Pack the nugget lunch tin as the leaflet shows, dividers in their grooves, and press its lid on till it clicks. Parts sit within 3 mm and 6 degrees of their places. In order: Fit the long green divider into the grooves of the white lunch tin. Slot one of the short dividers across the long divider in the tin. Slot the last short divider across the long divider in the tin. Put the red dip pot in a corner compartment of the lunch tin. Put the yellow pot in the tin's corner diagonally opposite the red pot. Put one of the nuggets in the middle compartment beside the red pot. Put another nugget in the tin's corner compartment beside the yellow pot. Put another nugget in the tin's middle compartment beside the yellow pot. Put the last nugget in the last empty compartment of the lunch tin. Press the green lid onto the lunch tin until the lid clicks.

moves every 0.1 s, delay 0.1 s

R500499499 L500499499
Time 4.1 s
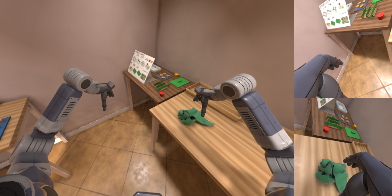C539 R573593349500600500506500600096t515488623i521606624m504606625r487607622l472604602e614588276 L445593359500600500494500400096t515512623i521394624m504394625r487393622l472396602e398590290

hold
Li501500500r500511501l500502501
Li502500500m501500500r500542494l502524507
Lm502500500r502564467l506554496
Li502500500r503552448l507562468
Lr502525453l504539454
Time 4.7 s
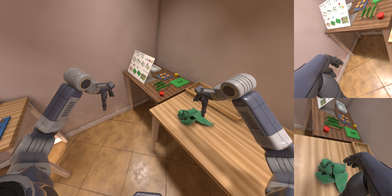C539 R573593349500600500506500600096t515488623i521606624m504606625r487607622l472604602e614588276 L445593359500600500494500400096t515512623i523394624m505394625r488449604l476436606e398590290

Ll501512464
Ll500500485
Lr500499497l501500497
Lr500500498l501500498
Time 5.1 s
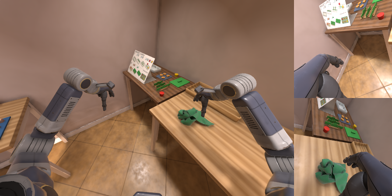C539 R573593349500600500506500600096t515488623i521606624m504606625r487607622l472604602e614588276 L445593359500600500494500400096t515512623i524395624m506394625r490460567l478461563e398590290

Ri501500500r500489501l500498501 Lr500500499l501500498
Ri502500500m501500500r500458494l502476507
Rm502500500r502436467l506446496 Ll500500498
Rm502500500r503448447l507438468
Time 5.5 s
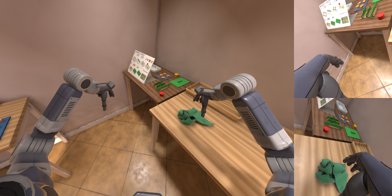C539 R573593349500600500506500600096t515488623i523605624m505606625r488564615l474579609e614588276 L445593359500600500494500400096t515512623i524395624m506394625r490460566l479461561e398590290

Ri501500500r502475456l504461454
Rl502488462
hold
Rr500501495l501500494
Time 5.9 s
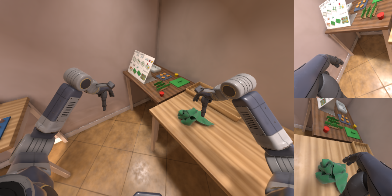C539 R573593349500600500506500600096t515488623i524605624m506606625r490539571l479539562e614588276 L445593359500600500494500400096t515512623i524395624m506394625r490460566l478461560e398590290

R500498499l500500498 L500498499
R500495499e500495500 L500495499e500495500
R500490499e500490500 L500490499e500490500
R500485498e499486500 L500485498e501486500
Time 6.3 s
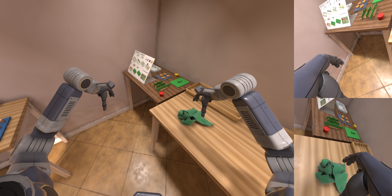C539 R573593349500600500506500600096t515488623i524605624m506606625r490540567l478539560e615587275 L445593359500600500494500400096t515512623i524395624m506394625r490460566l478461560e398590290

R500481498e499482501 L500481498e501482500
R499477499e500478502 L500477499e500478501
R500473499e500475503 L500473499e500476503
R500475499e500477502 L500475499e501477502
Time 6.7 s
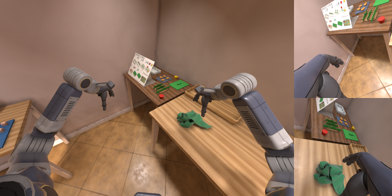C539 R573592349500600500506500600096t515488623i524605624m506606625r490540567l478539560e615587276 L445592359500600500494500400096t515512623i524395624m506394625r490460566l478461560e398589291

R500477499e499478501 L500477499e501478501
R500477499e499478501 L500477499e500478501
R500479499e500479501 L499479499e500479500
R500479499e500480501 L499480499e500480500
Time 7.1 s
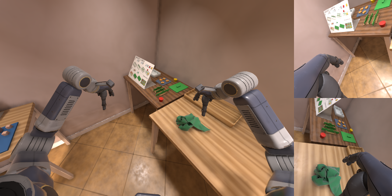C539 R573591349500600500506500600096t515488623i524605624m506606625r490540567l478539560e614587276 L445591359500600500494500400096t515512623i524395624m506394625r490460566l478461560e398589291

R500480499e499481500 L500480499e501481500
R500479499e499479500 L500478499e501479501
R500478499e500478500 L500478499e500478501
R500479498e500479500 L500479499e500479500
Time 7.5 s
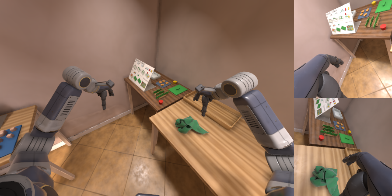C539 R573591349500600500506500600096t515488623i524605624m506606625r490540567l478539560e615587276 L445591359500600500494500400096t515512623i524395624m506394625r490460566l478461560e398589291

R500479498e499480500 L500479498e500480500
R500478499e499479501 L500479498e501479500
R500477499e500477502 L500477499e500478501
R500479499e500479501 L500479499e500479501
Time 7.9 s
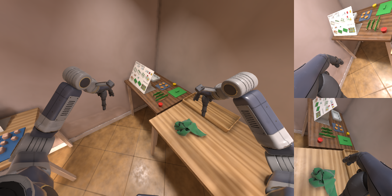C539 R573591349500600500506500600096t515488623i524605624m506606625r490540567l478539560e615587276 L445591359500600500494500400096t515512623i524395624m506394625r490460566l478461560e398589291

R500480499e499481501 L500480499e501481501
R500481499e499481500 L500480499e501481500
R500479499e500479500 L500478499e501479501
R500478498e500478501 L500478498e500479501
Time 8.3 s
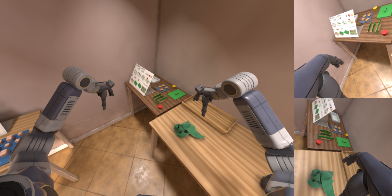C539 R573592349500600500506500600096t515488623i524605624m506606625r490540567l478539560e615587276 L445592359500600500494500400096t515512623i524395624m506394625r490460566l478461560e398589291

R499480498e499480501 L500480498e500480500
R499480499e499481500 L500481499e500480500
R500482499e499481500 L500482499e501481499
R500485499e499484498 L499485499e501484498
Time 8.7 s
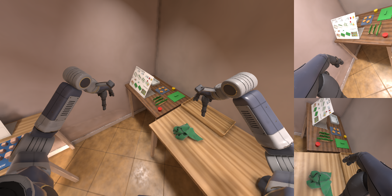C539 R573592349500600500506500600096t515488623i524605624m506606625r490540567l478539560e614587276 L445592359500600500494500400096t515512623i524395624m506394625r490460566l478461560e398589291

R500490499e500490499 L500490498e500490499
hold
hold
L500498500
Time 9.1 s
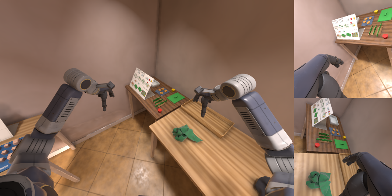C539 R573593349500600500506500600096t515488623i524605624m506606625r490540567l478539560e614588275 L445593359500600500494500400096t515512623i524395624m506394625r490460566l478461560e398590290

hold
hold
R501502497500497500500t500502501i500496501m500498500 L506502494500502500500t500498501i500504501m500502500
R502506495500494500500t500510501i500486501m500489500 L513507490500503500500t500490501i500514501m500511500
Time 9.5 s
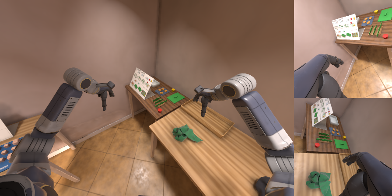C539 R573593349500600500504500600096t515488623i524605625m506606625r490540567l478539560e615588275 L446593358500600500493500400096t515512623i524395625m506394625r490460566l478461560e398590290

R504512494500489500500t500511501i500486501m500488500 L523514484500506500500t500489501i500514501m500512500
R507516493501485500500t500513501i500489500m500488500 L532519479500508500500t500487501i500511500m500512500
R508519492500483500500t500512500i500490500m500488500 L537521476500509500500t500488500i500510500m500512500
R508521492500482500500t500512500i500489500m500488500 L539522475500510500500t500488500i500511500m500512500e510515497
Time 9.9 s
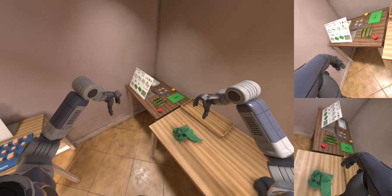C539 R576600346500600500483500599072t515503625i524588626m506591625r490540567l478539560e615595268 L458601351500600500482500402072t515497625i524412626m506409625r490460566l478461560e402597289

R508521492500482500500t500512500i500489500m500488500 L539524475500510500500t500488500i500511500m500512500e510514497
R507521492500482500500t500512500i500489500m500488500 L539524475500510500500t500488500i500511500m500512500e512516498
R506521492500481500500t500511500i500488500m500488500 L539524475500510499500t500489500i500512500m500512500e514516499
R507520492500481500500t500509500i500487500m500488500 L539523475500510499500t500491500i500513500m500512500e514515500
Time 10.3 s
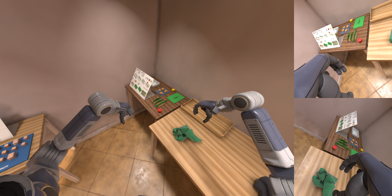C539 R579610343500600500457500590042t515517625i524574626m506576625r490540567l478539560e614601260 L476612340500600500467500405042t515483625i524426626m506424625r490460566l478461560e407604288

R507520492500481500500t500509500i500492500m500488500 L538523474500510500500t500491500i500508500m500512500e515514500
R507521492500482500500t500510500i500494500m500495500 L538523474500510500500t500490500i500507500m500505500e516512501
R507521492500482500500t500509500i500496500m500495500 L539524475500510500500t500491500m500505500e517512501
R507521492500481500500t501509498i499492498m500495498r500500498l501500499 L539524475500510500500t501491498i499508498m500505498r500499499l501500499e518511502
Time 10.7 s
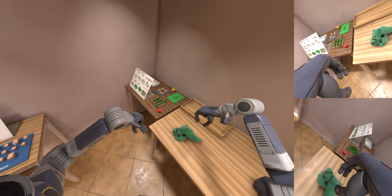C539 R582620340500600500434500575022t515528625i524564626m506566626r490540567l478539560e613604256 L493623330500600500453500411021t515472625i524436626m506434625r490460566l478461560e414609289

R507521492501481500500t500502500i500499500m500497500r500500499l501500500 L538523475500510500500t500498500i500501500m501503500l501500500e518510502
R507521492501481500500t501510497i499495498m500495498r500500499l500500499 L538523475500510499500t500491497i499505498m500505498l500500499e519510502
R506520492500482500500t501519493i499492497m500492496r500500497l500500498 L538524474500510499500t501481493i499508497m500508496r500500497l500500498e520509503
R506520492500482500500t499498500i501502500m500501500r500500501l500500501 L538524475500509499500t499502501i500498501m500499501r500500501l500500501e521508504
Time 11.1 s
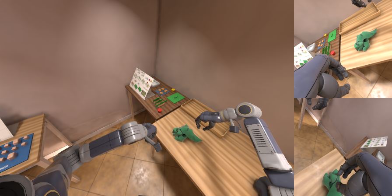C539 R585629337499600500415499553004t516539622i523557624m506559623r490540565l479539559e612606255 L510633319500600500441500420004t516461622i523443624m506441623r490459565l478461559e422614290

R506520492500481499500m500504502r500500501l500500501 L538523475500509499500i501494502m500496502r500500501l500500501e523506504
R506521492500481499500t499487504i501507502 L538523475500510500500i501493502r500500502
R506520492500482500500 L538524475501510500500t500505501
R506518493500484500500 L538523475501510499500
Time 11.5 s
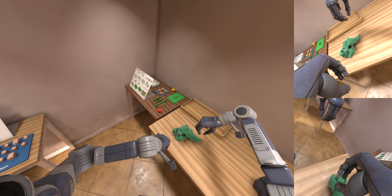C539 R588639334500600500404500528016t515531624i524563625m506563625r490540566l478539560e612605257 L527644309499600500430500429016t515469625i524437625m506437625r490460566l478461560e433616292

R504513495500488500500 L536522475500510499500
R502508496500492500500 L533520478500509499500e524500504
R500503497500496500500 L524515483500506499500e519499504
L515509489500504499500
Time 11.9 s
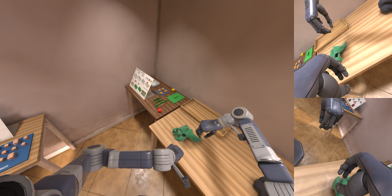C539 R590643333499600500401499515017t515530624i524563625m506563625r490540566l478539560e611605258 L541653299500600500421500439017t515469624i524437625m506437625r490460566l478461560e443617293

L507504494
hold
R499499499 L499499499500500500500
hold
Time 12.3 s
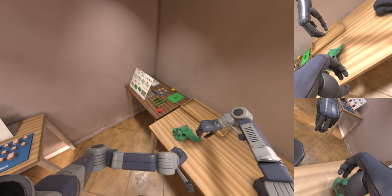C539 R590643333499600500401499515017t515530624i524563625m506563625r490540566l478539560e611605258 L544654298500600500420500440017t515469624i524437625m506437625r490460566l478461560e445617293

hold
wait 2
L498499499
R498498498 L497499499
hold
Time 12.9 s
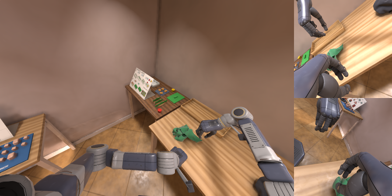C539 R590643333499600500401499515017t515530624i524563625m506563625r490540566l478539560e611605258 L544654298500600500420500440017t515469624i524437625m506437625r490460566l478461560e445617293

hold
hold
B501501499
B504504497
B507509495
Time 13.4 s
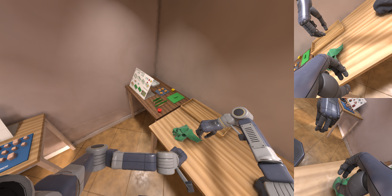C539 R590643333499600500401499515017t515530624i524563625m506563625r490540566l478539560e611605259 L543654298500600500420500440017t515469624i524437625m506437625r490460566l478461560e444617294

R497499500500500499500 B512514492
B516518489
L497499500 B520522486
B523527483
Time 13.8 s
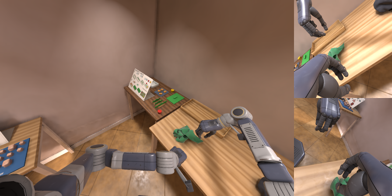C539 R589643333500600500401500515017t515530624i524563625m506563625r490540566l478539560e611605259 L543654299500600500420500440017t515469624i524437625m506437625r490460566l478461560e444617294

B527531481
B530534479
B533537477
B536540474
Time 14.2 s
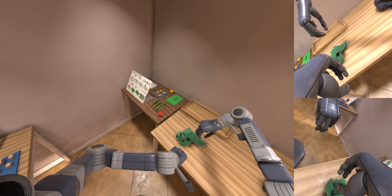C539 R589643333500600500401500515017t515530624i524563625m506563625r490540566l478539560e611605259 L543654299500600500420500440017t515469624i524437625m506437625r490460566l478461560e444617294

B539543472
B542546471
B544549470
B545550468
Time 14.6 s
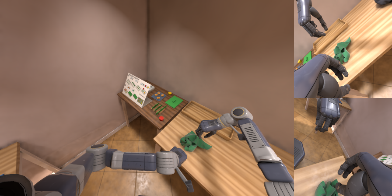C539 R590643333500600500401500515017t515530624i524563625m506563625r490540566l478539560e611605259 L543654299500600500420500440017t515469624i524437625m506437625r490460566l478461560e445617294

B547551467
B548553467
B548554466
B549554465
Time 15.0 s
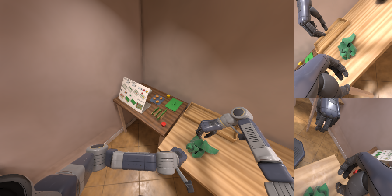C539 R590643333500600500401500515017t515530624i524563625m506563625r490540566l478539560e611605258 L543654298500600500420500440017t515469624i524437625m506437625r490460566l478461560e445617293

R499499499 B549554466
B549553466
B548552467
B547552467
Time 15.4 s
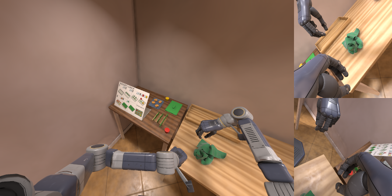C539 R590643333500600500401500515017t515530624i524563625m506563625r490540566l478539560e612605258 L544654298500600500420500440017t515469624i524437625m506437625r490460566l478461560e446617293

B545551468
B544548469
B542546471
B539543473
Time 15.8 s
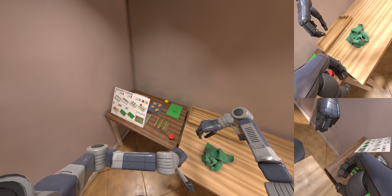C539 R590643333500600500401500515017t515530624i524563625m506563625r490540566l478539560e612605258 L544654298500600500420500440017t515469624i524437625m506437625r490460566l478461560e446617293

B536541474
B533538476
B530534478
B527530481
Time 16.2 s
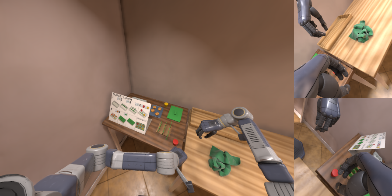C539 R590643332500600500401500515017t515530624i524563625m506563625r490540566l478539560e612605258 L544654298500600500420500440017t515469624i524437625m506437625r490460566l478461560e446617293

B524527483
B520523486
B516518489
B512514492
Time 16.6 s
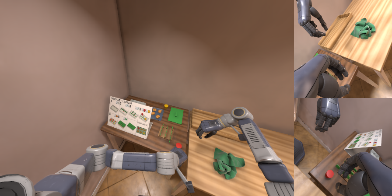C539 R590643332500600500401500515017t515530624i524563625m506563625r490540566l478539560e612605257 L544654298500600500420500440017t515469624i524437625m506437625r490460566l478461560e446617293

B508509494
B504505497
B503502497
B507505492
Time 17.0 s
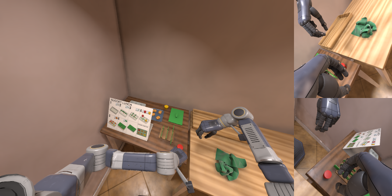C539 R590643332500600500401500515017t515530624i524563625m506563625r490540566l478539560e612605258 L544654298500600500420500440017t515469624i524437625m506437625r490460566l478461560e445617293

B514510485
B522515478
B530519471
B537523464
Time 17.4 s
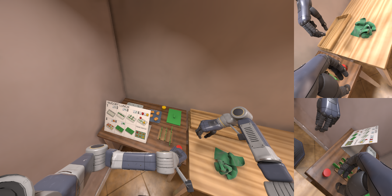C539 R589643334500600500401500515017t515530624i524563625m506563625r490540566l478539560e611605260 L543654299500600500420500440017t515469624i524437625m506437625r490460566l478461560e444617295

B542527459
B546529454
B550531450
B554533446
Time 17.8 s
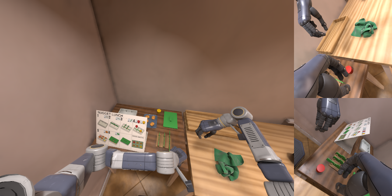C539 R590643333500600500401500515017t515530624i524563625m506563625r490540566l478539560e611605259 L544654299500600500420500440017t515469624i524437625m506437625r490460566l478461560e445617294

B557535444
B558536443
B558536443
B557535444
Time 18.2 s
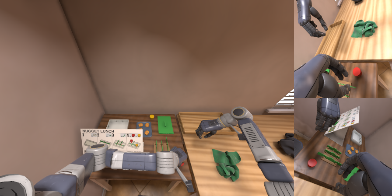C539 R590643333500600500401500515017t515530624i524563625m506563625r490540566l478539560e612605258 L544654298500600500420500440017t515469624i524437625m506437625r490460566l478461560e446617293

B555533445
B552532448
B548530452
B544528457
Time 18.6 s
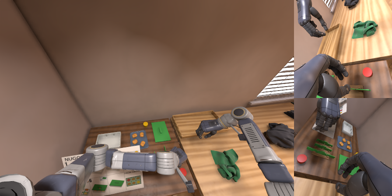C539 R590643332500600500401500515017t515530624i524563625m506563625r490540566l478539560e612605258 L544654298500600500420500440017t515469624i524437625m506437625r490460566l478461560e445617293

B538524462
B532521467
B525517474
B518512481
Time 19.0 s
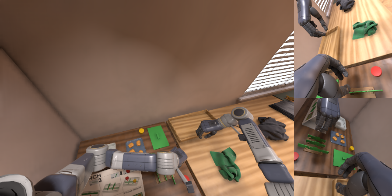C539 R590643332500600500401500515017t515530624i524563625m506563625r490540566l478539560e612605257 L544654297500600500420500440017t515469624i524437625m506437625r490460566l478461560e446617292

B511507489
hold
hold
B500500500
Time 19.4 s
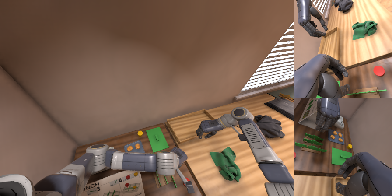C539 R590643332500600500401500515017t515530624i524563625m506563625r490540566l478539560e611605257 L544654298500600500420500440017t515469624i524437625m506437625r490460566l478461560e445617293

Le499491510
Le500478524
Le502468532
Le505463532
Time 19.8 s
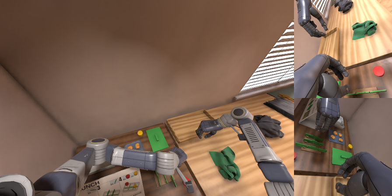C539 R590643333500600500401500515017t515530624i524563625m506563625r490540566l478539560e611605258 L543654298500600500420500440017t515469624i524437625m506437625r490460566l478461560e445609302

Le508461529
Le511459526
Le513458523
Le515457520
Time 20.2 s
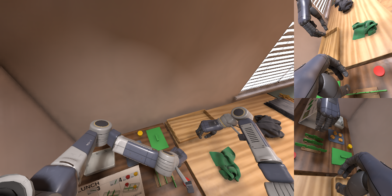C539 R590643333500600500401500515017t515530624i524563625m506563625r490540566l478539560e611605258 L543654298500600500420500440017t515469624i524437625m506437625r490460566l478461560e450592313

Le517457516
Le520457512
Le522457508
Le524458504
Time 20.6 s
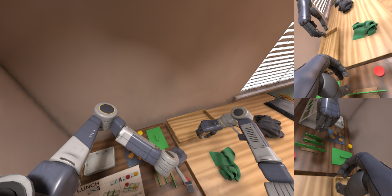C539 R590643333500600500401500515017t515530624i524563625m506563625r490540566l478539560e611605258 L543654298500600500420500440017t515469624i524437625m506437625r490460566l478461560e458573318

Le526459500
Le526461497
Le525463494
Le518477494
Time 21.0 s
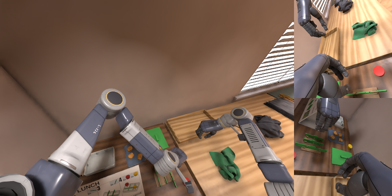C539 R590643333500600500401500515017t515530624i524563625m506563625r490540566l478539560e611605258 L543655298500600500420500440017t515469624i524437625m506437625r490460566l478461560e469557318

hold
hold
hold
L498506500502502501500e499509501
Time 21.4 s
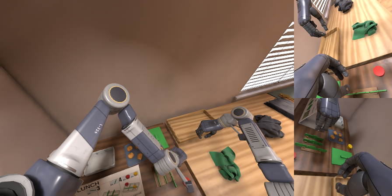C539 R590643333500600500401500515017t515530624i524563625m506563625r490540566l478539560e611605258 L543654298500600500420500440017t515469624i524437625m506437625r490460566l478461560e471554317

L498515501503505502500e496521502
Re500499502 L497527501506509504500e495532502
L496536503508512505500e495538500
L495541504510514506500e492546497
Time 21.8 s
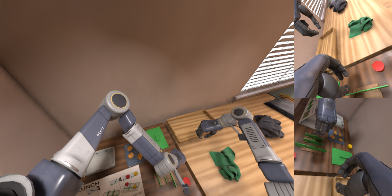C539 R590643333500600500401500515017t515530624i524563625m506563625r490540566l478539560e611605258 L542665300495600508413500451017t515469624i524437625m506437625r490460566l478461560e469566317

L494543504511515506500e488550494
L494543503510514505500e489546491
L494541502509513503500e490542489
L495533502508509502500e494531490
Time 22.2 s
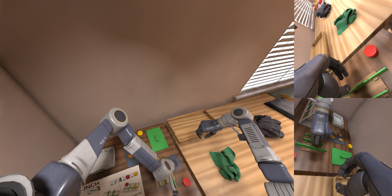C539 R590643333500600500401500515017t515530624i524563625m506563625r490540566l478539560e611605258 L540684302490596525405498470017t515469624i524437625m506437625r490460566l478461560e465586314

L497522501505505501500
L499511499502503500500
hold
hold
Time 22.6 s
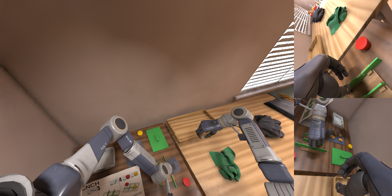C539 R590643333500600500401500515017t515530624i524563625m506563625r490540566l478539560e611605258 L540690303491595530403498475017t515469624i524437625m506437625r490460566l478461560e465591312

hold
Le507493501
Le518484502
Le525478502
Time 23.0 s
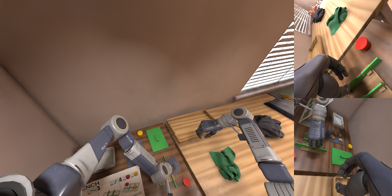C539 R590643333500600500401500515017t515530624i524563625m506563625r490540566l478539560e611605258 L540690302491595529403499475017t515469624i524437625m506437625r490460566l478461560e468588312

Le527477500
Le527479497
hold
hold
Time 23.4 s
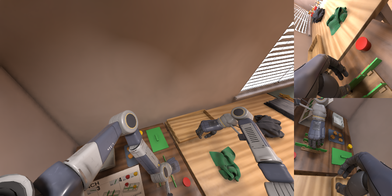C539 R590643333500600500401500515017t515530624i524563625m506563625r490540566l478539560e611605258 L540690303491595529403499475017t515469624i524437625m506437625r490460566l478461560e477581312

hold
hold
hold
L499505499
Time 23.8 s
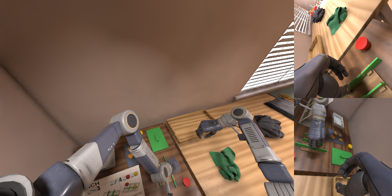C539 R590643333500600500401500515017t515530624i524563625m506563625r490540566l478539560e611605258 L540690303491595529403499475017t515469624i524437625m506437625r490460566l478461560e478581312

L499510499500499500500
L499513499e497515496
L500512500t500495500i500504500m500504500e494517496
L499512499t500494500i500505500m500505500e494516496
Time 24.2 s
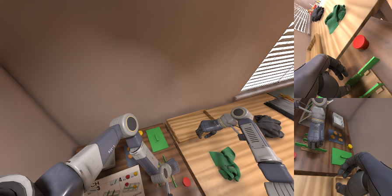C539 R590643333500600500401500515017t515530624i524563625m506563625r490540566l478539560e611605258 L540695303491595529403498474015t515468624i524438625m506438625r490460566l478461560e476586310

L498510499i500505500e494514497
L499505499t500495500i500505500m500505500e496509498
Lt500496500i500505500m500505500
Lt500496500i500506500m500505500
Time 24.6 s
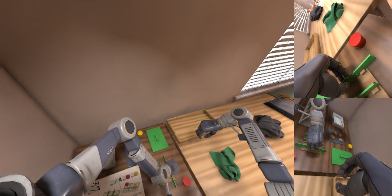C539 R590643333500600500401500515017t515530624i524563625m506563625r490540566l478539560e611605258 L540698303491595529403498474002t515462624i524444626m506444625r490460566l478461560e475590309

L499500499t500495500i500506500m500505500
Lt500496499i499502499m500501499
Lt501492497i499503498m500502498r500500498l501500498
L498499499t502488495i498505497m500503497r500500497
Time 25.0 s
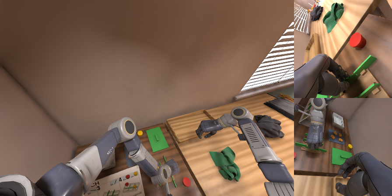C539 R590643333500600500401500515017t515530624i524563625m506563625r490540566l478539560e611605258 L540698303491595529403499474000t515462625i524447626m506447625r490460566l478461559e474590309

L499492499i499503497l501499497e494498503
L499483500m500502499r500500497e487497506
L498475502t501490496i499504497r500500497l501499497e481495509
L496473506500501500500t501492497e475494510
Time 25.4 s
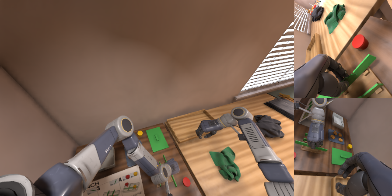C539 R590643333500600500401500515017t515530624i524563625m506563625r490540566l478539560e611605258 L539692303491595529403499474000t515459624i524445625m507446625r490460562l479460556e469589312

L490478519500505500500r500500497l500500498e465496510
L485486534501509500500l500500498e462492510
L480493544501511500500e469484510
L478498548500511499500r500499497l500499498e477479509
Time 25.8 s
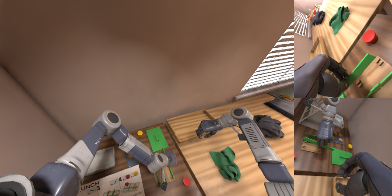C539 R590643333500600500401500515017t515530624i524563625m506563625r490540566l478539560e611605258 L534685316494595531401498485000t515460624i524446625m507446625r490460559l479460554e455584316

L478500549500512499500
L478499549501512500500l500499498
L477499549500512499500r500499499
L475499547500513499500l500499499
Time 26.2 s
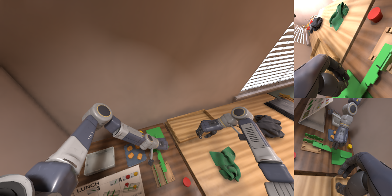C539 R590643333500600500401500515017t515530624i524563625m506563625r490540566l478539560e611605258 L525685338501595532400500503000t515457623i523448625m506447624r490459557l478459551e447578318

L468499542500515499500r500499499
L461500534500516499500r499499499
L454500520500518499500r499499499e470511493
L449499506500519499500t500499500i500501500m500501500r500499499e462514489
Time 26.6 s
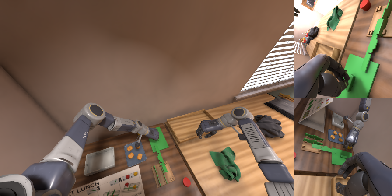C539 R590643332500600500401500515017t515530624i524563625m506563625r490540566l478539560e611605258 L509685353510595531404501528000t515457623i523448625m506447624r490458556l478458551e437579316

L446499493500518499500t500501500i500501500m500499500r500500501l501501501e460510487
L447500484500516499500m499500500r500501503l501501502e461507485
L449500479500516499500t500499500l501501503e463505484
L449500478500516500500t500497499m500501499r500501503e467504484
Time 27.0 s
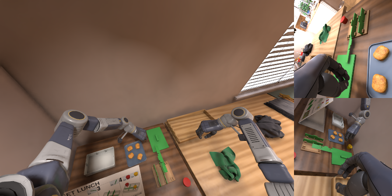C539 R590643332500600500401500515017t515530624i524563625m506563625r490540566l478539560e612605258 L487685348519594528414502551000t515458623i524448625m506447624r490458558l479459553e419583310

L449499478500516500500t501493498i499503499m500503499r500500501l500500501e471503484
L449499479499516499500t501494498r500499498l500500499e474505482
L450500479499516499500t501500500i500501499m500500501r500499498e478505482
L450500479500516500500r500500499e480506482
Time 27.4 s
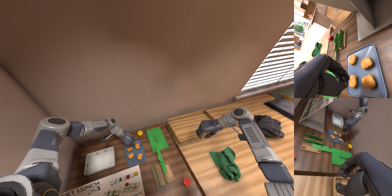C539 R590643332500600500401500515017t515530624i524563625m506563625r490540566l478539560e612605258 L465685339526594523429503570000t515457623i523448625m506448624r490458558l478459553e406584301

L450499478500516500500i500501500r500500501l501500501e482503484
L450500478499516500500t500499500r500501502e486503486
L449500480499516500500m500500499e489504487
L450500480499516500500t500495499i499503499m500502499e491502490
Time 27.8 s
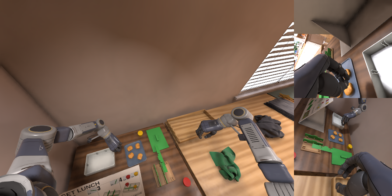C539 R590643333500600500401500515017t515530624i524563625m506563625r490540566l478539560e612605258 L443685330531594515448503585000t515458623i524448625m506447625r490459560l479459554e399586294

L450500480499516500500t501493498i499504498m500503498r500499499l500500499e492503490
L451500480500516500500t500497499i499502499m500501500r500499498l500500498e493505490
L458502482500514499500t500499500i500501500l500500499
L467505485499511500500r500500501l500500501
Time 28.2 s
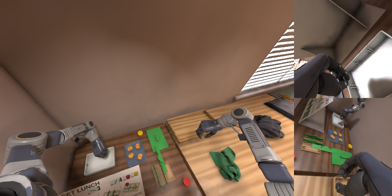C539 R590643333500600500401500515017t515530624i524563625m506563625r490540566l478539560e612605258 L422686321535593508469504595000t515457623i524448625m506447625r490458558l478459552e395587289

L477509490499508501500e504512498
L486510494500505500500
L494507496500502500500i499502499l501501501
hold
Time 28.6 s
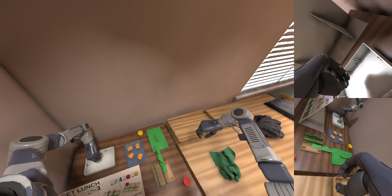C539 R590642333500600500401500515017t515530624i524563625m506563625r490540566l478539560e612605258 L415689318536593504477505597000t515457624i524448625m506447625r490458560l478459554e396590288

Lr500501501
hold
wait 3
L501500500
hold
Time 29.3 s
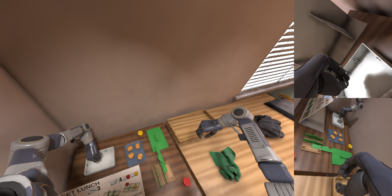C539 R590642333500600500401500515017t515530624i524563625m506563625r490540566l478539560e612605258 L415689318535593504477505597000t515457624i523448625m506447625r490459561l479460555e396590288

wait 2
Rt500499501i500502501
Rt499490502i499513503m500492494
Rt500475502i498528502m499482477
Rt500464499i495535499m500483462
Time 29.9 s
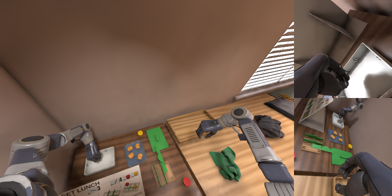C539 R590642333500600500401500515029t514521626i523576628m506554617r490540566l478539560e612605258 L415689318536593504477505597000t515457624i523448625m506447625r490459561l479460555e397590288

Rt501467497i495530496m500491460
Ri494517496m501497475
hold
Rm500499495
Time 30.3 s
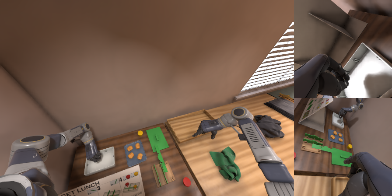C539 R590642333500600500401500515070t515489623i516605624m506543578r490540566l478539560e612605258 L415689318536593504477505597000t515457624i523448625m506447625r490459561l479460555e397590288

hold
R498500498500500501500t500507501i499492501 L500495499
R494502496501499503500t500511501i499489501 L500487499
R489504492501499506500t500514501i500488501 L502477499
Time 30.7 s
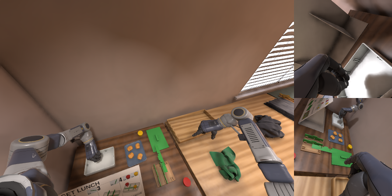C539 R589643332498600500401498514061t515494624i515598625m506543575r490540566l478539560e611606257 L415687318535593504477505597000t515457624i523448625m506447625r490459561l479460555e395589287

R483507489501498510500t500511497i500487492 L505468499499499500500
R478509487502497512500t500511491i500487487 L514464501498497500500t500499500i500501500l500500501
R475511485502497514500t500513483i500487483 L528464503496495501500t500504500i500496500m500496500r500500502l500500502
R475512485502498514500i501490489 L539468505493493501500t500510500i501491500m500491500l500500503
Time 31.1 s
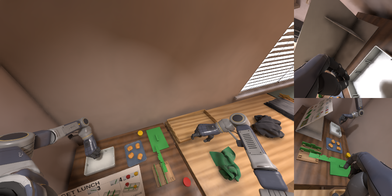C539 R579647327481598502402481510036t516511616i515580613m506543575r490540566l478539560e606613253 L422672319534594503473507596000t515458624i524447625m506447625r490459561l479460555e390579286

R477511487502498514500t501510490i501496495 L545472507492492501500t500511501i500489501m500490501l500500503
R481509489501498511500t500504496i500497499 L547474507493492501500i500492501r500500502
R487506491500498507500t500503499i500498500 L547475507493491500500i500497500l500500502
R492503494500499504500t500501499m500500499e498501498 L546475506492491500500t500502500r500500502
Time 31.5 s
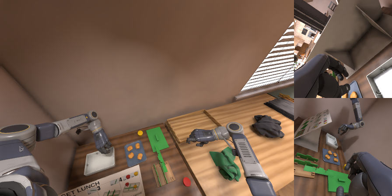C539 R570651323465594503407465507025t516519607i516575608m506543575r490540566l478539560e600619249 L442661322533594496461518590016t515468625i524437626m506437626r490459564l478460558e393576292

Rt500506499i501493498m500500497r500500498l501500498 L546475506493491499500r500500502
R500500499500500501500t500502499i500497499m500500499r500500499l501500500 L546475506493491499500l501501501
Rt500506499i501494498m500500498r500500498l501500498 L545476507493491499500r500501501
Rt500498501i499503501m500500501r500500501l500500501 L546475507493492499500
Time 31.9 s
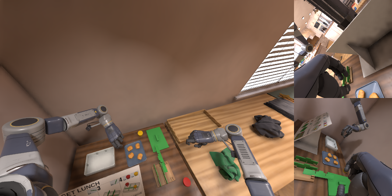C539 R569651322463593503407463507019t516523606i517570606m506543573r490540565l479539559e600619248 L462650325534593490449528582017t515469625i524438625m506437626r490459566l479461560e398574298

L546475507493492498500
L545475506493491498500
L545475506493491498500
Ri500501500 L545475506493491497500
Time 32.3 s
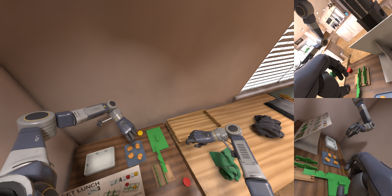C539 R569651322463593503407463507022t516521607i517573608m506543574r490540566l479539559e600619248 L482639329538591484440537571017t515469625i524438625m506437626r490460566l479461560e405573304

L545476506493491497500
L545476507493491497500
L545475507493491497500
L544475506494491496500
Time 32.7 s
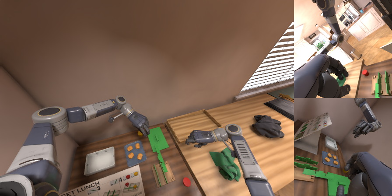C539 R569651322463593503407463507023t516521607i517573608m506543574r490540566l479539559e600619248 L502629332544588479433547558017t515469625i524438625m506437626r490460566l479461560e413573309

L544475506494492496500
L544475506494492496500
L545476506494491496500
L545476505494491495500
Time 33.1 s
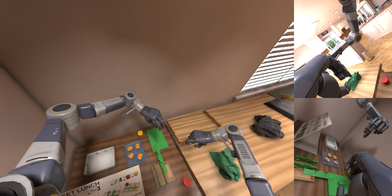C539 R569651322463593503407463507023t516521607i517573608m506543574r490540566l479539559e600619248 L522618335551583477430556544017t515469625i524438625m506437626r490460566l479461560e423573314

L544475505494491495500
L542476506495491495500
L541478505495491495500e522497506
L534481504496493496500
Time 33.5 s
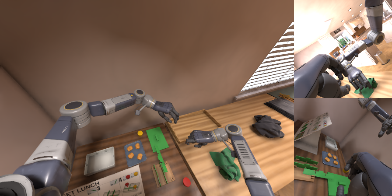C539 R569651322463593503407463507023t516521607i517573608m506543574r490540566l479539559e600619248 L542607338560577477429564530017t515469625i524438625m506437626r490460566l479461560e432572317

L523486502497495497500
L513491501
hold
L499499499500499499500
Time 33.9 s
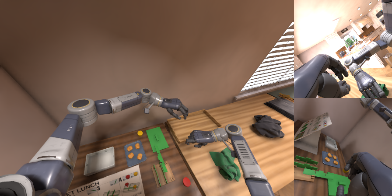C539 R569651322463593503407463507023t516521607i517573608m506543574r490540566l479539559e600619248 L549603339562575477429566525017t515469625i524438625m506437626r490460566l479461560e437572318

hold
hold
B500500504
B498500516
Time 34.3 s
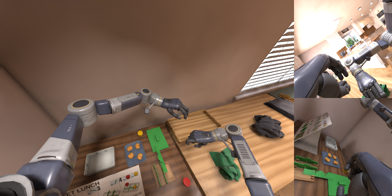C539 R569651322463593503407463507023t516521607i517573608m506543574r490540566l479539559e600619248 L549603339563574478430567524017t515469625i524438625m506437626r490460566l479461560e436572318

B496501532
B495502548
B494502559
B493501565
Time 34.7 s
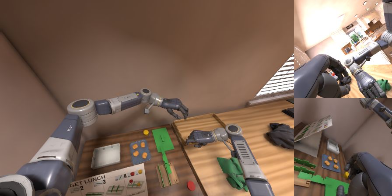C539 R569651322463593503407463507023t516521607i517573608m506543574r490540566l479539559e599619248 L549603339563574478429567524017t515469625i524438625m506437626r490460566l479461560e436572318

B493501567
B493502564
L501499498 B494502557
B495501545
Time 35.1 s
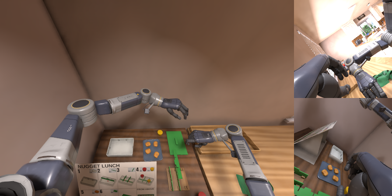C539 R569651322463593503407463507023t516521607i517573608m506543574r490540566l479539559e600619248 L549603339563574478430567524017t515469625i524438625m506437626r490460566l479461560e437572318

B497500530
B499500513
hold
hold
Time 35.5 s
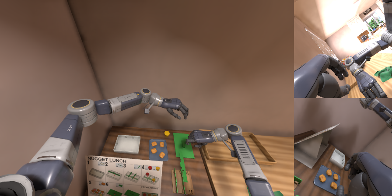C539 R569651322463593503407463507023t516521607i517574608m506543574r490540566l479539559e600619248 L550603339563574478430567524017t515469625i524438625m506437626r490460566l479461560e437572318

hold
hold
hold
hold
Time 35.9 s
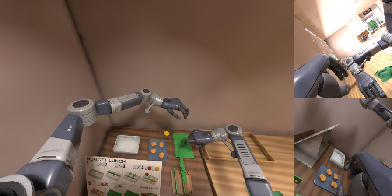C539 R569651322463593503407463507023t516521607i517574608m506543574r490540566l479539559e600619248 L549603339563574478430567524017t515469625i524438625m506437626r490460566l479461560e436572318

hold
hold
hold
R499502499e500502502 L499502499e501504500
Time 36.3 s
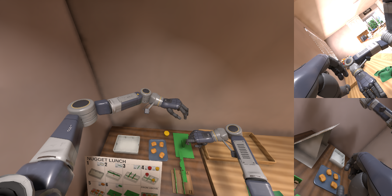C539 R569651322463593503407463507023t516521607i517574608m506543574r490540566l479539559e600619248 L549603339563574478430567524017t515469625i524438625m506437626r490460566l479461560e436572318

R499508499e500508502 L498508498e501510500
R498515499e501515501 L498515498e501516500
R499521499e501520501 L499521499e502521500
R499525499e499522501 L499525500e502524500
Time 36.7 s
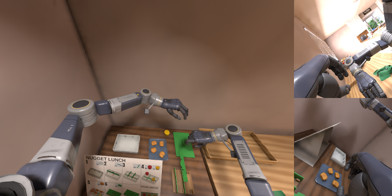C539 R569652322463593503407463507023t516521607i517574608m506543574r490540566l479539559e600619248 L549604339563574478430567524017t515469625i524438625m506437626r490460566l479461560e437573318

R499524499e499521502 L499525499e502524500
R499521499e500520502 L499521498e501522500
R499519499e501520501 L499519498e501521500
R499520498e501520501 L498520498e501521500
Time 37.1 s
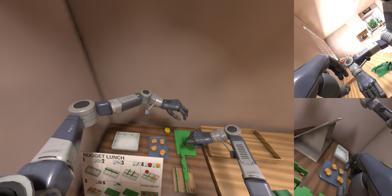C539 R569653322463593503407463507023t516521607i517574608m506543574r490540566l479539559e599619248 L549605339563574478430567524017t515469625i524438625m506437626r490460566l479461560e437573318

R499519499e501520501 L498519499e501520500
R499519499e500520502 L499519499e501521500
R499519499e500520502 L499520499e502521500
R499519499e501520502 L499519499e501520500
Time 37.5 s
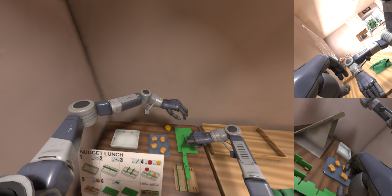C539 R569653322463593503407463507023t516521607i517574608m506543574r490540566l479539559e599619248 L549605339563574478430567524017t515469625i524438625m506437626r490460566l479461560e437573318

R499520499e501520502 L499520498e501521500
R499519499e501520501 L499519498e501521500
R499515499e502519501 L499514499e501518501
R499507499e502513501 L499507499e500511501
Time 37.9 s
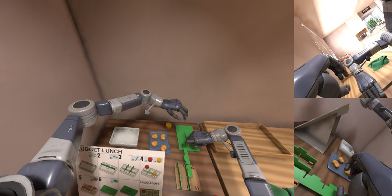C539 R569652322463593503407463507023t516521607i517574608m506543574r490540566l479539559e600619248 L549604339563574478430567524017t515469625i524438625m506437626r490460566l479461560e437573318

hold
L498499499
hold
hold
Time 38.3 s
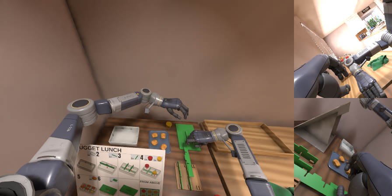C539 R569651322463593503407463507023t516521607i517574608m506543574r490540566l479539559e600619248 L549603339563574478430567524017t515469625i524438625m506437626r490460566l479461560e436572318

hold
R499508499
R499516499
R498523498
R498527498500500499500
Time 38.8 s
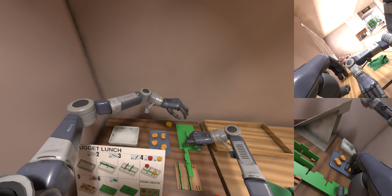C539 R569656322463593503407463507023t516521607i517574608m506543574r490540566l479539559e598620248 L549603339563574478430567524017t515469625i524438625m506437626r490460566l479461560e436572318

R498525498
R498519499
R499510499
hold
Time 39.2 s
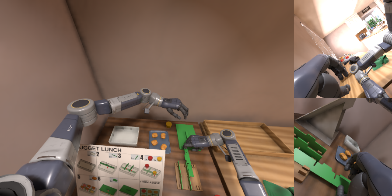C539 R569666322463593502407463507023t516521607i517574608m506543574r490540566l479539559e596621249 L549603339563574478430567524017t515469625i524438625m506437626r490460566l479461560e436572318

hold
hold
R498500499
R497502499
R497504499
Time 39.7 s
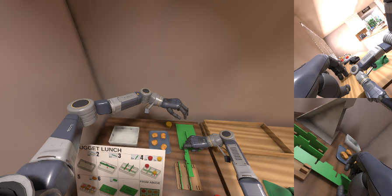C539 R569666322463593503407463507023t516521607i517574608m506543574r490540566l479539559e596622249 L549603339563574478430567524017t515469625i524438625m506437626r490460566l479461560e436572318

R497505499500500499500
R497505499
R497505499
R497505499
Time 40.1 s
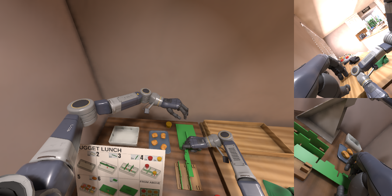C539 R568669322464593502407464507023t516521607i517574608m506543574r490540566l479539559e595622249 L549603339563574478430567524017t515469625i524438625m506437626r490460566l479461560e436572318

R497504500
R497504500501501499500
R497504499
R497503498500500500500
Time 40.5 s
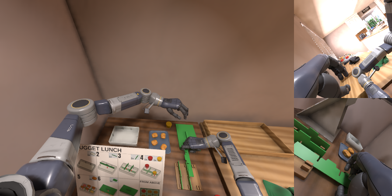C539 R567671322465594503407465508023t516521607i517574608m506543574r490540566l479539559e594623248 L549603339563574478430567524017t515469625i524438625m506437626r490460566l479461560e436572318

hold
hold
Rt501501500i500499500
Rt501505500i501495500
hold
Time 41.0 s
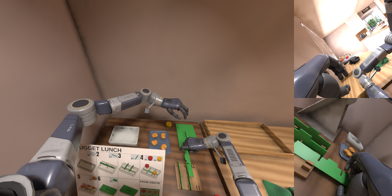C539 R566672322465594503407465507021t517521607i517572608m506543574r490540566l479539559e594623249 L549603339563574478430567524017t515469625i524438625m506437626r490460566l479461560e436572318

Ri501495500
Rt500502500i500495500
Rt500502500i500495500
Ri500495500
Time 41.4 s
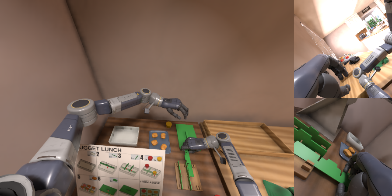C539 R566672322465593503407464507013t517526607i517566608m506543574r490540566l479539559e594623249 L549603339563574478430567524017t515469625i524438625m506437626r490460566l479461560e436572318

Rt500503500i500501500
Rt500500499i500499499
Rt500502498i501496498m500500498r500500498l500500498
Rm501500497r500500497l501500497
Rt501503499i501495498
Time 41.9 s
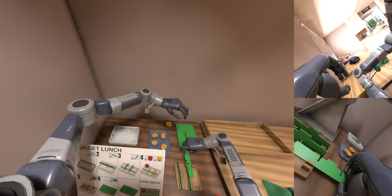C539 R566672322465593503407464508012t517527606i518566608m506543572r490540564l478539558e594623249 L549603339563574478430567524017t515469625i524438625m506437626r490460566l479461560e436572318

Rm500500497r500500497l501501497
Rm500500497r500500497
Rt500502499m500500497l500500498
Rm500500497r500500497l500500498
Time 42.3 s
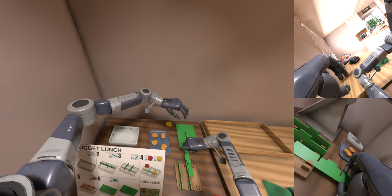C539 R566672322465593503407464507012t517527606i518566608m506543568r490540561l479540555e594623249 L549603339563574478430567524017t515469625i524438625m506437626r490460566l479461560e436572318

hold
Rm500501497r500501498l500501498
R499497499e504497501
R499494499
R500491500r500501499
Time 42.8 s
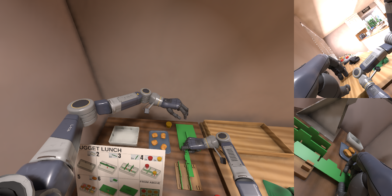C539 R566671322465593503407464507013t517527606i518566608m506544565r490541558l478541553e595622248 L549603339563574478430567524017t515469625i524438625m506437626r490460566l479461560e436572318

R500490499
R499489499
R499488499
R499487499
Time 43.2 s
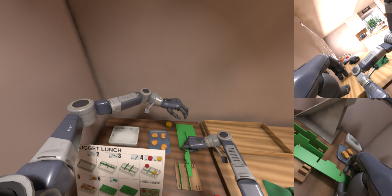C539 R566667322465593503407465507013t518527606i518566608m506544565r490542558l478541552e596622248 L549603339563574478430567524017t515469625i524438625m506437626r490460566l479461560e436572318

R499485499
R499483499
R499482499
R499482499
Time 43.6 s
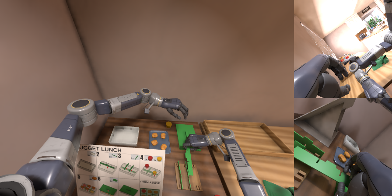C539 R566660322465594503407465507013t518527606i518566608m506544565r490542558l478541552e596622247 L549603339563574478430567524017t515469625i524438625m506437626r490460566l479461560e436572318

R499482499
R499487499
hold
hold
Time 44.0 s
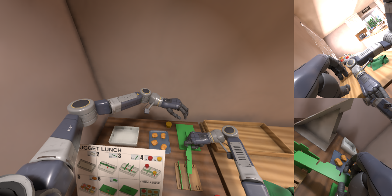C539 R566654322465594503407465507013t518527606i518566608m506544565r490542558l478541552e597621247 L549603339563574478430567524017t515469625i524438625m506437626r490460566l479461560e436572318

hold
hold
R499491499
R499482499e507494502
R500475500
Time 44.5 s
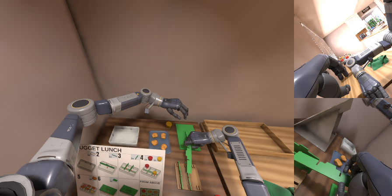C539 R566652322465593503407464507013t518527606i518566608m506544565r490542558l478541552e598620247 L549603339563574478430567524017t515469625i524438625m506437626r490460566l479461560e436572318

R499472501
R498471505499500503500
R498472510498501506500
R497473517496501510500
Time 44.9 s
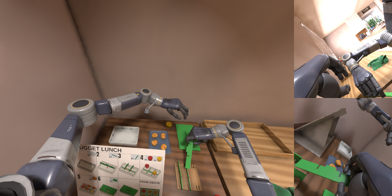C539 R566640324462592502408462508013t518527606i518566608m506544565r490542558l478541552e601617251 L549603339563574478430567524017t515469625i524438625m506437626r490460566l479461560e436572318

R497474523495501513500
R496474526495502515500
R496475527496502516500e503486529
R496476528496502516500
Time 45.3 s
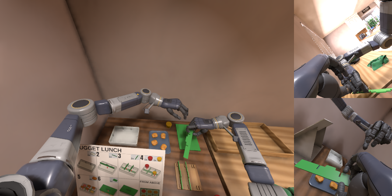C539 R564628334444583497417445513013t518527606i518566608m506544565r490542558l478541552e603612263 L549604339563574478430567524017t515469625i524438625m506437626r490460566l479461560e436572318

R496476527496502515500
R495477526496502515500
R496478525496502515500
R497483519497502512500
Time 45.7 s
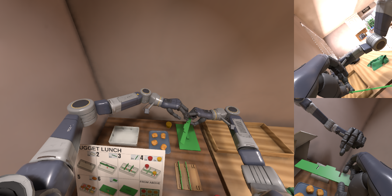C539 R562618346426567493433428520013t518527606i518566608m506544565r490542558l478541552e601606275 L549603339563574478430567524017t515469625i524438625m506437626r490460566l479461560e436572318

R497488512498501507500
R498493505500501503500
hold
R499500499500500500500
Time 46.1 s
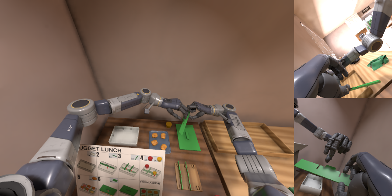C539 R562613351420560493441423522013t518527606i518566608m506544565r490542558l478541552e600605279 L549603339563574478430567524017t515469625i524438625m506437626r490460566l479461560e436572318

R498500499
hold
hold
L499501499501502499500
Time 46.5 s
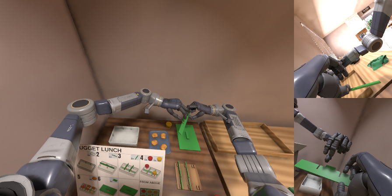C539 R561613351420560493440423522013t518527606i518566608m506544565r490542558l478541552e599605279 L549603339563574478430567524017t515469625i524438625m506437626r490460566l479461560e436572318

L499502500502504498500
L500504501504507496500
L500506503505510495500
L500508504506511494500
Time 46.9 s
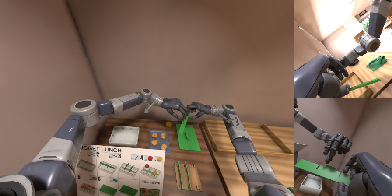C539 R561613351420560493440423522013t518527606i518566608m506544565r490542558l478541552e600605279 L550605340564573476435569532017t515469625i524438625m506437626r490460566l479461560e442575318

L500507504505511494500
L500506501504509495500
L500505499503506496500
L503506498
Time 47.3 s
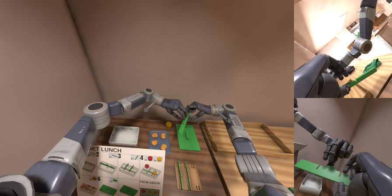C539 R561614351420560493440423522013t518527606i518566608m506544565r490542558l478541552e599605279 L550608341566569471446571546017t515469625i524438625m506437626r490460566l479461560e452577318

L506507496500501500500t500495500i500504500m500505500
L507508494t500494500i500505500m500506500
L506507495i500505500
L503504497t500495500i500506500m500506500
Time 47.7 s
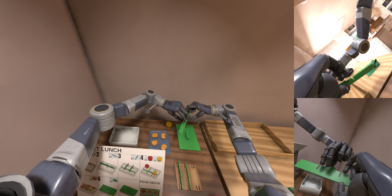C539 R561613351420560493440423522013t518527606i518566608m506544565r490542558l478541552e599605279 L553612340566569470447571547008t515465625i524441626m506442626r490460566l479461560e456579317

Lt500495500i500506500m500506500
Lt500495500i500506500m500506500
Lt500499499i499503499m500501499
Lt501494498m500502498l500500499
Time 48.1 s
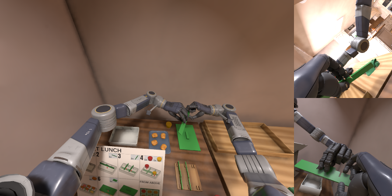C539 R561613351420560493440423522013t518527606i518566608m506544565r490542558l478541552e599605279 L554612340566569470447571547000t515462625i524446626m506447626r490460566l479461560e456579317

L499499498t501489496i498504498m500504497r500500497l500500497
Lt501487495i499505498m500505497
Rt499500500i500499500 Lt501488496r500500497l501500497
Rt500499500i500501500 Li499506498m499506498r500500497l501499497
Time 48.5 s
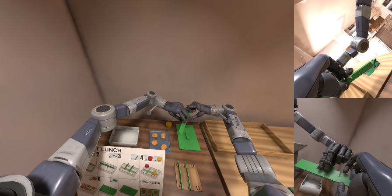C539 R561613351420560493440423522013t518527606i518566608m506544565r490542558l478541552e599605279 L554612340566569470447571547000t515460624i524446626m507447625r491460563l479461557e456579317

Rt500498500i500502500
Rt500496500i500504500 Lm499505498r500500497l500500498
Rt499495500i499505500 Lr500500497l500500498
Rt499494500i499507500m500499505r500498503l500498502
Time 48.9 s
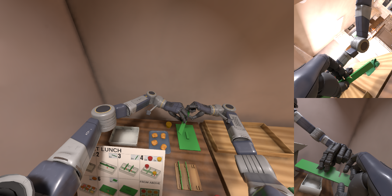C539 R561613351420560493440423522017t518524606i518569608m506544565r490542558l478541552e599605279 L554612340566569470447571547000t515461624i524447626m506447626r491460560l479461555e456579317

Ri499505500m500500506r500497503l501498503
Rm500499507r500499506l500499505 Lr499499498l500499498
Rm500500505
R500498499
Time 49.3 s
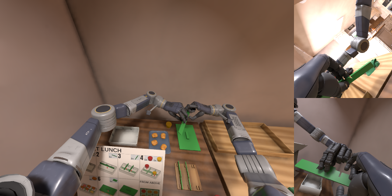C539 R561613351420560493440423522024t517519606i516574608m506543571r490539562l479539556e599605279 L554612340566569470447571547000t515461624i524447626m506447625r490460558l479460552e456579317

R506494499r500500502l501500502
R513489500m500500501r500500502 Lr500498499l500499499
R520483500
R523481500l500500501
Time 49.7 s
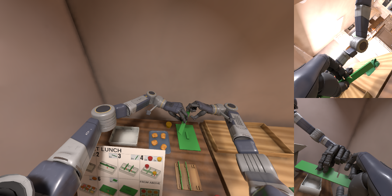C539 R566610352420560493440423522024t517519606i516574608m506543574r490540565l479539559e601601281 L554612340566569470447571547000t515461624i524447626m506447625r490458556l478459551e456579317

R521486495500500497500e511484503
R515494487501499493500e513491494
R508505477501498489500
R500515468502498485500
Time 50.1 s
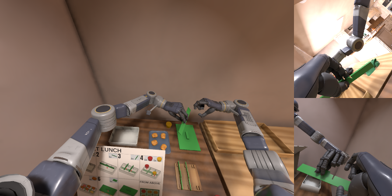C539 R574606348424565493435427521024t517519606i516574608m506543574r490540566l479539559e606598277 L554612340566569470447571547000t515461624i524447626m506447625r490458556l478459551e456579317

R496522463502498482500
R494524462502498482500
R494525462502498482500e504514466
R494525462502498481500e503513466
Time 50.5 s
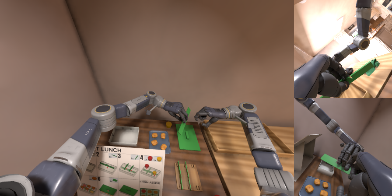C539 R574617333444583493418446517024t517519606i516574608m506543574r490540566l479539559e609607261 L554612340566569470447571547000t515461624i524447626m506447625r490458556l478459551e456579317

R494525462502497481500e500512467
R493525462503497482500e503507465
R493525461503497482500e501506463
R493525461503497482500e494510465
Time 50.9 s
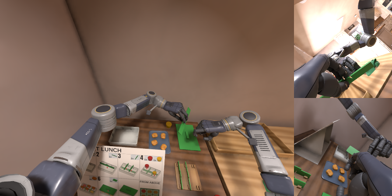C539 R573629317470595495405471512024t517519606i516574608m506543574r490540566l479539559e609611245 L554612340566569470447571547000t515461624i524447626m506447625r490458556l478459551e456579317

R494525463503498482500e489512467
R494523466503498484500e487511469
R495517474502498488500
R497510483501499492500
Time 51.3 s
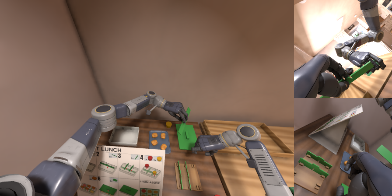C539 R572640302495600500401495509024t517519606i516574608m506543574r490540566l479539559e604616231 L554612340566569470447571547000t515461624i524447626m506447625r490458556l478459551e456579318

R498505491500499496500
hold
R499499499500500500500
hold
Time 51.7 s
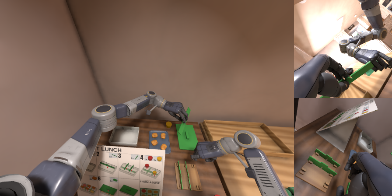C539 R571642299500600500400500507024t517519606i516574608m506543574r490540566l479539559e603617229 L554612340566569470447571547000t515461624i524447626m506447625r490458556l478459551e456579317

L498499498
L492501497502502502500t500490497r500499500
L484504495503504504500m500504498
L473508491504506507500i499505498
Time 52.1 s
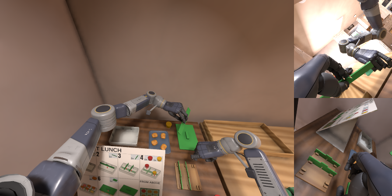C539 R571642299500600500400500508024t517519606i516574608m506543574r490540566l479539559e602617229 L552613340564571470447569549000t515461624i524447626m506447625r490457556l478459551e454578318

L464512488506507510500
L458514487507509511500
L456515488508510511500
L455515489508511511500
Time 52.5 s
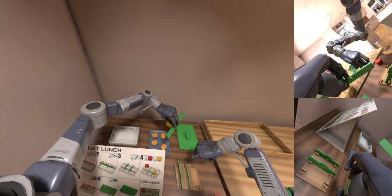C539 R572642299500600500400500508024t517519606i516574608m506543574r490540566l479539559e603617229 L536619335550582471444556561000t515461624i524447625m506447626r490457556l478459551e442574319

L455516492509512511500
L455516495509513509500
L454516498508514508500
L454517501508515508500e493490499
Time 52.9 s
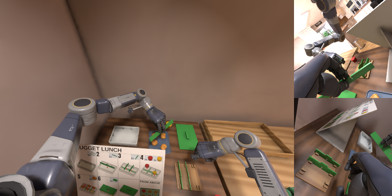C539 R572642299500600500400500508024t517519606i516574608m506543574r490540566l479539559e603617229 L516627333532591475450539577000t515461624i524447625m506447626r490457556l478459551e435570318

L454517504508515507500e497491501
L454517507507515506500
R499500499 L454517509507515505500
L455517511507516504500
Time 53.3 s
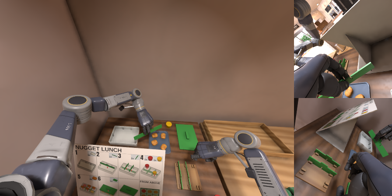C539 R572642299500600500400500508024t517519606i516574608m506543574r490540566l479539559e603617229 L495635335518596480466525591000t515461624i524447625m506447626r490457556l478459551e432567318

L456517513507517503500
L456517514506517503500
L456517513506516502500
L458517513507515502500
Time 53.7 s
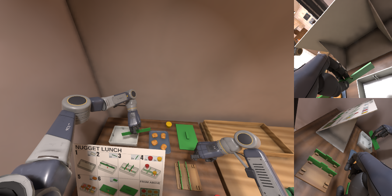C539 R572642299500600500400500508024t517519606i516574608m506543574r490540566l479539559e603617229 L475643342510599487489515598000t514461624i524447625m506447626r490457556l478459551e432567318

L461518512506514502500
L469518509505512501500
L478517506504509500500
L487516503502505500500
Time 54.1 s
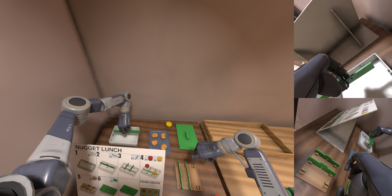C539 R572642299500600500400500508024t517519606i516574608m506543574r490540566l479539559e603617229 L460651347506600493508506599000t514461624i524447625m506447626r490457556l478459551e431569317

L494515501501502501500
L498509500501501501500
hold
hold
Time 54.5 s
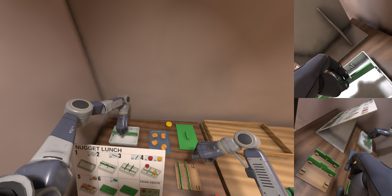C539 R572642299500600500400500508024t517519606i516574608m506543574r490540566l479539559e603617229 L457656348505600494511505599000t514461624i524447625m506447626r490457556l478459551e432572317

hold
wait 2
L499500499500498500500
L498502499500496499500t502490497i499504499
L498504499500496499500
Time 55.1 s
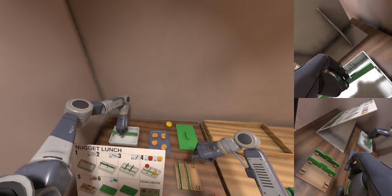C539 R572642299500600500400500508024t517519606i516574608m506543574r490540566l479539559e603617229 L457656348505600494509505599000t515461624i524447625m506447626r490457556l478459551e431572317

L498505499
L499505499
L500504499
L500503499
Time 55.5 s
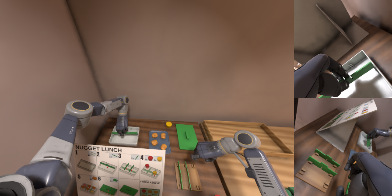C539 R572642299500600500400500508024t517519606i516574608m506543574r490540566l479539559e603617229 L457659348506600494507505600000t515461625i524447626m506447626r490457556l478459551e432574317

L499503500
L499503499
L500502497
L500502497
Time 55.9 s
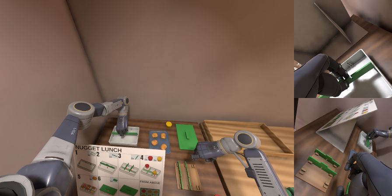C539 R572642299500600500400500508024t517519606i516574608m506543574r490540566l479539559e603617229 L457660348506600494507505600000t515461625i524447626m506447626r490457556l478459551e433575317

L499502499500499501500
L500503500
L500504499500500502500
L500505498
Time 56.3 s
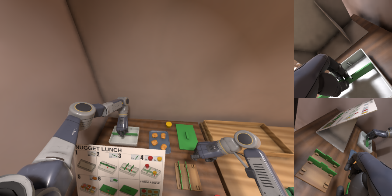C539 R572642299500600500400500508024t517519606i516574608m506543574r490540566l479539559e603617229 L457662348505600494506505600000t515461625i524447626m506447626r490457556l478459551e434576317

L500505499501500502500
L500505499
L500505499
L500505499
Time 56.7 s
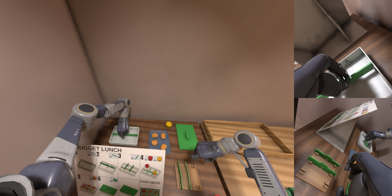C539 R572642299500600500400500508024t517519606i516574608m506543574r490540566l479539559e603617229 L457664348502600495506505600000t515461625i524447626m506447626r490457556l478459551e436578317

L499505499
L499505498
L500504498
L500503499
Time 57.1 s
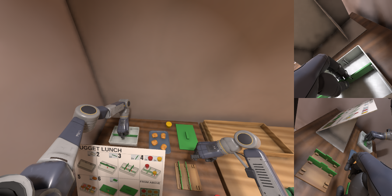C539 R572642299500600500400500508024t517519606i516574608m506543574r490540566l479539559e603617229 L457667348503600495506505600000t515461625i524447626m506447626r490457556l478459551e437580317

L499502499
hold
hold
Lt500494498i499503499m500503499
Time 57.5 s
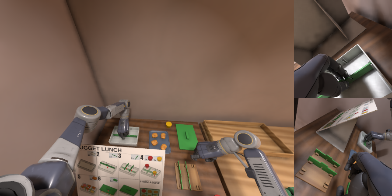C539 R572642299500600500400500508024t517519606i516574608m506543574r490540566l479539559e603617229 L457667348503600495506505600000t515461625i524447626m506447626r490457556l478459551e437580317

Lt500499500i500501500m500501500
Lt500501500i500499500m500499500
L500500499t500503500i500497500m500497500
Lt500503500i500496500m500496500
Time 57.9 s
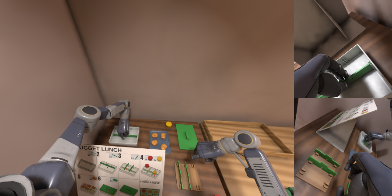C539 R572642299500600500400500508024t517519606i516574608m506543574r490540566l479539559e603617229 L457667348503600495506505600001t515462625i524446626m506446626r490457556l478459551e438580317

Lt500506500i500493500m500493500r500501501l500501501
L499499498t500506500i500492500m500493500r500500503l501502503
Lr500501504l500502505
Li500497500r500503504
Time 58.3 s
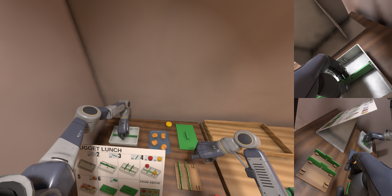C539 R572642299500600500400500508024t517519606i516574608m506543574r490540566l479539559e603617229 L457667348503600495506505600014t514468625i524438626m506438626r490457558l478460553e437580317

Lr500502506l500500502
Ll500499503
Lr500500504
hold
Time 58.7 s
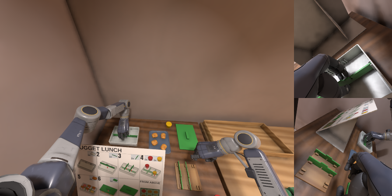C539 R572642299500600500400500508024t517519606i516574608m506543574r490540566l479539559e603617229 L457667348503600495506505600017t515469625i524437626m506437626r490460564l478460557e437580317

Ll501500501
L500495499r500500501l501501502
L500489499l500501501
L499483498l500501501
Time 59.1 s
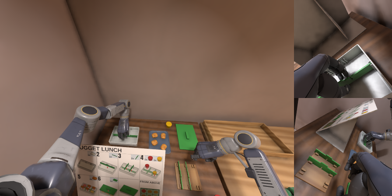C539 R572642299500600500400500508024t517519606i516574608m506543574r490540566l479539559e603617229 L457666348503600495506505600017t515469625i524437626m506437626r490460566l479461559e436578317

L499482498
L499485499
L499492499
L500497499
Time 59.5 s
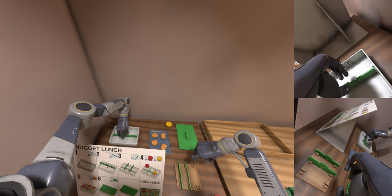C539 R572642299500600500400500508024t517519606i516574608m506543574r490540566l479539559e603617229 L457659348503600495506505600017t515469625i524437626m506437626r490460566l478461560e433574317

hold
hold
Ri500501501
Rt500497506i500506508m499501508
Rt501488515i501517516m498508528
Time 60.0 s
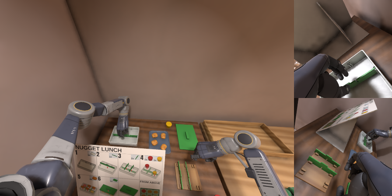C539 R572642299500600500400500508026t517519608i516576610m506543576r490540566l479539559e603617229 L457659348503600495506505600017t515469625i524437626m506437626r490460566l478461560e433574317

Rt502477517i503525515m499535546
Rt499474510i504524507m500557541
Rt500481503i506513501m500548524
Rt498491499i505505499m502530504
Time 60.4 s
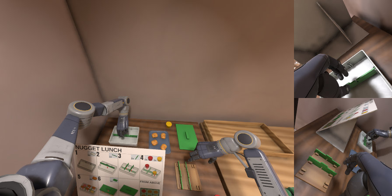C539 R572642299500600500400500508092t517492624i520605624m505593626r490540566l479539559e603617229 L457659348503600495506505600017t515469625i524437626m506437626r490460566l478461560e433574317

Rt498496499m501514500
hold
hold
hold
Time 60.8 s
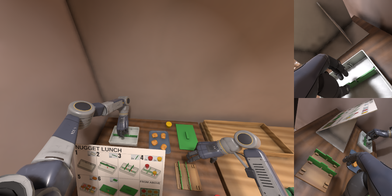C539 R572642299500600500400500508096t515488623i524606624m506606626r490540566l479539559e603617229 L457659348503600495506505600017t515469625i524437626m506437626r490460566l478461560e433574317

Re512489499
Re525476496
Re531467496
Re530463498
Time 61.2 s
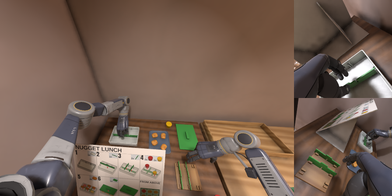C539 R572642299500600500400500508096t515488623i524606624m506606626r490540566l479539559e611608228 L457659348503600495506505600017t515469625i524437626m506437626r490460566l478461560e433574317

Re528461500
Re525460503
Re522459505
Re519458509
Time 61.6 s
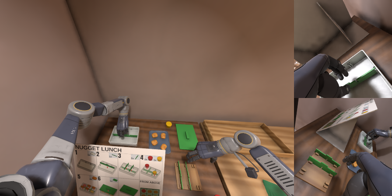C539 R572642299500600500400500508096t515488623i524606624m506606626r490540566l479539559e622590228 L457659348503600495506505600017t515469625i524437626m506437626r490460566l478461560e433574317

Re517457510
Re514457512
Re510459515
Re507459517
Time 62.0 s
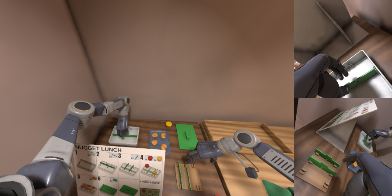C539 R571642299500600500400500508096t515488623i524606624m506606626r490540566l479539559e629571233 L457659348503600495506505600017t515469625i524437626m506437626r490460566l478461560e433574317

Re504462519
Re501463520
Re500467517
hold
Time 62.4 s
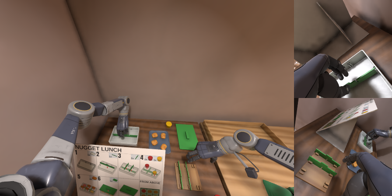C539 R571642299500600500400500508096t515488623i524606624m506606626r490540566l479539559e630555240 L457659348503600495506505600017t515469625i524437626m506437626r490460566l478461560e433574317

hold
hold
hold
hold
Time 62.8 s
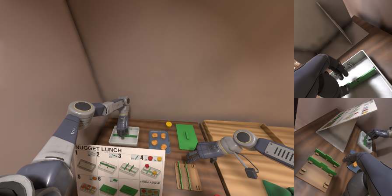C539 R572643299500600500400500508096t515488623i524606624m506606626r490540566l479539559e630554241 L457659348503600495506505600017t515469625i524437626m506437626r490460566l478461560e433574317

hold
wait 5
R497502498501500499500t500514502i500487502m500492500 L499491499
R494504497503499499500t500517502i500483502m500488500 L500482498
R492504496503499500500t500516501i500485501m500489500e500502501 L505478496500497499500
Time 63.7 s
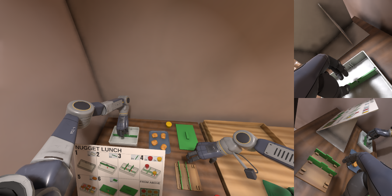C539 R570644298501600502400500507084t515499625i524595626m506600626r490540566l479539559e630555240 L457656348503600495506505600017t515469625i524437626m506437626r490460566l478461560e431572317

R492505495503499500500t500511500i500489500m500489500e500501501 L513479494499492499500e496487501
R492505495504499499500t500511500i500490500m500488500 L523483492498487498500
R493505496504499499500t500514500i500489500m500488500 L530486491498484497500
R493505496503499500500t500512500i500489500m500488500 L534485493499482497500
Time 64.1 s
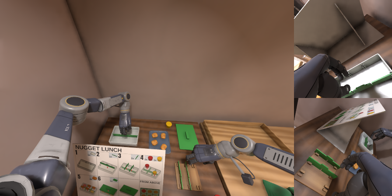C539 R567646297501600507400501506055t515513625i524581626m506585626r490540566l479539559e630555240 L467648345506600494489507599017t515469625i524437626m506437626r490460566l478461560e429567317

R493505497504499500500t500510500i500488500m500488500 L536481496498481497500
R493505496504499499500t500509500i500487500m500488500 L537475500498481496500
R492505496503499499500t500510500i500489500m500487500 L538469504498482495500
R492505496503499500500t500505500m500489500 L537465508497483495500
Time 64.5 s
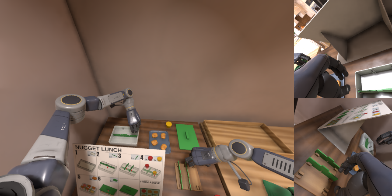C539 R565648296502599512400501504028t515526625i524566626m506570626r490540566l479539559e630556240 L483637346513599494462511592017t515469625i524437626m506437626r490460566l478461560e428565317

R492505496504499500500t500504500m500494500 L537463510497483495500
R493506496504499500500t500502499i500498499m500499499 L535462512497483495500
R493506497503499500500t500507498i500496499m500498499r500500499l500500499 L534461512497484495500
R493506497503499500500t500502500i500499500r499500500l501500500e500502505 L533461513498485495500
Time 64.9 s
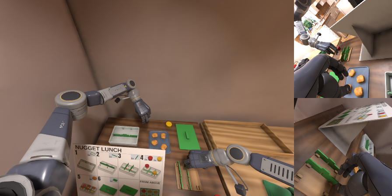C539 R562651295501598517400501503017t515531624i524562625m506565625r490540566l479539559e630559240 L500621351521597493441518579017t515469625i524437626m506437626r490460566l478461560e432560318

R493505497503500499500i500501500l500500501e500500506 L533461513499485495500
R494506497503500499500r500500501l500500501e500503504 L534461512499485495500
R495507497502499500500t500499500i500501500e501504503 L533461512499484494500
R497508497e500506504 L533461512499484494500
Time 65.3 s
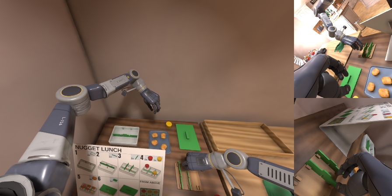C539 R559654294502598521400501502016t515531625i524563625m506563625r490540566l478539560e630560241 L515604357530595497426525563017t515469625i524437626m506437626r490460566l478461560e436555319

R498508498501500500500 L533461512499485495500
L534461512500485495500
R499501499 L534461512500485494500
L532462511500485494500
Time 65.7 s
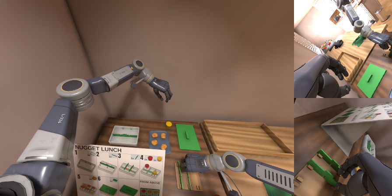C539 R559656294502597522400501502017t515531624i524563625m506562625r490540566l478539560e630561242 L531586363537593503416532544017t515469625i524437626m506437626r490460566l478461560e441549319

L529465511501486495500
L522473508501490496500
L514482505501493497500
L506491502
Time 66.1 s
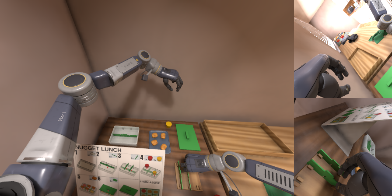C539 R559656294502598522400501502017t515531624i524563625m506562625r490540566l478539560e629561242 L541575368541591510412536531017t515469625i524437626m506437626r490460566l478461560e445544319

hold
hold
L498500498
R499500499
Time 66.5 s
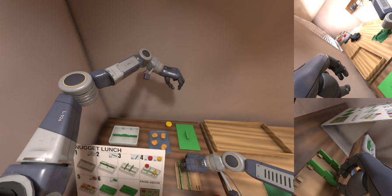C539 R559656294502598522400501502017t515531624i524563625m506562625r490540566l478539560e630561242 L542574368541590511412536530017t515469625i524437626m506437626r490460566l478461560e446544318

R499505499
R499511500
R499514500
R499514499t500504500i500496500m500497500
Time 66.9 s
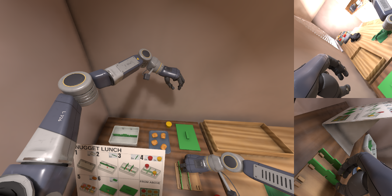C539 R559660294502598522400501502017t515531624i524563625m506562625r490540566l478539560e629565242 L542574368541590511412536530017t515469625i524437626m506437626r490460566l478461560e446544319

R499513499t500505500m500496500
R499511499t500505500i500495500
R499506499t500504500i500495500m500496500
R499502499t500504500i500495500m500496500
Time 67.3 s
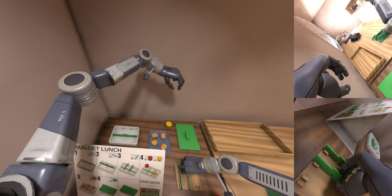C539 R559665294502598522400501502007t515536624i524557625m506558625r490540566l478539560e629569243 L542574368541591511412536530017t515469625i524437626m506437626r490460566l478461560e446544319

Rt500504500i500495500m500496500
Rt500504500i500495500m500496500
Rt500501500i500499500m500496501
Rt500500499m500496500
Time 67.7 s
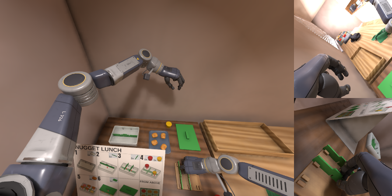C539 R559665294502598522400501502001t515538625i524554626m506554625r490540566l478539560e629569243 L542574368541590511412536530017t515469625i524437626m506437626r490460566l478461560e446544319

R499498499t500506498i499496499m500500499r500500499l500500499
R499492499t501511497i499494498m500499498r500500497l501500498
R499484500t501513496i499493498m500498498l501500497e501486503
R499477500r500500497
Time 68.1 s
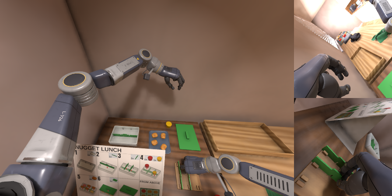C539 R559662294502598522400501502000t515540624i524553626m506554625r490540564l479539558e629566243 L542574368541591511412536530017t515469625i524437626m506437626r490460566l478461560e445544319

R497473503t501510497m500496498r500500497l501500497
R491478514501500500500t501509497r500500497
R484485527502500501500r500500497l501501498e497498529
R479492537502499502500r500500497l500500498e495505539 Le501498499
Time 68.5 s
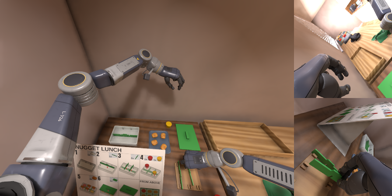C539 R555653301501597523400501502000t515540624i525552626m506554625r490540561l479539555e629560249 L542574368541590511412536530017t515469625i524437626m506437626r490460566l478461560e446544319

R477497543502499502500e491510544
R475499544502499502500i498495498r500501497l500500498e488513544
R473500542503500502500l500501498
R470499540503500502500
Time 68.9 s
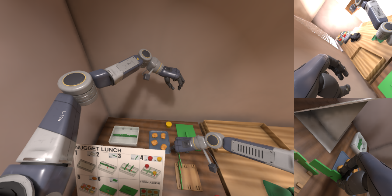C539 R545652320498597526400497501000t515540624i524553626m506554625r491540558l479540553e624565267 L542574368541591511412536530017t515469625i524437626m506437626r490460566l478461560e446543318

R466499537r499501499l500501499e479511541
R462499533502500501500t502509497l500501499e475504543
R458499529502500501500e472500542
R455499524r500502499l500501499e467500541
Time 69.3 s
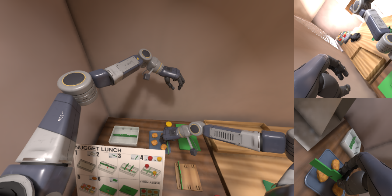C539 R528652335496596528400496500000t515540624i524553626m506554625r490541557l478541551e613567285 L542574368541591511412536530017t515469625i524437626m506437626r490460566l478461560e446543318

R453499518501499501500e464496539
R451499514e460494537
R450499512501500500500e457493534
R450499510
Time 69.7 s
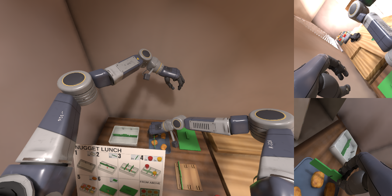C539 R507652342495596528400495500000t515540624i524553626m506554625r490543556l478542551e596564302 L542574368541591511412536530017t515469625i524437626m506437626r490460566l478461560e446543318

R450499509
R450499510
R450499510e453502517
R450499510e453504513
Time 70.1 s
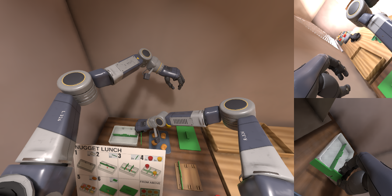C539 R485652347495596528400495500000t515540624i524553626m506554625r490543556l478542551e576563311 L542574368541590511412536530017t515469625i524437626m506437626r490460566l478461560e446543318

R450499511e454509509
R451501510
R452501509
R460502508
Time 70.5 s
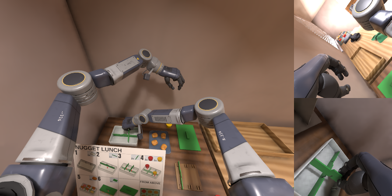C539 R464652352495596528400495500000t515540624i524553626m506554625r490543556l478542551e556568313 L542574368541590511412537530017t515469625i524437626m506437626r490460566l478461560e446543318

R469505505
R479508503
R487509502
R495505501e492506497
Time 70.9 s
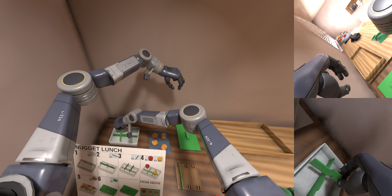C539 R453656354496596528400495500000t515540624i524553626m506554625r490543556l478542551e545575312 L542574368541590511412537530017t515469625i524437626m506437626r490460566l478461560e446543318

R499501499
hold
hold
hold
hold
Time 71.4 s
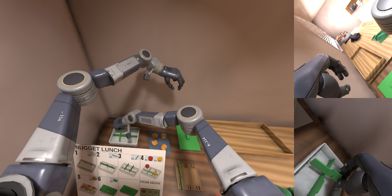C539 R453657354495596529400495500000t515540624i524553626m506554625r490543556l478542551e544575311 L542574368541590511412537530017t515469625i524437626m506437626r490460566l478461560e446543318

hold
R502498499
hold
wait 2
R500500498499502501500
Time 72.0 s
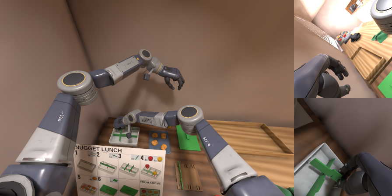C539 R453656355495596529400495500000t515540624i524553626m506554625r490543556l478542551e545575312 L542574368541590511412537530017t515469625i524437626m506437626r490460566l478461560e446543318

R500500497498504502500
R500500497497506503500
R500499498496507503500
R499500498497505502500
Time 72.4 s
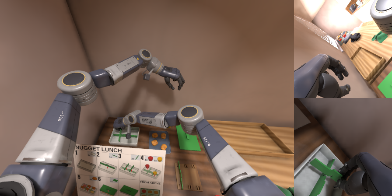C539 R453657354494597525401492507000t515540624i524553626m506554625r490543556l478542551e545575312 L542574368541590511412537530017t515469625i524437626m506437626r490460566l478461560e446543318

R500501498
R500503498
R501503498499500500500
R500503498
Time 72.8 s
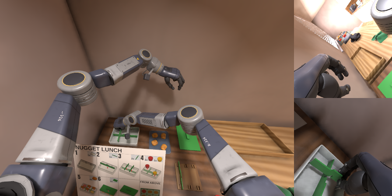C539 R453658354494597523401491510000t515540624i524553626m506554625r490543556l478542551e545576311 L542574368541590511412537530017t515469625i524437626m506437626r490460566l478461560e446543318

R500503499
R500503498
R501502498
R502501499
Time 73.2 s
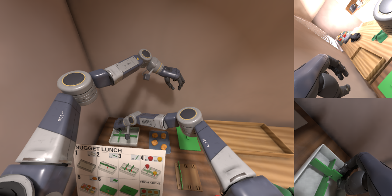C539 R453660354494597523401491510000t515540624i524553626m506554625r490543556l478542551e545578311 L542574368541590511412537530017t515469625i524437626m506437626r490460566l478461560e446543318

R501502500
R500503499499501500500
R500504499498500501500
R500504500497500501500
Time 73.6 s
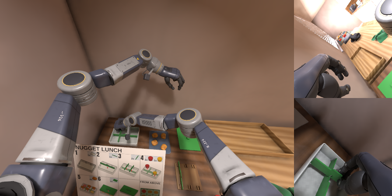C539 R453661354494597522401491511000t515540624i524553626m506554625r490543556l478542551e544580310 L542574368541590511412537530017t515469625i524437626m506437626r490460566l478461560e446543318

R501505499497500500500
R500505499
R500505499
R501504498500500500500
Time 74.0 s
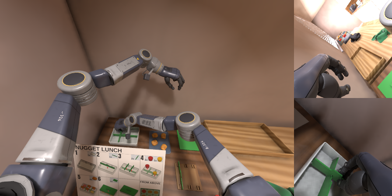C539 R453664354493598518401491511000t515540624i524553626m506554625r490543556l478542551e543583309 L542574368541590511412537530017t515469625i524437626m506437626r490460566l478461560e446543318

R501504499
R501505499
R500505498
R500504499
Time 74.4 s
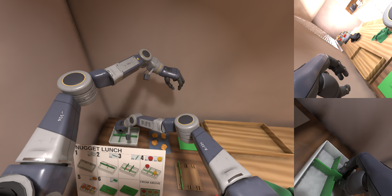C539 R453666354493598518401491511000t515540624i524553626m506554625r490543556l478542551e543585308 L542574368541590511412537530017t515469625i524437626m506437626r490460566l478461560e446543318

R500502499
R501500498
hold
hold
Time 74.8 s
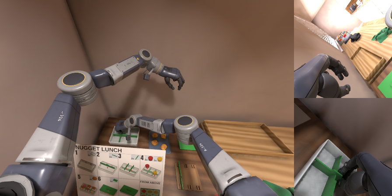C539 R453667354493598518401491511000t515540624i524553626m506554625r490543556l478542551e542586308 L542574368541590511412537530017t515469625i524437626m506437626r490460566l478461560e446543318

Rt502507498i499495498m500497498
Rt501503499i500498499m500499499
Rt500499500i500501500m500501500
Rt500498500i500502500m500502500
Rt500497500i500503500m500503500
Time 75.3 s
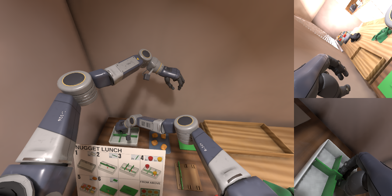C539 R453667354493598518401491511002t515538624i524554626m507555625r490543556l478542551e542586308 L542574368541590511412537530017t515469625i524437626m506437626r490460566l478461560e446543318

Rt500496500i500504500m500504500
Rt500493500i499509500m500506501r500499502l500499501
Ri499507500r500498506l501498505
Rr500499504l500499504
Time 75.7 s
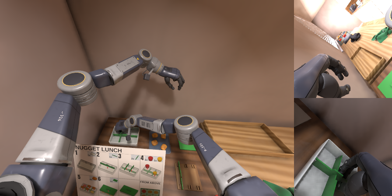C539 R453667354493598518401491511014t515532624i524561626m507561625r490542558l478541552e542586308 L542574368541590511412537530017t515469625i524437626m506437626r490460566l478461560e446543318

Rt500499500m500502500r500499503l500499503
Rr500498504l501498503
R500498499l501498503
R500496499
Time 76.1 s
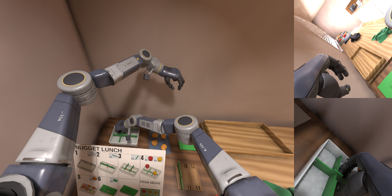C539 R453667354493598518401491511017t515531624i523563626m507563625r490539563l479538557e542586308 L542574368541590511412537530017t515469625i524437626m506437626r490460566l478461560e446543318

R501491498r500500502
R501485498l500501501e503487505
R501482499r500501501
R501482499r500501501l500501501
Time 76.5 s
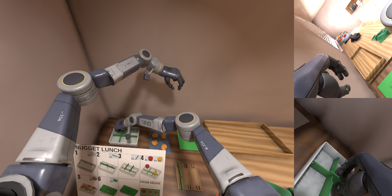C539 R453662354493598518401491511017t515531624i523563626m507563625r490540565l479539558e544581310 L542574368541590511412537530017t515469625i524437626m506437626r490460566l478461560e446543318

R501488499l500500501
hold
hold
hold
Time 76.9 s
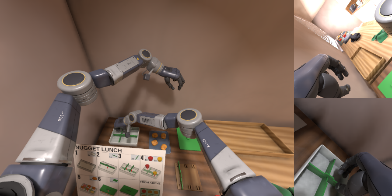C539 R453659354493598518401491511017t515531624i523563626m507563625r490540566l478539559e545579311 L542574368541590511412537530017t515469625i524437626m506437626r490460566l478461560e446543318

hold
hold
R504493497
R510487496
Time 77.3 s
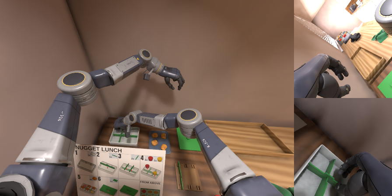C539 R453658354493598518401491511017t515531624i523563626m507563625r490540566l478539559e546578311 L542574368541590511412537530017t515469625i524437626m506437626r490460566l478461560e446543318

R523485494
R536488490e537482505
R546493488e544484502
R549497487e547490497
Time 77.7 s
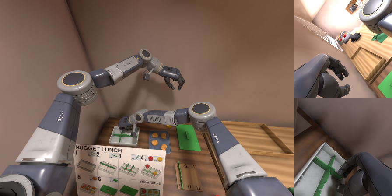C539 R467653351493598519401491511017t515531624i523563626m507563625r490540566l478539559e561570313 L542574368541590511412537530017t515469625i524437626m506437626r490460566l478461560e446543318

R550499487e547494493
R549500487e547497489
R549500488e545501486
R549499488e546501482
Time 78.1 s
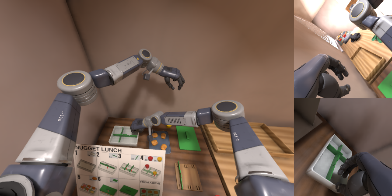C539 R489654346493598519401491511017t515531624i523563626m507563625r490540566l478539559e581567309 L542574368541590511412537530017t515469625i524437626m506437626r490460566l478461560e446543318

R550499487e545505478
R549500487e544508474
R549500487e542510470
R548500486e540508467
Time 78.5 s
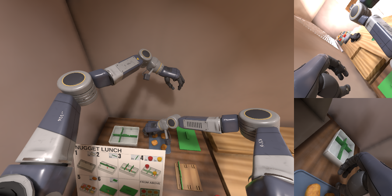C539 R511653341493598519401491511017t515531624i523563626m507563625r490540566l478539559e601569298 L542574368541590511412537530017t515469625i524437626m506437626r490460566l478461560e446543318

R547499483499500500500e536507465
R545500479498501499500
R541500473497501498500
R536500467496502498500
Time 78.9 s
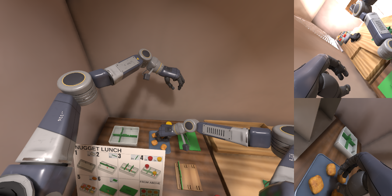C539 R531653332494598517401492512017t515531624i523563626m507563625r490540566l478539559e615570282 L542574368541590511412536530017t515469625i524437626m506437626r490460566l478461560e445543318

R530499461495502498500e521489468
R524499456494502498500e517483472
R518500453494503498500e513480476
R514500453494503498500
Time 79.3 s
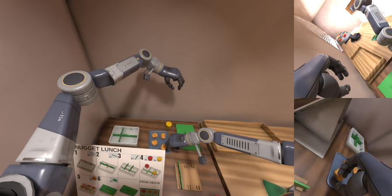C539 R543653313497600509401495516017t515531624i523563626m507563625r490540566l478539559e624563268 L542574368541590511412536530017t515469625i524437626m506437626r490460566l478461560e445543318

R512501455493503498500
R510502459494503498500
R507504469496502498500e502489492
R504506480497501499500
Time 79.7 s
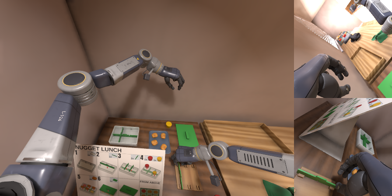C539 R548655296499600502402499521017t515531624i523563626m507563625r490540566l478539559e627558260 L542574368541590511412536530017t515469625i524437626m506437626r490460566l478461560e446543318

R501504491
hold
hold
hold
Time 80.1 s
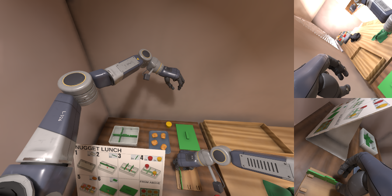C539 R548656294500600500402500521017t515531624i523563626m507563625r490540566l478539559e627558259 L542574368541591511412536530017t515469625i524437626m506437626r490460566l478461560e446543318

hold
hold
R498500499
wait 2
R499500499
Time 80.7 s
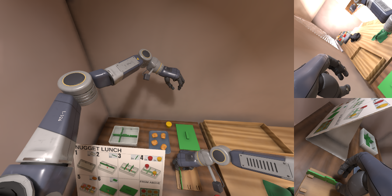C539 R548656294500600500402500521017t515531624i523563626m507563625r490540566l478539559e627558260 L542574368541591511412536530017t515469625i524437626m506437626r490460566l478461560e446543318

hold
R499501499
R499506499500500499500
R499511500
R499514500
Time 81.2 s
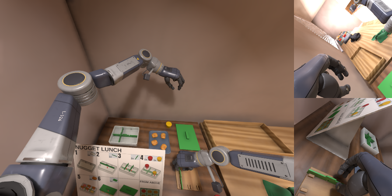C539 R548659294500600500402500521017t515531624i523563626m507563625r490540566l478539559e626559261 L542574368541590511412536530017t515469625i524437626m506437626r490460566l478461560e446543318

R499514499t500504500i500495500m500496500
R499513499t500505500i500494500m500495500
R499511499t500505500i500494500m500495500e499509503
R499506498t500505500i500493500m500495500e499504503
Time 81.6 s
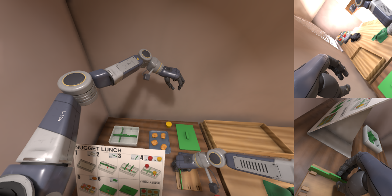C539 R548665294500600500402500521008t515535624i524558626m507559625r490540566l478539559e626564262 L542574368541591511412536530017t515469625i524437626m506437626r490460566l478461560e446543318

R499502499t500505500i500493500m500495500
Rt500505500i500494499m500495500
hold
Rt500505498i499497498m499498498
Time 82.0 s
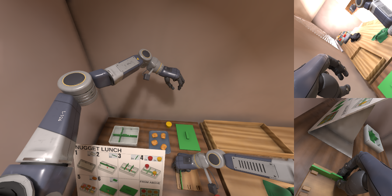C539 R548665294500600500402500521000t515538625i524552626m507554626r490540566l478539559e626565263 L542574368541590511412536530017t515469625i524437626m506437626r490460566l478461560e446543318

Rt501509496i499495498m499497497r500500497l501501498
R499498499t501512495i498494498m499495497
R499491499t501511496m500495498r500500497l501501497
R499483500t501510497r500500497
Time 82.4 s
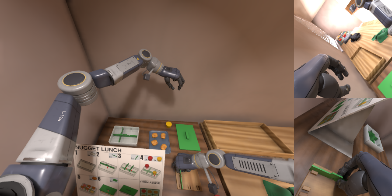C539 R548664294500600500402500521000t515539624i524552626m506554625r490540563l479540557e626563262 L542574368541591511412536530017t515469625i524437626m506437626r490460566l478461560e446543318

R499477501t501509497r500500497l500500498
R497475503m500496498r500500497l500500498e501483498
R494479515501500501500i499495498r500500497l500500498e498491505
R490486529502500502500e496501513
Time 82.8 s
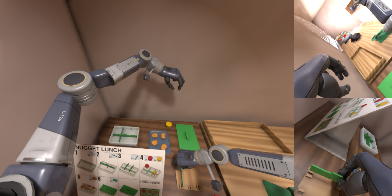C539 R547654298500600501402500521000t515539624i523552626m507554625r490540560l479540554e626557262 L542574368541590511412536530017t515469625i524437626m506437626r490460566l478461560e446543319

R488493541502500502500r500501497l500501498
R486497546502500502500
R483499547503500502500e487519528
R479499545503500502500t502509497r499501499l500501498e483515532
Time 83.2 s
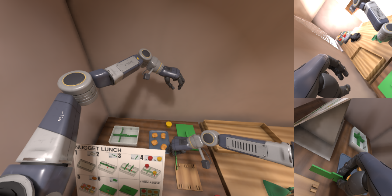C539 R541652317497600504402496521000t515539624i524552626m507554625r491541557l479541552e622563272 L542574368541591511412536530017t515469625i524437626m506437626r490460566l478461560e446543318

R473499542502500502500e479513535
R468499539502500502500
R462499533502500501500r500501499
R457500527502500500500
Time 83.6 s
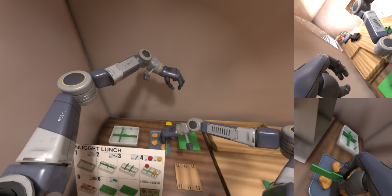C539 R527652334494600506402493520000t515539624i524552626m507554625r490542556l478542551e612568287 L542574368541591511412536530017t515469625i524437626m506437626r490460566l478461560e446543318

R453499521502500500500e463500537
R451499516e461498534
R451499513e460498530
R450499512e459500526
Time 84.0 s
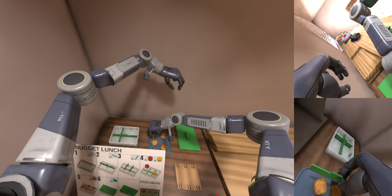C539 R507653342494600507402493520000t515539624i524552626m507554625r490542556l478542551e595568302 L542574368541591511412536530017t515469625i524437626m506437626r490460566l478461560e446543318

R450499512e457501523
R450499512e455503520
R451500512e454506516
R452501511e456509511
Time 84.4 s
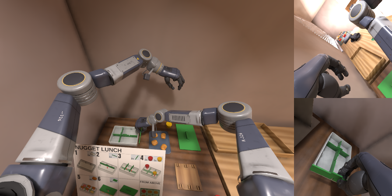C539 R485652348494600507402493520000t515539624i524552626m507554625r490542556l478542551e575568311 L542574368541590511412536530017t515469625i524437626m506437626r490460566l478461560e446543318

R459503509e461511507
R468505507e467513504
R479507505e477514501
R488509502e486513499
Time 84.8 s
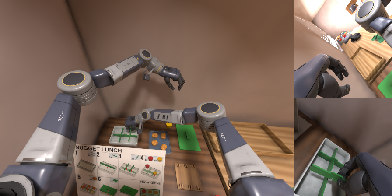C539 R470655352494600507402493520000t515539624i524552626m507554625r490542556l478542551e561572313 L542574368541590511412537530017t515469625i524437626m506437626r490460566l478461560e446543318

R495507500e493509499
hold
R500499499
hold
hold
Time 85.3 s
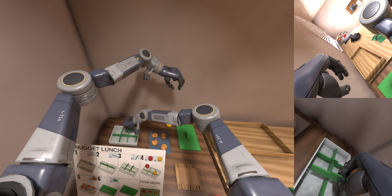C539 R469656352494600507402493520000t515539624i524552626m507554625r490542556l478542551e559574312 L542574368541590511412537530017t515469625i524437626m506437626r490460566l478461560e446543318

hold
R501499498
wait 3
R500499498499499500500
R499500498497498500500
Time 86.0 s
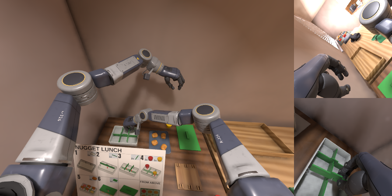C539 R469656352494600507402493520000t515539624i524552626m507554625r490542556l478542551e560574312 L542574368541590511412537530017t515469625i524437626m506437626r490460566l478461560e446543318

R499501498497498500500
R500502497
R500502498
R500503499499500500500
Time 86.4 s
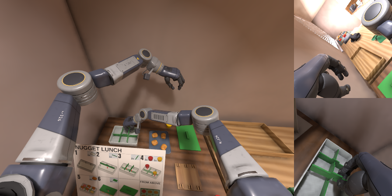C539 R468657351494600504402493518000t515539624i524552626m507554625r490542556l478542551e559576312 L542574368541590511412537530017t515469625i524437626m506437626r490460566l478461560e446543318

R500503499
R500504499
R500503499
R501502499
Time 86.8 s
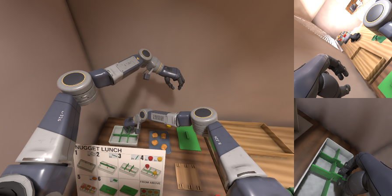C539 R468659351494600503402494518000t515539624i524552626m507554625r490542556l478542551e558578311 L542574368541590511412537530017t515469625i524437626m506437626r490460566l478461560e446543318

R501501499
R501502499
R500503499499500500500
R500504500498500500500
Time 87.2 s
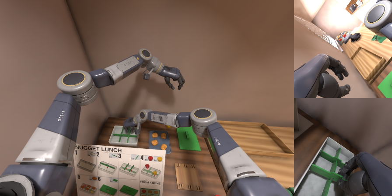C539 R469660352494600502402494518000t515539624i524552626m507554625r490542556l478542551e558579311 L542574368541590511412537530017t515469625i524437626m506437626r490460566l478461560e446543318

R500505499497500500500
R500505499497500500500
R500505499
R500505499i499496499r500501500
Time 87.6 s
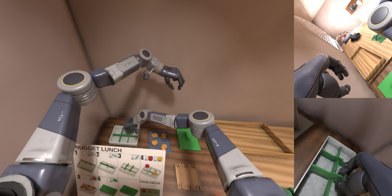C539 R468663352494600498402494518000t515539624i524552626m507554625r490542556l478542551e556582310 L542574368541590511412537530017t515469625i524437626m506437626r490460566l478461560e446543318

R500505499
R500504499
R500504498
R500505499
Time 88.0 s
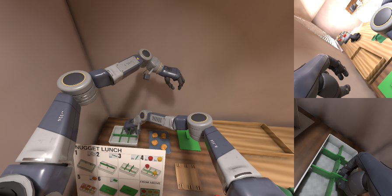C539 R468665352494600498402494518000t515539624i524552626m507554625r490543556l478542551e555584310 L542574368541590511412537530017t515469625i524437626m506437626r490460566l478461560e446543318

R500505499
hold
R500501498
hold
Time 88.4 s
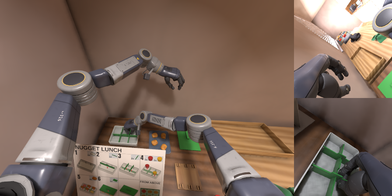C539 R468667352494600498402494518000t515539624i524552626m507554625r490543556l478542551e555585310 L542574368541590511412537530017t515469625i524437626m506437626r490460566l478461560e446543318

hold
R500499499
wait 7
Rt500507498i500497499m499498499
Rt500502500i500499500m500499500
R500500498t500499500i500501500m500501500
Rt500498500i500502500m500502500
Rt500497500i501506501m500504500
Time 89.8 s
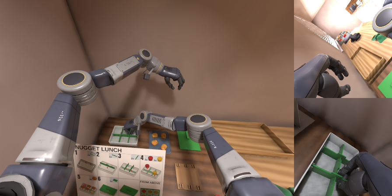C539 R468667352494600498402494518001t515537625i524552626m507555625r490543556l478542551e555585309 L542574368541590511412537530017t515469625i524437626m506437626r490460566l478461560e446543318

Rt500496500i500508501m500505500
Rt501492499i501514499m500506500r500498503l500499504
Rt500495500i500513500m500505500r500499503l500499503
Rt500498500r500498506l501498506
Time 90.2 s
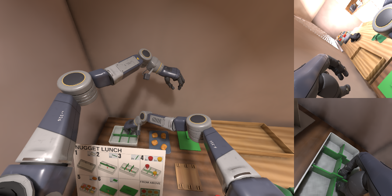C539 R468667352494600498402494518013t515531624i524559627m507561625r490542558l478541553e555585309 L542574368541590511412537530017t515469625i524437626m506437626r490460566l478461560e446543318

Ri500502499l500500503
Ri500498499l500500503
Rr500500502l500500502
R500497499r500500502
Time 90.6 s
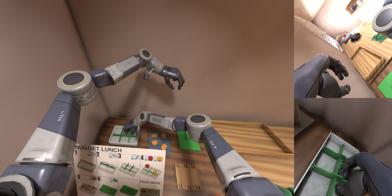C539 R468667352494600498402494518017t515531624i524563625m507563625r490541563l478540557e555585309 L542574368541590511412537530017t515469625i524437626m506437626r490460566l478461560e446543318

R500491499r500500502
R501484499r500500502l500500501
R501481499
R501483498
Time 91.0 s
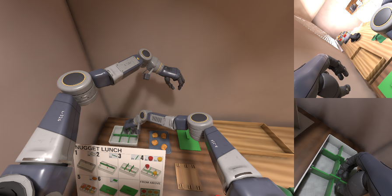C539 R468662352494600498402494518017t515531624i524563625m507563625r490541565l478540558e557582311 L542574368541590511412537530017t515469625i524437626m506437626r490460566l478461560e446543318

R500489498r500499501
R500496499l501499501
R500499499
hold
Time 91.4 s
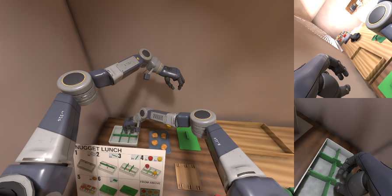C539 R469659352494600498402494518017t515531624i524563625m507563625r490540566l478539559e558580311 L542574368541590511412537530017t515469625i524437626m506437626r490460566l478461560e446543318

hold
hold
hold
hold
R500497499 L500498498
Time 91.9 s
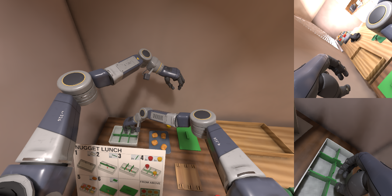C539 R468659352494600498402494518017t515531624i524563625m507563625r490540566l479539560e558580311 L542574368541590511412537530017t515469625i524437626m506437626r490460566l478461560e446543318

R500492499e498493500 L500492498e502494500
R501484499e498485500 L500484498e502486501
R500477498e499479500 L500477498e502480501
R500473498e500477500 L500474498e503478500
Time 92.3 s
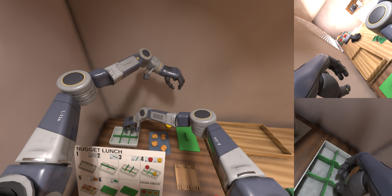C539 R468658352494600498402494518017t515531624i524563625m507563625r490540566l479539560e558579311 L542573368541590511412537530017t515469625i524437626m506437626r490460566l478461560e446543318

R500472498e500477500 L500472498e504477500
R501475499e499478500 L500475499e503478500
R501478499e498480500 L500478499e503480500
R500480499e498482499 L500481498e502482501
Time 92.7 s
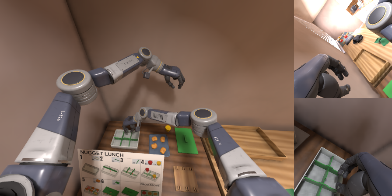C539 R468657352494600498402494518017t515531624i524563625m507563625r490540566l479539560e558579311 L542572368541590511412537530017t515469625i524437626m506437626r490460566l478461560e446542318

R500485499e496486499 L500486498e501484501
Re497493499 L500493498
hold
hold
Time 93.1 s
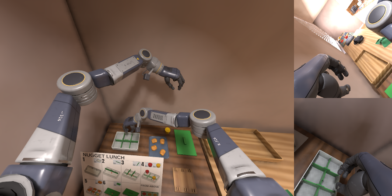C539 R468659352494600498402494518017t515531624i524563625m507563625r490540566l479539560e558580311 L542574368541590511412536530017t515469625i524437626m506437626r490460566l478461560e446543318

hold
hold
hold
B500499494
B499498483
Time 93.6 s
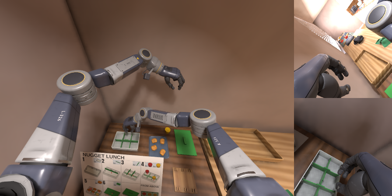C539 R468659352494600498402494518017t515531624i524563625m507563625r490540566l479539560e558579311 L542574368541590511412537530017t515469625i524437626m506437626r490460566l478461560e446542318

B498497470
B497496459
B497494449
B497493440
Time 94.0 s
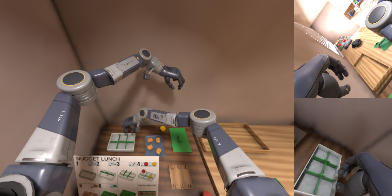C539 R469659352494600498402495518017t515531624i524563625m507563625r490540566l479539560e561579309 L542574368541590511412537530017t515469625i524437626m506437626r490460566l478461560e449542319

B496493433
B495493428
B495492425
B495492424
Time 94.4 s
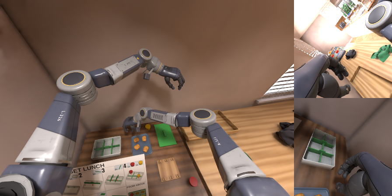C539 R468659352494600498402494518017t515531624i524563625m507563625r490540566l479539560e561579309 L542574367541590511412537530017t515469625i524437626m506437626r490460566l478461560e449542319

L500499498 B495492425
B495492427
B496493432
B496494438
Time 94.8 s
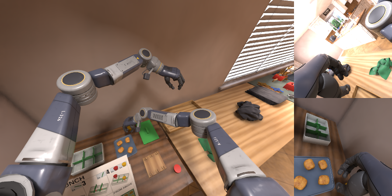C539 R468659352494600498402494518017t515531624i524563625m507563625r490540566l479539560e560579309 L542574368541591511412536530017t515469625i524437626m506437626r490460566l478461560e448542319

B497494446
B498495456
B498497468
B498498479
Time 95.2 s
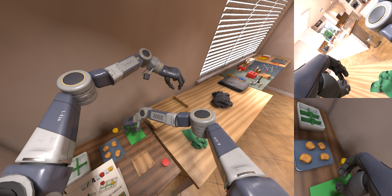C539 R468658352494600498402494518017t515531624i524563625m507563625r490540566l479539560e558580311 L542574368541591511412536530017t515469625i524437626m506437626r490460566l478461560e446542318

hold
hold
hold
hold
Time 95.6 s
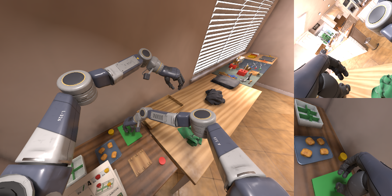C539 R468659352494600498402494518017t515531624i524563625m507563625r490540566l479539560e557580311 L542574368541591511412536530017t515469625i524437626m506437626r490460566l478461560e446542318

hold
hold
hold
hold
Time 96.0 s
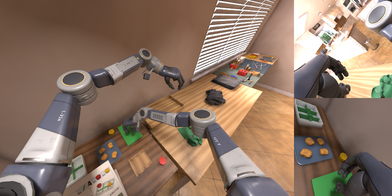C539 R468659352494600498402494518017t515531624i524563625m507563625r490540566l479539560e558579311 L542574368541590511412537530017t515469625i524437626m506437626r490460566l478461560e446543318

hold
Lm500500499
Lt500504501i499495501m500503498
Lt500516502i498482502m499513487
Lt500531501i495468501m499518470
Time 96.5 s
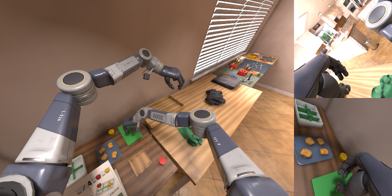C539 R468659352494600498402494518017t515531624i524563625m507563625r490540566l479539560e558579311 L542574368541590511412537530022t514474626i523431627m506442622r490460566l478461560e446542318

Lt501537498i496465497m500515458
Lt501529496i495475495m501508466
Li495488496m501501483
Lm501501494
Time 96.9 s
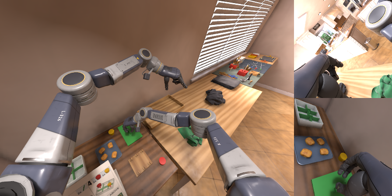C539 R468659352494600498402494518017t515531624i524563625m507563625r490540566l479539560e558579311 L542574368541590511412537530067t515510624i517399625m506457579r490460566l478461560e446542318

Lm500499496
Lm500499496
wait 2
Li500499500
R504499498 Lt500487501i500507501
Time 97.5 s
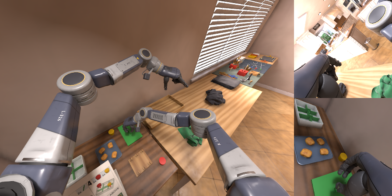C539 R468659352494600498402494518017t515531624i524563625m507563625r490540566l479539560e558579311 L542574368541590511412537530072t515512623i515395624m506456575r490460566l478461560e446542318

R512499496500501500500 Lt500483502i500512502
R523498493500502500500 Lt500484501i500513501
R536497490500503499500 Lt500487500i500513500
R545496488500503499500e541488495 Lt500495500i500511500
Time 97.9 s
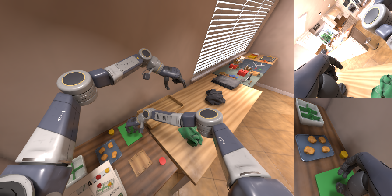C539 R478658349495600498402495521017t515531624i524563625m507563625r490540566l479539560e568577310 L542574368541590511412537530046t515494624i515410626m506456575r490460566l478461560e446542318

R550495487500504499500e545486491 Lt500495500i500504500
R552496486500504499500e545489487 Li500501500
R551496486500504499500e544490483 Lt500493500i500504500m500500498r500500499l501500499
R551496486500504499500e542491480 L499502498499499500500t499500500i500502500m500500499r499500500l501500500
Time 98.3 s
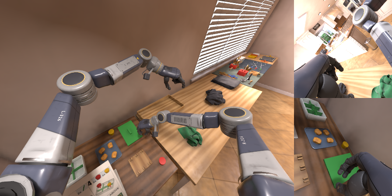C539 R500657344495600499404496527017t515531624i524563625m507563625r490540566l479539560e588571305 L542574368541590511412537530038t515489624i515416626m506456574r490460566l479461559e446543318

R551497486500504499500e540492477 L498507496498497500500t500495500i500506500m500500499r500500499l500500499
R551497487500504499500e538494474 L496515494497494500500t500502500i500499500m500500501r500500501l500500501
R550496486500504499500e537496470 L494524493494491500500
R551496486500503499500e535498467 L493530492492489500500t500503500
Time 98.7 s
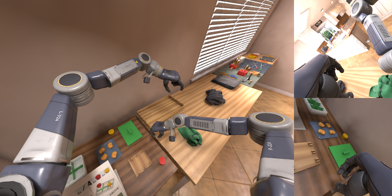C539 R523655339496600500406496533017t515531624i524563625m507563625r490540566l479539560e606568293 L541581366540591509410538520036t515488625i515418626m506456574r490460566l479461560e440544318

R551496487499503499500e532499465 L492533491492488499500
R550497487499504499500e529500463 L492535490491487499500
R550496486500504499500e526500461 L492535490491486498500r500500499
R551496486500504499500e522501461 L492536490492486497500
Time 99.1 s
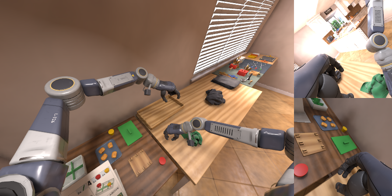C539 R546654333497600500408497538017t515531624i524563625m507563625r490540566l479539560e619567276 L538596362540591505409541497038t515489625i515417626m506456574r490460567l479461560e431549317

R550496487500504499500e519502460 L492536490492487497500
R550497487500504498500e515502462 L491535490492487497500
R550497487499504499500e512500464 L491535490492487496500
R550496487499504499500e509499467 L491536489492487496500
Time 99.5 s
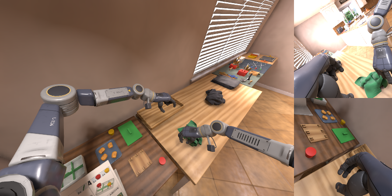C539 R568652328498600500410499544017t515531624i524563625m507563625r490540566l479539560e627567259 L535612359545589502414544474038t515490624i515417626m506456574r490460566l479461560e424556316

R548496488500504499500e506502470 L492537488493486496500
R540497489500503499500e504501475 L492537486493485497500
R528498492500502499500 L492537485494485497500
R517499495 L492537483495485498500
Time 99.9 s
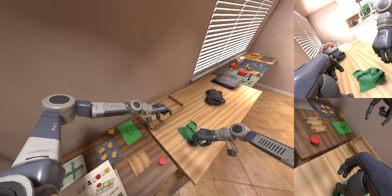C539 R586651324499600501412499548017t515531624i524563625m507563625r490540566l479539560e629567247 L532628353549587503425544451038t515490624i515417626m506456574r490460566l479461560e419566314

L492538481495485499500
R500499499 L493537479496484501500
L494536477496484503500
L496533474496484505500e519504507
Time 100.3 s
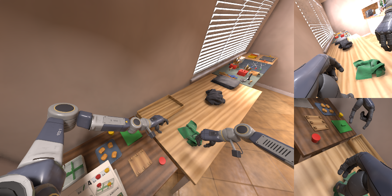C539 R588651324500600500412500548017t515531624i524563625m507563625r490540566l479539560e629568246 L529645345547588508438539432038t515490624i515417626m506456574r490460566l479461560e420574313

L498531472496485508500e526501510
L499527472497486510500e531502510
R499499499500501500500 L499524471496487512500e536500510
L500521471495488513500e539499509
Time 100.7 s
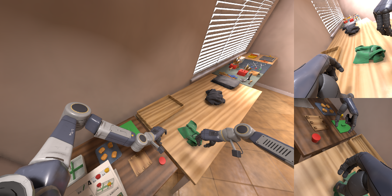C539 R588651324500600500413500549017t515531624i524563625m507563625r490540566l479539560e629567246 L528657332532594511450527418038t515490624i515417626m506456574r490460566l479461560e432575317

L500520472495489513500e540503506
L500520471495489513500e539506503
L500520471494489513500
L501522473494490512500
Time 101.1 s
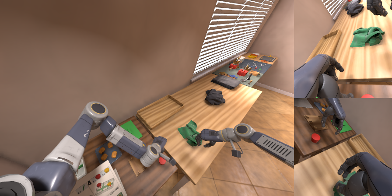C539 R588651324500600500413500549017t515531624i524563625m507563625r490540566l479539560e629567246 L528667320512599506461510408038t515490624i515417626m506456574r490460566l479461560e449578318

L500526477494491511500
L500525483495493508500e523516493
L499521491e514512494
L499515497
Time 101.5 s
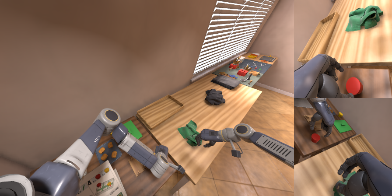C539 R588651324500600500413500549017t515531624i524563625m507563625r490540566l479539560e629567246 L527678313500600500470500405038t515490624i515417626m506456574r490460566l479461560e458586315

L499507499500500500500
hold
hold
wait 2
R498499500
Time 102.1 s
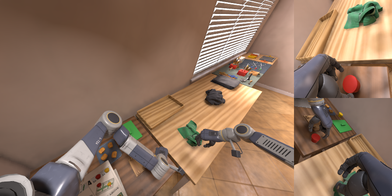C539 R588651324500600500413500549017t515531624i524563625m507563625r490540566l479539560e629567246 L528679313500600500470500405038t515490624i515417626m506456574r490460566l479461560e459587315

L498499499
hold
hold
hold
L499506499500501500500
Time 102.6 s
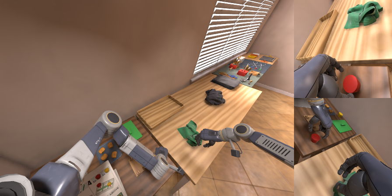C539 R587651324500600500413500549017t515531624i524563625m507563625r490540566l479539560e629567246 L527679312500600500470500405038t515490624i515417626m506456574r490460566l479461560e459587315

L500512499500502500500t500496500i500504500
L499513499t500495500i500505500
L499511499
L499507499t500496500i500505500
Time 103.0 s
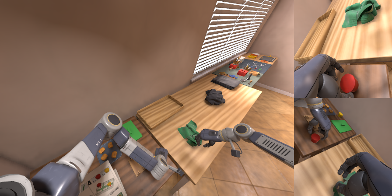C539 R587651324500600500413500549017t515531624i524563625m507563625r490540566l479539560e629567246 L527684312499600500468499405033t515486625i515421626m506456574r490460566l479461560e459590313

Lt500497500i500505500
Lt500497500i500505500
Lt500496500i500506500
Lt500499500i500502500
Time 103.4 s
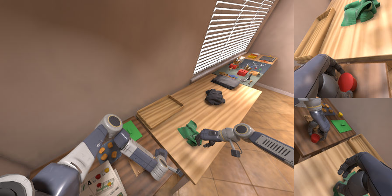C539 R587651324500600500413500549017t515531624i524563625m507563625r490540566l479539560e629567246 L527685312500600500468500405027t515483625i515426626m506456574r490460566l479461560e459591313

Lt500494499i500506499m500500498r500500499l500500498
L499498500t500493499i500507499m500500497r500500497l501500497
L499491500t501491499i501508499m500500497e501493503
L499482499i501508499m500500497r500500497l501499497e499487506
L498472500501501499500m500500497r500500497e494482508
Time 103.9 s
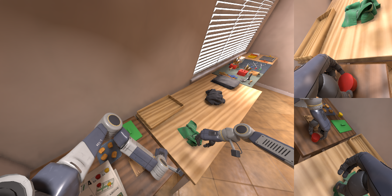C539 R587651324500600500413500549017t515531624i524563625m507563625r490540566l479539560e629567246 L527681312500600500468500405026t515482624i515427626m506456571r490460563l479461557e459588314

L495467502500503499500t500492499m500500497l500500498e488478509
L487473508500507500500m500500497r500500497l500500498e479475510
R499500499 L478483514501512499500e469476508
L471492517501516498500m500500497r500499498l500499498e458478505
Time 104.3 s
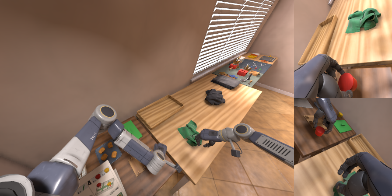C539 R587651324500600500413500549017t515531624i524563625m507563625r490540566l479539560e629567246 L522670316501600501458501409026t515482624i515427626m506456567r490460560l479460554e449578318

L468497519500518499500e448486499
L467499520500518499500e443495492
L467499521501518498500m500499499r499499499l500499499e449490490
L467499521501519498500
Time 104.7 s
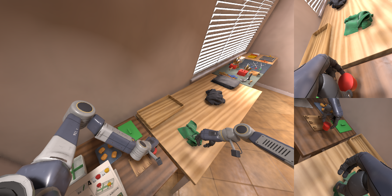C539 R588651324500600500413500549017t515531624i524563625m507563625r490540566l479539560e629568246 L509670325503600501435503424026t515482624i515427626m506456565r490459558l479459553e427573316

L467499521500519498500
L468500520499519498500
L468500519499518498500
L467499517500518498500
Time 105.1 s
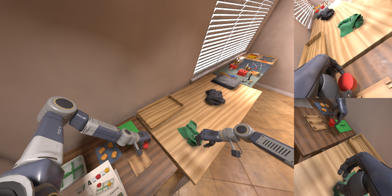C539 R588651324500600500413500549017t515531624i524563625m507563625r490540566l479539560e629568246 L495670334506600500417505445026t515482624i515427626m506455565r490459558l478459552e416564312

L466499515500519498500
L466499513499519498500e486498492
L466499511499519499500e487501492
L466499509499518499500e488505492
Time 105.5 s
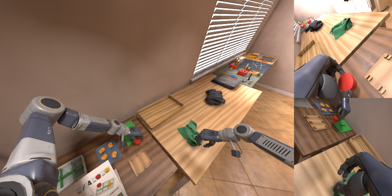C539 R588651324500600500413500549017t515531624i524563625m507563625r490540566l479539560e629567246 L480669341507600497405506471026t515482624i515427626m506455565r490459558l478459552e409562308

L467499507499518499500e489510492
L466499504499519499500e489515491
L465500502499519500500e490516490
L465500499500519500500e491517490
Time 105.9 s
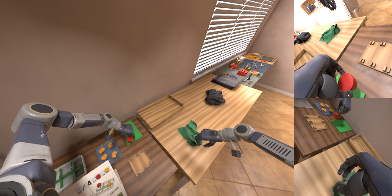C539 R588651324500600500413500549017t515531624i524563625m507563625r490540566l479539560e629568246 L465670343507600494400507498026t515482624i515427626m506455565r490459558l478459552e403568304

L465500497500519500500e493517491
L464499494500519501500e494514492
L464499491500518501500e497507496
L464499488500518501500e498504498
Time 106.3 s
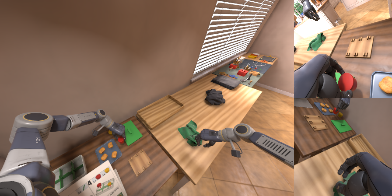C539 R588651324500600500413500549017t515531624i524563625m507563625r490540566l479539560e629568246 L450670341505600493404507526026t515482624i515427626m506455565r490459558l478459552e400573300

L463500486500519501500e496507494
L463500484501519501500
L462499482501519501500
L461499481501519501500e493500493
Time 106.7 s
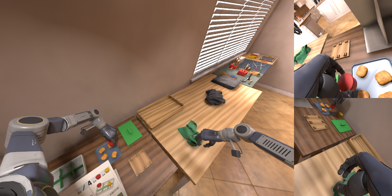C539 R588651324500600500413500549017t515531624i524563625m507563625r490540566l479539560e629568246 L433670335502600494415505553026t515482624i515427626m506455565r490459558l478459552e397574297

L461499480501518501500e491503491
L461500479501518501500
L460499478501519500500e491499490
L460499477501519500500e489502486
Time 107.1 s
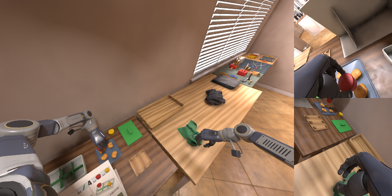C539 R588651324500600500413500549017t515531624i524563625m507563625r490540566l479539560e629567246 L416670326500600495433503575026t515482624i515427626m506455565r490459558l478459552e393573292

L460500476501518500500
L459500474501518500500e488498484
L458499473500519501500e488499482
L457499471500519501500
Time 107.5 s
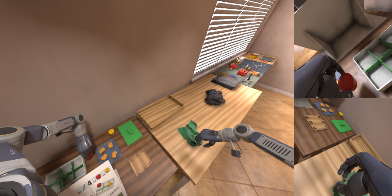C539 R588651324500600500413500549017t515531624i524563625m507563625r490540566l479539560e629568246 L398670315499600497457502590026t515482624i515427626m506455565r490459558l478459552e387573283

L457499470501519500500e487495479
L456500470501518499500e487498474
L456500469501518500500e488497475
L456500468500519500500e489500471
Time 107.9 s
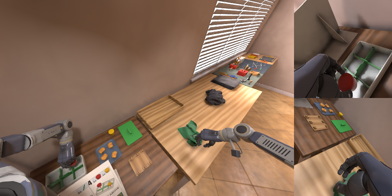C539 R588651324500600500413500549017t515531624i524563625m507563625r490540566l479539560e629568246 L378670302499600499484501599026t515482624i515427626m506455565r490459558l478459552e381571272

L457500469500518500500e491499472
L463502473501515499500e493503474
L469503478501513500500e495504479
L479507484500510500500e498505488
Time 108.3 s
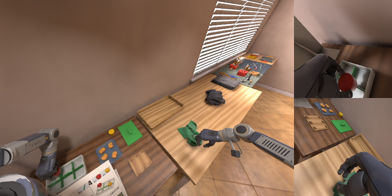C539 R588652324500600500413500549017t515531624i524563625m507563625r490540566l479539560e629568247 L362671291500600500508500600026t515482624i515427626m506455565r490459558l478459552e378572261

L487508490500506500500
L494505495
L498501498500501501500
hold
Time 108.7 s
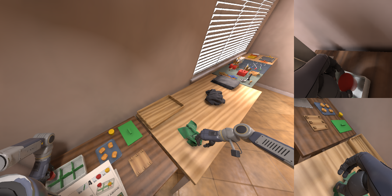C539 R588652324500600500413500549017t515531624i524563625m507563625r490540566l479539560e629568247 L358674288500600500513500599026t515482624i515427626m506455565r490459558l478459552e378573259

hold
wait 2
L501500500
L502500499
hold
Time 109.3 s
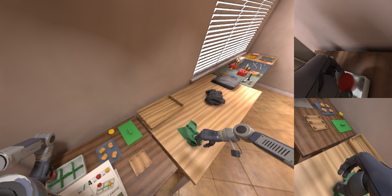C539 R588652324500600500413500549017t515531624i524563625m507563625r490540566l479539560e629568247 L358674288500600500514500599026t515482624i515427626m506455565r490459558l478459552e378573259

L500499499
hold
hold
L500506501e502510499
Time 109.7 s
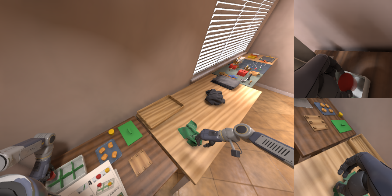C539 R588652324500600500413500549017t515531624i524563625m507563625r490540566l479539560e629568247 L358674288500600500514500599026t515482624i515427626m506455565r490459558l478459552e378573259

L500513502e504519499
L500518501
L500519500
L500516499
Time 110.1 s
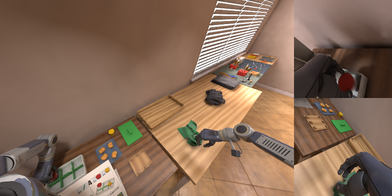C539 R588651324500600500413500549017t515531624i524563625m507563625r490540566l479539560e629568246 L358681289500600500514500599026t515482624i515427626m506455565r490459558l478459552e380580260

L500510498
L500504498
L501501499t501494499i500506499r500499499
Lt500498500i500502500r500499500
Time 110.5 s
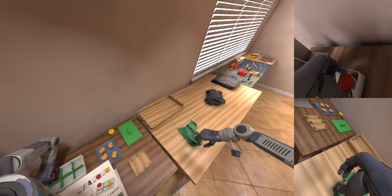C539 R588651324500600500413500549017t515531624i524563625m507563625r490540566l479539560e629568246 L358684289500600500514500599026t515482624i515427626m506455565r490459558l478459552e380582261

Lt500501500i500499500r500501500
Lt500502500i501498500r500501500
Lt500503500i500497500
hold
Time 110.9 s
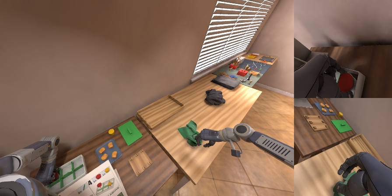C539 R588651324500600500413500549017t515531624i524563625m507563625r490540566l479539560e629568246 L358684289500600500514500599029t515484625i515424626m506455565r490459558l478459552e380582261

Lt500501500i500497500m500501502r500500502l500500501
Lt500499500m500501505r500500504l500501504
Lm500500506r500501504
Lm500500505l501501503
L500498499m500500502r500500502
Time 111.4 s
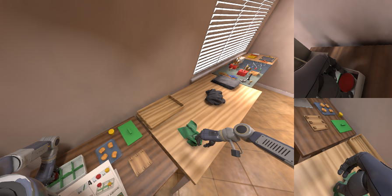C539 R588651324500600500413500549017t515531624i524563625m507563625r490540566l479539560e629568246 L358683289500600500514500599030t515485625i515422626m506456570r490460561l478460556e380582261

L500491499
L500485499l500500501
L500482499m500500501r500500502
L500483499m500500502l500500502
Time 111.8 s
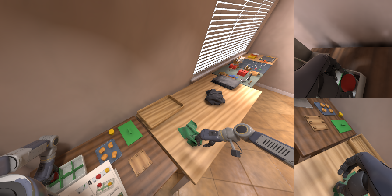C539 R588651324500600500413500549017t515531624i524563625m507563625r490540566l479539560e629568246 L358679289500600500514500599030t515484625i515422626m506456571r490460563l479460557e379579260

L500489499m500500503r500500502
Li500501500r500500502
Ll500501501
hold
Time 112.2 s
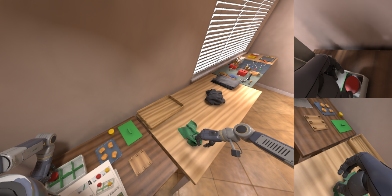C539 R588651324500600500413500549017t515531624i524563625m507563625r490540566l479539560e629568246 L358675289500600500514500599030t515484625i515422626m506456574r490460566l478461559e378577259

L501499499
L505497501500497500500
L510495504500494500500t500504500i500496500
L518495510500490500500t500505500i500494500
L525497514501485500500t500505500
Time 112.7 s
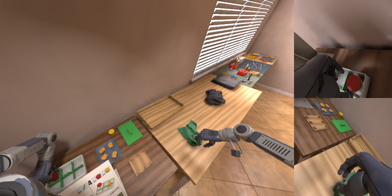C539 R588651324500600500413500549017t515531624i524563625m507563625r490540566l479539560e629568247 L361674291500600500507500600032t515486625i515421626m506456574r490460566l478461559e379577260

L529499515500483500500
L531500515500482500500
L532500516500481500500
L531499516500481500500
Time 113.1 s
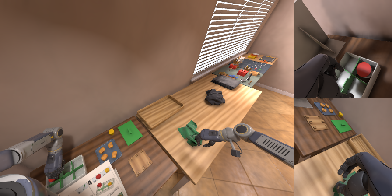C539 R588651324500600500413500549017t515531624i524563625m507563625r490540566l479539560e629568246 L374674298500600500481500598038t515489625i515417626m506456574r490460566l478461559e380580265

L531499516501482499500
L531500516501482499500
L531500516500482500500
L531500516500482500500
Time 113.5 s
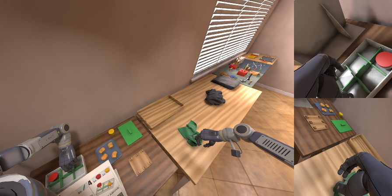C539 R588651324500600500413500549017t515531624i524563625m507563625r490540566l479539560e629568246 L387674305500600500455500589038t515489625i515417626m506456574r490460566l478461559e383584268

L531500516501481500500
L531499516501481500500e505511501
L531499516500482500500
L531500516500482500500
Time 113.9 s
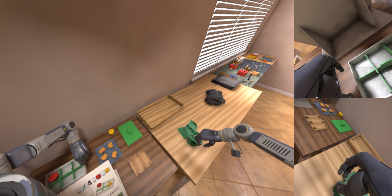C539 R588651324500600500413500549017t515531624i524563625m507563625r490540566l479539560e629568246 L401674313500600500432500573038t515489625i515417626m506456574r490460566l478461559e385588269

L531500515500482499500
L531499516501482499500
L531499516501481500500
L531500516501481500500
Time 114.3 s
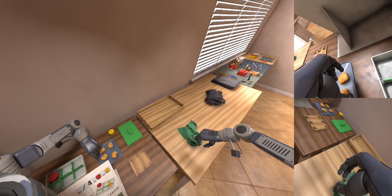C539 R588652324500600500413500549017t515531624i524563625m507563625r490540566l479539560e629568246 L415674320500600500414500551038t515490625i515417626m506456574r490460566l478461559e386592269

L530500516500482500500
L530499516500482500500
L528499517501481500500
L525499518501481500500
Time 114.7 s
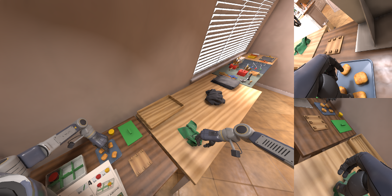C539 R588652324500600500413500549017t515531624i524563625m507563625r490540566l479539560e629568246 L428674328500600500403500525038t515490625i515417626m506456574r490460566l478461559e388595270

L520500518500482499500
L514500520500482499500
L507500522501482500500
L502499523501481500500
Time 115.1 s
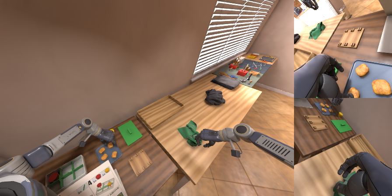C539 R588652324500600500413500549017t515531624i524563625m507563625r490540566l479539560e629568246 L436674337500600499400500498038t515490625i515417626m506456574r490460566l478461559e390597272

L497499525501481500500
L492500526500482500500
L489500527500482500500
L487499528501482500500
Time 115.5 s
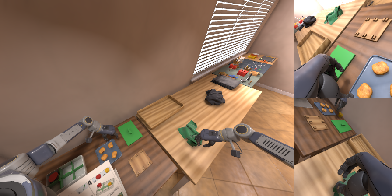C539 R588652324500600500413500549017t515531624i524563625m507563625r490540566l479539560e629568246 L434674349500600499405500470038t515490625i515417626m506456574r490460566l478461559e391597275

L486499528501482500500
L487500527501482500500
L488503525500483501500
L489507522500485501500
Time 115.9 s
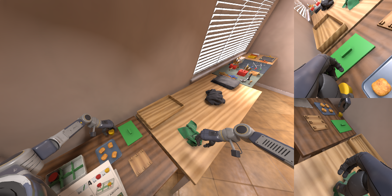C539 R588652324500600500413500549017t515531624i524563625m507563625r490540566l479539560e629568246 L428675361500600500416500445038t515490625i515417626m506456574r490460566l478461559e394596279

L492511515501489500500
L496513508501494500500
L498508503
hold
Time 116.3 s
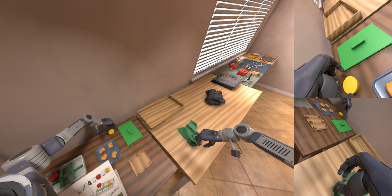C539 R588652324500600500413500549017t515531624i524563625m507563625r490540566l479539560e629568246 L425679367500600500425500434038t515490625i515417626m506456574r490460566l478461559e397598282

hold
hold
hold
hold
L500506499
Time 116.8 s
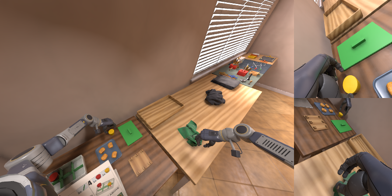C539 R588652324500600500413500549017t515531624i524563625m507563625r490540566l479539560e629568246 L425680367500600500425500434038t515490625i515417626m506456574r490460566l478461559e397598282

L500511499t500495500i500503500
L500513499500499500500t500494500i500504500
L500512499
L500507499t500496500i499505500
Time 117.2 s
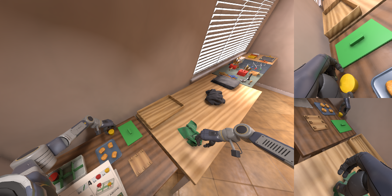C539 R588652324500600500413500549017t515531624i524563625m507563625r490540566l479539560e629568246 L425685367500600500425500434032t515485625i515420626m506456574r490460566l478461559e400601283

Lt500497500i499505500
Lt500497500i500505500
Lt500496500i500507500
Lt500499499i500503499
Lt501494499i501507499m500500499r500500499l501500499
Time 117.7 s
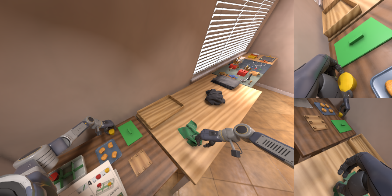C539 R588652324500600500413500549017t515531624i524563625m507563625r490540566l479539560e629568246 L425686367500600500425500434027t515483625i515425626m506456574r490460566l478461559e400601283

Lt501492499i501507499m500500497r500500497l501499497
Li501507499
L500495499t500492499i500508499m500500497r500500497
L500487498m500500497r500500497l500500498
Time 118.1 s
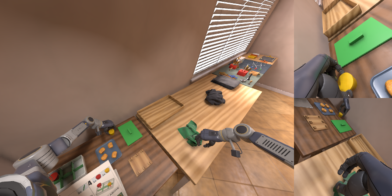C539 R588652324500600500413500549017t515531624i524563625m507563625r490540566l479539560e629568246 L425685367500600500425500433026t515482624i515426626m506456571r490460563l479460557e399601282

L500478498i501508499m500500497l500500498
L499469497500501500500m500500497r500500497l500500498
L495469489500504500500m500500497r500500497l500499498
L489477475500508500500e483494479
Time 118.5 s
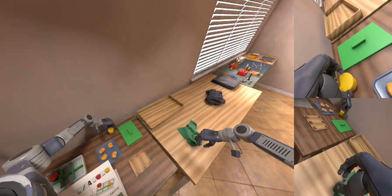C539 R588652324500600500413500549017t515531624i524563625m507563625r490540566l479539560e629568246 L425675366500600500424500435026t515482624i515426626m506456568r490460560l479460554e393595279

L484486462500513499500t501493499m500500497r500499498l500499498
L480493454500516499500
L479498451499517500500
L479500450499517500500r500498499
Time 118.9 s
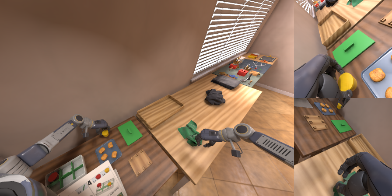C539 R588651324500600500413500549017t515531624i524563625m507563625r490540566l479539560e629567246 L417670350500600501413500451026t515482624i515426626m506456564r490459558l478459552e387595265

L479500450500517500500
L479500451500517500500
L479500450499517500500
L478500450499518499500
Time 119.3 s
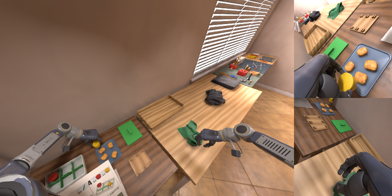C539 R588651324500600500413500549017t515531624i524563625m507563625r490540566l479539560e629568246 L409670329499600501403500474026t515482624i515426626m506456564r490457557l478459552e383593251

L478500450499518499500
L479501451499517500500
L480502455499516500500
L483503461500514500500
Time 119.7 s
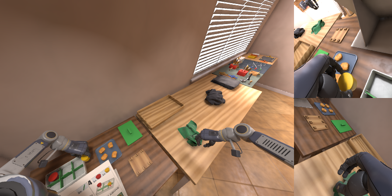C539 R588651324500600500413500549017t515531624i524563625m507563625r490540566l479539560e629568247 L399670308500600500400500499026t515482624i515426626m506456564r490457557l478459552e382590240

L488505470500510500500
L492508480499506500500
L495508489499504500500
hold
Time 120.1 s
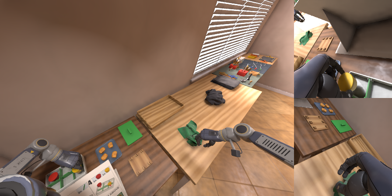C539 R588651324500600500413500549017t515531624i524563625m507563625r490540566l479539560e629568247 L394673296500600500401500513026t515482624i515426626m506456564r490457557l478459552e382590237

L500501499
L500500499
hold
hold
L500506499
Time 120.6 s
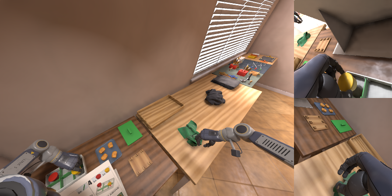C539 R588651324500600500413500549017t515531624i524563625m507563625r490540566l479539560e629568247 L394674296500600500401500514026t515482624i515426626m506456564r490457557l478459552e382590237

L500513500e504510504
L500518500
L500520500
L500516499
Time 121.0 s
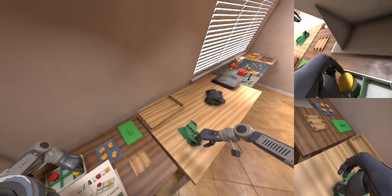C539 R588651324500600500413500549017t515531624i524563625m507563625r490540566l479539560e629568247 L394680296500600500401500514026t515482624i515426626m506456564r490457557l478459552e384594239

L500510499
L500505499
Lt501494499i500506499
Lt500498500i500502500
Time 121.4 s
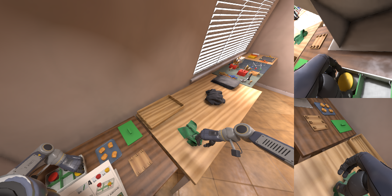C539 R588651324500600500413500549017t515531624i524563625m507563625r490540566l479539560e629567247 L394684296500600500401500514026t515482624i515426626m506456564r490457557l478459552e384596240

Lt500501500i500499500
Lt500502500i501498500
Lt500503500i500497500
Li500498500
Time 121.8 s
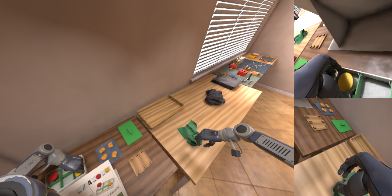C539 R588651324500600500413500549017t515531624i524563625m507563625r490540566l479539560e629568247 L394684296500600500401500514028t515484624i515424626m506456564r490457557l478459552e384596240

Lt500501500
Li500498500
Lt500499500
hold
L501497499i500498500
L501491499
L500485499i500498500
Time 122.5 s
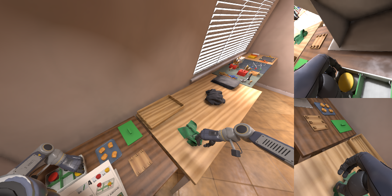C539 R588651324500600500413500549017t515531624i524563625m507563625r490540566l479539560e629568246 L394683296500600500401500514030t515484624i515423626m506456564r490457557l478459552e384595239

L500482499
L500483499m500501504r500500503l500501503
L500490499i500501500m500500506r500500504
Lm500501507r500500504
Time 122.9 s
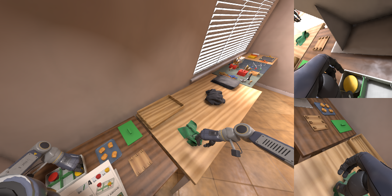C539 R588651324500600500413500549017t515531624i524563625m507563625r490540566l479539560e629568247 L394676296500600500401500514030t515484624i515421626m506457566r490458559l478460553e383592237

L500499500m500500506r500503504l500500502
Lr500503504
Lr500502503l500500502
Lm500500501r500500502
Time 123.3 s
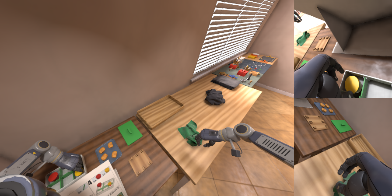C539 R588651324500600500413500549017t515531624i524563625m507563625r490540566l479539560e629568247 L394676296500600500401500514030t515484624i515422626m506457573r490460564l478460556e383592238

L502498502500498500500l500500502
L507495507500496500500r500500501
L515494517500492500500i500501500l501501502
L523495528501487500500r500500501
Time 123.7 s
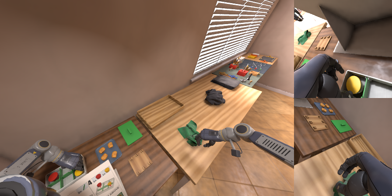C539 R588651324500600500413500549017t515531624i524563625m507563625r490540566l479539560e629568247 L396674299500600500400500509030t515484624i515422626m506457574r490460565l478460558e383592238

L530498535501484500500
L533499538500482500500
L533499540500482500500
L534499540501482500500e507512518
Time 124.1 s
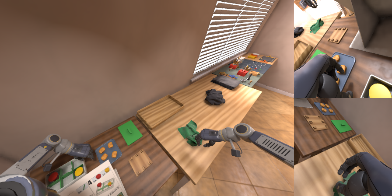C539 R588651324500600500413500549017t515531624i524563625m507563625r490540566l479539560e629568247 L409674315500600499401500485029t515484624i515423626m506457574r490460566l479461559e384595245

L534500539501481500500
L533501539501481500500
L530505536501483500500
L525510530501486500500
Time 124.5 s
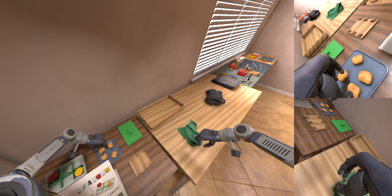C539 R588651324500600500413500549017t515531624i524563625m507563625r490540566l479539560e629568246 L424674332500600500409500458029t515484624i515423626m506457574r490460566l479461559e387599254

L516515520500490500500
L507517509
L502514501
hold
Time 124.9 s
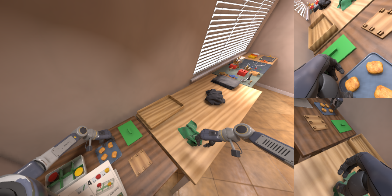C539 R588651324500600500413500549017t515531624i524563625m507563625r490540566l479539560e629568246 L430681340500600499415500448029t515484624i515423626m506457574r490460566l479461559e390603259

hold
hold
hold
L500505499
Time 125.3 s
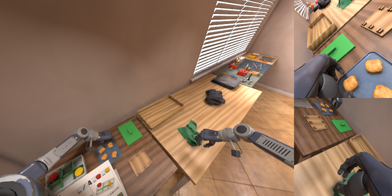C539 R588651324500600500413500549017t515531624i524563625m507563625r490540566l479539560e629568246 L430682340500600500415500448029t515484624i515423626m506457574r490460566l479461559e390603259

L500510499501501500500
L500511499
L499511499500501501500t500496500i500505500
L500511499t500488500i500513500
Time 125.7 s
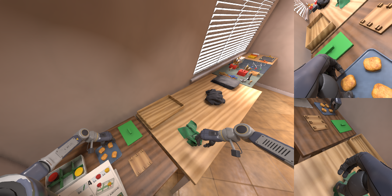C539 R588651324500600500413500549017t515531624i524563625m507563625r490540566l479539560e629568246 L430687340500600500414500449028t515484624i515424626m506457574r490460566l479461559e392605260

L500510499t500488500i500513500
Lt500489500i500507500
Lt500499500i500504499
Lt500497499i500506499m500500498r500499498l500500499
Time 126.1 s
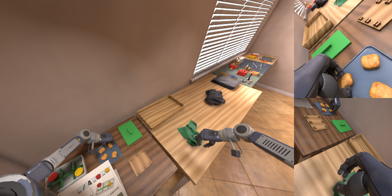C539 R588651324500600500413500549017t515531624i524563625m507563625r490540566l479539560e629568246 L430689340499600500414500449012t515473625i515434626m506457574r490460566l479461559e393606260

Li501507499r500500497l500500498
Lm500500497
Lr500500498l500499498
Lt500497500m500499498
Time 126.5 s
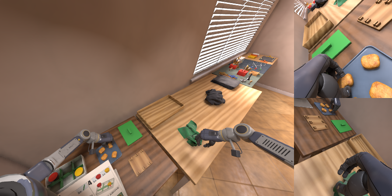C539 R588651324500600500413500549017t515531624i524563625m507563625r490540566l479539560e629568246 L430689340499600500414499449010t515473624i516438626m507457571r490460563l479461557e393606260

hold
L499501499r500499499
Lt500496499i500504499
hold
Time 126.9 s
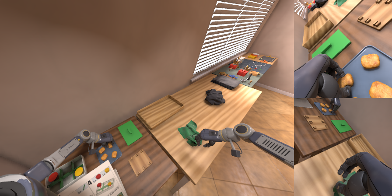C539 R588651324500600500413500549017t515531624i524563625m507563625r490540566l479539560e629568246 L429689340499600500414500449010t515472624i516438626m507456570r490459562l478460556e393606260

hold
hold
hold
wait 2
L499491499
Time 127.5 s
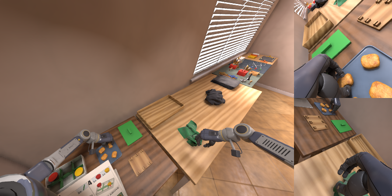C539 R588651324500600500413500549017t515531624i524563625m507563625r490540566l479539560e629568246 L429689340499600500414500449009t515471624i515439625m507456570r490459562l478460556e393606260

L499482499
L497473498500501499500
L493470494500503499500
L480475485500507500500
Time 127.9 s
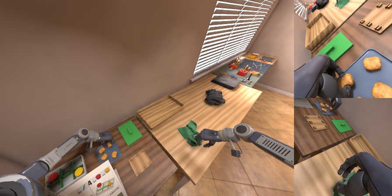C539 R588651324500600500413500549017t515531624i524563625m507563625r490540566l479539560e629568246 L428681339500600500413500450009t515472624i515439625m507456570r490459562l478460556e389601258

L467484476500510500500
L459492471500513500500
L456498468500515500500e496496484
L455500468500515499500
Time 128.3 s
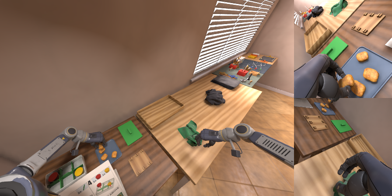C539 R588651324500600500413500549017t515531624i524563625m507563625r490540566l479539560e629568246 L414675329499600501406500465009t515472624i515439625m507456570r490459562l478460556e385598250

L455500468499514500500
L455499468499515500500
L456500468500515500500
L455500468500515500500
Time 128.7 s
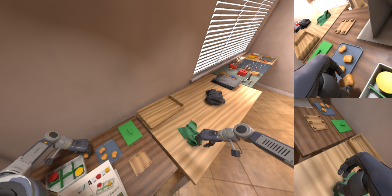C539 R588651324500600500413500549017t515531624i524563625m507563625r490540566l479539560e629568246 L394675315500600501401500487009t515472624i515439625m507456570r490459562l478460556e383594247

L456501468499515501500
L462502472499513501500
L469504477500510500500
L478507484500508500500
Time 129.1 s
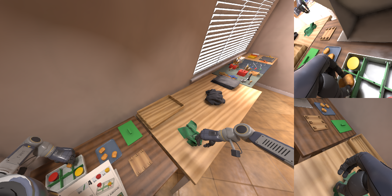C539 R588651324500600500413500549017t515531624i524563625m507563625r490540566l479539560e630568247 L377676302500600500400500507009t515472624i515439625m507456570r490459562l478460556e382591249

L486508490500505501500
L493505494
hold
L501500499499501500500
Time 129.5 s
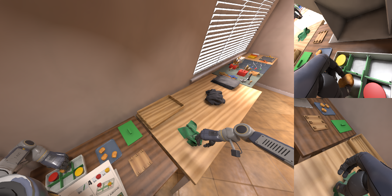C539 R588651324500600500413500549017t515531624i524563625m507563625r490540566l479539560e629568246 L371679298500600501401500513009t515472624i515439625m507456570r490459562l478460556e383592251

hold
L500500499500500500500
hold
hold
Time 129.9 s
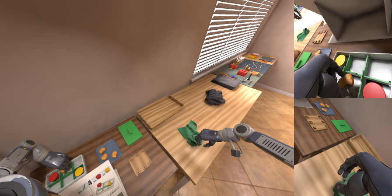C539 R588651324500600500413500549017t515531624i524563625m507563625r490540566l479539560e629568246 L371679298500600500401500514009t515472624i515439625m507456570r490459562l478460556e383592252

hold
hold
hold
L501504500
L501510500
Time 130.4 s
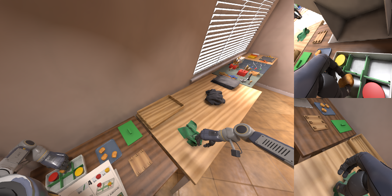C539 R588651324500600500413500549017t515531624i524563625m507563625r490540566l479539560e629568247 L371679299500600500401500514009t515472624i515439625m507456570r490459562l478460556e383592252

L501515500
L501517499
L500514499
L500510499
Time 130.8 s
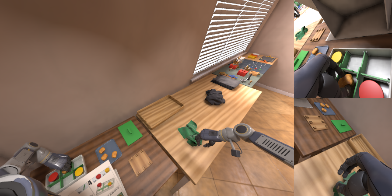C539 R588651324500600500413500549017t515531624i524563625m507563625r490540566l479539560e629568246 L371686299500600500401500514009t515472624i515439625m507456570r490459562l478460556e385596256

Lt500499500i500501500m500500501r500501501
Lt500503500i500495500m500500502r499500502l500500501
Lt500505500i500491500m500501504r500501503l500500502
Lt500505500i500492499r500500502
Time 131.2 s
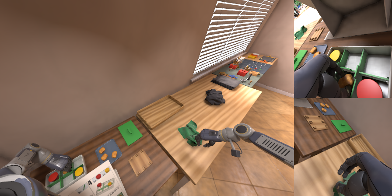C539 R588651324500600500413500549017t515531624i524563625m507563625r490540566l479539560e629568246 L371688299500600500401500514015t515475624i515434626m507456572r490459564l478460557e386596257

Li499494499m500500502r500500502
Lt500501500i499498500l500501501
Lr500500501
hold
L501499499l501500501
L501498499
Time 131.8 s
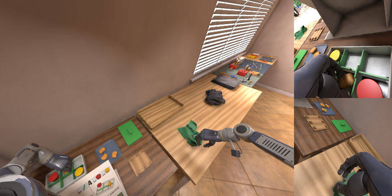C539 R588651324500600500413500549017t515531624i524563625m507563625r490540566l479539560e629568246 L371687299500600500401500514020t515477624i515429625m507456574r490460566l478461559e386596257

L500495499
L500492499t500496500i500504500
L500492500t500492500i501509500
L500493500t500497500i501504500m500500499r500500499l500500499
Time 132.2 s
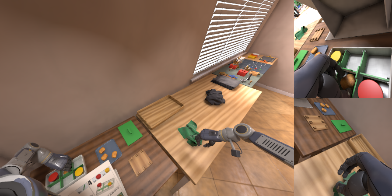C539 R588651324500600500413500549017t515531624i524563625m507563625r490540566l479539560e629568246 L371685299500600500401500514017t515476624i515430625m507456574r490459566l479461560e385595255

L500494500500497500500t500499500i500503500m499500501r500501500l500501500
L500495500500495500500t500496500i500505500
L500496500501494500500t500496500i500505500m500500501r500500501
L500497500501494500500t500496500
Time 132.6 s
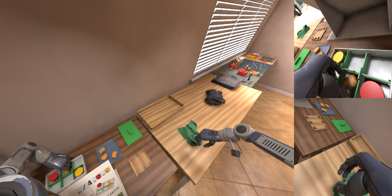C539 R588651324500600500413500549017t515531624i524563625m507563625r490540566l479539560e629568246 L371683299500600500400500509009t515471624i515437626m506457574r490460566l479461560e384594253

L500498499500494500500t500499500i500503500l500499500
L501499499500494500500t500498499i500504499m500500498r500500498l500499498
Lt500499500i500502500m499500500r500500499l500499500
Lt500498500i500499500
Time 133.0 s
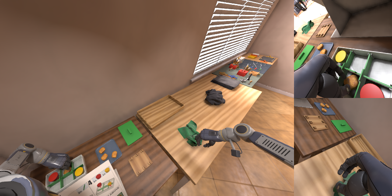C539 R588651324500600500413500549017t515531624i524563625m507563625r490540566l479539560e629568247 L371683299500600500400500500004t515468624i516442625m506456573r490460565l479461559e384594250

Lm500500501r500500501l500500501
hold
L500500499
L500504498500499500500
L500508497
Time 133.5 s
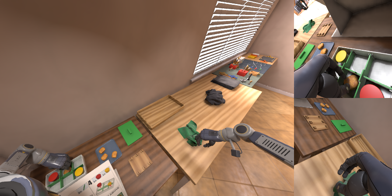C539 R588651324500600500413500549017t515531624i524563625m507563625r490540566l479539560e629568247 L371683299500600500400500500003t515467624i516440625m506456574r490460566l478461560e384595251

L500509497500499500500
L500508498
L500505499500503500500
L501501500500507500500
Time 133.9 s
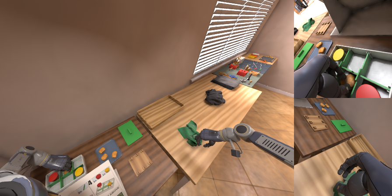C539 R588651324500600500413500549017t515531624i524563625m507563625r490540566l479539560e629568247 L371687298500600500400500499003t515467624i516440625m506456574r490460566l478461560e385596253

L501500500500511500500
L500500499500515500500
L500500499500517500500
L500500500500518500500
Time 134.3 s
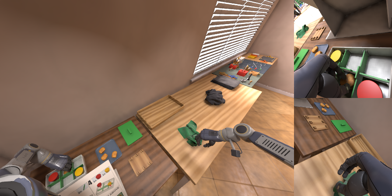C539 R588651324500600500413500549017t515531624i524563625m507563625r490540566l479539560e629568247 L371687299500600500402500518003t515467624i516440625m506456574r490460566l478461560e385596259

L500500500500519500500i499499500
L500500499500519501500
L500500499500519501500
L500500499500519500500i500499500
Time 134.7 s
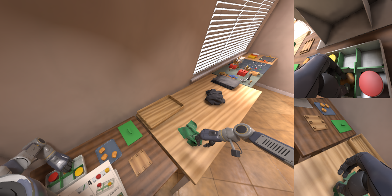C539 R588651324500600500413500549017t515531624i524563625m507563625r490540566l479539560e629568246 L371687299500600500410500545003t515467624i516440625m506456574r490460566l478461560e386595264

L500500499500519500500
L500500499500518500500
L500500499500518500500
L500500499500517500500
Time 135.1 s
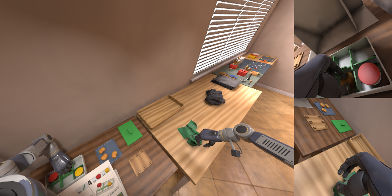C539 R588651324500600500413500549017t515531624i524563625m507563625r490540566l479539560e629568246 L371687299500600500427500568004t515467624i516439625m506456574r490460566l478461560e387593268

L500500500500512500500
L499500499500508500500t499501501
L500500499500504500500
hold
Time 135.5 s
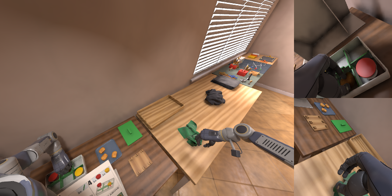C539 R588651324500600500413500549017t515531624i524563625m507563625r490540566l479539560e629568246 L371687299501600500439500579004t515467625i515439625m506456574r490460566l478461560e387593269

Li500500501
hold
Lt500499499
hold
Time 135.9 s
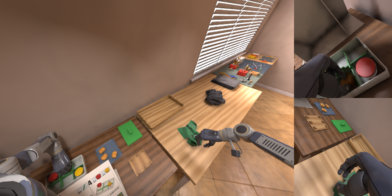C539 R588651324500600500413500549017t515531624i524563625m507563625r490540566l479539560e629568246 L371687299500600500439500579005t515467625i515439626m506456574r490460566l478461560e387593269

hold
hold
hold
Li500500499
hold
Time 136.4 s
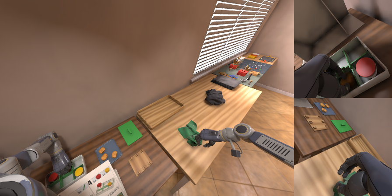C539 R588651324500600500413500549017t515531624i524563625m507563625r490540566l479539560e629568246 L371687299500600500439500579004t515467624i515439626m506456574r490460566l478461560e387593269

L500500499500501500500i500501499
L500500500500503500500
L500500500500505500500
L500500500500508500500
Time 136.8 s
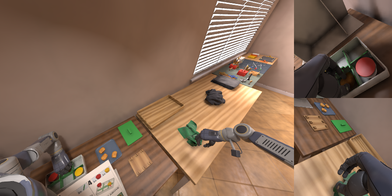C539 R588651324500600500413500549017t515531624i524563625m507563625r490540566l479539560e629568246 L371687299501600500441500581004t515467624i515439625m506456574r490460566l478461560e387593269

L500500500500511500500
L500500500501511500500
L500500500501508500500
L500500499500505500500t500501501
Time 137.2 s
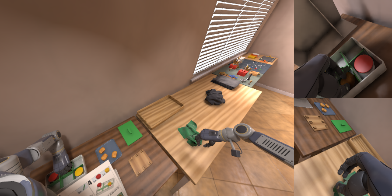C539 R588651324500600500413500549017t515531624i524563625m507563625r490540566l479539560e629568246 L371687299500600500454500589003t515466624i515439625m506456574r490460566l478461560e386592269

hold
Li500501500
hold
hold
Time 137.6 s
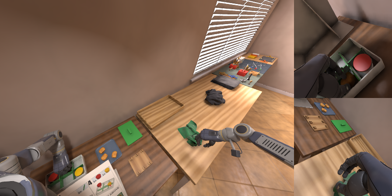C539 R588651324500600500413500549017t515531624i524563625m507563625r490540566l479539560e629568246 L371687299500600500457500590004t515467625i515439625m506456574r490460566l478461560e386591270

hold
Lt500500499
Li500501500
hold
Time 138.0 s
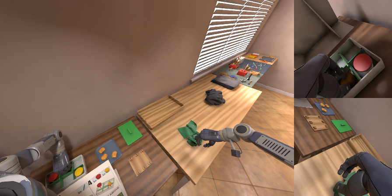C539 R588651324500600500413500549017t515531624i524563625m507563625r490540566l479539560e629568246 L371687299500600500456500590004t515466624i515439626m506456574r490460566l478461560e386591270

hold
Lt499501500i500502500
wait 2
L500500500500503500500
L500500500500506500500i500501499
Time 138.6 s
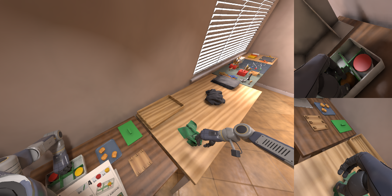C539 R588651324500600500413500549017t515531624i524563625m507563625r490540566l479539560e629568247 L371687299501600500457500590003t515467624i515440626m506456574r490460566l478461560e386591270

L500501500500509500500
L500501499500510500500t500501501
L500500499500509500500
L499500499500506500500
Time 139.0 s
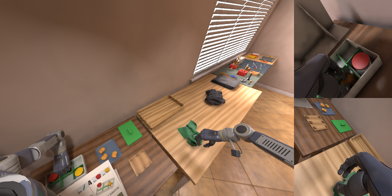C539 R588651324500600500413500549017t515531624i524563625m507563625r490540566l479539560e629568247 L371687299501600500469500595004t515468624i516440625m506456574r490460566l478461560e386590270

L500500500t499499500
hold
Li499500500
hold
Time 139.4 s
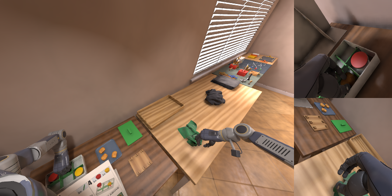C539 R588651324500600500413500549017t515531624i524563625m507563625r490540566l479539560e629568246 L371687300501600500473501596004t515467625i516440625m506456574r490460566l478461560e386590270

hold
hold
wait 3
Li499500500
Lt500499499
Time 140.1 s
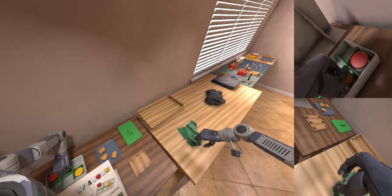C539 R588651324500600500413500549017t515531624i524563625m507563625r490540566l479539560e629568246 L371687299501600500472501596004t515467625i516440625m506456574r490460566l478461560e386590270

L500500499501501500500
L500500499501502500500
L500500499500504500500
L500500499500508500500
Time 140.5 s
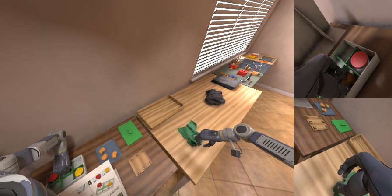C539 R588651324500600500413500549017t515531624i524563625m507563625r490540566l479539560e629568246 L371687299501600500474500597003t515466624i515439626m506456574r490460566l478461560e386590270

L500500500500511500500
L500500499500511500500
L501500499500511500500i500501500
L500500499500508501500t500500501
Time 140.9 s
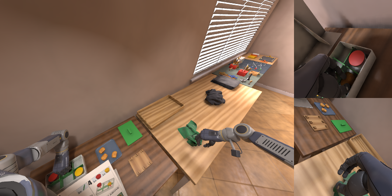C539 R588651324500600500413500549017t515531624i524563625m507563625r490540566l479539560e629568246 L371687299501600500490500599003t515466624i515439626m506456574r490460566l478461560e385588270

L500500500500505500500
L500500499500500500500
L500501499500496500500t499501500
L500501499500491500500
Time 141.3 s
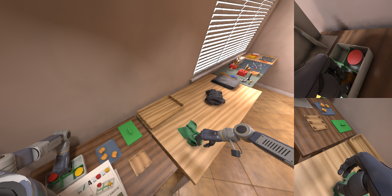C539 R588651324500600500413500549017t515531624i524563625m507563625r490540566l479539560e629568246 L371687300500600500494500600003t515466625i515440626m506456574r490460566l478461560e385588270

L500500499500489500500t499503500i499498500
L500500499501490500500t499503500
L500500499501493500500t500503500i500497499
L500497499500496500500
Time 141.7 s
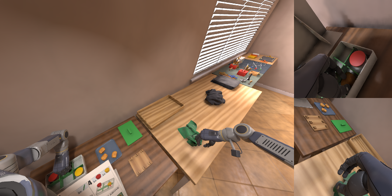C539 R588651324500600500413500549017t515531624i524563625m507563625r490540566l479539560e629568246 L371687299500600500480500598006t514469625i515438626m506456574r490460566l478461560e385589270

L501492499t501499500i500501500
L502486500t501495499i501504500m500500498r500500499l501500499
L503482500m500500497r500500498l501500498
L505483500t500498500i500501500m500500501r499500500l500501500
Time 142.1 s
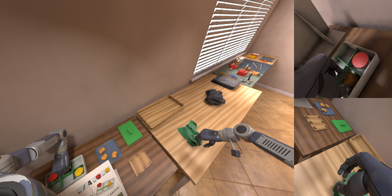C539 R588651324500600500413500549017t515531624i524563625m507563625r490540566l479539560e629568246 L372682300500600500478500597004t515467624i516440625m506456573r490460566l479461559e384586268

L506487500t500498500i500501500m500500501r499500500l500501500
L504493499t500502500i499498500m500500502r500500501l500500501
Lt500501500i500499500
hold
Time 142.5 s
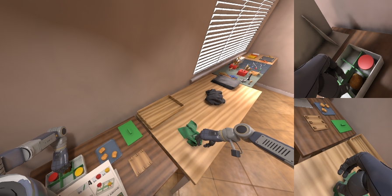C539 R588651324500600500413500549017t515531624i524563625m507563625r490540566l479539560e629568246 L374678300500600500478500598003t515466624i516440625m506456574r490460565l479461559e382584267

hold
L500501499500497500500
L500502499500493500500
L499504498500489500500
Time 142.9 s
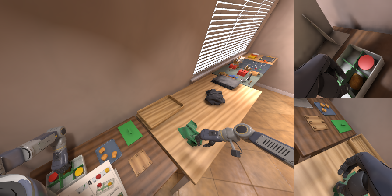C539 R588651324500600500413500549017t515531624i524563625m507563625r490540566l479539560e629568246 L374679300500600500473500596004t515467624i516440625m506456574r490460566l479461559e383585267

L498506497500485500500
L497507497500483500500
L497507497501482500500
L497508497501481500500
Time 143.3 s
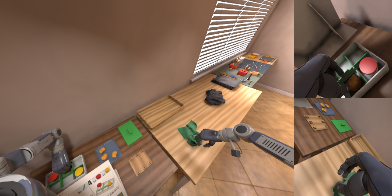C539 R588651324500600500413500549017t515531624i524563625m507563625r490540566l479539560e629568246 L373682299500600500450500587004t515467624i516440625m506456574r490460566l479461559e384588266

L497507497500482500500
L498506498500485500500
L499505498500488500500
L499506498500492500500
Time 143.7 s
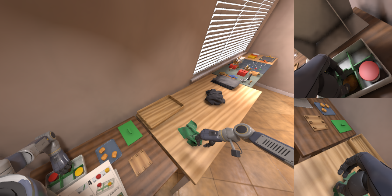C539 R588651324500600500413500549017t515531624i524563625m507563625r490540566l479539560e629568246 L372685298500600500431500573004t515467624i516440625m506456574r490460566l479461559e385592266

L500507498500496500500
L500505499500496500500
L500502499500494500500i499499501
L500501499501490500500i499498501
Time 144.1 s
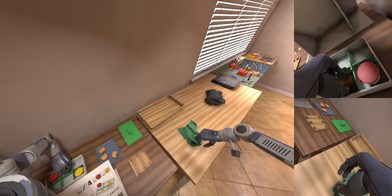C539 R588651324500600500413500549017t515531624i524563625m507563625r490540566l479539560e629568246 L371687298501600500426501567003t515467624i516441625m506456574r490460566l479461559e387593267

L501500499501485501500
L501500500500483501500
L500500500500482500500i499498500
L500500500500481500500
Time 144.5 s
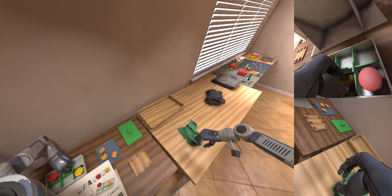C539 R588651324500600500413500549017t515531624i524563625m507563625r490540566l479539560e629568247 L371687299500600500412500547003t515467624i516440625m506456574r490460566l479461559e386594264

L500500499500481500500t500500501
L500500499501483500500
L500500499501484500500
L500500500500488500500t501501500
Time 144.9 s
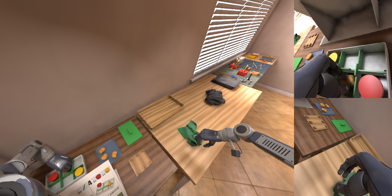C539 R588651324500600500413500549017t515531624i524563625m507563625r490540566l479539560e629568247 L371687299500600500402500522003t514466625i516440625m506456574r490460566l479461559e385595259

L500500500500492500500
L500500499500498500500
L500500499500504500500
L500500499500510500500
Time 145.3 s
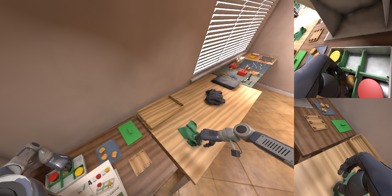C539 R588651324500600500413500549017t515531624i524563625m507563625r490540566l479539560e629568247 L371687299500600500402500518003t514466624i515440625m506456574r490460566l479461559e385595258

L500500499500514500500t502501500
L500500500500516500500i499499501
L500500500500517500500
L500500499500518500500
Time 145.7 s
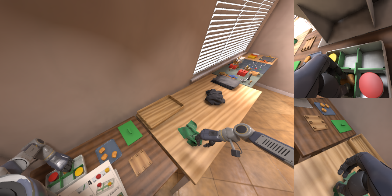C539 R588651324500600500413500549017t515531624i524563625m507563625r490540566l479539560e629568247 L371687299500600500408500540004t516467624i515439626m506456574r490460566l479461559e386595263

L500500500500518500500t500501500
L500500500500516500500t499501500
L500500499500515500500i500499500
L501500499500511500500
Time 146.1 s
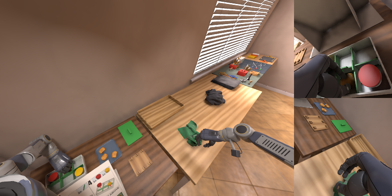C539 R588651324500600500413500549017t515531624i524563625m507563625r490540566l479539560e629568246 L371687299500600500421500561005t516468624i515438626m506456574r490460566l479461559e387594267

L500500499500507500500t499500500
L500500499500504500500t499499500i500501499
hold
Lt499499500
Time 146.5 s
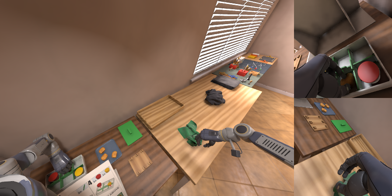C539 R588651324500600500413500549017t515531624i524563625m507563625r490540566l479539560e629568246 L371687299500600500426500567005t515467624i515439626m506456574r490460566l479461559e387594268

hold
Li500501499
Lt499499500
hold
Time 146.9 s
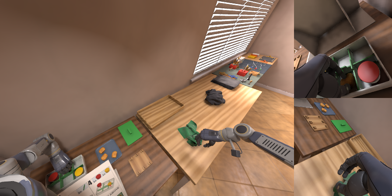C539 R588651324500600500413500549017t515531624i524563625m507563625r490540566l479539560e629568246 L371687299500600500426500567004t515467624i516439625m506456574r490460566l479461559e387593268

Li500501500
Li500502500
hold
Li500502500
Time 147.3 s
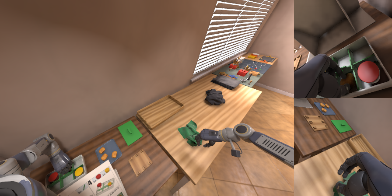C539 R588651324500600500413500549017t515531624i524563625m507563625r490540566l479539560e629568246 L371687299500600500426500567004t515467625i516440625m506456574r490460566l479461559e387594268

hold
L500500499501502500500
L500500499501505500500i500501500
L500499499500509500500
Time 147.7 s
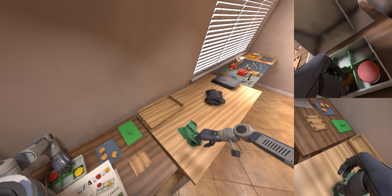C539 R588651324500600500413500549017t515531624i524563625m507563625r490540566l479539560e629568246 L371687299500600500428500569004t515467625i516440625m506456574r490460566l479461559e387593268

L500500500500513500500
L500500500500515500500
L500500499500515500500
L500500499500512500500
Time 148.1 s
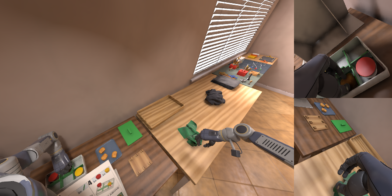C539 R588651324500600500413500549017t515531624i524563625m507563625r490540566l479539560e629568246 L371687299500600500444500583004t515467625i515440626m506456574r490460566l479461559e387592269

L500500499500508500500
L500500499500502500500t500499499
L500500499500497500500
L500500499500492500500
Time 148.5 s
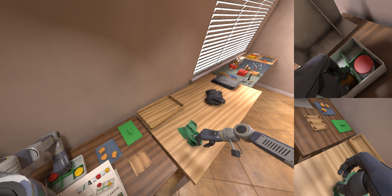C539 R588651324500600500413500549017t515531624i524563625m507563625r490540566l479539560e629568246 L371687299500600500448500585003t515466624i515440626m506456574r490460566l479461559e387592270

L500500499500489500500t500503500i500499500
L500500499500489500500
L500500499500492500500t500504501i499498500
L500497499500496500500
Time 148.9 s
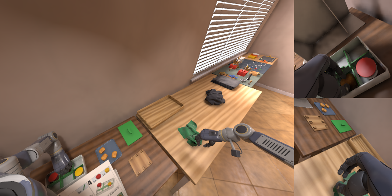C539 R588651324500600500413500549017t515531624i524563625m507563625r490540566l479539560e629568247 L371687299500600500436500577004t514467624i515439626m506456574r490460566l479461559e387593269

L500493499t501501501i500501500
L501487500t501497499i501504499m500500499l500500499
L502483500m500500497r500499498l500500498
L504482502t500499500i500501500m499500500r500500501l500500501
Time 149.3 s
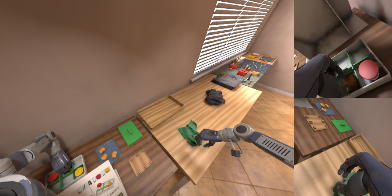C539 R588651324500600500413500549017t515531624i524563625m507563625r490540566l479539560e630568246 L372682299500600500435500576002t515466624i516441625m506456573r490460565l479461559e385590266

L505486503i500498501m500500501r500500501l500500501
L504491502t500501501
Li500499500
hold
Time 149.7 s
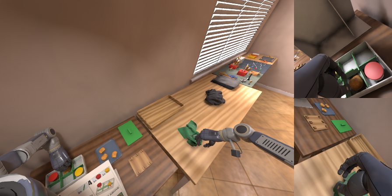C539 R588651324500600500413500549017t515531624i524563625m507563625r490540566l479539560e629568246 L373678301500600500435500576004t515467625i516440626m506456574r490460566l478461560e383587265

hold
L499505498500498500500
L498511496500496500500
L497515495500495500500
L496516495501495500500
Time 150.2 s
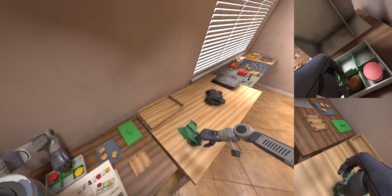C539 R588651324500600500413500549017t515531624i524563625m507563625r490540566l479539560e629568246 L372681300500600500432501574004t515467625i516440625m506456574r490460566l478461560e385590266

L497514497501496500500
L498510498500499501500
L500505498500503501500
L500501499500506500500
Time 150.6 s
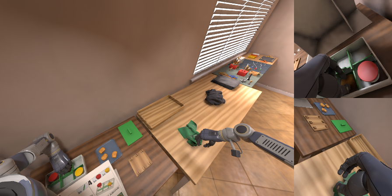C539 R588651324500600500413500549017t515531624i524563625m507563625r490540566l479539560e629568246 L371687299500600500430500571004t515467625i516440625m506456574r490460566l478461560e387593268

L500500499500511500500
L500500499500516500500i499499500
L500500499500518500500
L500500499500518500500
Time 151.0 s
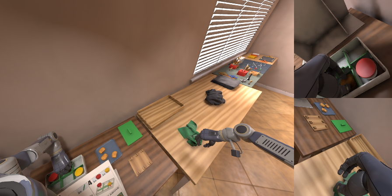C539 R588651324500600500413500549017t515531624i524563625m507563625r490540566l479539560e629568246 L371687299500600500444500583004t515467625i516440625m506456574r490460566l478461560e386592269

L500500499500518500500t499499500
L500500499500517500500
L500500499500513500500
L500500499500508500500
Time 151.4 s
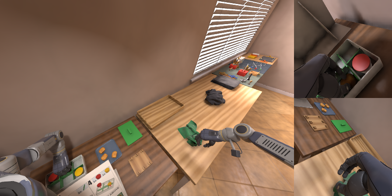C539 R588651324500600500413500549017t515531624i524563625m507563625r490540566l479539560e629568246 L371687299500600500468500595003t515466625i515439625m506456574r490460566l478461560e386590269

L500500499500502500500i500500501
L500500499500496500500
L501500499500491500500t499501499
L501500499500489500500t499503499i499498500
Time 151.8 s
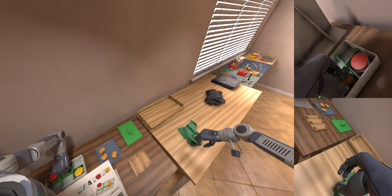C539 R588651324500600500413500549017t515531624i524563625m507563625r490540566l479539560e629568246 L371687299500600500468500595003t515466625i515439626m506456574r490460566l478461560e386590269

L500500499500490500500t499504499
L500500499501493500500t499504500i499497499
L500497499501496500500
L500492499t501499501i500501500
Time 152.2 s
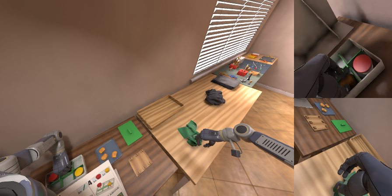C539 R588651324500600500413500549017t515531624i524563625m507563625r490540566l479539560e629568246 L371687299500600500456500590006t514469623i515439625m506456574r490460566l478461560e386591269

L502486499t501498500i500504500m500500499r500500499l500500499
L503482500m500500497r500500498l501500498
L505483501t501498500i501504499r500500497l501500497
L506487502i500501500m500500501r500500501l500500501
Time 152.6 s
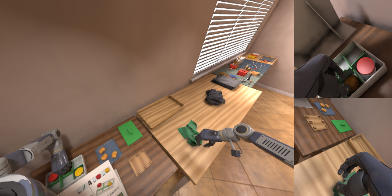C539 R588651324500600500413500549017t515531624i524563625m507563625r490540566l479539560e629568246 L372681299500600501455500589003t515467624i516442625m507456573r490460565l479461558e383587266

L504492501i500497501l500500502
Ll500500502
Li500498500
hold
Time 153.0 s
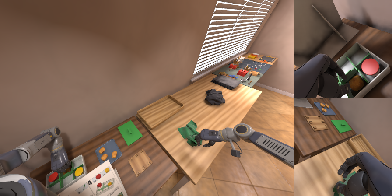C539 R588651324500600500413500549017t515531624i524563625m507563625r490540566l479539560e629568246 L373678300500600500455500589004t515467624i516440626m507456574r490460566l479461560e382585265

L501501499
L500503499500498500500
L499505498500496500500
L497509497500493500500
L496512497500491500500
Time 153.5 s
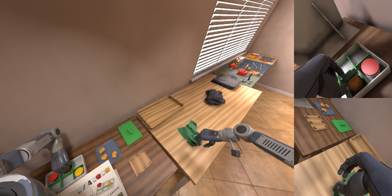C539 R588651324500600500413500549017t515531624i524563625m507563625r490540566l479539560e629568246 L373680299500600500451500587004t515467624i516440625m507456574r490460566l479461560e383587266

L497512497500491500500
L497510498500493500500
L498509498500496500500
L500508499500498500500
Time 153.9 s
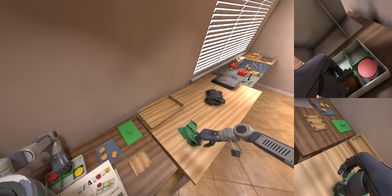C539 R588651324500600500413500549017t515531624i524563625m507563625r490540566l479539560e629568246 L371685298501600500441500581004t515467624i516440625m507456574r490460566l479461560e386591268

L500505499500497501500
L500502499501495501500
L501500499501492500500t499500500i499499500
L501500499500488500500
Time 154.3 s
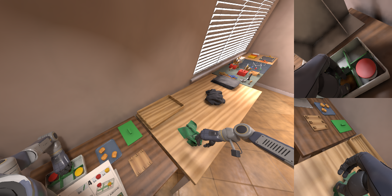C539 R588651324500600500413500549017t515531624i524563625m507563625r490540566l479539560e629568246 L371687299500600500436499577003t515466624i516440625m507456574r490460566l479461560e386592268

L500500499500485500500
L500500499500485500500t500501501
L500500499500486500500i499498501
L500500499500487500500
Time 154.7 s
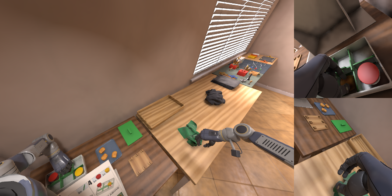C539 R588651324500600500413500549017t515531624i524563625m507563625r490540566l479539560e629568246 L371687299500600500422500562003t514467624i516440625m507456574r490460566l479461560e386594266

L500500499500490500500t501500500
L500500499501493500500
L500500499501499500500
L500500499500505500500
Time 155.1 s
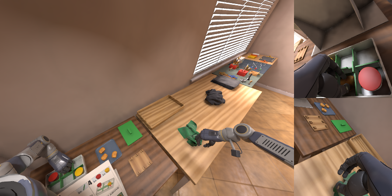C539 R588651324500600500413500549017t515531624i524563625m507563625r490540566l479539560e629568246 L371687298500600500414500551004t514466624i515439626m507456574r490460566l479461560e386594265

L501500499500509500500t502501500
L501500499500511500500t502504500i500497500
L500500499500510500500
L500500499500507500500t501504500i499496499
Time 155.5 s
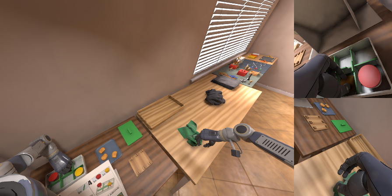C539 R588651324500600500413500549017t515531624i524563625m507563625r490540566l479539560e629568246 L371687299500600500422500562005t516468624i516440625m507456574r490460566l479461560e386593266

L500497498500504500500i499495500
L501492498t500501500i500497500
L502486499t499497499i500501500m500500499r500500499l500500499
L503482501t499496499i500503500m500500497r500500497l500500498
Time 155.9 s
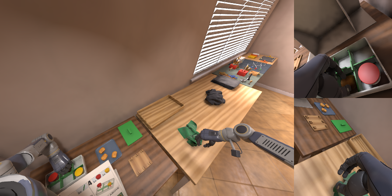C539 R588651324500600500413500549017t515531624i524563625m507563625r490540566l479539560e630568246 L372685298500600500425500566008t516470624i515437625m507456574r490460566l479461560e385591264

L504483503
L504487504t500499501i500500501m500500501r500500501l500500501
L503493503t500499500i500501500m500501502r500500501l500500501
Lm500501500r499500500l501500500
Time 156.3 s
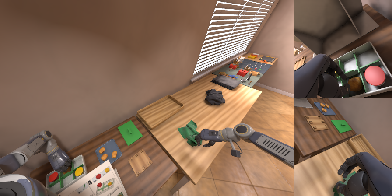C539 R588651324500600500413500549017t515531624i524563625m507563625r490540566l479539560e629568247 L373678300500600500425500566004t515467624i516440625m507456573r490460565l478461559e383588263

Lt500500501i500499500m500500501r500500501l500500501
Lt500501501r500500501
Ll500500501
L500502498500502500500
L499505498500505500500
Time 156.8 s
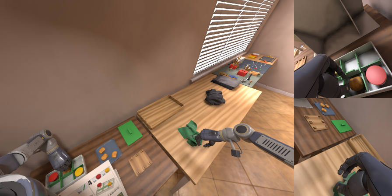C539 R588651324500600500413500549017t515531624i524563625m507563625r490540566l479539560e629568246 L373678300500600500425500566004t515467625i516439625m507456574r490460566l478461560e383588263

L497509497500509500500
L496512497500512500500
L496511497500511500500
L498510497500509500500
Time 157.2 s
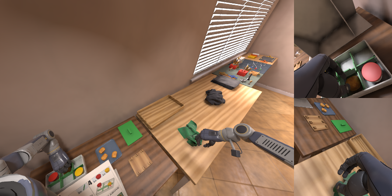C539 R588651324500600500413500549017t515531624i524563625m507563625r490540566l479539560e629568246 L372683299500600500435500576004t515467625i516439625m507456574r490460566l479461560e385590267

L499509497500506500500
L499508498
L500505499500498501500
L501502499500494501500
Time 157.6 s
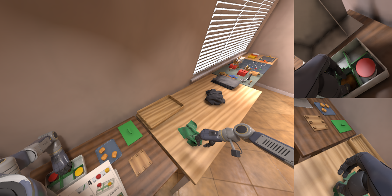C539 R588651324500600500413500549017t515531624i524563625m507563625r490540566l479539560e629568246 L371687299500600500440500580004t515467625i516439625m507456574r490460566l479461560e387592269

L500500499501489500500
L500500499501486500500
L500500499500484500500i500500501
L500500499500483500500
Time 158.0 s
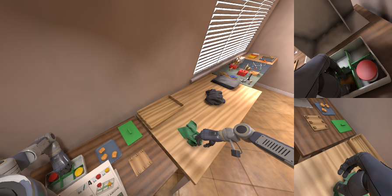C539 R588651324500600500413500549017t515531624i524563625m507563625r490540566l479539560e629568246 L371687299500600500428500569004t515467625i516440625m507456574r490460566l479461560e386593267

L500500499500483500500
L500500499500484500500i499500500
L501500499500488500500
L501500499500493500500t500499499
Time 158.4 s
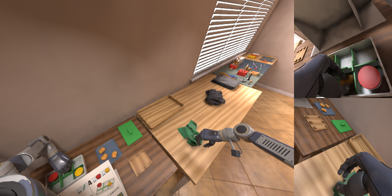C539 R588651324500600500413500549017t515531624i524563625m507563625r490540566l479539560e629568246 L371687299500600500413500549004t515467625i515440626m507456574r490460566l479461560e386594265

L500500500501499500500
L500500500501504500500i500500499
L501500499500509500500t501500500
L501500499500512500500t501503500i499497499
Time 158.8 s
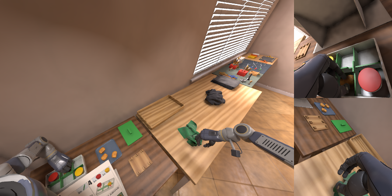C539 R588651324500600500413500549017t515531624i524563625m507563625r490540566l479539560e629568247 L371687299500600500413500550003t514466624i516440625m507456574r490460566l479461560e386594265

L500500499500510500500i499496500
L500499499500507500500t500503500i499496500
L500496498t500502501
L500492498t500499500i499500500m500500499
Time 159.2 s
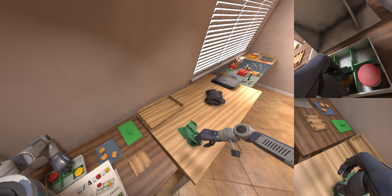C539 R588651324500600500413500549017t515531624i524563625m507563625r490540566l479539560e629568246 L371687299500600500421500561006t515469624i515439625m507456574r490460566l479461560e386593266

L501486500i500501500m500500498r500500498l500500498
L502482502t500497499m500500497r500500497
L504483503m500500497l501500497
L504488503t500501500i500498500m499500502r500500502l501500501
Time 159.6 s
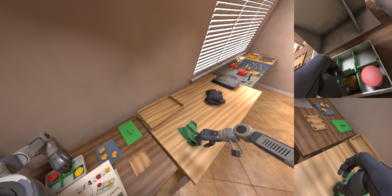C539 R588651324500600500413500549017t515531624i524563625m507563625r490540566l479539560e629568246 L372681299500600500421500561005t515467624i516439625m507456572r490460564l478461558e383590263

Lt500499500i500500501m499500501r500500501l500500501
Li500501500m500501500r500499500l500499500
Lt500499500i500501500m500500497r500499498
Lt500501501i500501500m500500502r500500502l500500501
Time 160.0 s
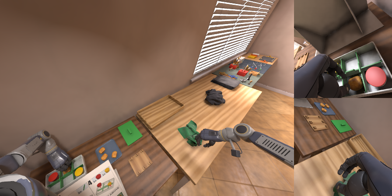C539 R588651324500600500413500549017t515531624i524563625m507563625r490540566l479539560e629568246 L372679300500600500421500561003t516466623i516439625m506457572r490459564l479460558e383589263

L500502498500502500500t499500500i500501500m500500502r500501502
L499506497500505500500t500499500i500502500m500500501r499500500l500501500
L498511496500508500500t500501500i500499500m500500501r500500501l500500501
L497514496500510500500t500498500i500501500m500500499r500500499l501500500
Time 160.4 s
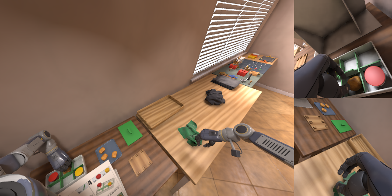C539 R588651324500600500413500549017t515531624i524563625m507563625r490540566l479539560e629568246 L372681300500600500424500565003t515466624i516441625m506456573r490460565l478461559e384590265

L498514497500508500500i500501500m500500498r500500499l501500499
L499512497500504500500m500500497r500500497l500500498
L499508498500503500500t500501500i500499500m500500502r500500501l500500501
L500503499500505500500t500502501m500500502
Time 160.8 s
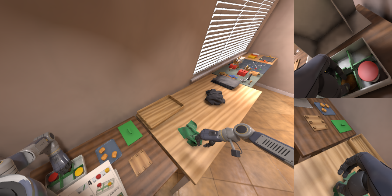C539 R588651324500600500413500549017t515531624i524563625m507563625r490540566l479539560e629568246 L371686298501600500431500572001t515465624i516442625m506456571r490460564l479461558e387593268

L500500499500508501500
L500500499500512501500i500498501m500500501
L500500499500514500500i499498501
L500500499500516500500t500501500
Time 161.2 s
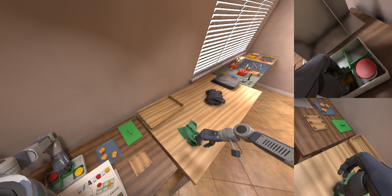C539 R588651324500600500413500549017t515531624i524563625m507563625r490540566l479539560e629568246 L371687299500600500442500581003t515466625i516440625m506456574r490460566l479461560e386592269

L500500499500516500500
L501500499500515500500
L500500499500512500500t499502500
L500500499500508500500
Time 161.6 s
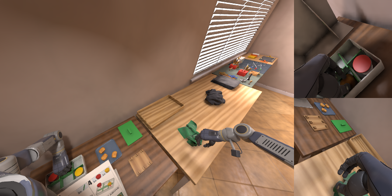C539 R588651324500600500413500549017t515531624i524563625m507563625r490540566l479539560e629568246 L371687298500600500462500592004t516467624i515439626m506457574r490460566l479461560e386590269

L500500499501502500500i500501500
L500500499501497500500
L500500499500492500500t499500500
L501500499500489500500t499502500i500499499
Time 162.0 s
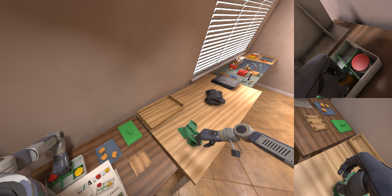C539 R588651324500600500413500549017t515531624i524563625m507563625r490540566l479539560e629568246 L371687298500600500463500593005t515468624i515439626m506457574r490460566l479461560e386590269

L501500499500490500500t499503500i499497499
L500500499500492499500
L500497499500495500500
L501493499t500501501i499497501
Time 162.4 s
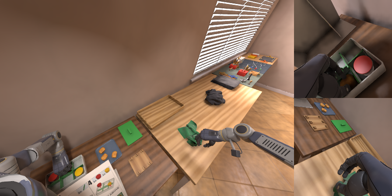C539 R588651324500600500413500549017t515531624i524563625m507563625r490540566l479539560e629568246 L371687298500600500450500587005t514468624i516439624m506456575r490460566l479461560e386591269

L502488499t501498500i500499500m500500499
L502483500t501496499i500501500m500500497r500500498l500500498
L504482501t501496499i500503500r500500497
L506485502t500499500i500501501m500500501r500500501l500500501
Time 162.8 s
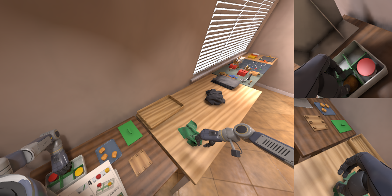C539 R588651324500600500413500549017t515531624i524563625m507563625r490540566l479539560e629568246 L372681299499600500450500587004t515467624i516439625m506456573r490460565l479461559e383587266

L505491502t500498500i500501500m500500501r500500501l500500501
Lt500502501i500499500m500500502r500500502
Lt500501500i500501500
Li500500501
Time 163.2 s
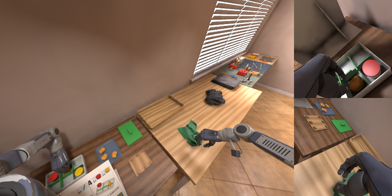C539 R588651324500600500413500549017t515531624i524563625m507563625r490540566l479539560e629568246 L373678300500600500450500587004t515467624i516439625m507456574r490460566l478461559e382586265

hold
L504496500500499500500
L510490502500497500500t500501500i500499499
L522489507500494500500t500509500i499490499
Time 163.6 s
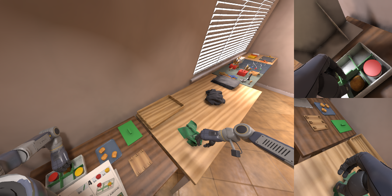C539 R588651324500600500413500549017t515531624i524563625m507563625r490540566l479539560e629568246 L375676300500600500448500585004t515467624i516440626m507456574r490460566l478461559e382585264

L535492512500490500500t500516500i499483499
L545495515500487500500
L549498517500486500500i500491500
L551500517500486499500
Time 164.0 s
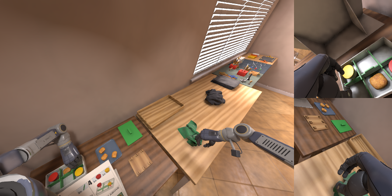C539 R588651324500600500413500549017t515531624i524563625m507563625r490540566l479539560e629568246 L393674307499600500434500575027t515482624i515423625m507456574r490460566l478461559e382586264

L551500517501486499500
L550500517501486500500
L549501516500486500500
L543506515500488499500
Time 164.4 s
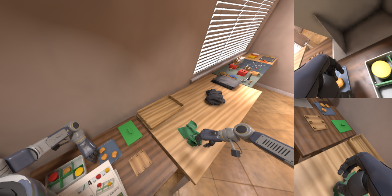C539 R588651324500600500413500549017t515531624i524563625m507563625r490540566l479539560e629568246 L415674315499600500420500559029t515483624i515423625m506456574r490460566l478461559e385590267

L535512512500490499500
L521515507500494500500
L509516502501497500500
L502512499
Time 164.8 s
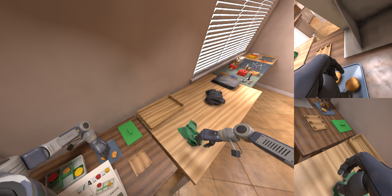C539 R588651324500600500413500549017t515531624i524563625m507563625r490540566l479539560e629568246 L425680319500600500414500551029t515483624i515423625m506456574r490460566l478461559e388595270

hold
L499500499
hold
hold
L500503499
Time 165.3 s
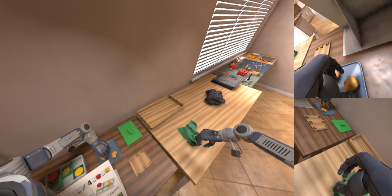C539 R588651324500600500413500549017t515531624i524563625m507563625r490540566l479539560e629568246 L425682319500600500414500551029t515483624i515423625m506456574r490460566l478461559e389596270

L499508499
L500512499500499500500
L500513499t500498500i500501500
L500511499t500489500i500510500
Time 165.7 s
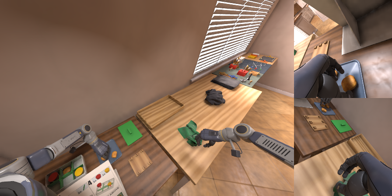C539 R588651324500600500413500549017t515531624i524563625m507563625r490540566l479539560e629568246 L425686319500600500413500550028t515483624i515423625m506456574r490460566l478461559e391598271

L500510499t500488500i500511500
L500507499t500489500i500512500
Lt501498500i501503500m500500499
Lt501498500i501503500m500500498r500500498l501500498
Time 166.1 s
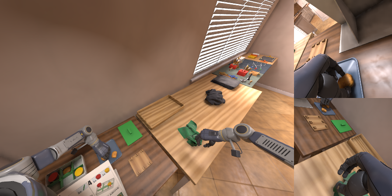C539 R588651324500600500413500549017t515531624i524563625m507563625r490540566l479539560e629568246 L425689319500600500413500550013t515473624i515433625m507456574r490460566l478461559e392599272

Lt500497499i500503499m500500497r500500497
Lm500500497l500500498
Lr500499498
Lm500500498l500499499
hold
L499499499
L500493499
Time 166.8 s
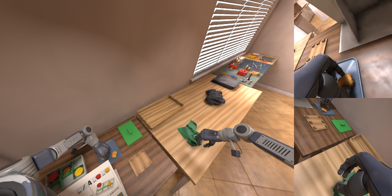C539 R588651324500600500413500549017t515531624i524563625m507563625r490540566l479539560e629568246 L425689319500600500413500550011t515471624i515435625m507456570r490459562l479460556e392599272

L500485499
L498476499e492492493
L495471498500499500500t501498500
L482474494500495500500
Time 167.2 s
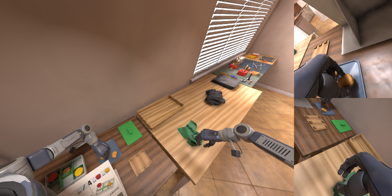C539 R588651324500600500413500549017t515531624i524563625m507563625r490540566l479539560e629568246 L425682318500600500413500550011t515472624i515435625m507456570r490459562l479460556e388596268

L468482491500491499500
L457490489500488499500r500500499
L452496488500487500500
L451500487500487500500
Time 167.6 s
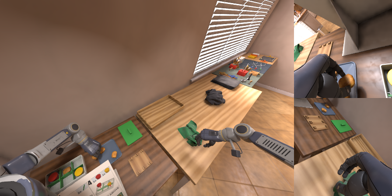C539 R588651324500600500413500549017t515531624i524563625m507563625r490540566l479539560e629568246 L410675315500600500407500537011t515472624i515435625m507456570r490459562l479460556e383592258

L451501488500487500500
L457502490500489500500
L465504491500491501500
L476507493500493501500
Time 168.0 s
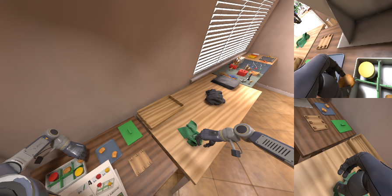C539 R588651324500600500413500549017t515531624i524563625m507563625r490540566l479539560e629568247 L390676310501600500402500520011t515472624i515435625m507456570r490459562l479460556e382591254

L485508495500495500500
L493506497
L498502499
hold
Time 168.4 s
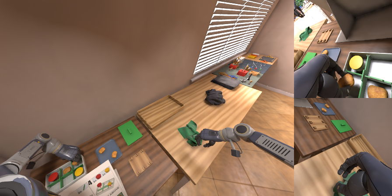C539 R588651324500600500413500549017t515531624i524563625m507563625r490540566l479539560e629568246 L384679309501600500401501513011t515472624i515435625m507456570r490459562l479460556e383592254

hold
hold
hold
hold
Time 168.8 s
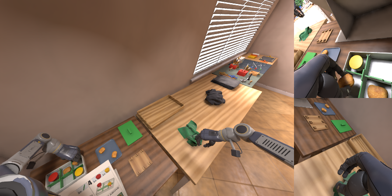C539 R588651324500600500413500549017t515531624i524563625m507563625r490540566l479539560e629568246 L384679309500600500401500514011t515472624i515435625m507456570r490459562l479460556e383592254

hold
L501504499
L501510499
L500515499
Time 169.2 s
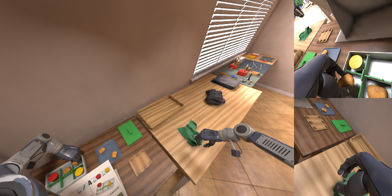C539 R588651324500600500413500549017t515531624i524563625m507563625r490540566l479539560e629568246 L384680309500600500401500514011t515472624i515435625m507456570r490459562l479460556e384593255

L500517499
L500514499500500501500
L500510499
L500505499t500499500i500501500m500500501r500500501l500501500
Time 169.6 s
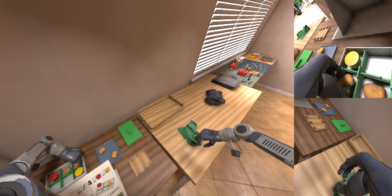C539 R588651324500600500413500549017t515531624i524563625m507563625r490540566l479539560e629568246 L384687309500600500401500514011t515472624i515435625m507456570r490459562l479460556e386596258

Lt500503500i500497500m500500502r500500502l500500501
Lt500505500i500495500m500501504r500501503l500501503
Li500495500r500501503
Lt500503500m499500502r500500502
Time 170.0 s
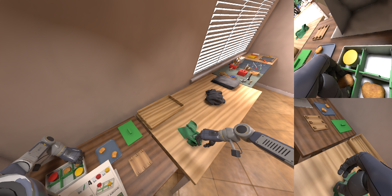C539 R588651324500600500413500549017t515531624i524563625m507563625r490540566l479539560e629568246 L384688309499600500401499514017t515476624i515431625m507457572r490460564l478461558e386597258

Li500497500m499499501r500500502
L501498499i500497500
L501497499t499502500i500496501
L501495500
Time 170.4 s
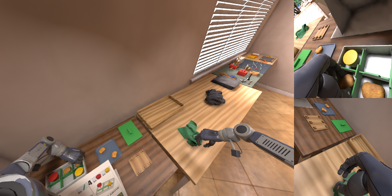C539 R588651324500600500413500549017t515531624i524563625m507563625r490540566l479539560e629568246 L384687309500600500401500514019t515477624i515430625m506456574r490460566l478461559e386596258

L500493499t499496500i499501500
L499492499t500489500i500511500
L499492499t500496500i500505499m500500499r500500499
L500494499500497500500t501497499i501504499m500500498r500500497l501500498
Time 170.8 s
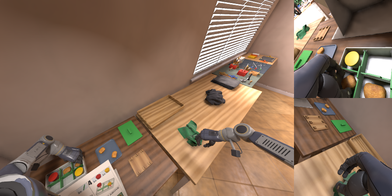C539 R588651324500600500413500549017t515531624i524563625m507563625r490540566l479539560e629568246 L384685309499600500401499514012t515472624i515433626m506456574r490460566l478461559e385595257

L500495499500495499500t500497500i500505500m500500501r499500500l501500500
L500496499500494499500t500497500i499503500m500500501l500500501
L500498499500494500500i500503500
L500499499500494500500t500501500i500502500
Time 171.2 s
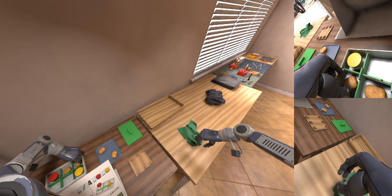C539 R588651324500600500413500549017t515531624i524563625m507563625r490540566l479539560e629568246 L384683309500600500400500507007t515469624i515438625m506456574r490460566l479461559e384595254

L501498499500495500500t500498499i500503499m500500498r500500498l500500499
L500499499500496500500t500498500i500501500m500501500r501500500l501500500
L500499499t500497500i500502500m500500499r500500499l501500499
Li500501500m500500499r500499499l501500498
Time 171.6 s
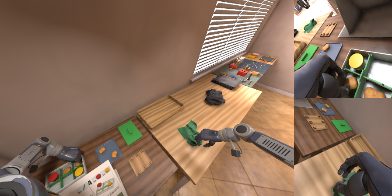C539 R588651324500600500413500549017t515531624i524563625m507563625r490540566l479539560e629568247 L384682309500600500400500500004t515468624i516440625m506457573r490460565l479461559e384595252

Li500499500m500500501r500500501l500500501
L500500499500501500500i500499500r500500501l500500501
L500504499500502500500
L501508499500503500500
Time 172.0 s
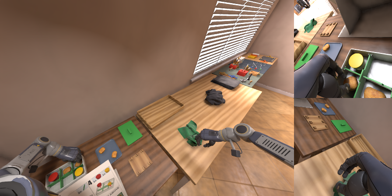C539 R588651324500600500413500549017t515531624i524563625m507563625r490540566l479539560e629568247 L384683309500600500400500501003t515466624i516440625m506457574r490460566l479461560e384595253

L501510499500503500500
L500509499500502500500
L500505499501504501500
L500501499501507501500t500501500
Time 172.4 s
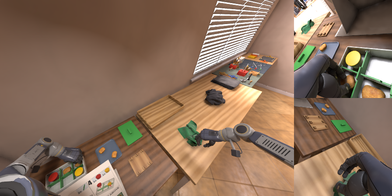C539 R588651324500600500413500549017t515531624i524563625m507563625r490540566l479539560e629568246 L384687309500600500400500506003t515466624i516440625m506457575r490460566l479461560e385596256

L500500499500511500500
L500501499500514500500t500501501
L500501500500517500500t500498500i500502500m500500499r500500499l500500499
L500500499500518500500m500500497r500500498l500500498
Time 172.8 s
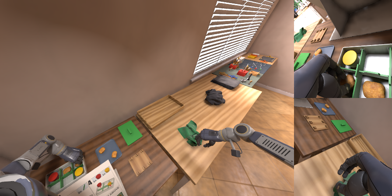C539 R588651324500600500413500549017t515531624i524563625m507563625r490540566l479539560e629568247 L384687309500600500403500526003t516466624i516440625m506457574r490460566l479461560e386596262

L500500499500518500500t500497499i500503499r500500497
L500500499500519500500m500500497l501499498
L500500499500519500500i500501500
L500500499500518500500
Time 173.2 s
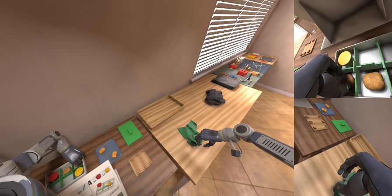C539 R588651324500600500413500549017t515531624i524563625m507563625r490540566l479539560e629568246 L384687309500600501415500552001t516465624i516441625m506456571r490460563l479460557e387594268

L500500499500518500500i500502500r500499499
L501500499500518500500i500502499
L500500499500518500500t499499500
L500500499500516500500i500501500
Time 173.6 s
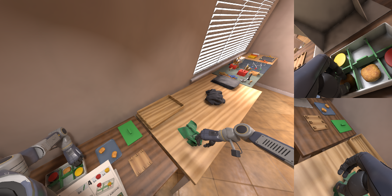C539 R588651324500600500413500549017t515531624i524563625m507563625r490540566l479539560e629568246 L384687309500600501432500573001t516465624i516441625m506457571r490459563l479460557e388593272

L500500499500512501500t499499500m500500501r500500501
L500500500500508500500t499499500l500501501
L500500499500504500500
Lm500500501r500500501
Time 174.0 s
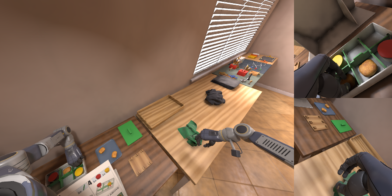C539 R588651324500600500413500549017t515531624i524563625m507563625r490540566l479539560e629568246 L384687309500600500442500582002t516465624i516441626m506457571r490459563l479461557e389592274

hold
L500500499
hold
Ll500500501
hold
Lm500500501
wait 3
L500500499500503500500r500500501
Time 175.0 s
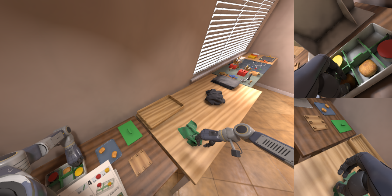C539 R588651324500600500413500549017t515531624i524563625m507563625r490540566l479539560e629568246 L384687309500600500442500582002t516466624i516441626m506457573r490459564l479461559e389592274

L500500499500505500500
L500500499500508500500
L500500499500511500500
L499500499500514500500
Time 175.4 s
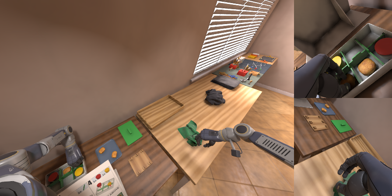C539 R588651324500600500413500549017t515531624i524563625m507563625r490540566l479539560e629568246 L384687309500600500452500588002t516466624i516441626m506457573r490459565l479461559e389592275

L500500500500515500500
L500500500500514500500
L499500499500512500500
L499501499500509500500
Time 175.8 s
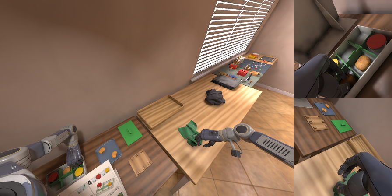C539 R588651324500600500413500549017t515531624i524563625m507563625r490540566l479539560e629568246 L384687309500600500471500596002t516465624i516441626m506457573r490459565l479461559e389590277

L500500499500506500500
L500500499500501500500
L500500499500496500500
L500501499500491500500
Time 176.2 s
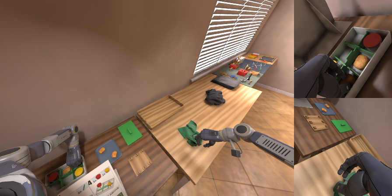C539 R588651324500600500413500549017t515531624i524563625m507563625r490540566l479539560e629568246 L384687309500600500474500596002t516465624i516441626m506457573r490459565l479461559e389590277

L500500498500488500500
L500500498500490500500t499500500i500500499
L500500499500493500500t500502500i500498500m500500501
L501497499500496500500t500503500i500497500r500501501l500500501
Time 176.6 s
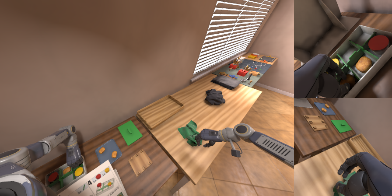C539 R588651324500600500413500549017t515531624i524563625m507563625r490540566l479539560e629568246 L384687309500600500460500592003t515466624i516440625m506457573r490459565l479461559e389591276

L501492499t500501500i500499500m500500501
L501486500
L503481500t500499500i500501500
L505483501
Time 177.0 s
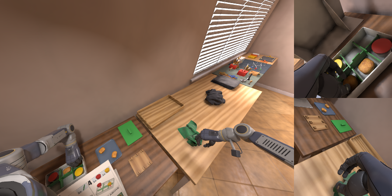C539 R588651324500600500413500549017t515531624i524563625m507563625r490540566l479539560e629568246 L385681309500600500459500591004t515467624i516439625m506456574r490460566l478461560e387588274

L506487502
L504493501
L501497499
L500499499
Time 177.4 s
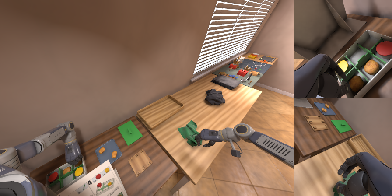C539 R588651324500600500413500549017t515531624i524563625m507563625r490540566l479539560e629568246 L386678310500600500459500591004t515467624i516440625m506456574r490460566l478461560e386586273

hold
L500500499
L499502498500498500500
L498506498500496500500
L497510498501493500500
L496513497501491500500
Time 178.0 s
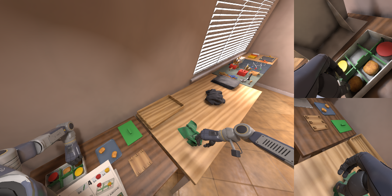C539 R588651324500600500413500549017t515531624i524563625m507563625r490540566l479539560e629568246 L386680309500600500455500589004t515467624i516440625m506456574r490460566l478461560e386588273

L496512497500491500500
L497510498500493500500
L499509498500496500500
L500508499500498500500
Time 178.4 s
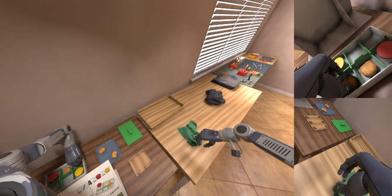C539 R588651324500600500413500549017t515531624i524563625m507563625r490540566l479539560e629568246 L384685309500600500445500583004t515467624i516440625m506456574r490460566l478461560e388591274

L500505499500497500500
L500502499500495500500
L500500499500492500500
L500500499500488500500
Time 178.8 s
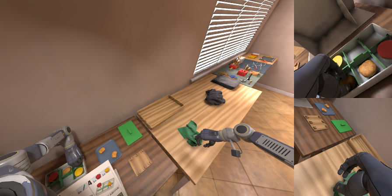C539 R588651324500600500413500549017t515531624i524563625m507563625r490540566l479539560e629568246 L384687309500600500440500580003t515467624i516440625m506456574r490460566l478461560e389593274

L500501499500485501500
L500500499501485500500
L500500499501486500500i499499500
L500500499500487500500
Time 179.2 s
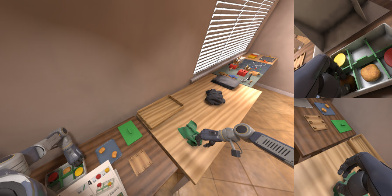C539 R588651324500600500413500549017t515531624i524563625m507563625r490540566l479539560e629568246 L384687309500600500424500565003t515467624i516440625m506456574r490460566l478461560e388594270

L500500499500490500500
L500500499500493500500
hold
hold
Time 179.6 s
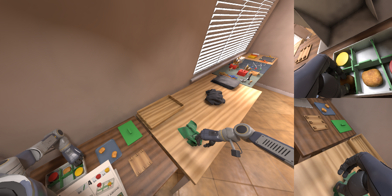C539 R588651324500600500413500549017t515531624i524563625m507563625r490540566l479539560e629568246 L384687309500600500416500554004t514467624i516440625m506456574r490460566l478461560e387594269

Lt501500500
hold
hold
hold
hold
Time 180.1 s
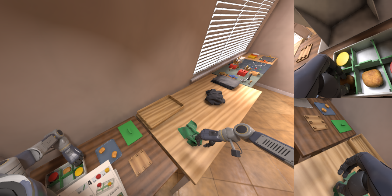C539 R588651324500600500413500549017t515531624i524563625m507563625r490540566l479539560e629568246 L384687309500600500416500555004t515467624i515440625m506456574r490460566l478461560e387594269

hold
Lt502500500
hold
hold
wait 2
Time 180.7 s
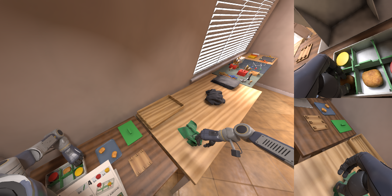C539 R588651324500600500413500549017t515531624i524563625m507563625r490540566l479539560e629568246 L384687309500600500416500555004t515467624i515440625m506456574r490460566l478461560e387594269

L501500499500502500500i500500501
L501500499500505500500
L500500499500509500500t500500501
L500500498500512500500t500503501i499497500
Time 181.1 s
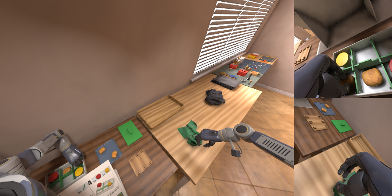C539 R588651324500600500413500549017t515531624i524563625m507563625r490540566l479539560e629568246 L384687309500600500421500561004t516467624i516440626m506456574r490460566l478461560e388594270

L500500498500510500500i499496500
L501500499500507500500t500503500
L501497499500504500500i499496500
L500492499t500499500i500499500
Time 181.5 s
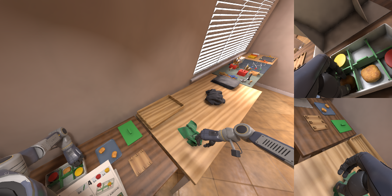C539 R588651324500600500413500549017t515531624i524563625m507563625r490540566l479539560e629568246 L384686308500600500428500570007t516469625i515437626m506456574r490460566l478461560e388593271

L501486500i500501500
L503482501i500503500
L504483503t499498500
L504486504t499499499
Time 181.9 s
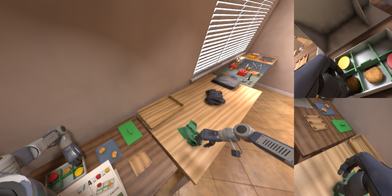C539 R588651324500600500413500549017t515531624i524563625m507563625r490540566l479539560e629568246 L385680309500600500428500570005t515468625i515439626m506456574r490460566l478461560e385589269

L503492502
hold
L501500499
hold
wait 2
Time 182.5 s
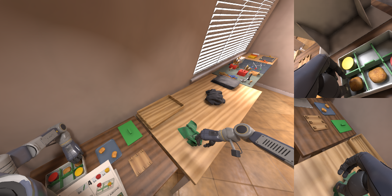C539 R588651324500600500413500549017t515531624i524563625m507563625r490540566l479539560e629568246 L386678310500600500428500570004t515467624i515439626m506456574r490460566l478461560e385588269

L505494500500498500500
L511489502501495500500t500504500i499496499
L522489504501491500500t500512500i499488499
L534493507500487500500t500516501i499484500
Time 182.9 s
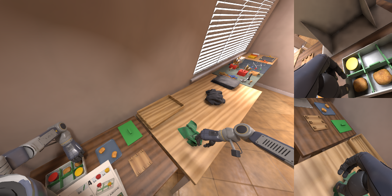C539 R588651324500600500413500549017t515531624i524563625m507563625r490540566l479539560e629568246 L391675311500600500423500564010t515471624i515436625m506456574r490460566l478461560e383587266

L541496509500484500500t500513500i500487500e501509490
L544498509500482500500
L544500509500482500500
L544500509500482499500
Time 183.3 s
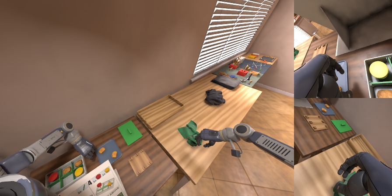C539 R588651324500600500413500549017t515531624i524563625m507563625r490540566l479539560e629568246 L410674316499600500410499543028t515483624i515423625m506456574r490460566l478461560e384591262

L544500509501482499500
L544499508501482500500
L544501508500482500500
L543503509500483500500
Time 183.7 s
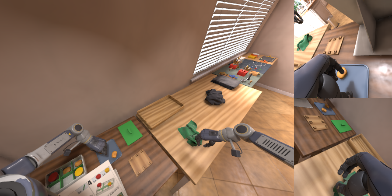C539 R588651324500600500413500549017t515531624i524563625m507563625r490540566l479539560e629568246 L429674320499600500401499517029t515484624i515423625m506456574r490460566l478461560e385595260

L537508508500486500500
L528513505501489499500
L516516502501493499500e509514499
L505515500e508512500
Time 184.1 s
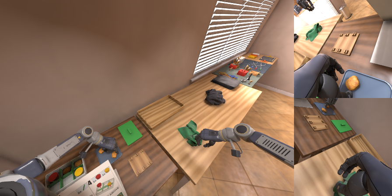C539 R588651324500600500413500549017t515531624i524563625m507563625r490540566l479539560e629568246 L442679323500600500400500500029t515484624i515423625m506456574r490460566l478461560e388600260

L500509499
L499503499500500500500
hold
hold
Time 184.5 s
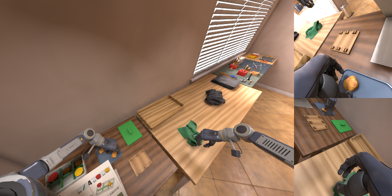C539 R588651324500600500413500549017t515531624i524563625m507563625r490540566l479539560e629568246 L442682323500600500400500499029t515484624i515423625m506456574r490460566l478461560e390602261

L500504499
L500509499
L500512499
L500512499t500495500i500504500
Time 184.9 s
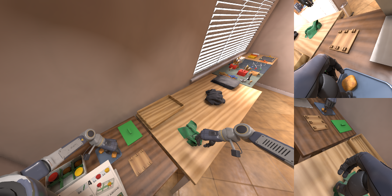C539 R588651324500600500413500549017t515531624i524563625m507563625r490540566l479539560e629568246 L442685323500600500400500499029t515484624i515423625m506456574r490460566l478461560e391603261

L500511499t500487500i500511500
L500509499i500511500
L500505499t500493500
Lm500500499r500499499l501500499
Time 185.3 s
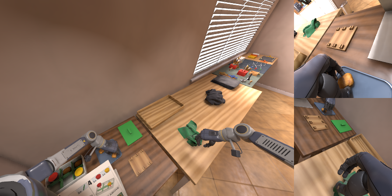C539 R588651324500600500413500549017t515531624i524563625m507563625r490540566l479539560e629568246 L442689323500600500400500499013t515473624i515433625m506457574r490460566l478461560e392605262

Lt500498499i500503499m500500497r500499498l501500498
Lt501497499r500500497l501500497
Lm500500497r500500497
Ll500499498
hold
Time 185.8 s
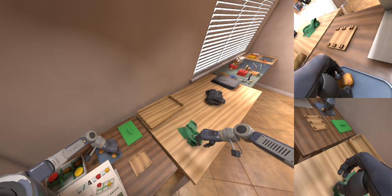C539 R588651324500600500413500549017t515531624i524563625m507563625r490540566l479539560e629568246 L442689323500600500400500499012t515472624i515434625m506456571r490460563l479461557e392605262

Lm500500499
L500497499
L500489499
L499480498
L496472497
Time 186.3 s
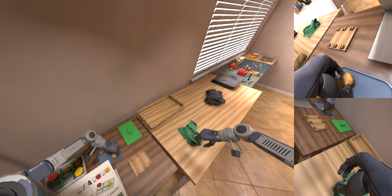C539 R588651324500600500413500549017t515531624i524563625m507563625r490540566l479539560e629568246 L442686323500600500400500499012t515472624i515434625m507456570r490460562l479460556e390603261

L489471493500501500500
L475478485500502500500
L463487477500503500500
L456495473500503500500e493493469
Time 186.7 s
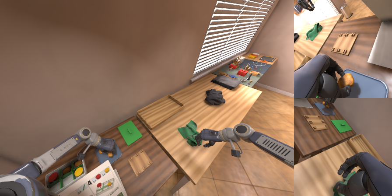C539 R588651324500600500413500549017t515531624i524563625m507563625r490540566l479539560e629568246 L434676319499600500400499501012t515472624i515434625m507456570r490460562l479460556e385596253

L454499472500503499500
L453500472500503499500
L453500471500503500500
L453500471499503501500
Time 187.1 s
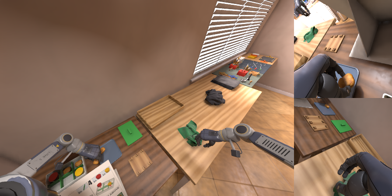C539 R588652324500600500413500549017t515531624i524563625m507563625r490540566l479539560e629568247 L414675307500600501400500506012t515472624i515434625m507456570r490460562l479460556e383594241

L453500472499504501500
L453500472500504500500
L456501473500503500500
L462502476499503500500
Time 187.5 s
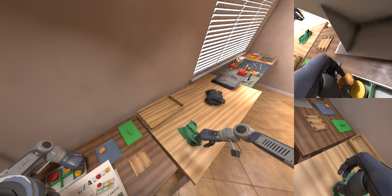C539 R588652324500600500413500549017t515531624i524563625m507563625r490540566l479539560e629568247 L394675294500600501401500511012t515472624i515434625m507456570r490460562l479460556e382590235

L470505481
L479508487500501501500
L488508492500501501500
L495504496
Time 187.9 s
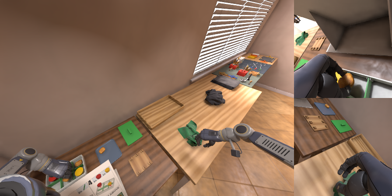C539 R588652324500600500413500549017t515531624i524563625m507563625r490540566l479539560e629568247 L382678287500600500401500513012t515472624i515434625m507456570r490460562l479460556e382589235

hold
hold
hold
hold
hold
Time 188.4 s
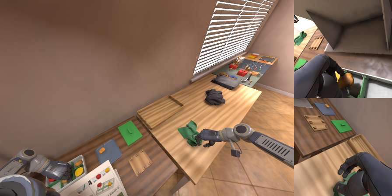C539 R588652324500600500413500549017t515531624i524563625m507563625r490540566l479539560e629568247 L381679287500600500401500514012t515472624i515434625m507456570r490460562l479460556e382590235

hold
hold
L500505499
L500510499
L500515499
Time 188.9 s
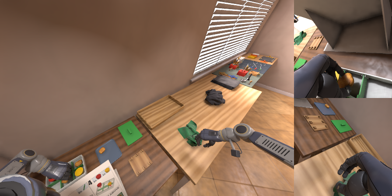C539 R588652324500600500413500549017t515531624i524563625m507563625r490540566l479539560e629568247 L381681287500600500401500514012t515472624i515434625m507456570r490460562l479460556e382591236

L500517499
L500515499
L500510500
L501505500t500500501i500500501m500500501r500500501l500500501
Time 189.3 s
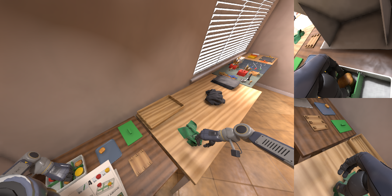C539 R588652324500600500413500549017t515531624i524563625m507563625r490540566l479539560e629568247 L381687287500600500401500514012t515472624i515434625m507456570r490460562l479460556e384594239

L501501499t500503501i500497501m500500502r500500502l500500502
Lt500504500i500496500m500501503
Lt500504500i500497500m500501503r500500502l500500502
Li500497500m500500502r500500502
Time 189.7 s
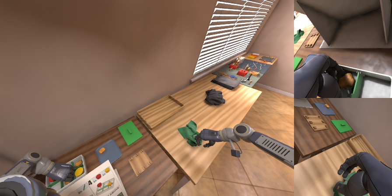C539 R588652324500600500413500549017t515531624i524563625m507563625r490540566l479539560e629568247 L381688287500600500401500514017t515476624i515431625m507457572r490460564l479460558e384594239

Lt500501500m500499502
L501498499i500497500l500501501
L501497499
L500495499
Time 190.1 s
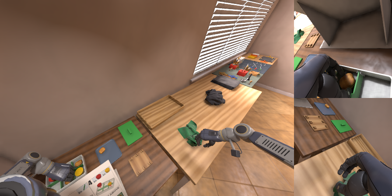C539 R588652324500600500413500549017t515531624i524563625m507563625r490540566l479539560e629568247 L381687287500600500401500514019t515477624i515429625m507456574r490460566l478461559e384594239

L500493499t500495500i500503500
L500492498t500492500i500509500
L500493498t500497499i500503499m500500499r500500499l501500499
L499494498500498500500t500498500i500502500m499500500r499500500l501500500
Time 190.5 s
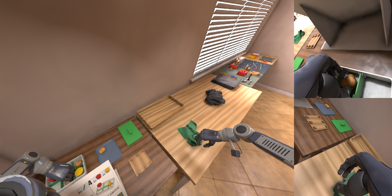C539 R588652324500600500413500549017t515531624i524563625m507563625r490540566l479539560e629568247 L381684287500600500401500514011t515471624i515435625m507456574r490460566l479461559e383592237

L500496499500495500500t500496500i500504500
L500497499500494500500t500497501i500503501r500500501
L500497499500494500500t500496500i500505500
L500498499500494500500i500503499
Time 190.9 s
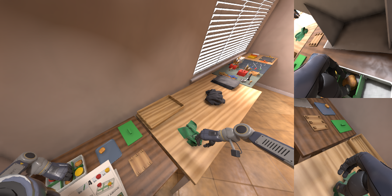C539 R588652324500600500413500549017t515531624i524563625m507563625r490540566l479539560e629568247 L381683287500600500400500506007t515469625i515437626m506456574r490460566l479461559e383592235

L500499499501494500500t500496499i500504499m500500498r500500498l500500498
Lt500498499m501500500r500500499l500500499
L501499499500499500500t500498500i500502500m500500498r500500498l500500499
Lt500499500m500500498r500500498l500500499
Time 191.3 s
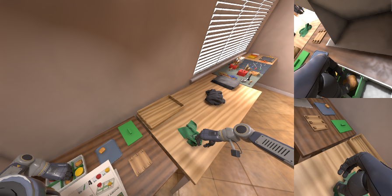C539 R588652324500600500413500549017t515531624i524563625m507563625r490540566l479539560e629568247 L381683287500600500400500500002t515466624i516441625m506456573r490460565l479461558e384592233

Lm500500497l500499498
L500500499t500501500i500499500m500500502r500500502l500500502
L500502499500498500500i500498501m500500502r500500502l500500502e503505498
L500504499500496500500
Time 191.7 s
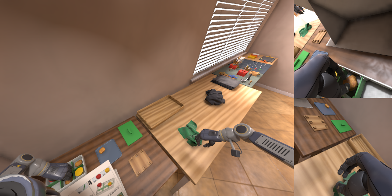C539 R588652324500600500413500549017t515531624i524563625m507563625r490540566l479539560e629568247 L381683286500600500400500499002t515466624i516440625m506456573r490460565l479461559e384593233

L501505500500494500500m500500501r500500501
L501506500500493500500
L501507499
L501508499
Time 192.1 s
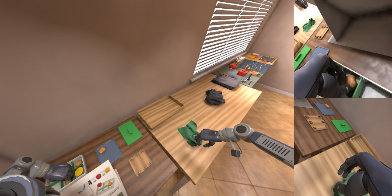C539 R588651324500600500413500549017t515531624i524563625m507563625r490540566l479539560e629568247 L382686287500600500400500491003t515466624i516439626m506457574r490460566l478461559e385595232

L500505500501502500500
L500501500501506500500
L500500499500511500500
L499501499500515500500t499501501
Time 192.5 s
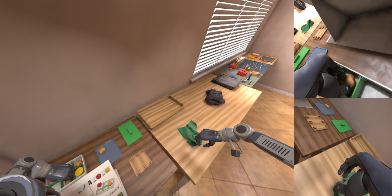C539 R588651324500600500413500549017t515531624i524563625m507563625r490540566l479539560e629568247 L382687287500600500400500500003t516466624i516440626m506456574r490460566l478461559e385595235

L499501499500518500500
L500500499500519500500
L500500498500519500500i499500499
L500500498500519500500
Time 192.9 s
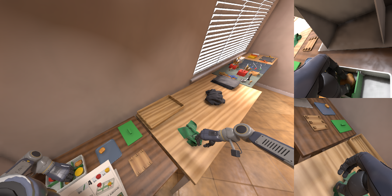C539 R588652324500600500413500549017t515531624i524563625m507563625r490540566l479539560e629568247 L381687287500600500404500527004t515467625i516440626m506456574r490460566l478461559e383594241

L500500499500519500500
L499500499500519500500
L499500499500519500500t499499499
L499500499500519501500i499500500
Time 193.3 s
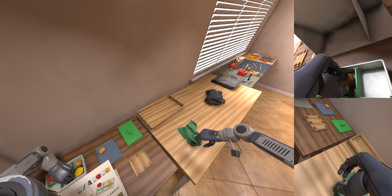C539 R588651324500600500413500549017t515531624i524563625m507563625r490540566l479539560e629568247 L381687286500600500416500554004t515467625i516440625m506456574r490460566l478461559e382592247

L500500499500519500500
L500500498500518500500i499500501
L500500498500518500500t500497499i500501500r500500499
L500500498500517500500i500502499m500500498r500500498l501500498
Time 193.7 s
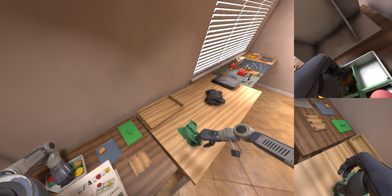C539 R588651324500600500413500549017t515531624i524563625m507563625r490540566l479539560e629568246 L381687286500600500434500575003t515467624i515440626m506456574r490460566l478461559e382590251

L500500499500513500500t500496499m500500497r500500497
L500500499500508500500l500500498
L500500499500504500500i500501500m500500497r500499498
Ll500500499
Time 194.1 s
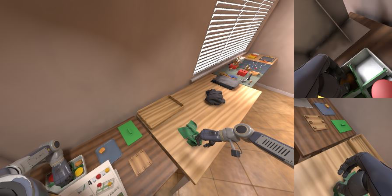C539 R588651324500600500413500549017t515531624i524563625m507563625r490540566l479539560e629568246 L381687286500600500445500584002t515465624i516441625m506456571r490460563l479461557e381589253

hold
hold
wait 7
L500500499500502500500
L500500500500505500500
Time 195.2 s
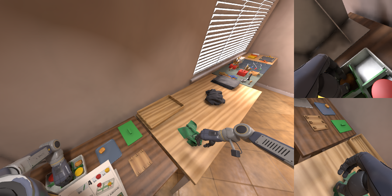C539 R588651324500600500413500549017t515531624i524563625m507563625r490540566l479539560e629568247 L381687286500600500445500584002t515465624i516441625m506456570r490459562l479461557e381589253

L500500500500506500500
L500500500500505500500
L500500499500501501500
L500500499500496501500
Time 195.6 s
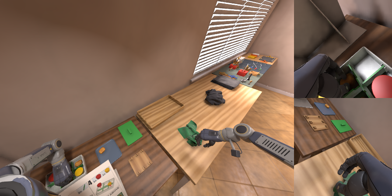C539 R588651324500600500413500549017t515531624i524563625m507563625r490540566l479539560e629568247 L381687286500600500452500587001t515465624i516441625m506456570r490459562l479461557e381589255

L500500499500491500500
L500500499501488499500
L500500499501490500500t500499500i500501500m500500501
L500500500500493500500t501502500i500498500m500500502r500500502l500500502
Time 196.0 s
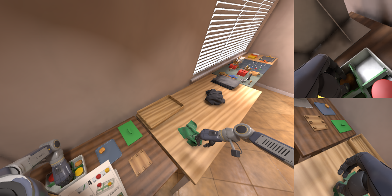C539 R588651324500600500413500549017t515531624i524563625m507563625r490540566l479539560e629568247 L381687286500600500440500580001t515465624i516441625m506456570r490459562l479461557e381590252

L500497500500496500500t501504501i500497501r500501503
L500492499t501501500i500499500m500500502
L501486500i500501500m500500503r500500502l500500502
L503482501t500499500m500500502
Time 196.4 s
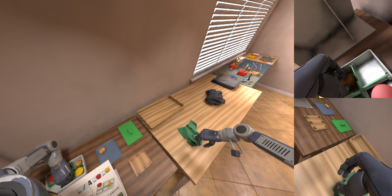C539 R588651324500600500413500549017t515531624i524563625m507563625r490540566l479539560e629568247 L381685286500600500436500577005t515467624i516438626m506456572r491460565l479461558e381588251

L504483502
L505487503
L504492502
hold
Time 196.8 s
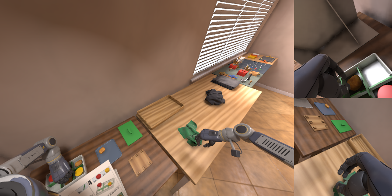C539 R588651324500600500413500549017t515531624i524563625m507563625r490540566l479539560e629568247 L383678288500600500436500577004t515467624i516440625m506456574r491459566l478461560e379585250

hold
hold
L498505498500498500500
L497511496500497500500
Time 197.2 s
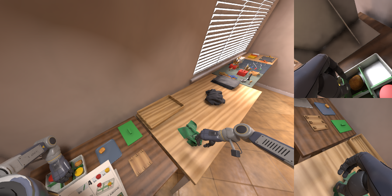C539 R588651324500600500413500549017t515531624i524563625m507563625r490540566l479539560e629568247 L382679288500600500435500576004t515467624i516440625m506456574r491459566l478461560e380585250

L496515495500496500500
L496516495500495500500
L498515496
L499511498
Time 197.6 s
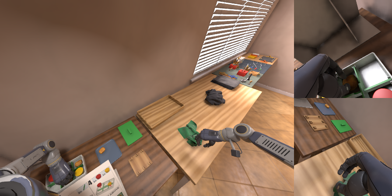C539 R588651324500600500413500549017t515531624i524563625m507563625r490540566l479539560e629568247 L381686286500600500431500573004t515467624i516440625m506456574r491459566l478461560e381589251

L500505499500503500500
L500501499500506500500
L500500499500511500500
L500500499500516500500
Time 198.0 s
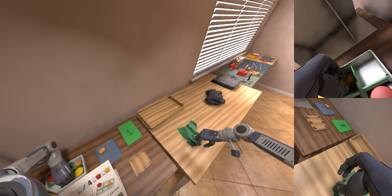C539 R588652324500600500413500549017t515531624i524563625m507563625r490540566l479539560e629568247 L381687286500600500438500578003t515466624i516440625m506456574r491459566l478461560e381590253

L500501499500518500500i499499500
L500501499500517500500t499501500e500498505
L500500499500513500500
L500500499500509500500i500499501
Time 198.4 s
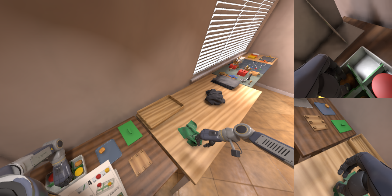C539 R588651324500600500413500549017t515531624i524563625m507563625r490540566l479539560e629568246 L381687286500600500459501591004t516467624i516440625m506456574r491459566l478461560e381588255

hold
hold
hold
Lt498500501
hold
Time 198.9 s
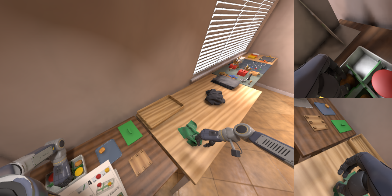C539 R588651324500600500413500549017t515531624i524563625m507563625r490540566l479539560e629568247 L381687286500600500462501592005t515467624i515439626m506456574r491459566l478461560e381588256

Li500500499
hold
Li500500499
hold
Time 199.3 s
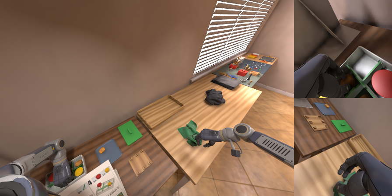C539 R588651324500600500413500549017t515531624i524563625m507563625r490540566l479539560e629568247 L381687286500600500462501592004t515467625i516439625m506456574r491459566l478461560e381588256

L500500499t499500499
hold
hold
Li500500501
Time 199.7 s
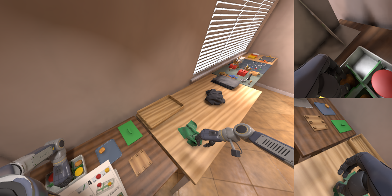C539 R588651324500600500413500549017t515531624i524563625m507563625r490540566l479539560e629568247 L381687286500600500462501592004t515467624i516439625m506456574r491459566l478461560e381588255

hold
hold
L500500499501498500500
L500500499501495500500i500501500
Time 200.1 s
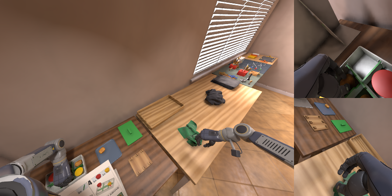C539 R588651324500600500413500549017t515531624i524563625m507563625r490540566l479539560e629568247 L381687286500600500461500592004t515467624i516439626m506456574r491459566l478461560e381588255

L500500500500491500500
L500501500500488500500t499502500i499498499
L500500499500490500500
L500499499500493500500t499503500
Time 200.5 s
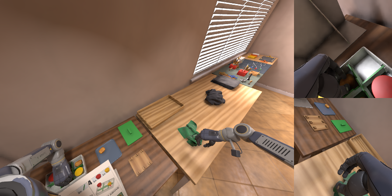C539 R588651324500600500413500549017t515531624i524563625m507563625r490540566l479539560e629568247 L381687286500600500448500585005t514468624i516439625m506456574r491459566l478461560e381589254

L501497499i499497500
L501493499t501499501i500500501
L502486500t501496500i500501500m500500499r500500499l500500499
L503481501m500500498r499500498l501500498
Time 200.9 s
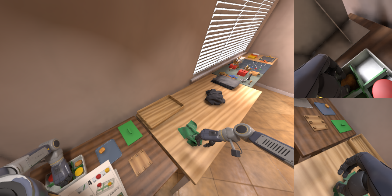C539 R588651324500600500413500549017t515531624i524563625m507563625r490540566l479539560e629568246 L381684286500600500445500584005t514468625i515439625m506456574r491459566l478461560e381587252

L504482502t501499500i500501500m500500501r499500500l501500500
L505487502l500500501
L504493501l500500501
Lr500500501
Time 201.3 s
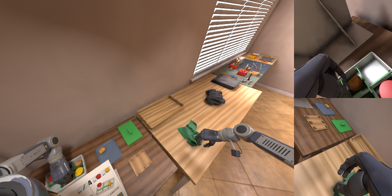C539 R588651324500600500413500549017t515531624i524563625m507563625r490540566l479539560e629568247 L383678287500600500445500584003t515466625i516440625m507456575r490459566l478461560e379584251

hold
hold
L504494504500499500500
L509489510500497500500t500504500i500496500
L517490520500494500500t500512500i500488500
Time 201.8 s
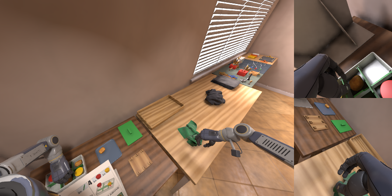C539 R588651324500600500413500549017t515531624i524563625m507563625r490540566l479539560e629568247 L384676289500600500444500583004t515467625i516440625m507456575r490460566l479461560e379583252

L525493530500491500500t500516500i500484500
L531496537500489500500t500513500
L533499540500489500500
L533500541501489500500e512512528
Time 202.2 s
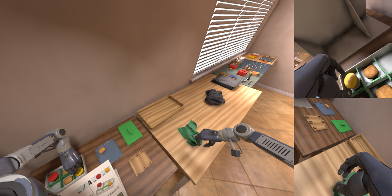C539 R588651324500600500413500549017t515531624i524563625m507563625r490540566l479539560e629568247 L395674303500600500433500575027t515482625i516424625m506456575r490460566l479461560e382586263

L533500540501489500500
L532501539501489500500
L531503538501489500500
L527507532500490500500
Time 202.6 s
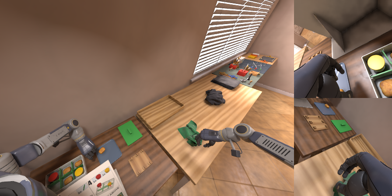C539 R588651324500600500413500549017t515531624i524563625m507563625r490540566l479539560e629568246 L409675321500600500422500563029t515483625i516423625m506456575r490460566l479461560e388590275

L520512524500493500500
L511516513501496500500
L504516505
L500510500
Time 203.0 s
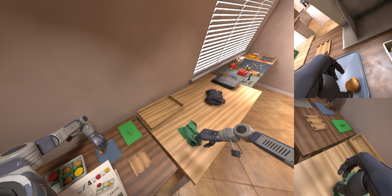C539 R588651324500600500413500549017t515531624i524563625m507563625r490540566l479539560e629568246 L417680330500600500416500555029t515483625i516423625m506456575r490460566l479461560e394594282

hold
hold
hold
L500504499
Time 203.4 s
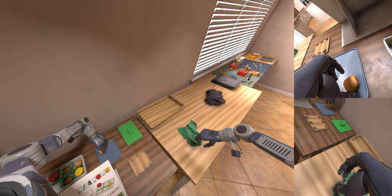C539 R588651324500600500413500549017t515531624i524563625m507563625r490540566l479539560e629568246 L417682330500600500417500555029t515483625i516423625m506456575r490460566l479461560e394594282

L500509498500499500500
L501512498
L500512499t500494500i500504500
L500511499t500487500i500512500
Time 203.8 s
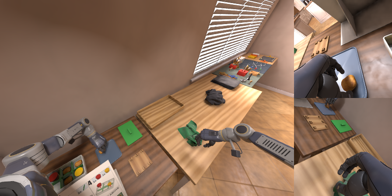C539 R588651324500600500413500549017t515531624i524563625m507563625r490540566l479539560e629568246 L417686330500600500416500554029t515483625i516423625m506456575r490460566l479461560e397597283

L500509499t500487500
L500505499t500498500i500503500m500500499
Lt500496499i500503499m500501498r500500498l500500499
Lt500496499i500504499m500500497r500500497l500500498
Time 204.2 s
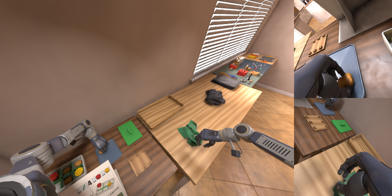C539 R588651324500600500413500549017t515531624i524563625m507563625r490540566l479539560e629568246 L417689330500600500416500554015t515474625i515432626m507456574r490460566l479461560e398598284

Lm500500497l500500497
Lm500500497r500500498
hold
Lr500499499
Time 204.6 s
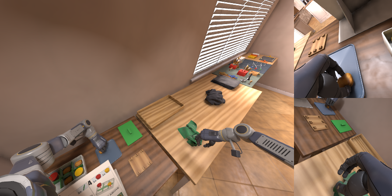C539 R588651324500600500413500549017t515531624i524563625m507563625r490540566l479539560e629568246 L417689330500600500416500554011t515472624i515435625m507456570r490460563l478461557e398598284

hold
L500496499
L500489499
L499480498m500500499
L497471496500501500500t500497499
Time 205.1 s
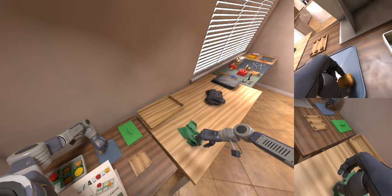C539 R588651324500600500413500549017t515531624i524563625m507563625r490540566l479539560e629568246 L417685330500600500416500554011t515472624i515435625m507456570r490459562l478461557e395596282

L492470491500505500500
L485478483500510500500
L479488475500514499500
L474495471500517499500
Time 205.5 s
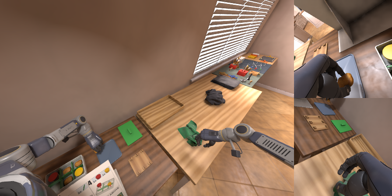C539 R588651324500600500413500549017t515531624i524563625m507563625r490540566l479539560e629568246 L411675323500600501424500565010t515471624i515435625m507456569r490459562l478461557e389590277

L473499470500518500500
L472499469499518500500
L472499469499519500500
L473500469500519500500
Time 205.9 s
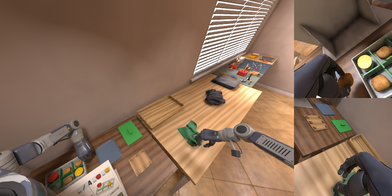C539 R588651324500600500413500549017t515531624i524563625m507563625r490540566l479539560e629568246 L399675310501600500445500584010t515471624i515435625m507456569r490459562l478461557e384586270

L473500469500518501500
L472500469500518501500
L472499469500518500500
L473499469499518500500
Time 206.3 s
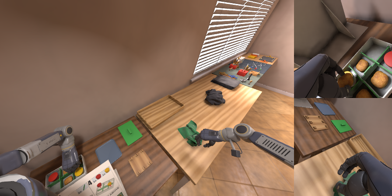C539 R588651324500600500413500549017t515531624i524563625m507563625r490540566l479539560e629568246 L387675297500600501470499596010t515471624i515435625m507456569r490459562l478461557e380582261

L473499469499519500500
L473500470500519500500
L473501470500518501500e495491479
L475502472500516501500
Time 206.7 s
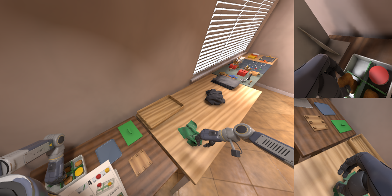C539 R588651324500600500413500549017t515531624i524563625m507563625r490540566l479539560e629568246 L375675284500600500498500600010t515471624i515435625m507456569r490459562l478461557e377577253

L479505477500513500500
L486508484500509500500
L492508491500505500500
L497504496
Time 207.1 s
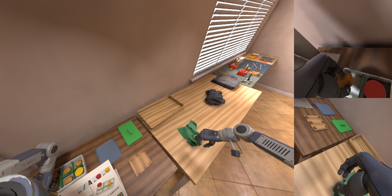C539 R588651324500600500413500549017t515531624i524563625m507563625r490540566l479539560e629568247 L368679277501600500513500599010t515471624i515435625m507456569r490459562l478461557e377576248

L500501498500501501500
hold
L500499499
hold
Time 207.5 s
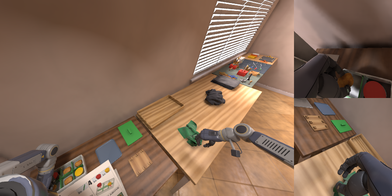C539 R588651324500600500413500549017t515531624i524563625m507563625r490540566l479539560e629568247 L368679276500600500514500599010t515471624i515435625m507456569r490459562l478461557e377576248

hold
hold
hold
L501505499
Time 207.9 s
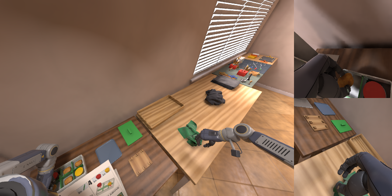C539 R588651324500600500413500549017t515531624i524563625m507563625r490540566l479539560e629568247 L368679276500600500514500599010t515471624i515435625m507456569r490459562l478461557e377576248

L501510499
L501515499
L500517499
L500515499
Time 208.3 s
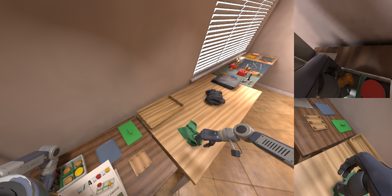C539 R588651324500600500413500549017t515531624i524563625m507563625r490540566l479539560e629568247 L368685276500600500514500599010t515471624i515435625m507456569r490459562l478461557e378580250

L500510499
L500504500t500499500i500501500m500500501
Lt500503500i500497500m500500502r500500502l501500502
Lt500506500i500495500m500501504r500501503
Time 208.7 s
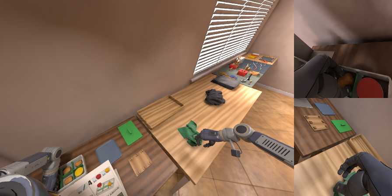C539 R588651324500600500413500549017t515531624i524563625m507563625r490540566l479539560e629568247 L368688277500600500514500599012t515472624i515434625m507456570r490459563l478461557e379582251

Lt500506500i500495500r500501503
Lt500504500m499500502r500500502l500500502
Li499497500m499499501r500500501l500500501
Li500497500
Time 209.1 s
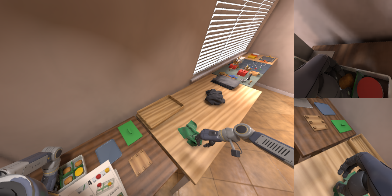C539 R588651324500600500413500549017t515531624i524563625m507563625r490540566l479539560e629568247 L368688277500600500514500599017t515476624i515431625m506457573r490459566l479461559e378582251

L500498498i500496501
L500495498i500496501m500500501
L499493499t500497500i500501500
L499492499t500492500i500509500
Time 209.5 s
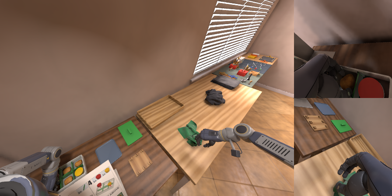C539 R588651324500600500413500549017t515531624i524563625m507563625r490540566l479539560e629568246 L368686276500600500514500599020t515478624i515429626m506457574r490460566l479461559e378581251

L500493499t500497500i500504499m500500499r500500499l500500499
L500494499t500498499i500504499m500500497r500500498l500500498
L500495499500502500500t500498500i500504500m500499500r500500501l501500500
Li500503500m500500501r500500501l501500501
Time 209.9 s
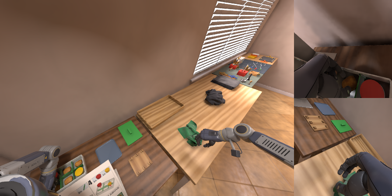C539 R588651324500600500413500549017t515531624i524563625m507563625r490540566l479539560e629568247 L368683276500600500515500599012t515473624i515435625m506456573r490460565l479461558e378578250

L501498500500502500500i500503501
L501498500500502500500t500497500i500503500
L500498499500503500500t500496500
Lt500498500i500503499
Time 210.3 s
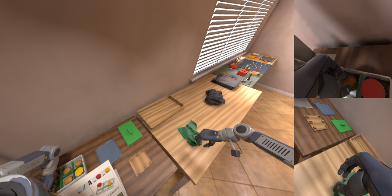C539 R588651324500600500413500549017t515531624i524563625m507563625r490540566l479539560e629568247 L368683276500600500518500598006t515469624i516439626m506457574r490460566l479461560e377578250

Lt500498500i501504499m500500498r500500498l500500498
Li500502500m501500500r500501500l499500500
Lt500498500i500502500m500500499r500500499l500500499
L500501499t499501500i499498500m500500501r500500501l500500501
L501505499t499500500i500498500
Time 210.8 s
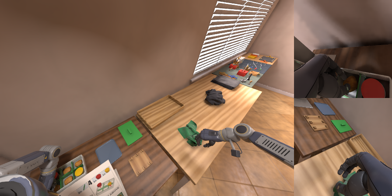C539 R588651324500600500413500549017t515531624i524563625m507563625r490540566l479539560e629568247 L368683276500600500519500598003t516467624i516442625m506457573r490460565l478461559e377578250

L501509499
L501510499t500499500
L501508500500499500500
L500505499500496500500
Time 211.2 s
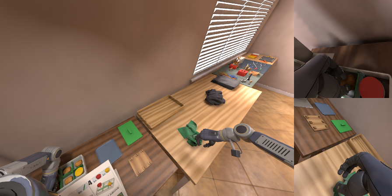C539 R588651324500600500413500549017t515531624i524563625m507563625r490540566l479539560e629568247 L368687276500600500518500598003t515467624i516440625m506456574r490460566l478461559e378581251

L500501499500493500500
L500500499500489500500
L500501499500485500500i499499501
L500501499500483500500e503510497
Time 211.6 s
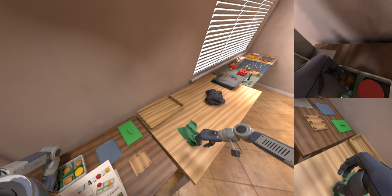C539 R588651324500600500413500549017t515531624i524563625m507563625r490540566l479539560e629568247 L368687276500600500502500600003t515467624i516440625m506456574r490460566l478461559e379582251

L500500499500481500500
L500500499501481500500
L500501499501481500500
L500500499500481500500
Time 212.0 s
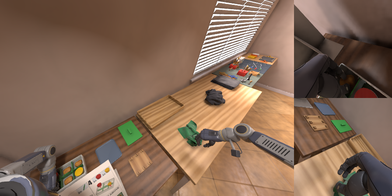C539 R588651324500600500413500549017t515531624i524563625m507563625r490540566l479539560e629568247 L368687276500600500474500597003t514467624i515440626m506456574r490460566l478461559e380586250

L500500499500481500500t501501501
L500501500500481500500
L500501500500481500500t502500501i500499500
L501500499501482500500t502500500
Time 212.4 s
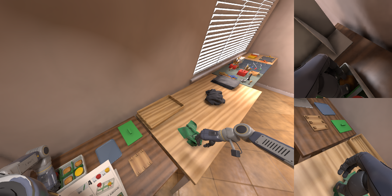C539 R588651324500600500413500549017t515531624i524563625m507563625r490540566l479539560e629568247 L368687277500600499448500585004t514467625i516440626m506456574r490460566l478461559e381588249

L500500499501483500500i499498499
L500500499500487500500
L500500499500491500500
hold
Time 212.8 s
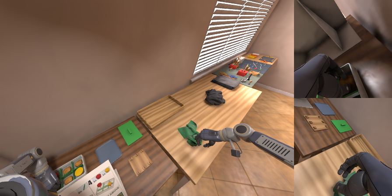C539 R588651324500600500413500549017t515531624i524563625m507563625r490540566l479539560e629568247 L368687277500600500432500573004t515467625i516440624m506456574r490460566l478461559e381589248

Li499499501
Lt500497499i499498500
Lt500495499i500501500m500500498r500500498l501500499
Lm500500497l501500498
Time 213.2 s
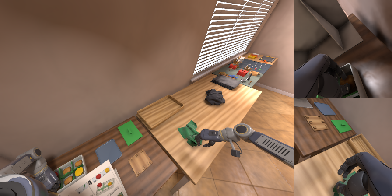C539 R588651324500600500413500549017t515531624i524563625m507563625r490540566l479539560e629568247 L368687276500600500431500572002t515466624i516441624m506456574r490460566l479461559e381589247

Lr500500497
Lm500500497l500499498
Lr500499498
Li500499500m500500499
Lt500499500
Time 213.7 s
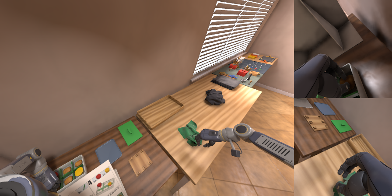C539 R588651324500600500413500549017t515531624i524563625m507563625r490540566l479539560e629568247 L368687276500600500431500572001t515464624i516441625m506456570r490459562l479460557e381589247

Lm500500501r500500501l500501501
L500501499500499500500
L500501499500497500500m500500501
L500500499500494500500m500500501r500500501
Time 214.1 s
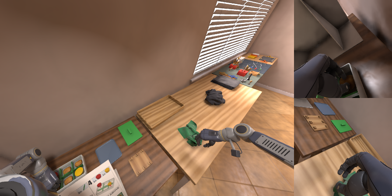C539 R588651324500600500413500549017t515531624i524563625m507563625r490540566l479539560e629568247 L368687276500600500430500571001t515464624i516441625m506456571r490459563l478461557e381590247

L500500498500490500500
L500500498501487500500i500499501m500500501l501500501
L500500498501488500500
L500501498500491500500r500500501
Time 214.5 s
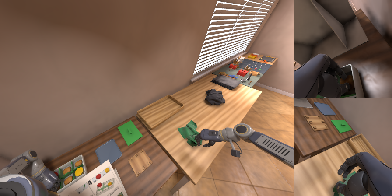C539 R588651324500600500413500549017t515531624i524563625m507563625r490540566l479539560e629568247 L368687276500600500419500559001t514464624i516440625m507456572r490459564l479461558e382591245

L500501499500497500500
L500500499500504500500i499500500
L499500499500509500500
L499500500500511500500m500500501
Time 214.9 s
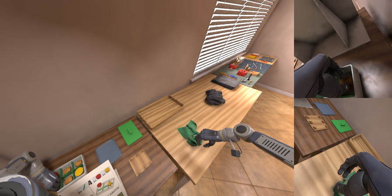C539 R588651324500600500413500549017t515531624i524563625m507563625r490540566l479539560e629568247 L368687276500600500421500561001t514464624i516440625m507456572r490459565l479461558e382590246

L500500500500510500500t501500500i500499500
L500500499500508500500t501503500i500498500m500500501r500500501l500500501
L500497499500505500500t501505500i500497500m500500501
L500493499t501502500i500500501
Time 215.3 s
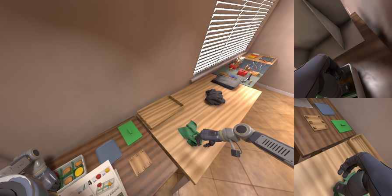C539 R588651324500600500413500549017t515531624i524563625m507563625r490540566l479539560e629568247 L368686276500600500429500570004t514466624i516439625m507456573r490459565l479461559e381589247

L501487500t501501500i500501500
L502482502
L503482503
L505486503
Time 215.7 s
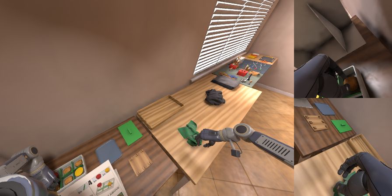C539 R588651324500600500413500549017t515531624i524563625m507563625r490540566l479539560e629568247 L368680277500600500429500570004t515467624i516440625m507456574r490459566l479461559e380585245

L504492502
hold
hold
hold
L500501499500502500500
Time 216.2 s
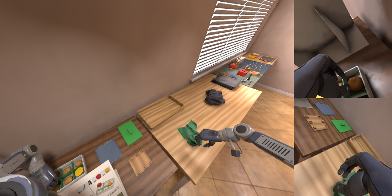C539 R588651324500600500413500549017t515531624i524563625m507563625r490540566l479539560e629568247 L369678278500600500429500570004t515467624i516440625m507456574r490459566l479461559e379584244

L500503499500506500500
L499506498500510500500
L499509497500513500500
L499510497500515500500
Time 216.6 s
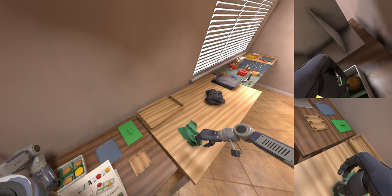C539 R588651324500600500413500549017t515531624i524563625m507563625r490540566l479539560e629568247 L369681277500600500439500579004t515467624i516440625m507456574r490459566l479461559e379585246

L499510497501516500500
L498509497500514500500
L499507498500510500500
L499507498500506500500
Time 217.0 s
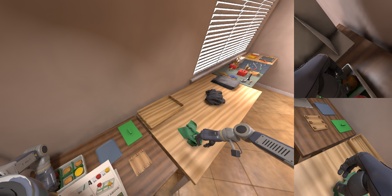C539 R588651324500600500413500549017t515531624i524563625m507563625r490540566l479539560e629568247 L368685277500600500456500590004t515467624i516440625m507456574r490459566l479461559e380586249

L500508498
L500505499500498501500
L500502500500494500500
L500500500501489500500
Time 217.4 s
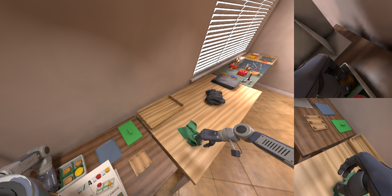C539 R588651324500600500413500549017t515531624i524563625m507563625r490540566l479539560e629568247 L368687277500600500454500589004t515467624i516440625m507456574r490459566l479461559e380587250

L501500499501485500500t500499500i500499500
L500500499500482500500
L500501499500481500500
L500501499500482500500i499499501
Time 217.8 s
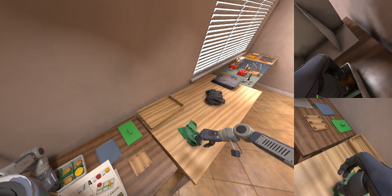C539 R588651324500600500413500549017t515531624i524563625m507563625r490540566l479539560e629568247 L368687277500600500433500575003t515466624i516440625m507456574r490459566l479461559e381589248

L501500499500484500500
L501500499500487500500
L500500500500491500500
Lt501500501
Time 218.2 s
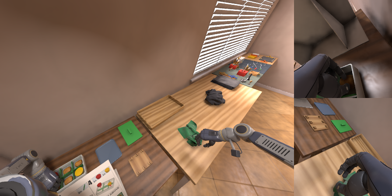C539 R588651324500600500413500549017t515531624i524563625m507563625r490540566l479539560e629568247 L368687277500600500420500560003t515466624i515440626m507456574r490459566l479461559e381590247

hold
hold
Lt501501500i500499499
hold
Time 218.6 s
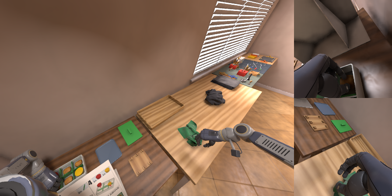C539 R588651324500600500413500549017t515531624i524563625m507563625r490540566l479539560e629568247 L368687277500600500420500560003t515466625i515440626m507456574r490459566l479461559e382590247

hold
hold
hold
hold
Li499499501
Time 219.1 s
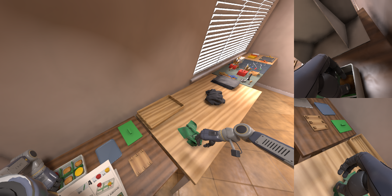C539 R588651324500600500413500549017t515531624i524563625m507563625r490540566l479539560e629568247 L368687277500600500420500560004t515467625i516439625m507456574r490459566l479461559e382590247

hold
L500500499500499500500t501500500
L500500499501497500500t501500499
L500501499501495500500
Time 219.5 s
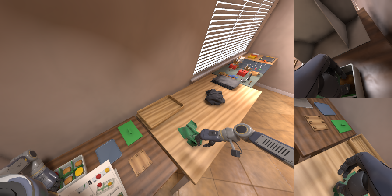C539 R588651324500600500413500549017t515531624i524563625m507563625r490540566l479539560e629568247 L368687277500600500419500558004t515467624i515439626m507456574r490459566l479461559e382590246

L501501499500495500500i500501500
L501500499500495500500
hold
hold
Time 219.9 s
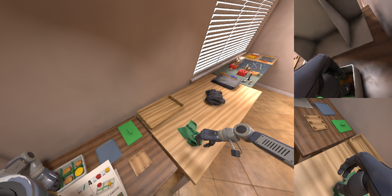C539 R588651324500600500413500549017t515531624i524563625m507563625r490540566l479539560e629568247 L368687277500600500415500553004t515467624i515440626m507456574r490459566l479461559e382591245

Lt501500501
hold
hold
hold
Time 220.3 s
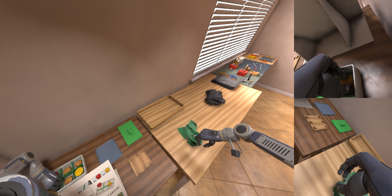C539 R588651324500600500413500549017t515531624i524563625m507563625r490540566l479539560e629568247 L368687277500600500415500553004t515467625i516440626m507456574r490459566l479461559e382591245

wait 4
Lt500499500
hold
Li500499500
L500500499500501500500
L500500499500503500500i499499499
L500500499500506500500
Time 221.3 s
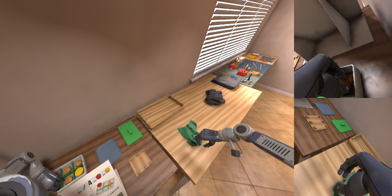C539 R588651324500600500413500549017t515531624i524563625m507563625r490540566l479539560e629568247 L368687277500600500416500554004t515466625i516439626m507456574r490459566l479461559e382591245

L500501500500509500500i500500499
L499501500500511500500t500503499i499497500
L499500499500510500500
L500499499500507500500t500504499i499496500
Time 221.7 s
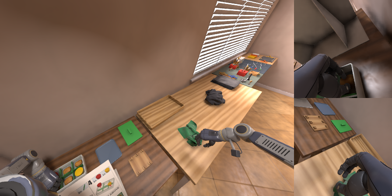C539 R588651324500600500413500549017t515531624i524563625m507563625r490540566l479539560e629568247 L368687277500600500424500565005t515467624i515439625m507456574r490459566l479461559e381590248

L500496498t500503500
L501492498t500498501i500500501
L502485499t500497500i500501500m500500499r500500499l500500499
L503481502m500500498r500500498l500500498
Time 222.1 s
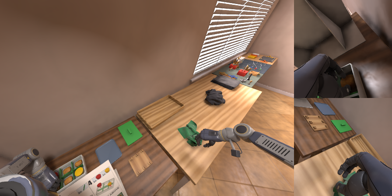C539 R588651324500600500413500549017t515531624i524563625m507563625r490540566l479539560e630568246 L368685277500600500427500568008t515469624i515437625m507456574r490459566l479461559e380587246

L504483504t500497499i500503499m500500497r500500497e497493495
L505488504t500499501i500501501m500500501r500501501l500500501e499497496
L503493502t500499500i500500501l500500501
Lt500499500i500501500m499500500r499500500l501500500
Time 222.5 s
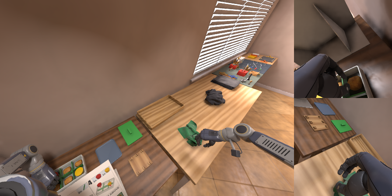C539 R588651324500600500413500549017t515531624i524563625m507563625r490540566l479539560e629568247 L370678278500600500427500568004t515466624i516439625m507456572r490460564l479461558e379585244

Lt500501500i500501500m499500501r500500501l500500501
Lt500501500
L501499499l500500501
L501496499m500500501
L500492499
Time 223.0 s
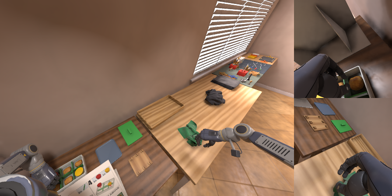C539 R588651324500600500413500549017t515531624i524563625m507563625r490540566l479539560e629568247 L370677279500600500427500568003t515467624i516440625m506456574r490460566l479461559e379585244

L500490499
L500491499
L500495499
L500498499
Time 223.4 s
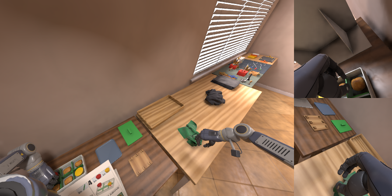C539 R588651324500600500413500549017t515531624i524563625m507563625r490540566l479539560e629568247 L370674279500600500427500568003t515467624i516440625m506456574r490460566l479461559e379583242

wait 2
Li500499500
Lt500506502i500493502m500499503
Lt500516503i499478503m499494524
Lt500532502i505464501m498471545
Lt501533499i505468498m500448544
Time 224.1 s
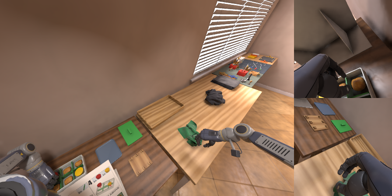C539 R588651324500600500413500549017t515531624i524563625m507563625r490540566l479539560e629568247 L370674279500600500427500568021t515476626i515426628m506455589r490460566l479461559e379583242

Lt501526497i506478496m500450526
Lt500517496i505488497m502469507
Lt499510497i503492498m501486500
Li502493498m501491500
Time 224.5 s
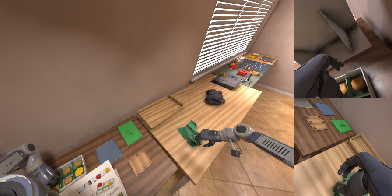C539 R588651324500600500413500549017t515531624i524563625m507563625r490540566l479539560e629568247 L370674278500600500427500568093t516508624i522399626m505402625r490460566l479461559e379583242

Li501497499m501493500
Lt500501500
hold
L501500500t500494502i500503501m500503500
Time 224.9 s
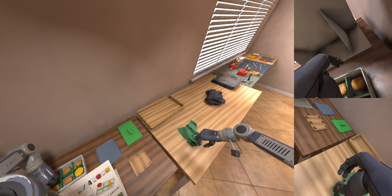C539 R588651324500600500413500549017t515531624i524563625m507563625r490540566l479539560e629568247 L370674278500600500427500568096t515512623i524394624m506394625r490460566l479461559e379583242

L505500504500498500500t500483502i500511501m500511500
L512499510500495500500t500484501i500511501m500512500
L522499520500491500500t500489500i500512500m500512500
L531500529500487500500t500492499i500510499m500512500
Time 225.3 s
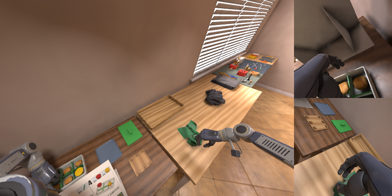C539 R588651324500600500413500549017t515531624i524563625m507563625r490540566l479539560e629568247 L373674282500600500423500564077t515497625i524405626m506405625r490460566l479461559e379584244

L536500534500485500500t500487500i500511500m500512500
L538499537501484500500t500486500i500512500m500512500
L539499537501484500500t500488500i500513500m500512500
L539499536500484500500t500491500i500512500m500512500
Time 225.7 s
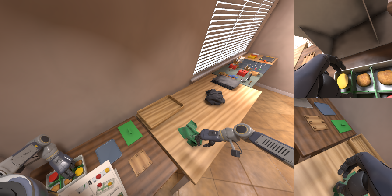C539 R588652324500600500413500549017t515531624i524563625m507563625r490540566l479539560e629568247 L389674298500600500411500545049t515484625i524419625m506419625r490460566l479461559e380588249

L539500537500483500500t500500499i500501500m500501500
L539500537501483500500t500502500i500501500m500501500
L539499537501483500500t500501500i500501500m500501500
L539499537501484500500t500497500i500504500m500504500r500499499l500500499
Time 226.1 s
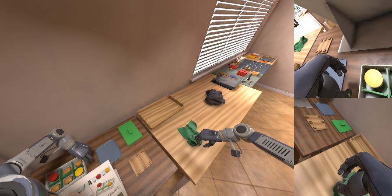C539 R588651324500600500413500549017t515531624i524563625m507563625r490540566l479539560e629568246 L406674314500600500402500521041t515481624i524425625m506425625r490460566l479461559e383592256

L538499537501484500500t500496500i500504500m500504500r499500500l501500500
L539500536501483500500i500502500m500501500r500500499
L539500536501483500500t500499500i500501500m500501500r500500501l500500501
L538499537500483500500t500498500i500502500m500502500r500499500l499500500
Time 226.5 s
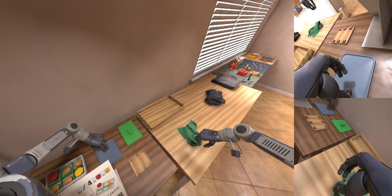C539 R588652324500600500413500549017t515531624i524563625m507563625r490540566l479539560e629568246 L423674331500600500400500496033t515478624i524429625m506429625r490460565l479461559e386595265

L538499537500484500500t500499500i500501500m500501500r500500501l500500501e513508524
L538500537501484500500l501500500
L538500537501483500500i500499500l501500500
L538499537501483500500
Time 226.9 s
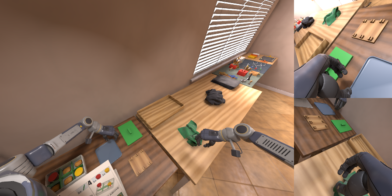C539 R588651324500600500413500549017t515531624i524563625m507563625r490540566l479539560e629567246 L440674348500600499404500472031t515477624i524430625m506430625r490460566l479461560e392596277

L539500537501483500500
L538501537501484500500
L533505533501486500500
L527509527501488500500
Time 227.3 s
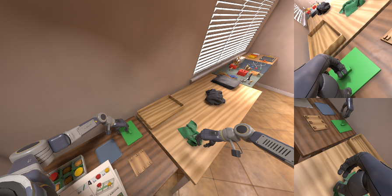C539 R588651324500600500413500549017t515531624i524563625m507563625r490540566l479539560e629567246 L457674364500600499414500450032t515477624i524430625m506430625r490460566l479461560e402596290

L517514517501491501500
L507516508
L501512501501499500500
hold
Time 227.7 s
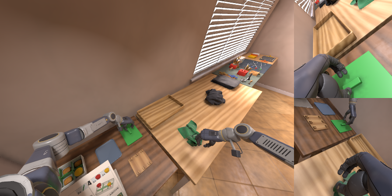C539 R588651324500600500413500549017t515531624i524563625m507563625r490540566l479539560e629567246 L463681371500600499419499441032t515477624i524430625m506430625r490460566l479461560e408598294

hold
hold
L499504499
L499508499
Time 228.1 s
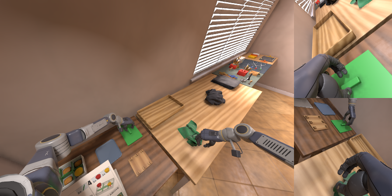C539 R588651324500600500413500549017t515531624i524563625m507563625r490540566l479539560e629567246 L463681371500600500420500441032t515477624i524430625m506430625r490460566l479461560e409599294

L499510499
L500511499t500496500i500504500m500504500
L500511499t500495500i500505500m500505500
L499509498i500505500m500505500
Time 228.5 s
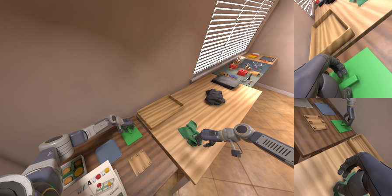C539 R588651324500600500413500549017t515531624i524563625m507563625r490540566l479539560e629567246 L463686371500600500419500441028t515475624i524431625m506432625r490460566l479461560e411602294

Lt500496500i500505500m500505500
Lt500496500i500505500m500505500
L500499499t500496500i500505500m500505500
Lt500496500i500505500m500505500
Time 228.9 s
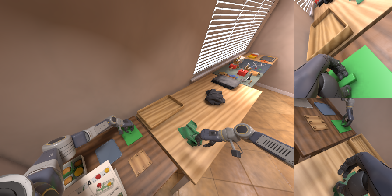C539 R588651324500600500413500549017t515531624i524563625m507563625r490540566l479539560e629567246 L463688370500600500419500441017t515470624i524438626m506438625r490460566l479461560e412602294

Lt500501500i500506500m500501500
Lt500496499i500502499m500502499
L499498499t501487496i499505498m500505497r500500497l500500498
L499491499t502479493i498507497m499508496l500500497
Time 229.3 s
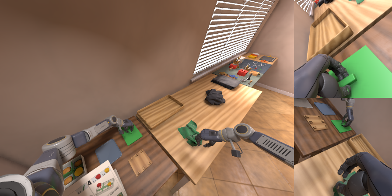C539 R588651324500600500413500549017t515531624i524563625m507563625r490540566l479539560e629567246 L463688370500600500419500441015t515471625i524441626m506440625r490460566l479461560e412602294

L499482499t502479493i498509497m499509496r500500497l501500497
L498472498m499510496r500500497l501500497
L495467495500502500500i499510496r500500497
L486472486500507500500r500500497l500500498
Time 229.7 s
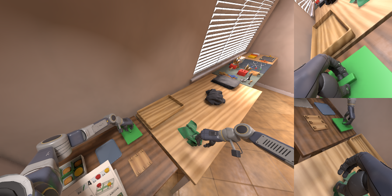C539 R588651324500600500413500549017t515531624i524563625m507563625r490540566l479539560e629567246 L463679370500600500419500441013t515468624i523440626m506440625r490460562l479461556e406596293

L476482477500513501500m500509496r500500497l500500498
L468490471500516501500
L464496467500518500500r500499497l500499498
L463499466500519500500
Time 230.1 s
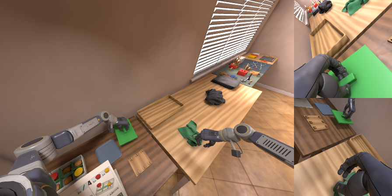C539 R588651324500600500413500549017t515531624i524563625m507563625r490540566l479539560e629567246 L452672360498600501409499458013t515468624i524441625m506440625r491460559l479461554e396595284

L464500466500519501500
L464500466499519501500r499499499l500499499
L463500466499519501500
L463500465500519501500
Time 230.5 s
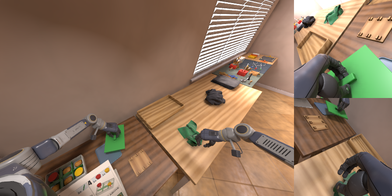C539 R588651324500600500413500549017t515531624i524563625m507563625r490540566l479539560e629567246 L436672346498600501401498485013t515468624i524441625m506440625r490459557l479459552e390594274

L463500465500519501500r500499499l500499499
L464499466500519501500
L464499466500519501500
L464500466500519500500
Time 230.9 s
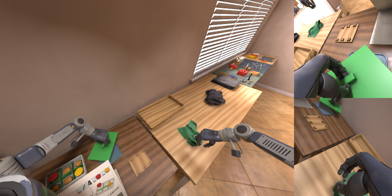C539 R588651324500600500413500549017t515531624i524563625m507563625r490540566l479539560e629567246 L420672331497600503401497513013t515468624i524441625m506440625r490458556l478458551e385591266

L463500467500519501500
L463500466500518501500
L463499466500518501500
L463499466500519501500e495494486
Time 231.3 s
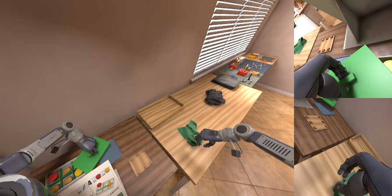C539 R588651324500600500413500549017t515531624i524563625m507563625r490540566l479539560e629568246 L404673316497600505409496540013t515468624i524441625m506440625r490458556l478458551e382588259

L464499466500519500500
L465500466501519500500
L464500467501518501500
L467500469500517501500
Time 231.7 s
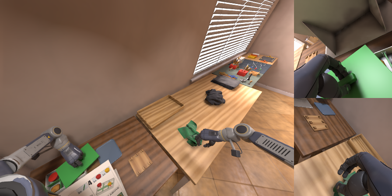C539 R588651324500600500413500549017t515531624i524563625m507563625r490540566l479539560e629568246 L388673302498600507424494565013t515468624i524441625m506440625r490458556l478458551e380585252

L471501473500515500500
L478502480500511500500
L485503486500508501500
L493502493
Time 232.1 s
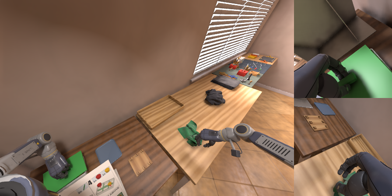C539 R588651324500600500413500549017t515531624i524563625m507563625r490540566l479539560e630568247 L377674292500600507438494578013t515468624i524441625m506440625r490458556l478458551e379582249

L498501497500501500500
hold
L501499499
hold
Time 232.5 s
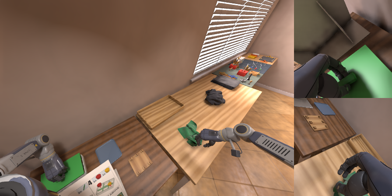C539 R588651324500600500413500549017t515531624i524563625m507563625r490540566l479539560e629568246 L376674291500600507440494580013t515468624i524441625m506440625r490458556l478458551e379582249

L501500500501500499500
L502502500501500498500
L502503500
L501503500
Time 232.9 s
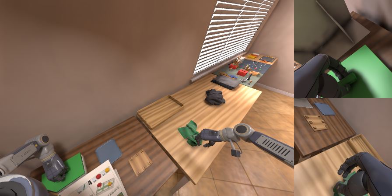C539 R588651324500600500413500549017t515531624i524563625m507563625r490540566l479539560e629568247 L376675291502600508440495580013t515468624i524441625m506440625r490458556l478458551e379583249

L500504500
L500504500
L501502502
L501501504499500500500
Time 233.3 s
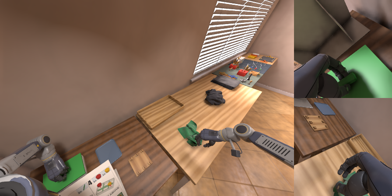C539 R588651324500600500413500549017t515531624i524563625m507563625r490540566l479539560e629568247 L376677292502600508440495580013t515468624i524441625m506440625r490458556l478458551e379584250

L501501503498500500500
L501502502497500500500
L501503502497500500500
L501503501498500499500
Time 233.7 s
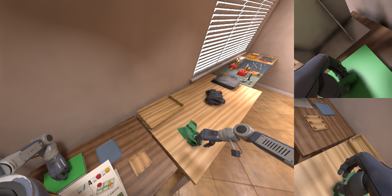C539 R588651324500600500413500549017t515531624i524563625m507563625r490540566l479539560e630568247 L376678293502600504440498580013t516468624i524440625m506440625r490458556l478458551e380586255

L501503501498500499500
L501502500498500500500
L501501500
hold
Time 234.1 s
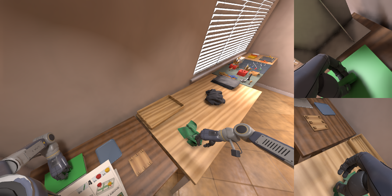C539 R588651324500600500413500549017t515531624i524563625m507563625r490540566l479539560e629568247 L376679293502600501440501580013t516468624i524440625m506440625r490458556l478458551e381587257

hold
L501503500
L501505500
L501507500
L501509500
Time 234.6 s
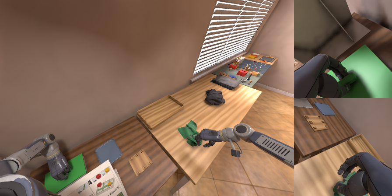C539 R588651324500600500413500549017t515531624i524563625m507563625r490540566l479539560e629568247 L376680293502600501440500580012t516468624i524440625m506440625r490458556l478458551e381587258

L501511500
L500513500
L501514501
L501515500
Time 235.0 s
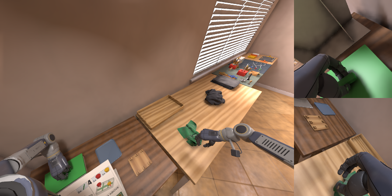C539 R587652325500600500413500549017t515531624i524563625m507563625r490540566l479539560e628568248 L375680293501600501440500580012t516468624i524440625m506440625r490458556l478458551e380587259

L501515500500500499500
hold
hold
L501510500
L501507500t501485496i498507498m500507497r500499500
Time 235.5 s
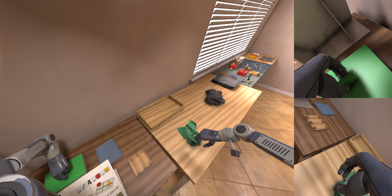C539 R587652325500600500413500549017t515531624i524563625m507563625r490540566l479539560e628568248 L375680293501600501440500580012t516468624i524440625m506440625r490458556l478458551e380587259

L501503500t500495499i499502499m500502499
L501501500t500501500i500499500m500499500r500501500
L501500500t500502500i501498500m500498500r500501500
L501499500t500504500i500497500m500497500
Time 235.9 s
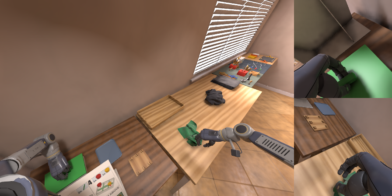C539 R588651324500600500413500549017t515531624i524563625m507563625r490540566l479539560e630568247 L376680293502600501440501580015t516469624i524438625m507438625r490458556l478458551e381587257

L501493499t500504500i500496500m500496500
L500485499t499505500i500495500m500494500r500500503l500502504
L500476497t499503500i500496500r500501504l500501503
L503471495r500501508l501502506
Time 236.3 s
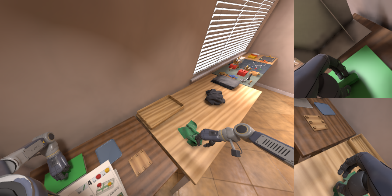C539 R588651324500600500413500549017t515531624i524563625m507563625r490540566l479539560e629568246 L377675293502600501440501580025t516474624i524434625m507433625r490459558l478459553e379583255

L507470489
L511473483l500500503
L511480484r500500502l500500502
L509487488l500500502
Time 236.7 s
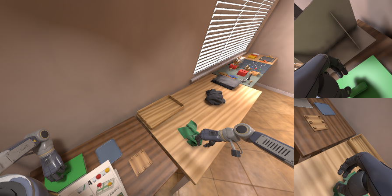C539 R588651324500600500413500549017t515531624i524563625m507563625r490540566l479539560e629568246 L380663288502600501440500580028t515474624i524432625m507431625r490460565l478460558e377576246

L505493493r500500501
hold
hold
hold
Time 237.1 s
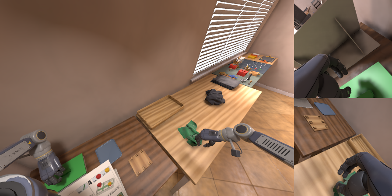C539 R588651324500600500413500549017t515531624i524563625m507563625r490540566l479539560e629568247 L382661286502600501440501580028t515475624i524432625m507431625r490460566l478461559e377575244

hold
hold
hold
hold
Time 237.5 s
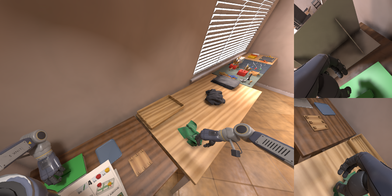C539 R588651324500600500413500549017t515531624i524563625m507563625r490540566l479539560e629568247 L382661286502600501440501580028t515475624i524432625m507431625r490460566l478461559e377575244

hold
hold
hold
hold
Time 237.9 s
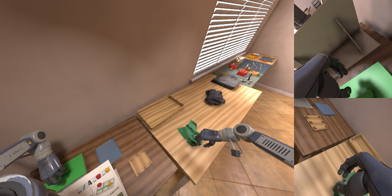C539 R588651324500600500413500549017t515531624i524563625m507563625r490540566l479539560e629568247 L382661286502600501440501580028t515475624i524432625m507431625r490460566l478461559e377575244

done
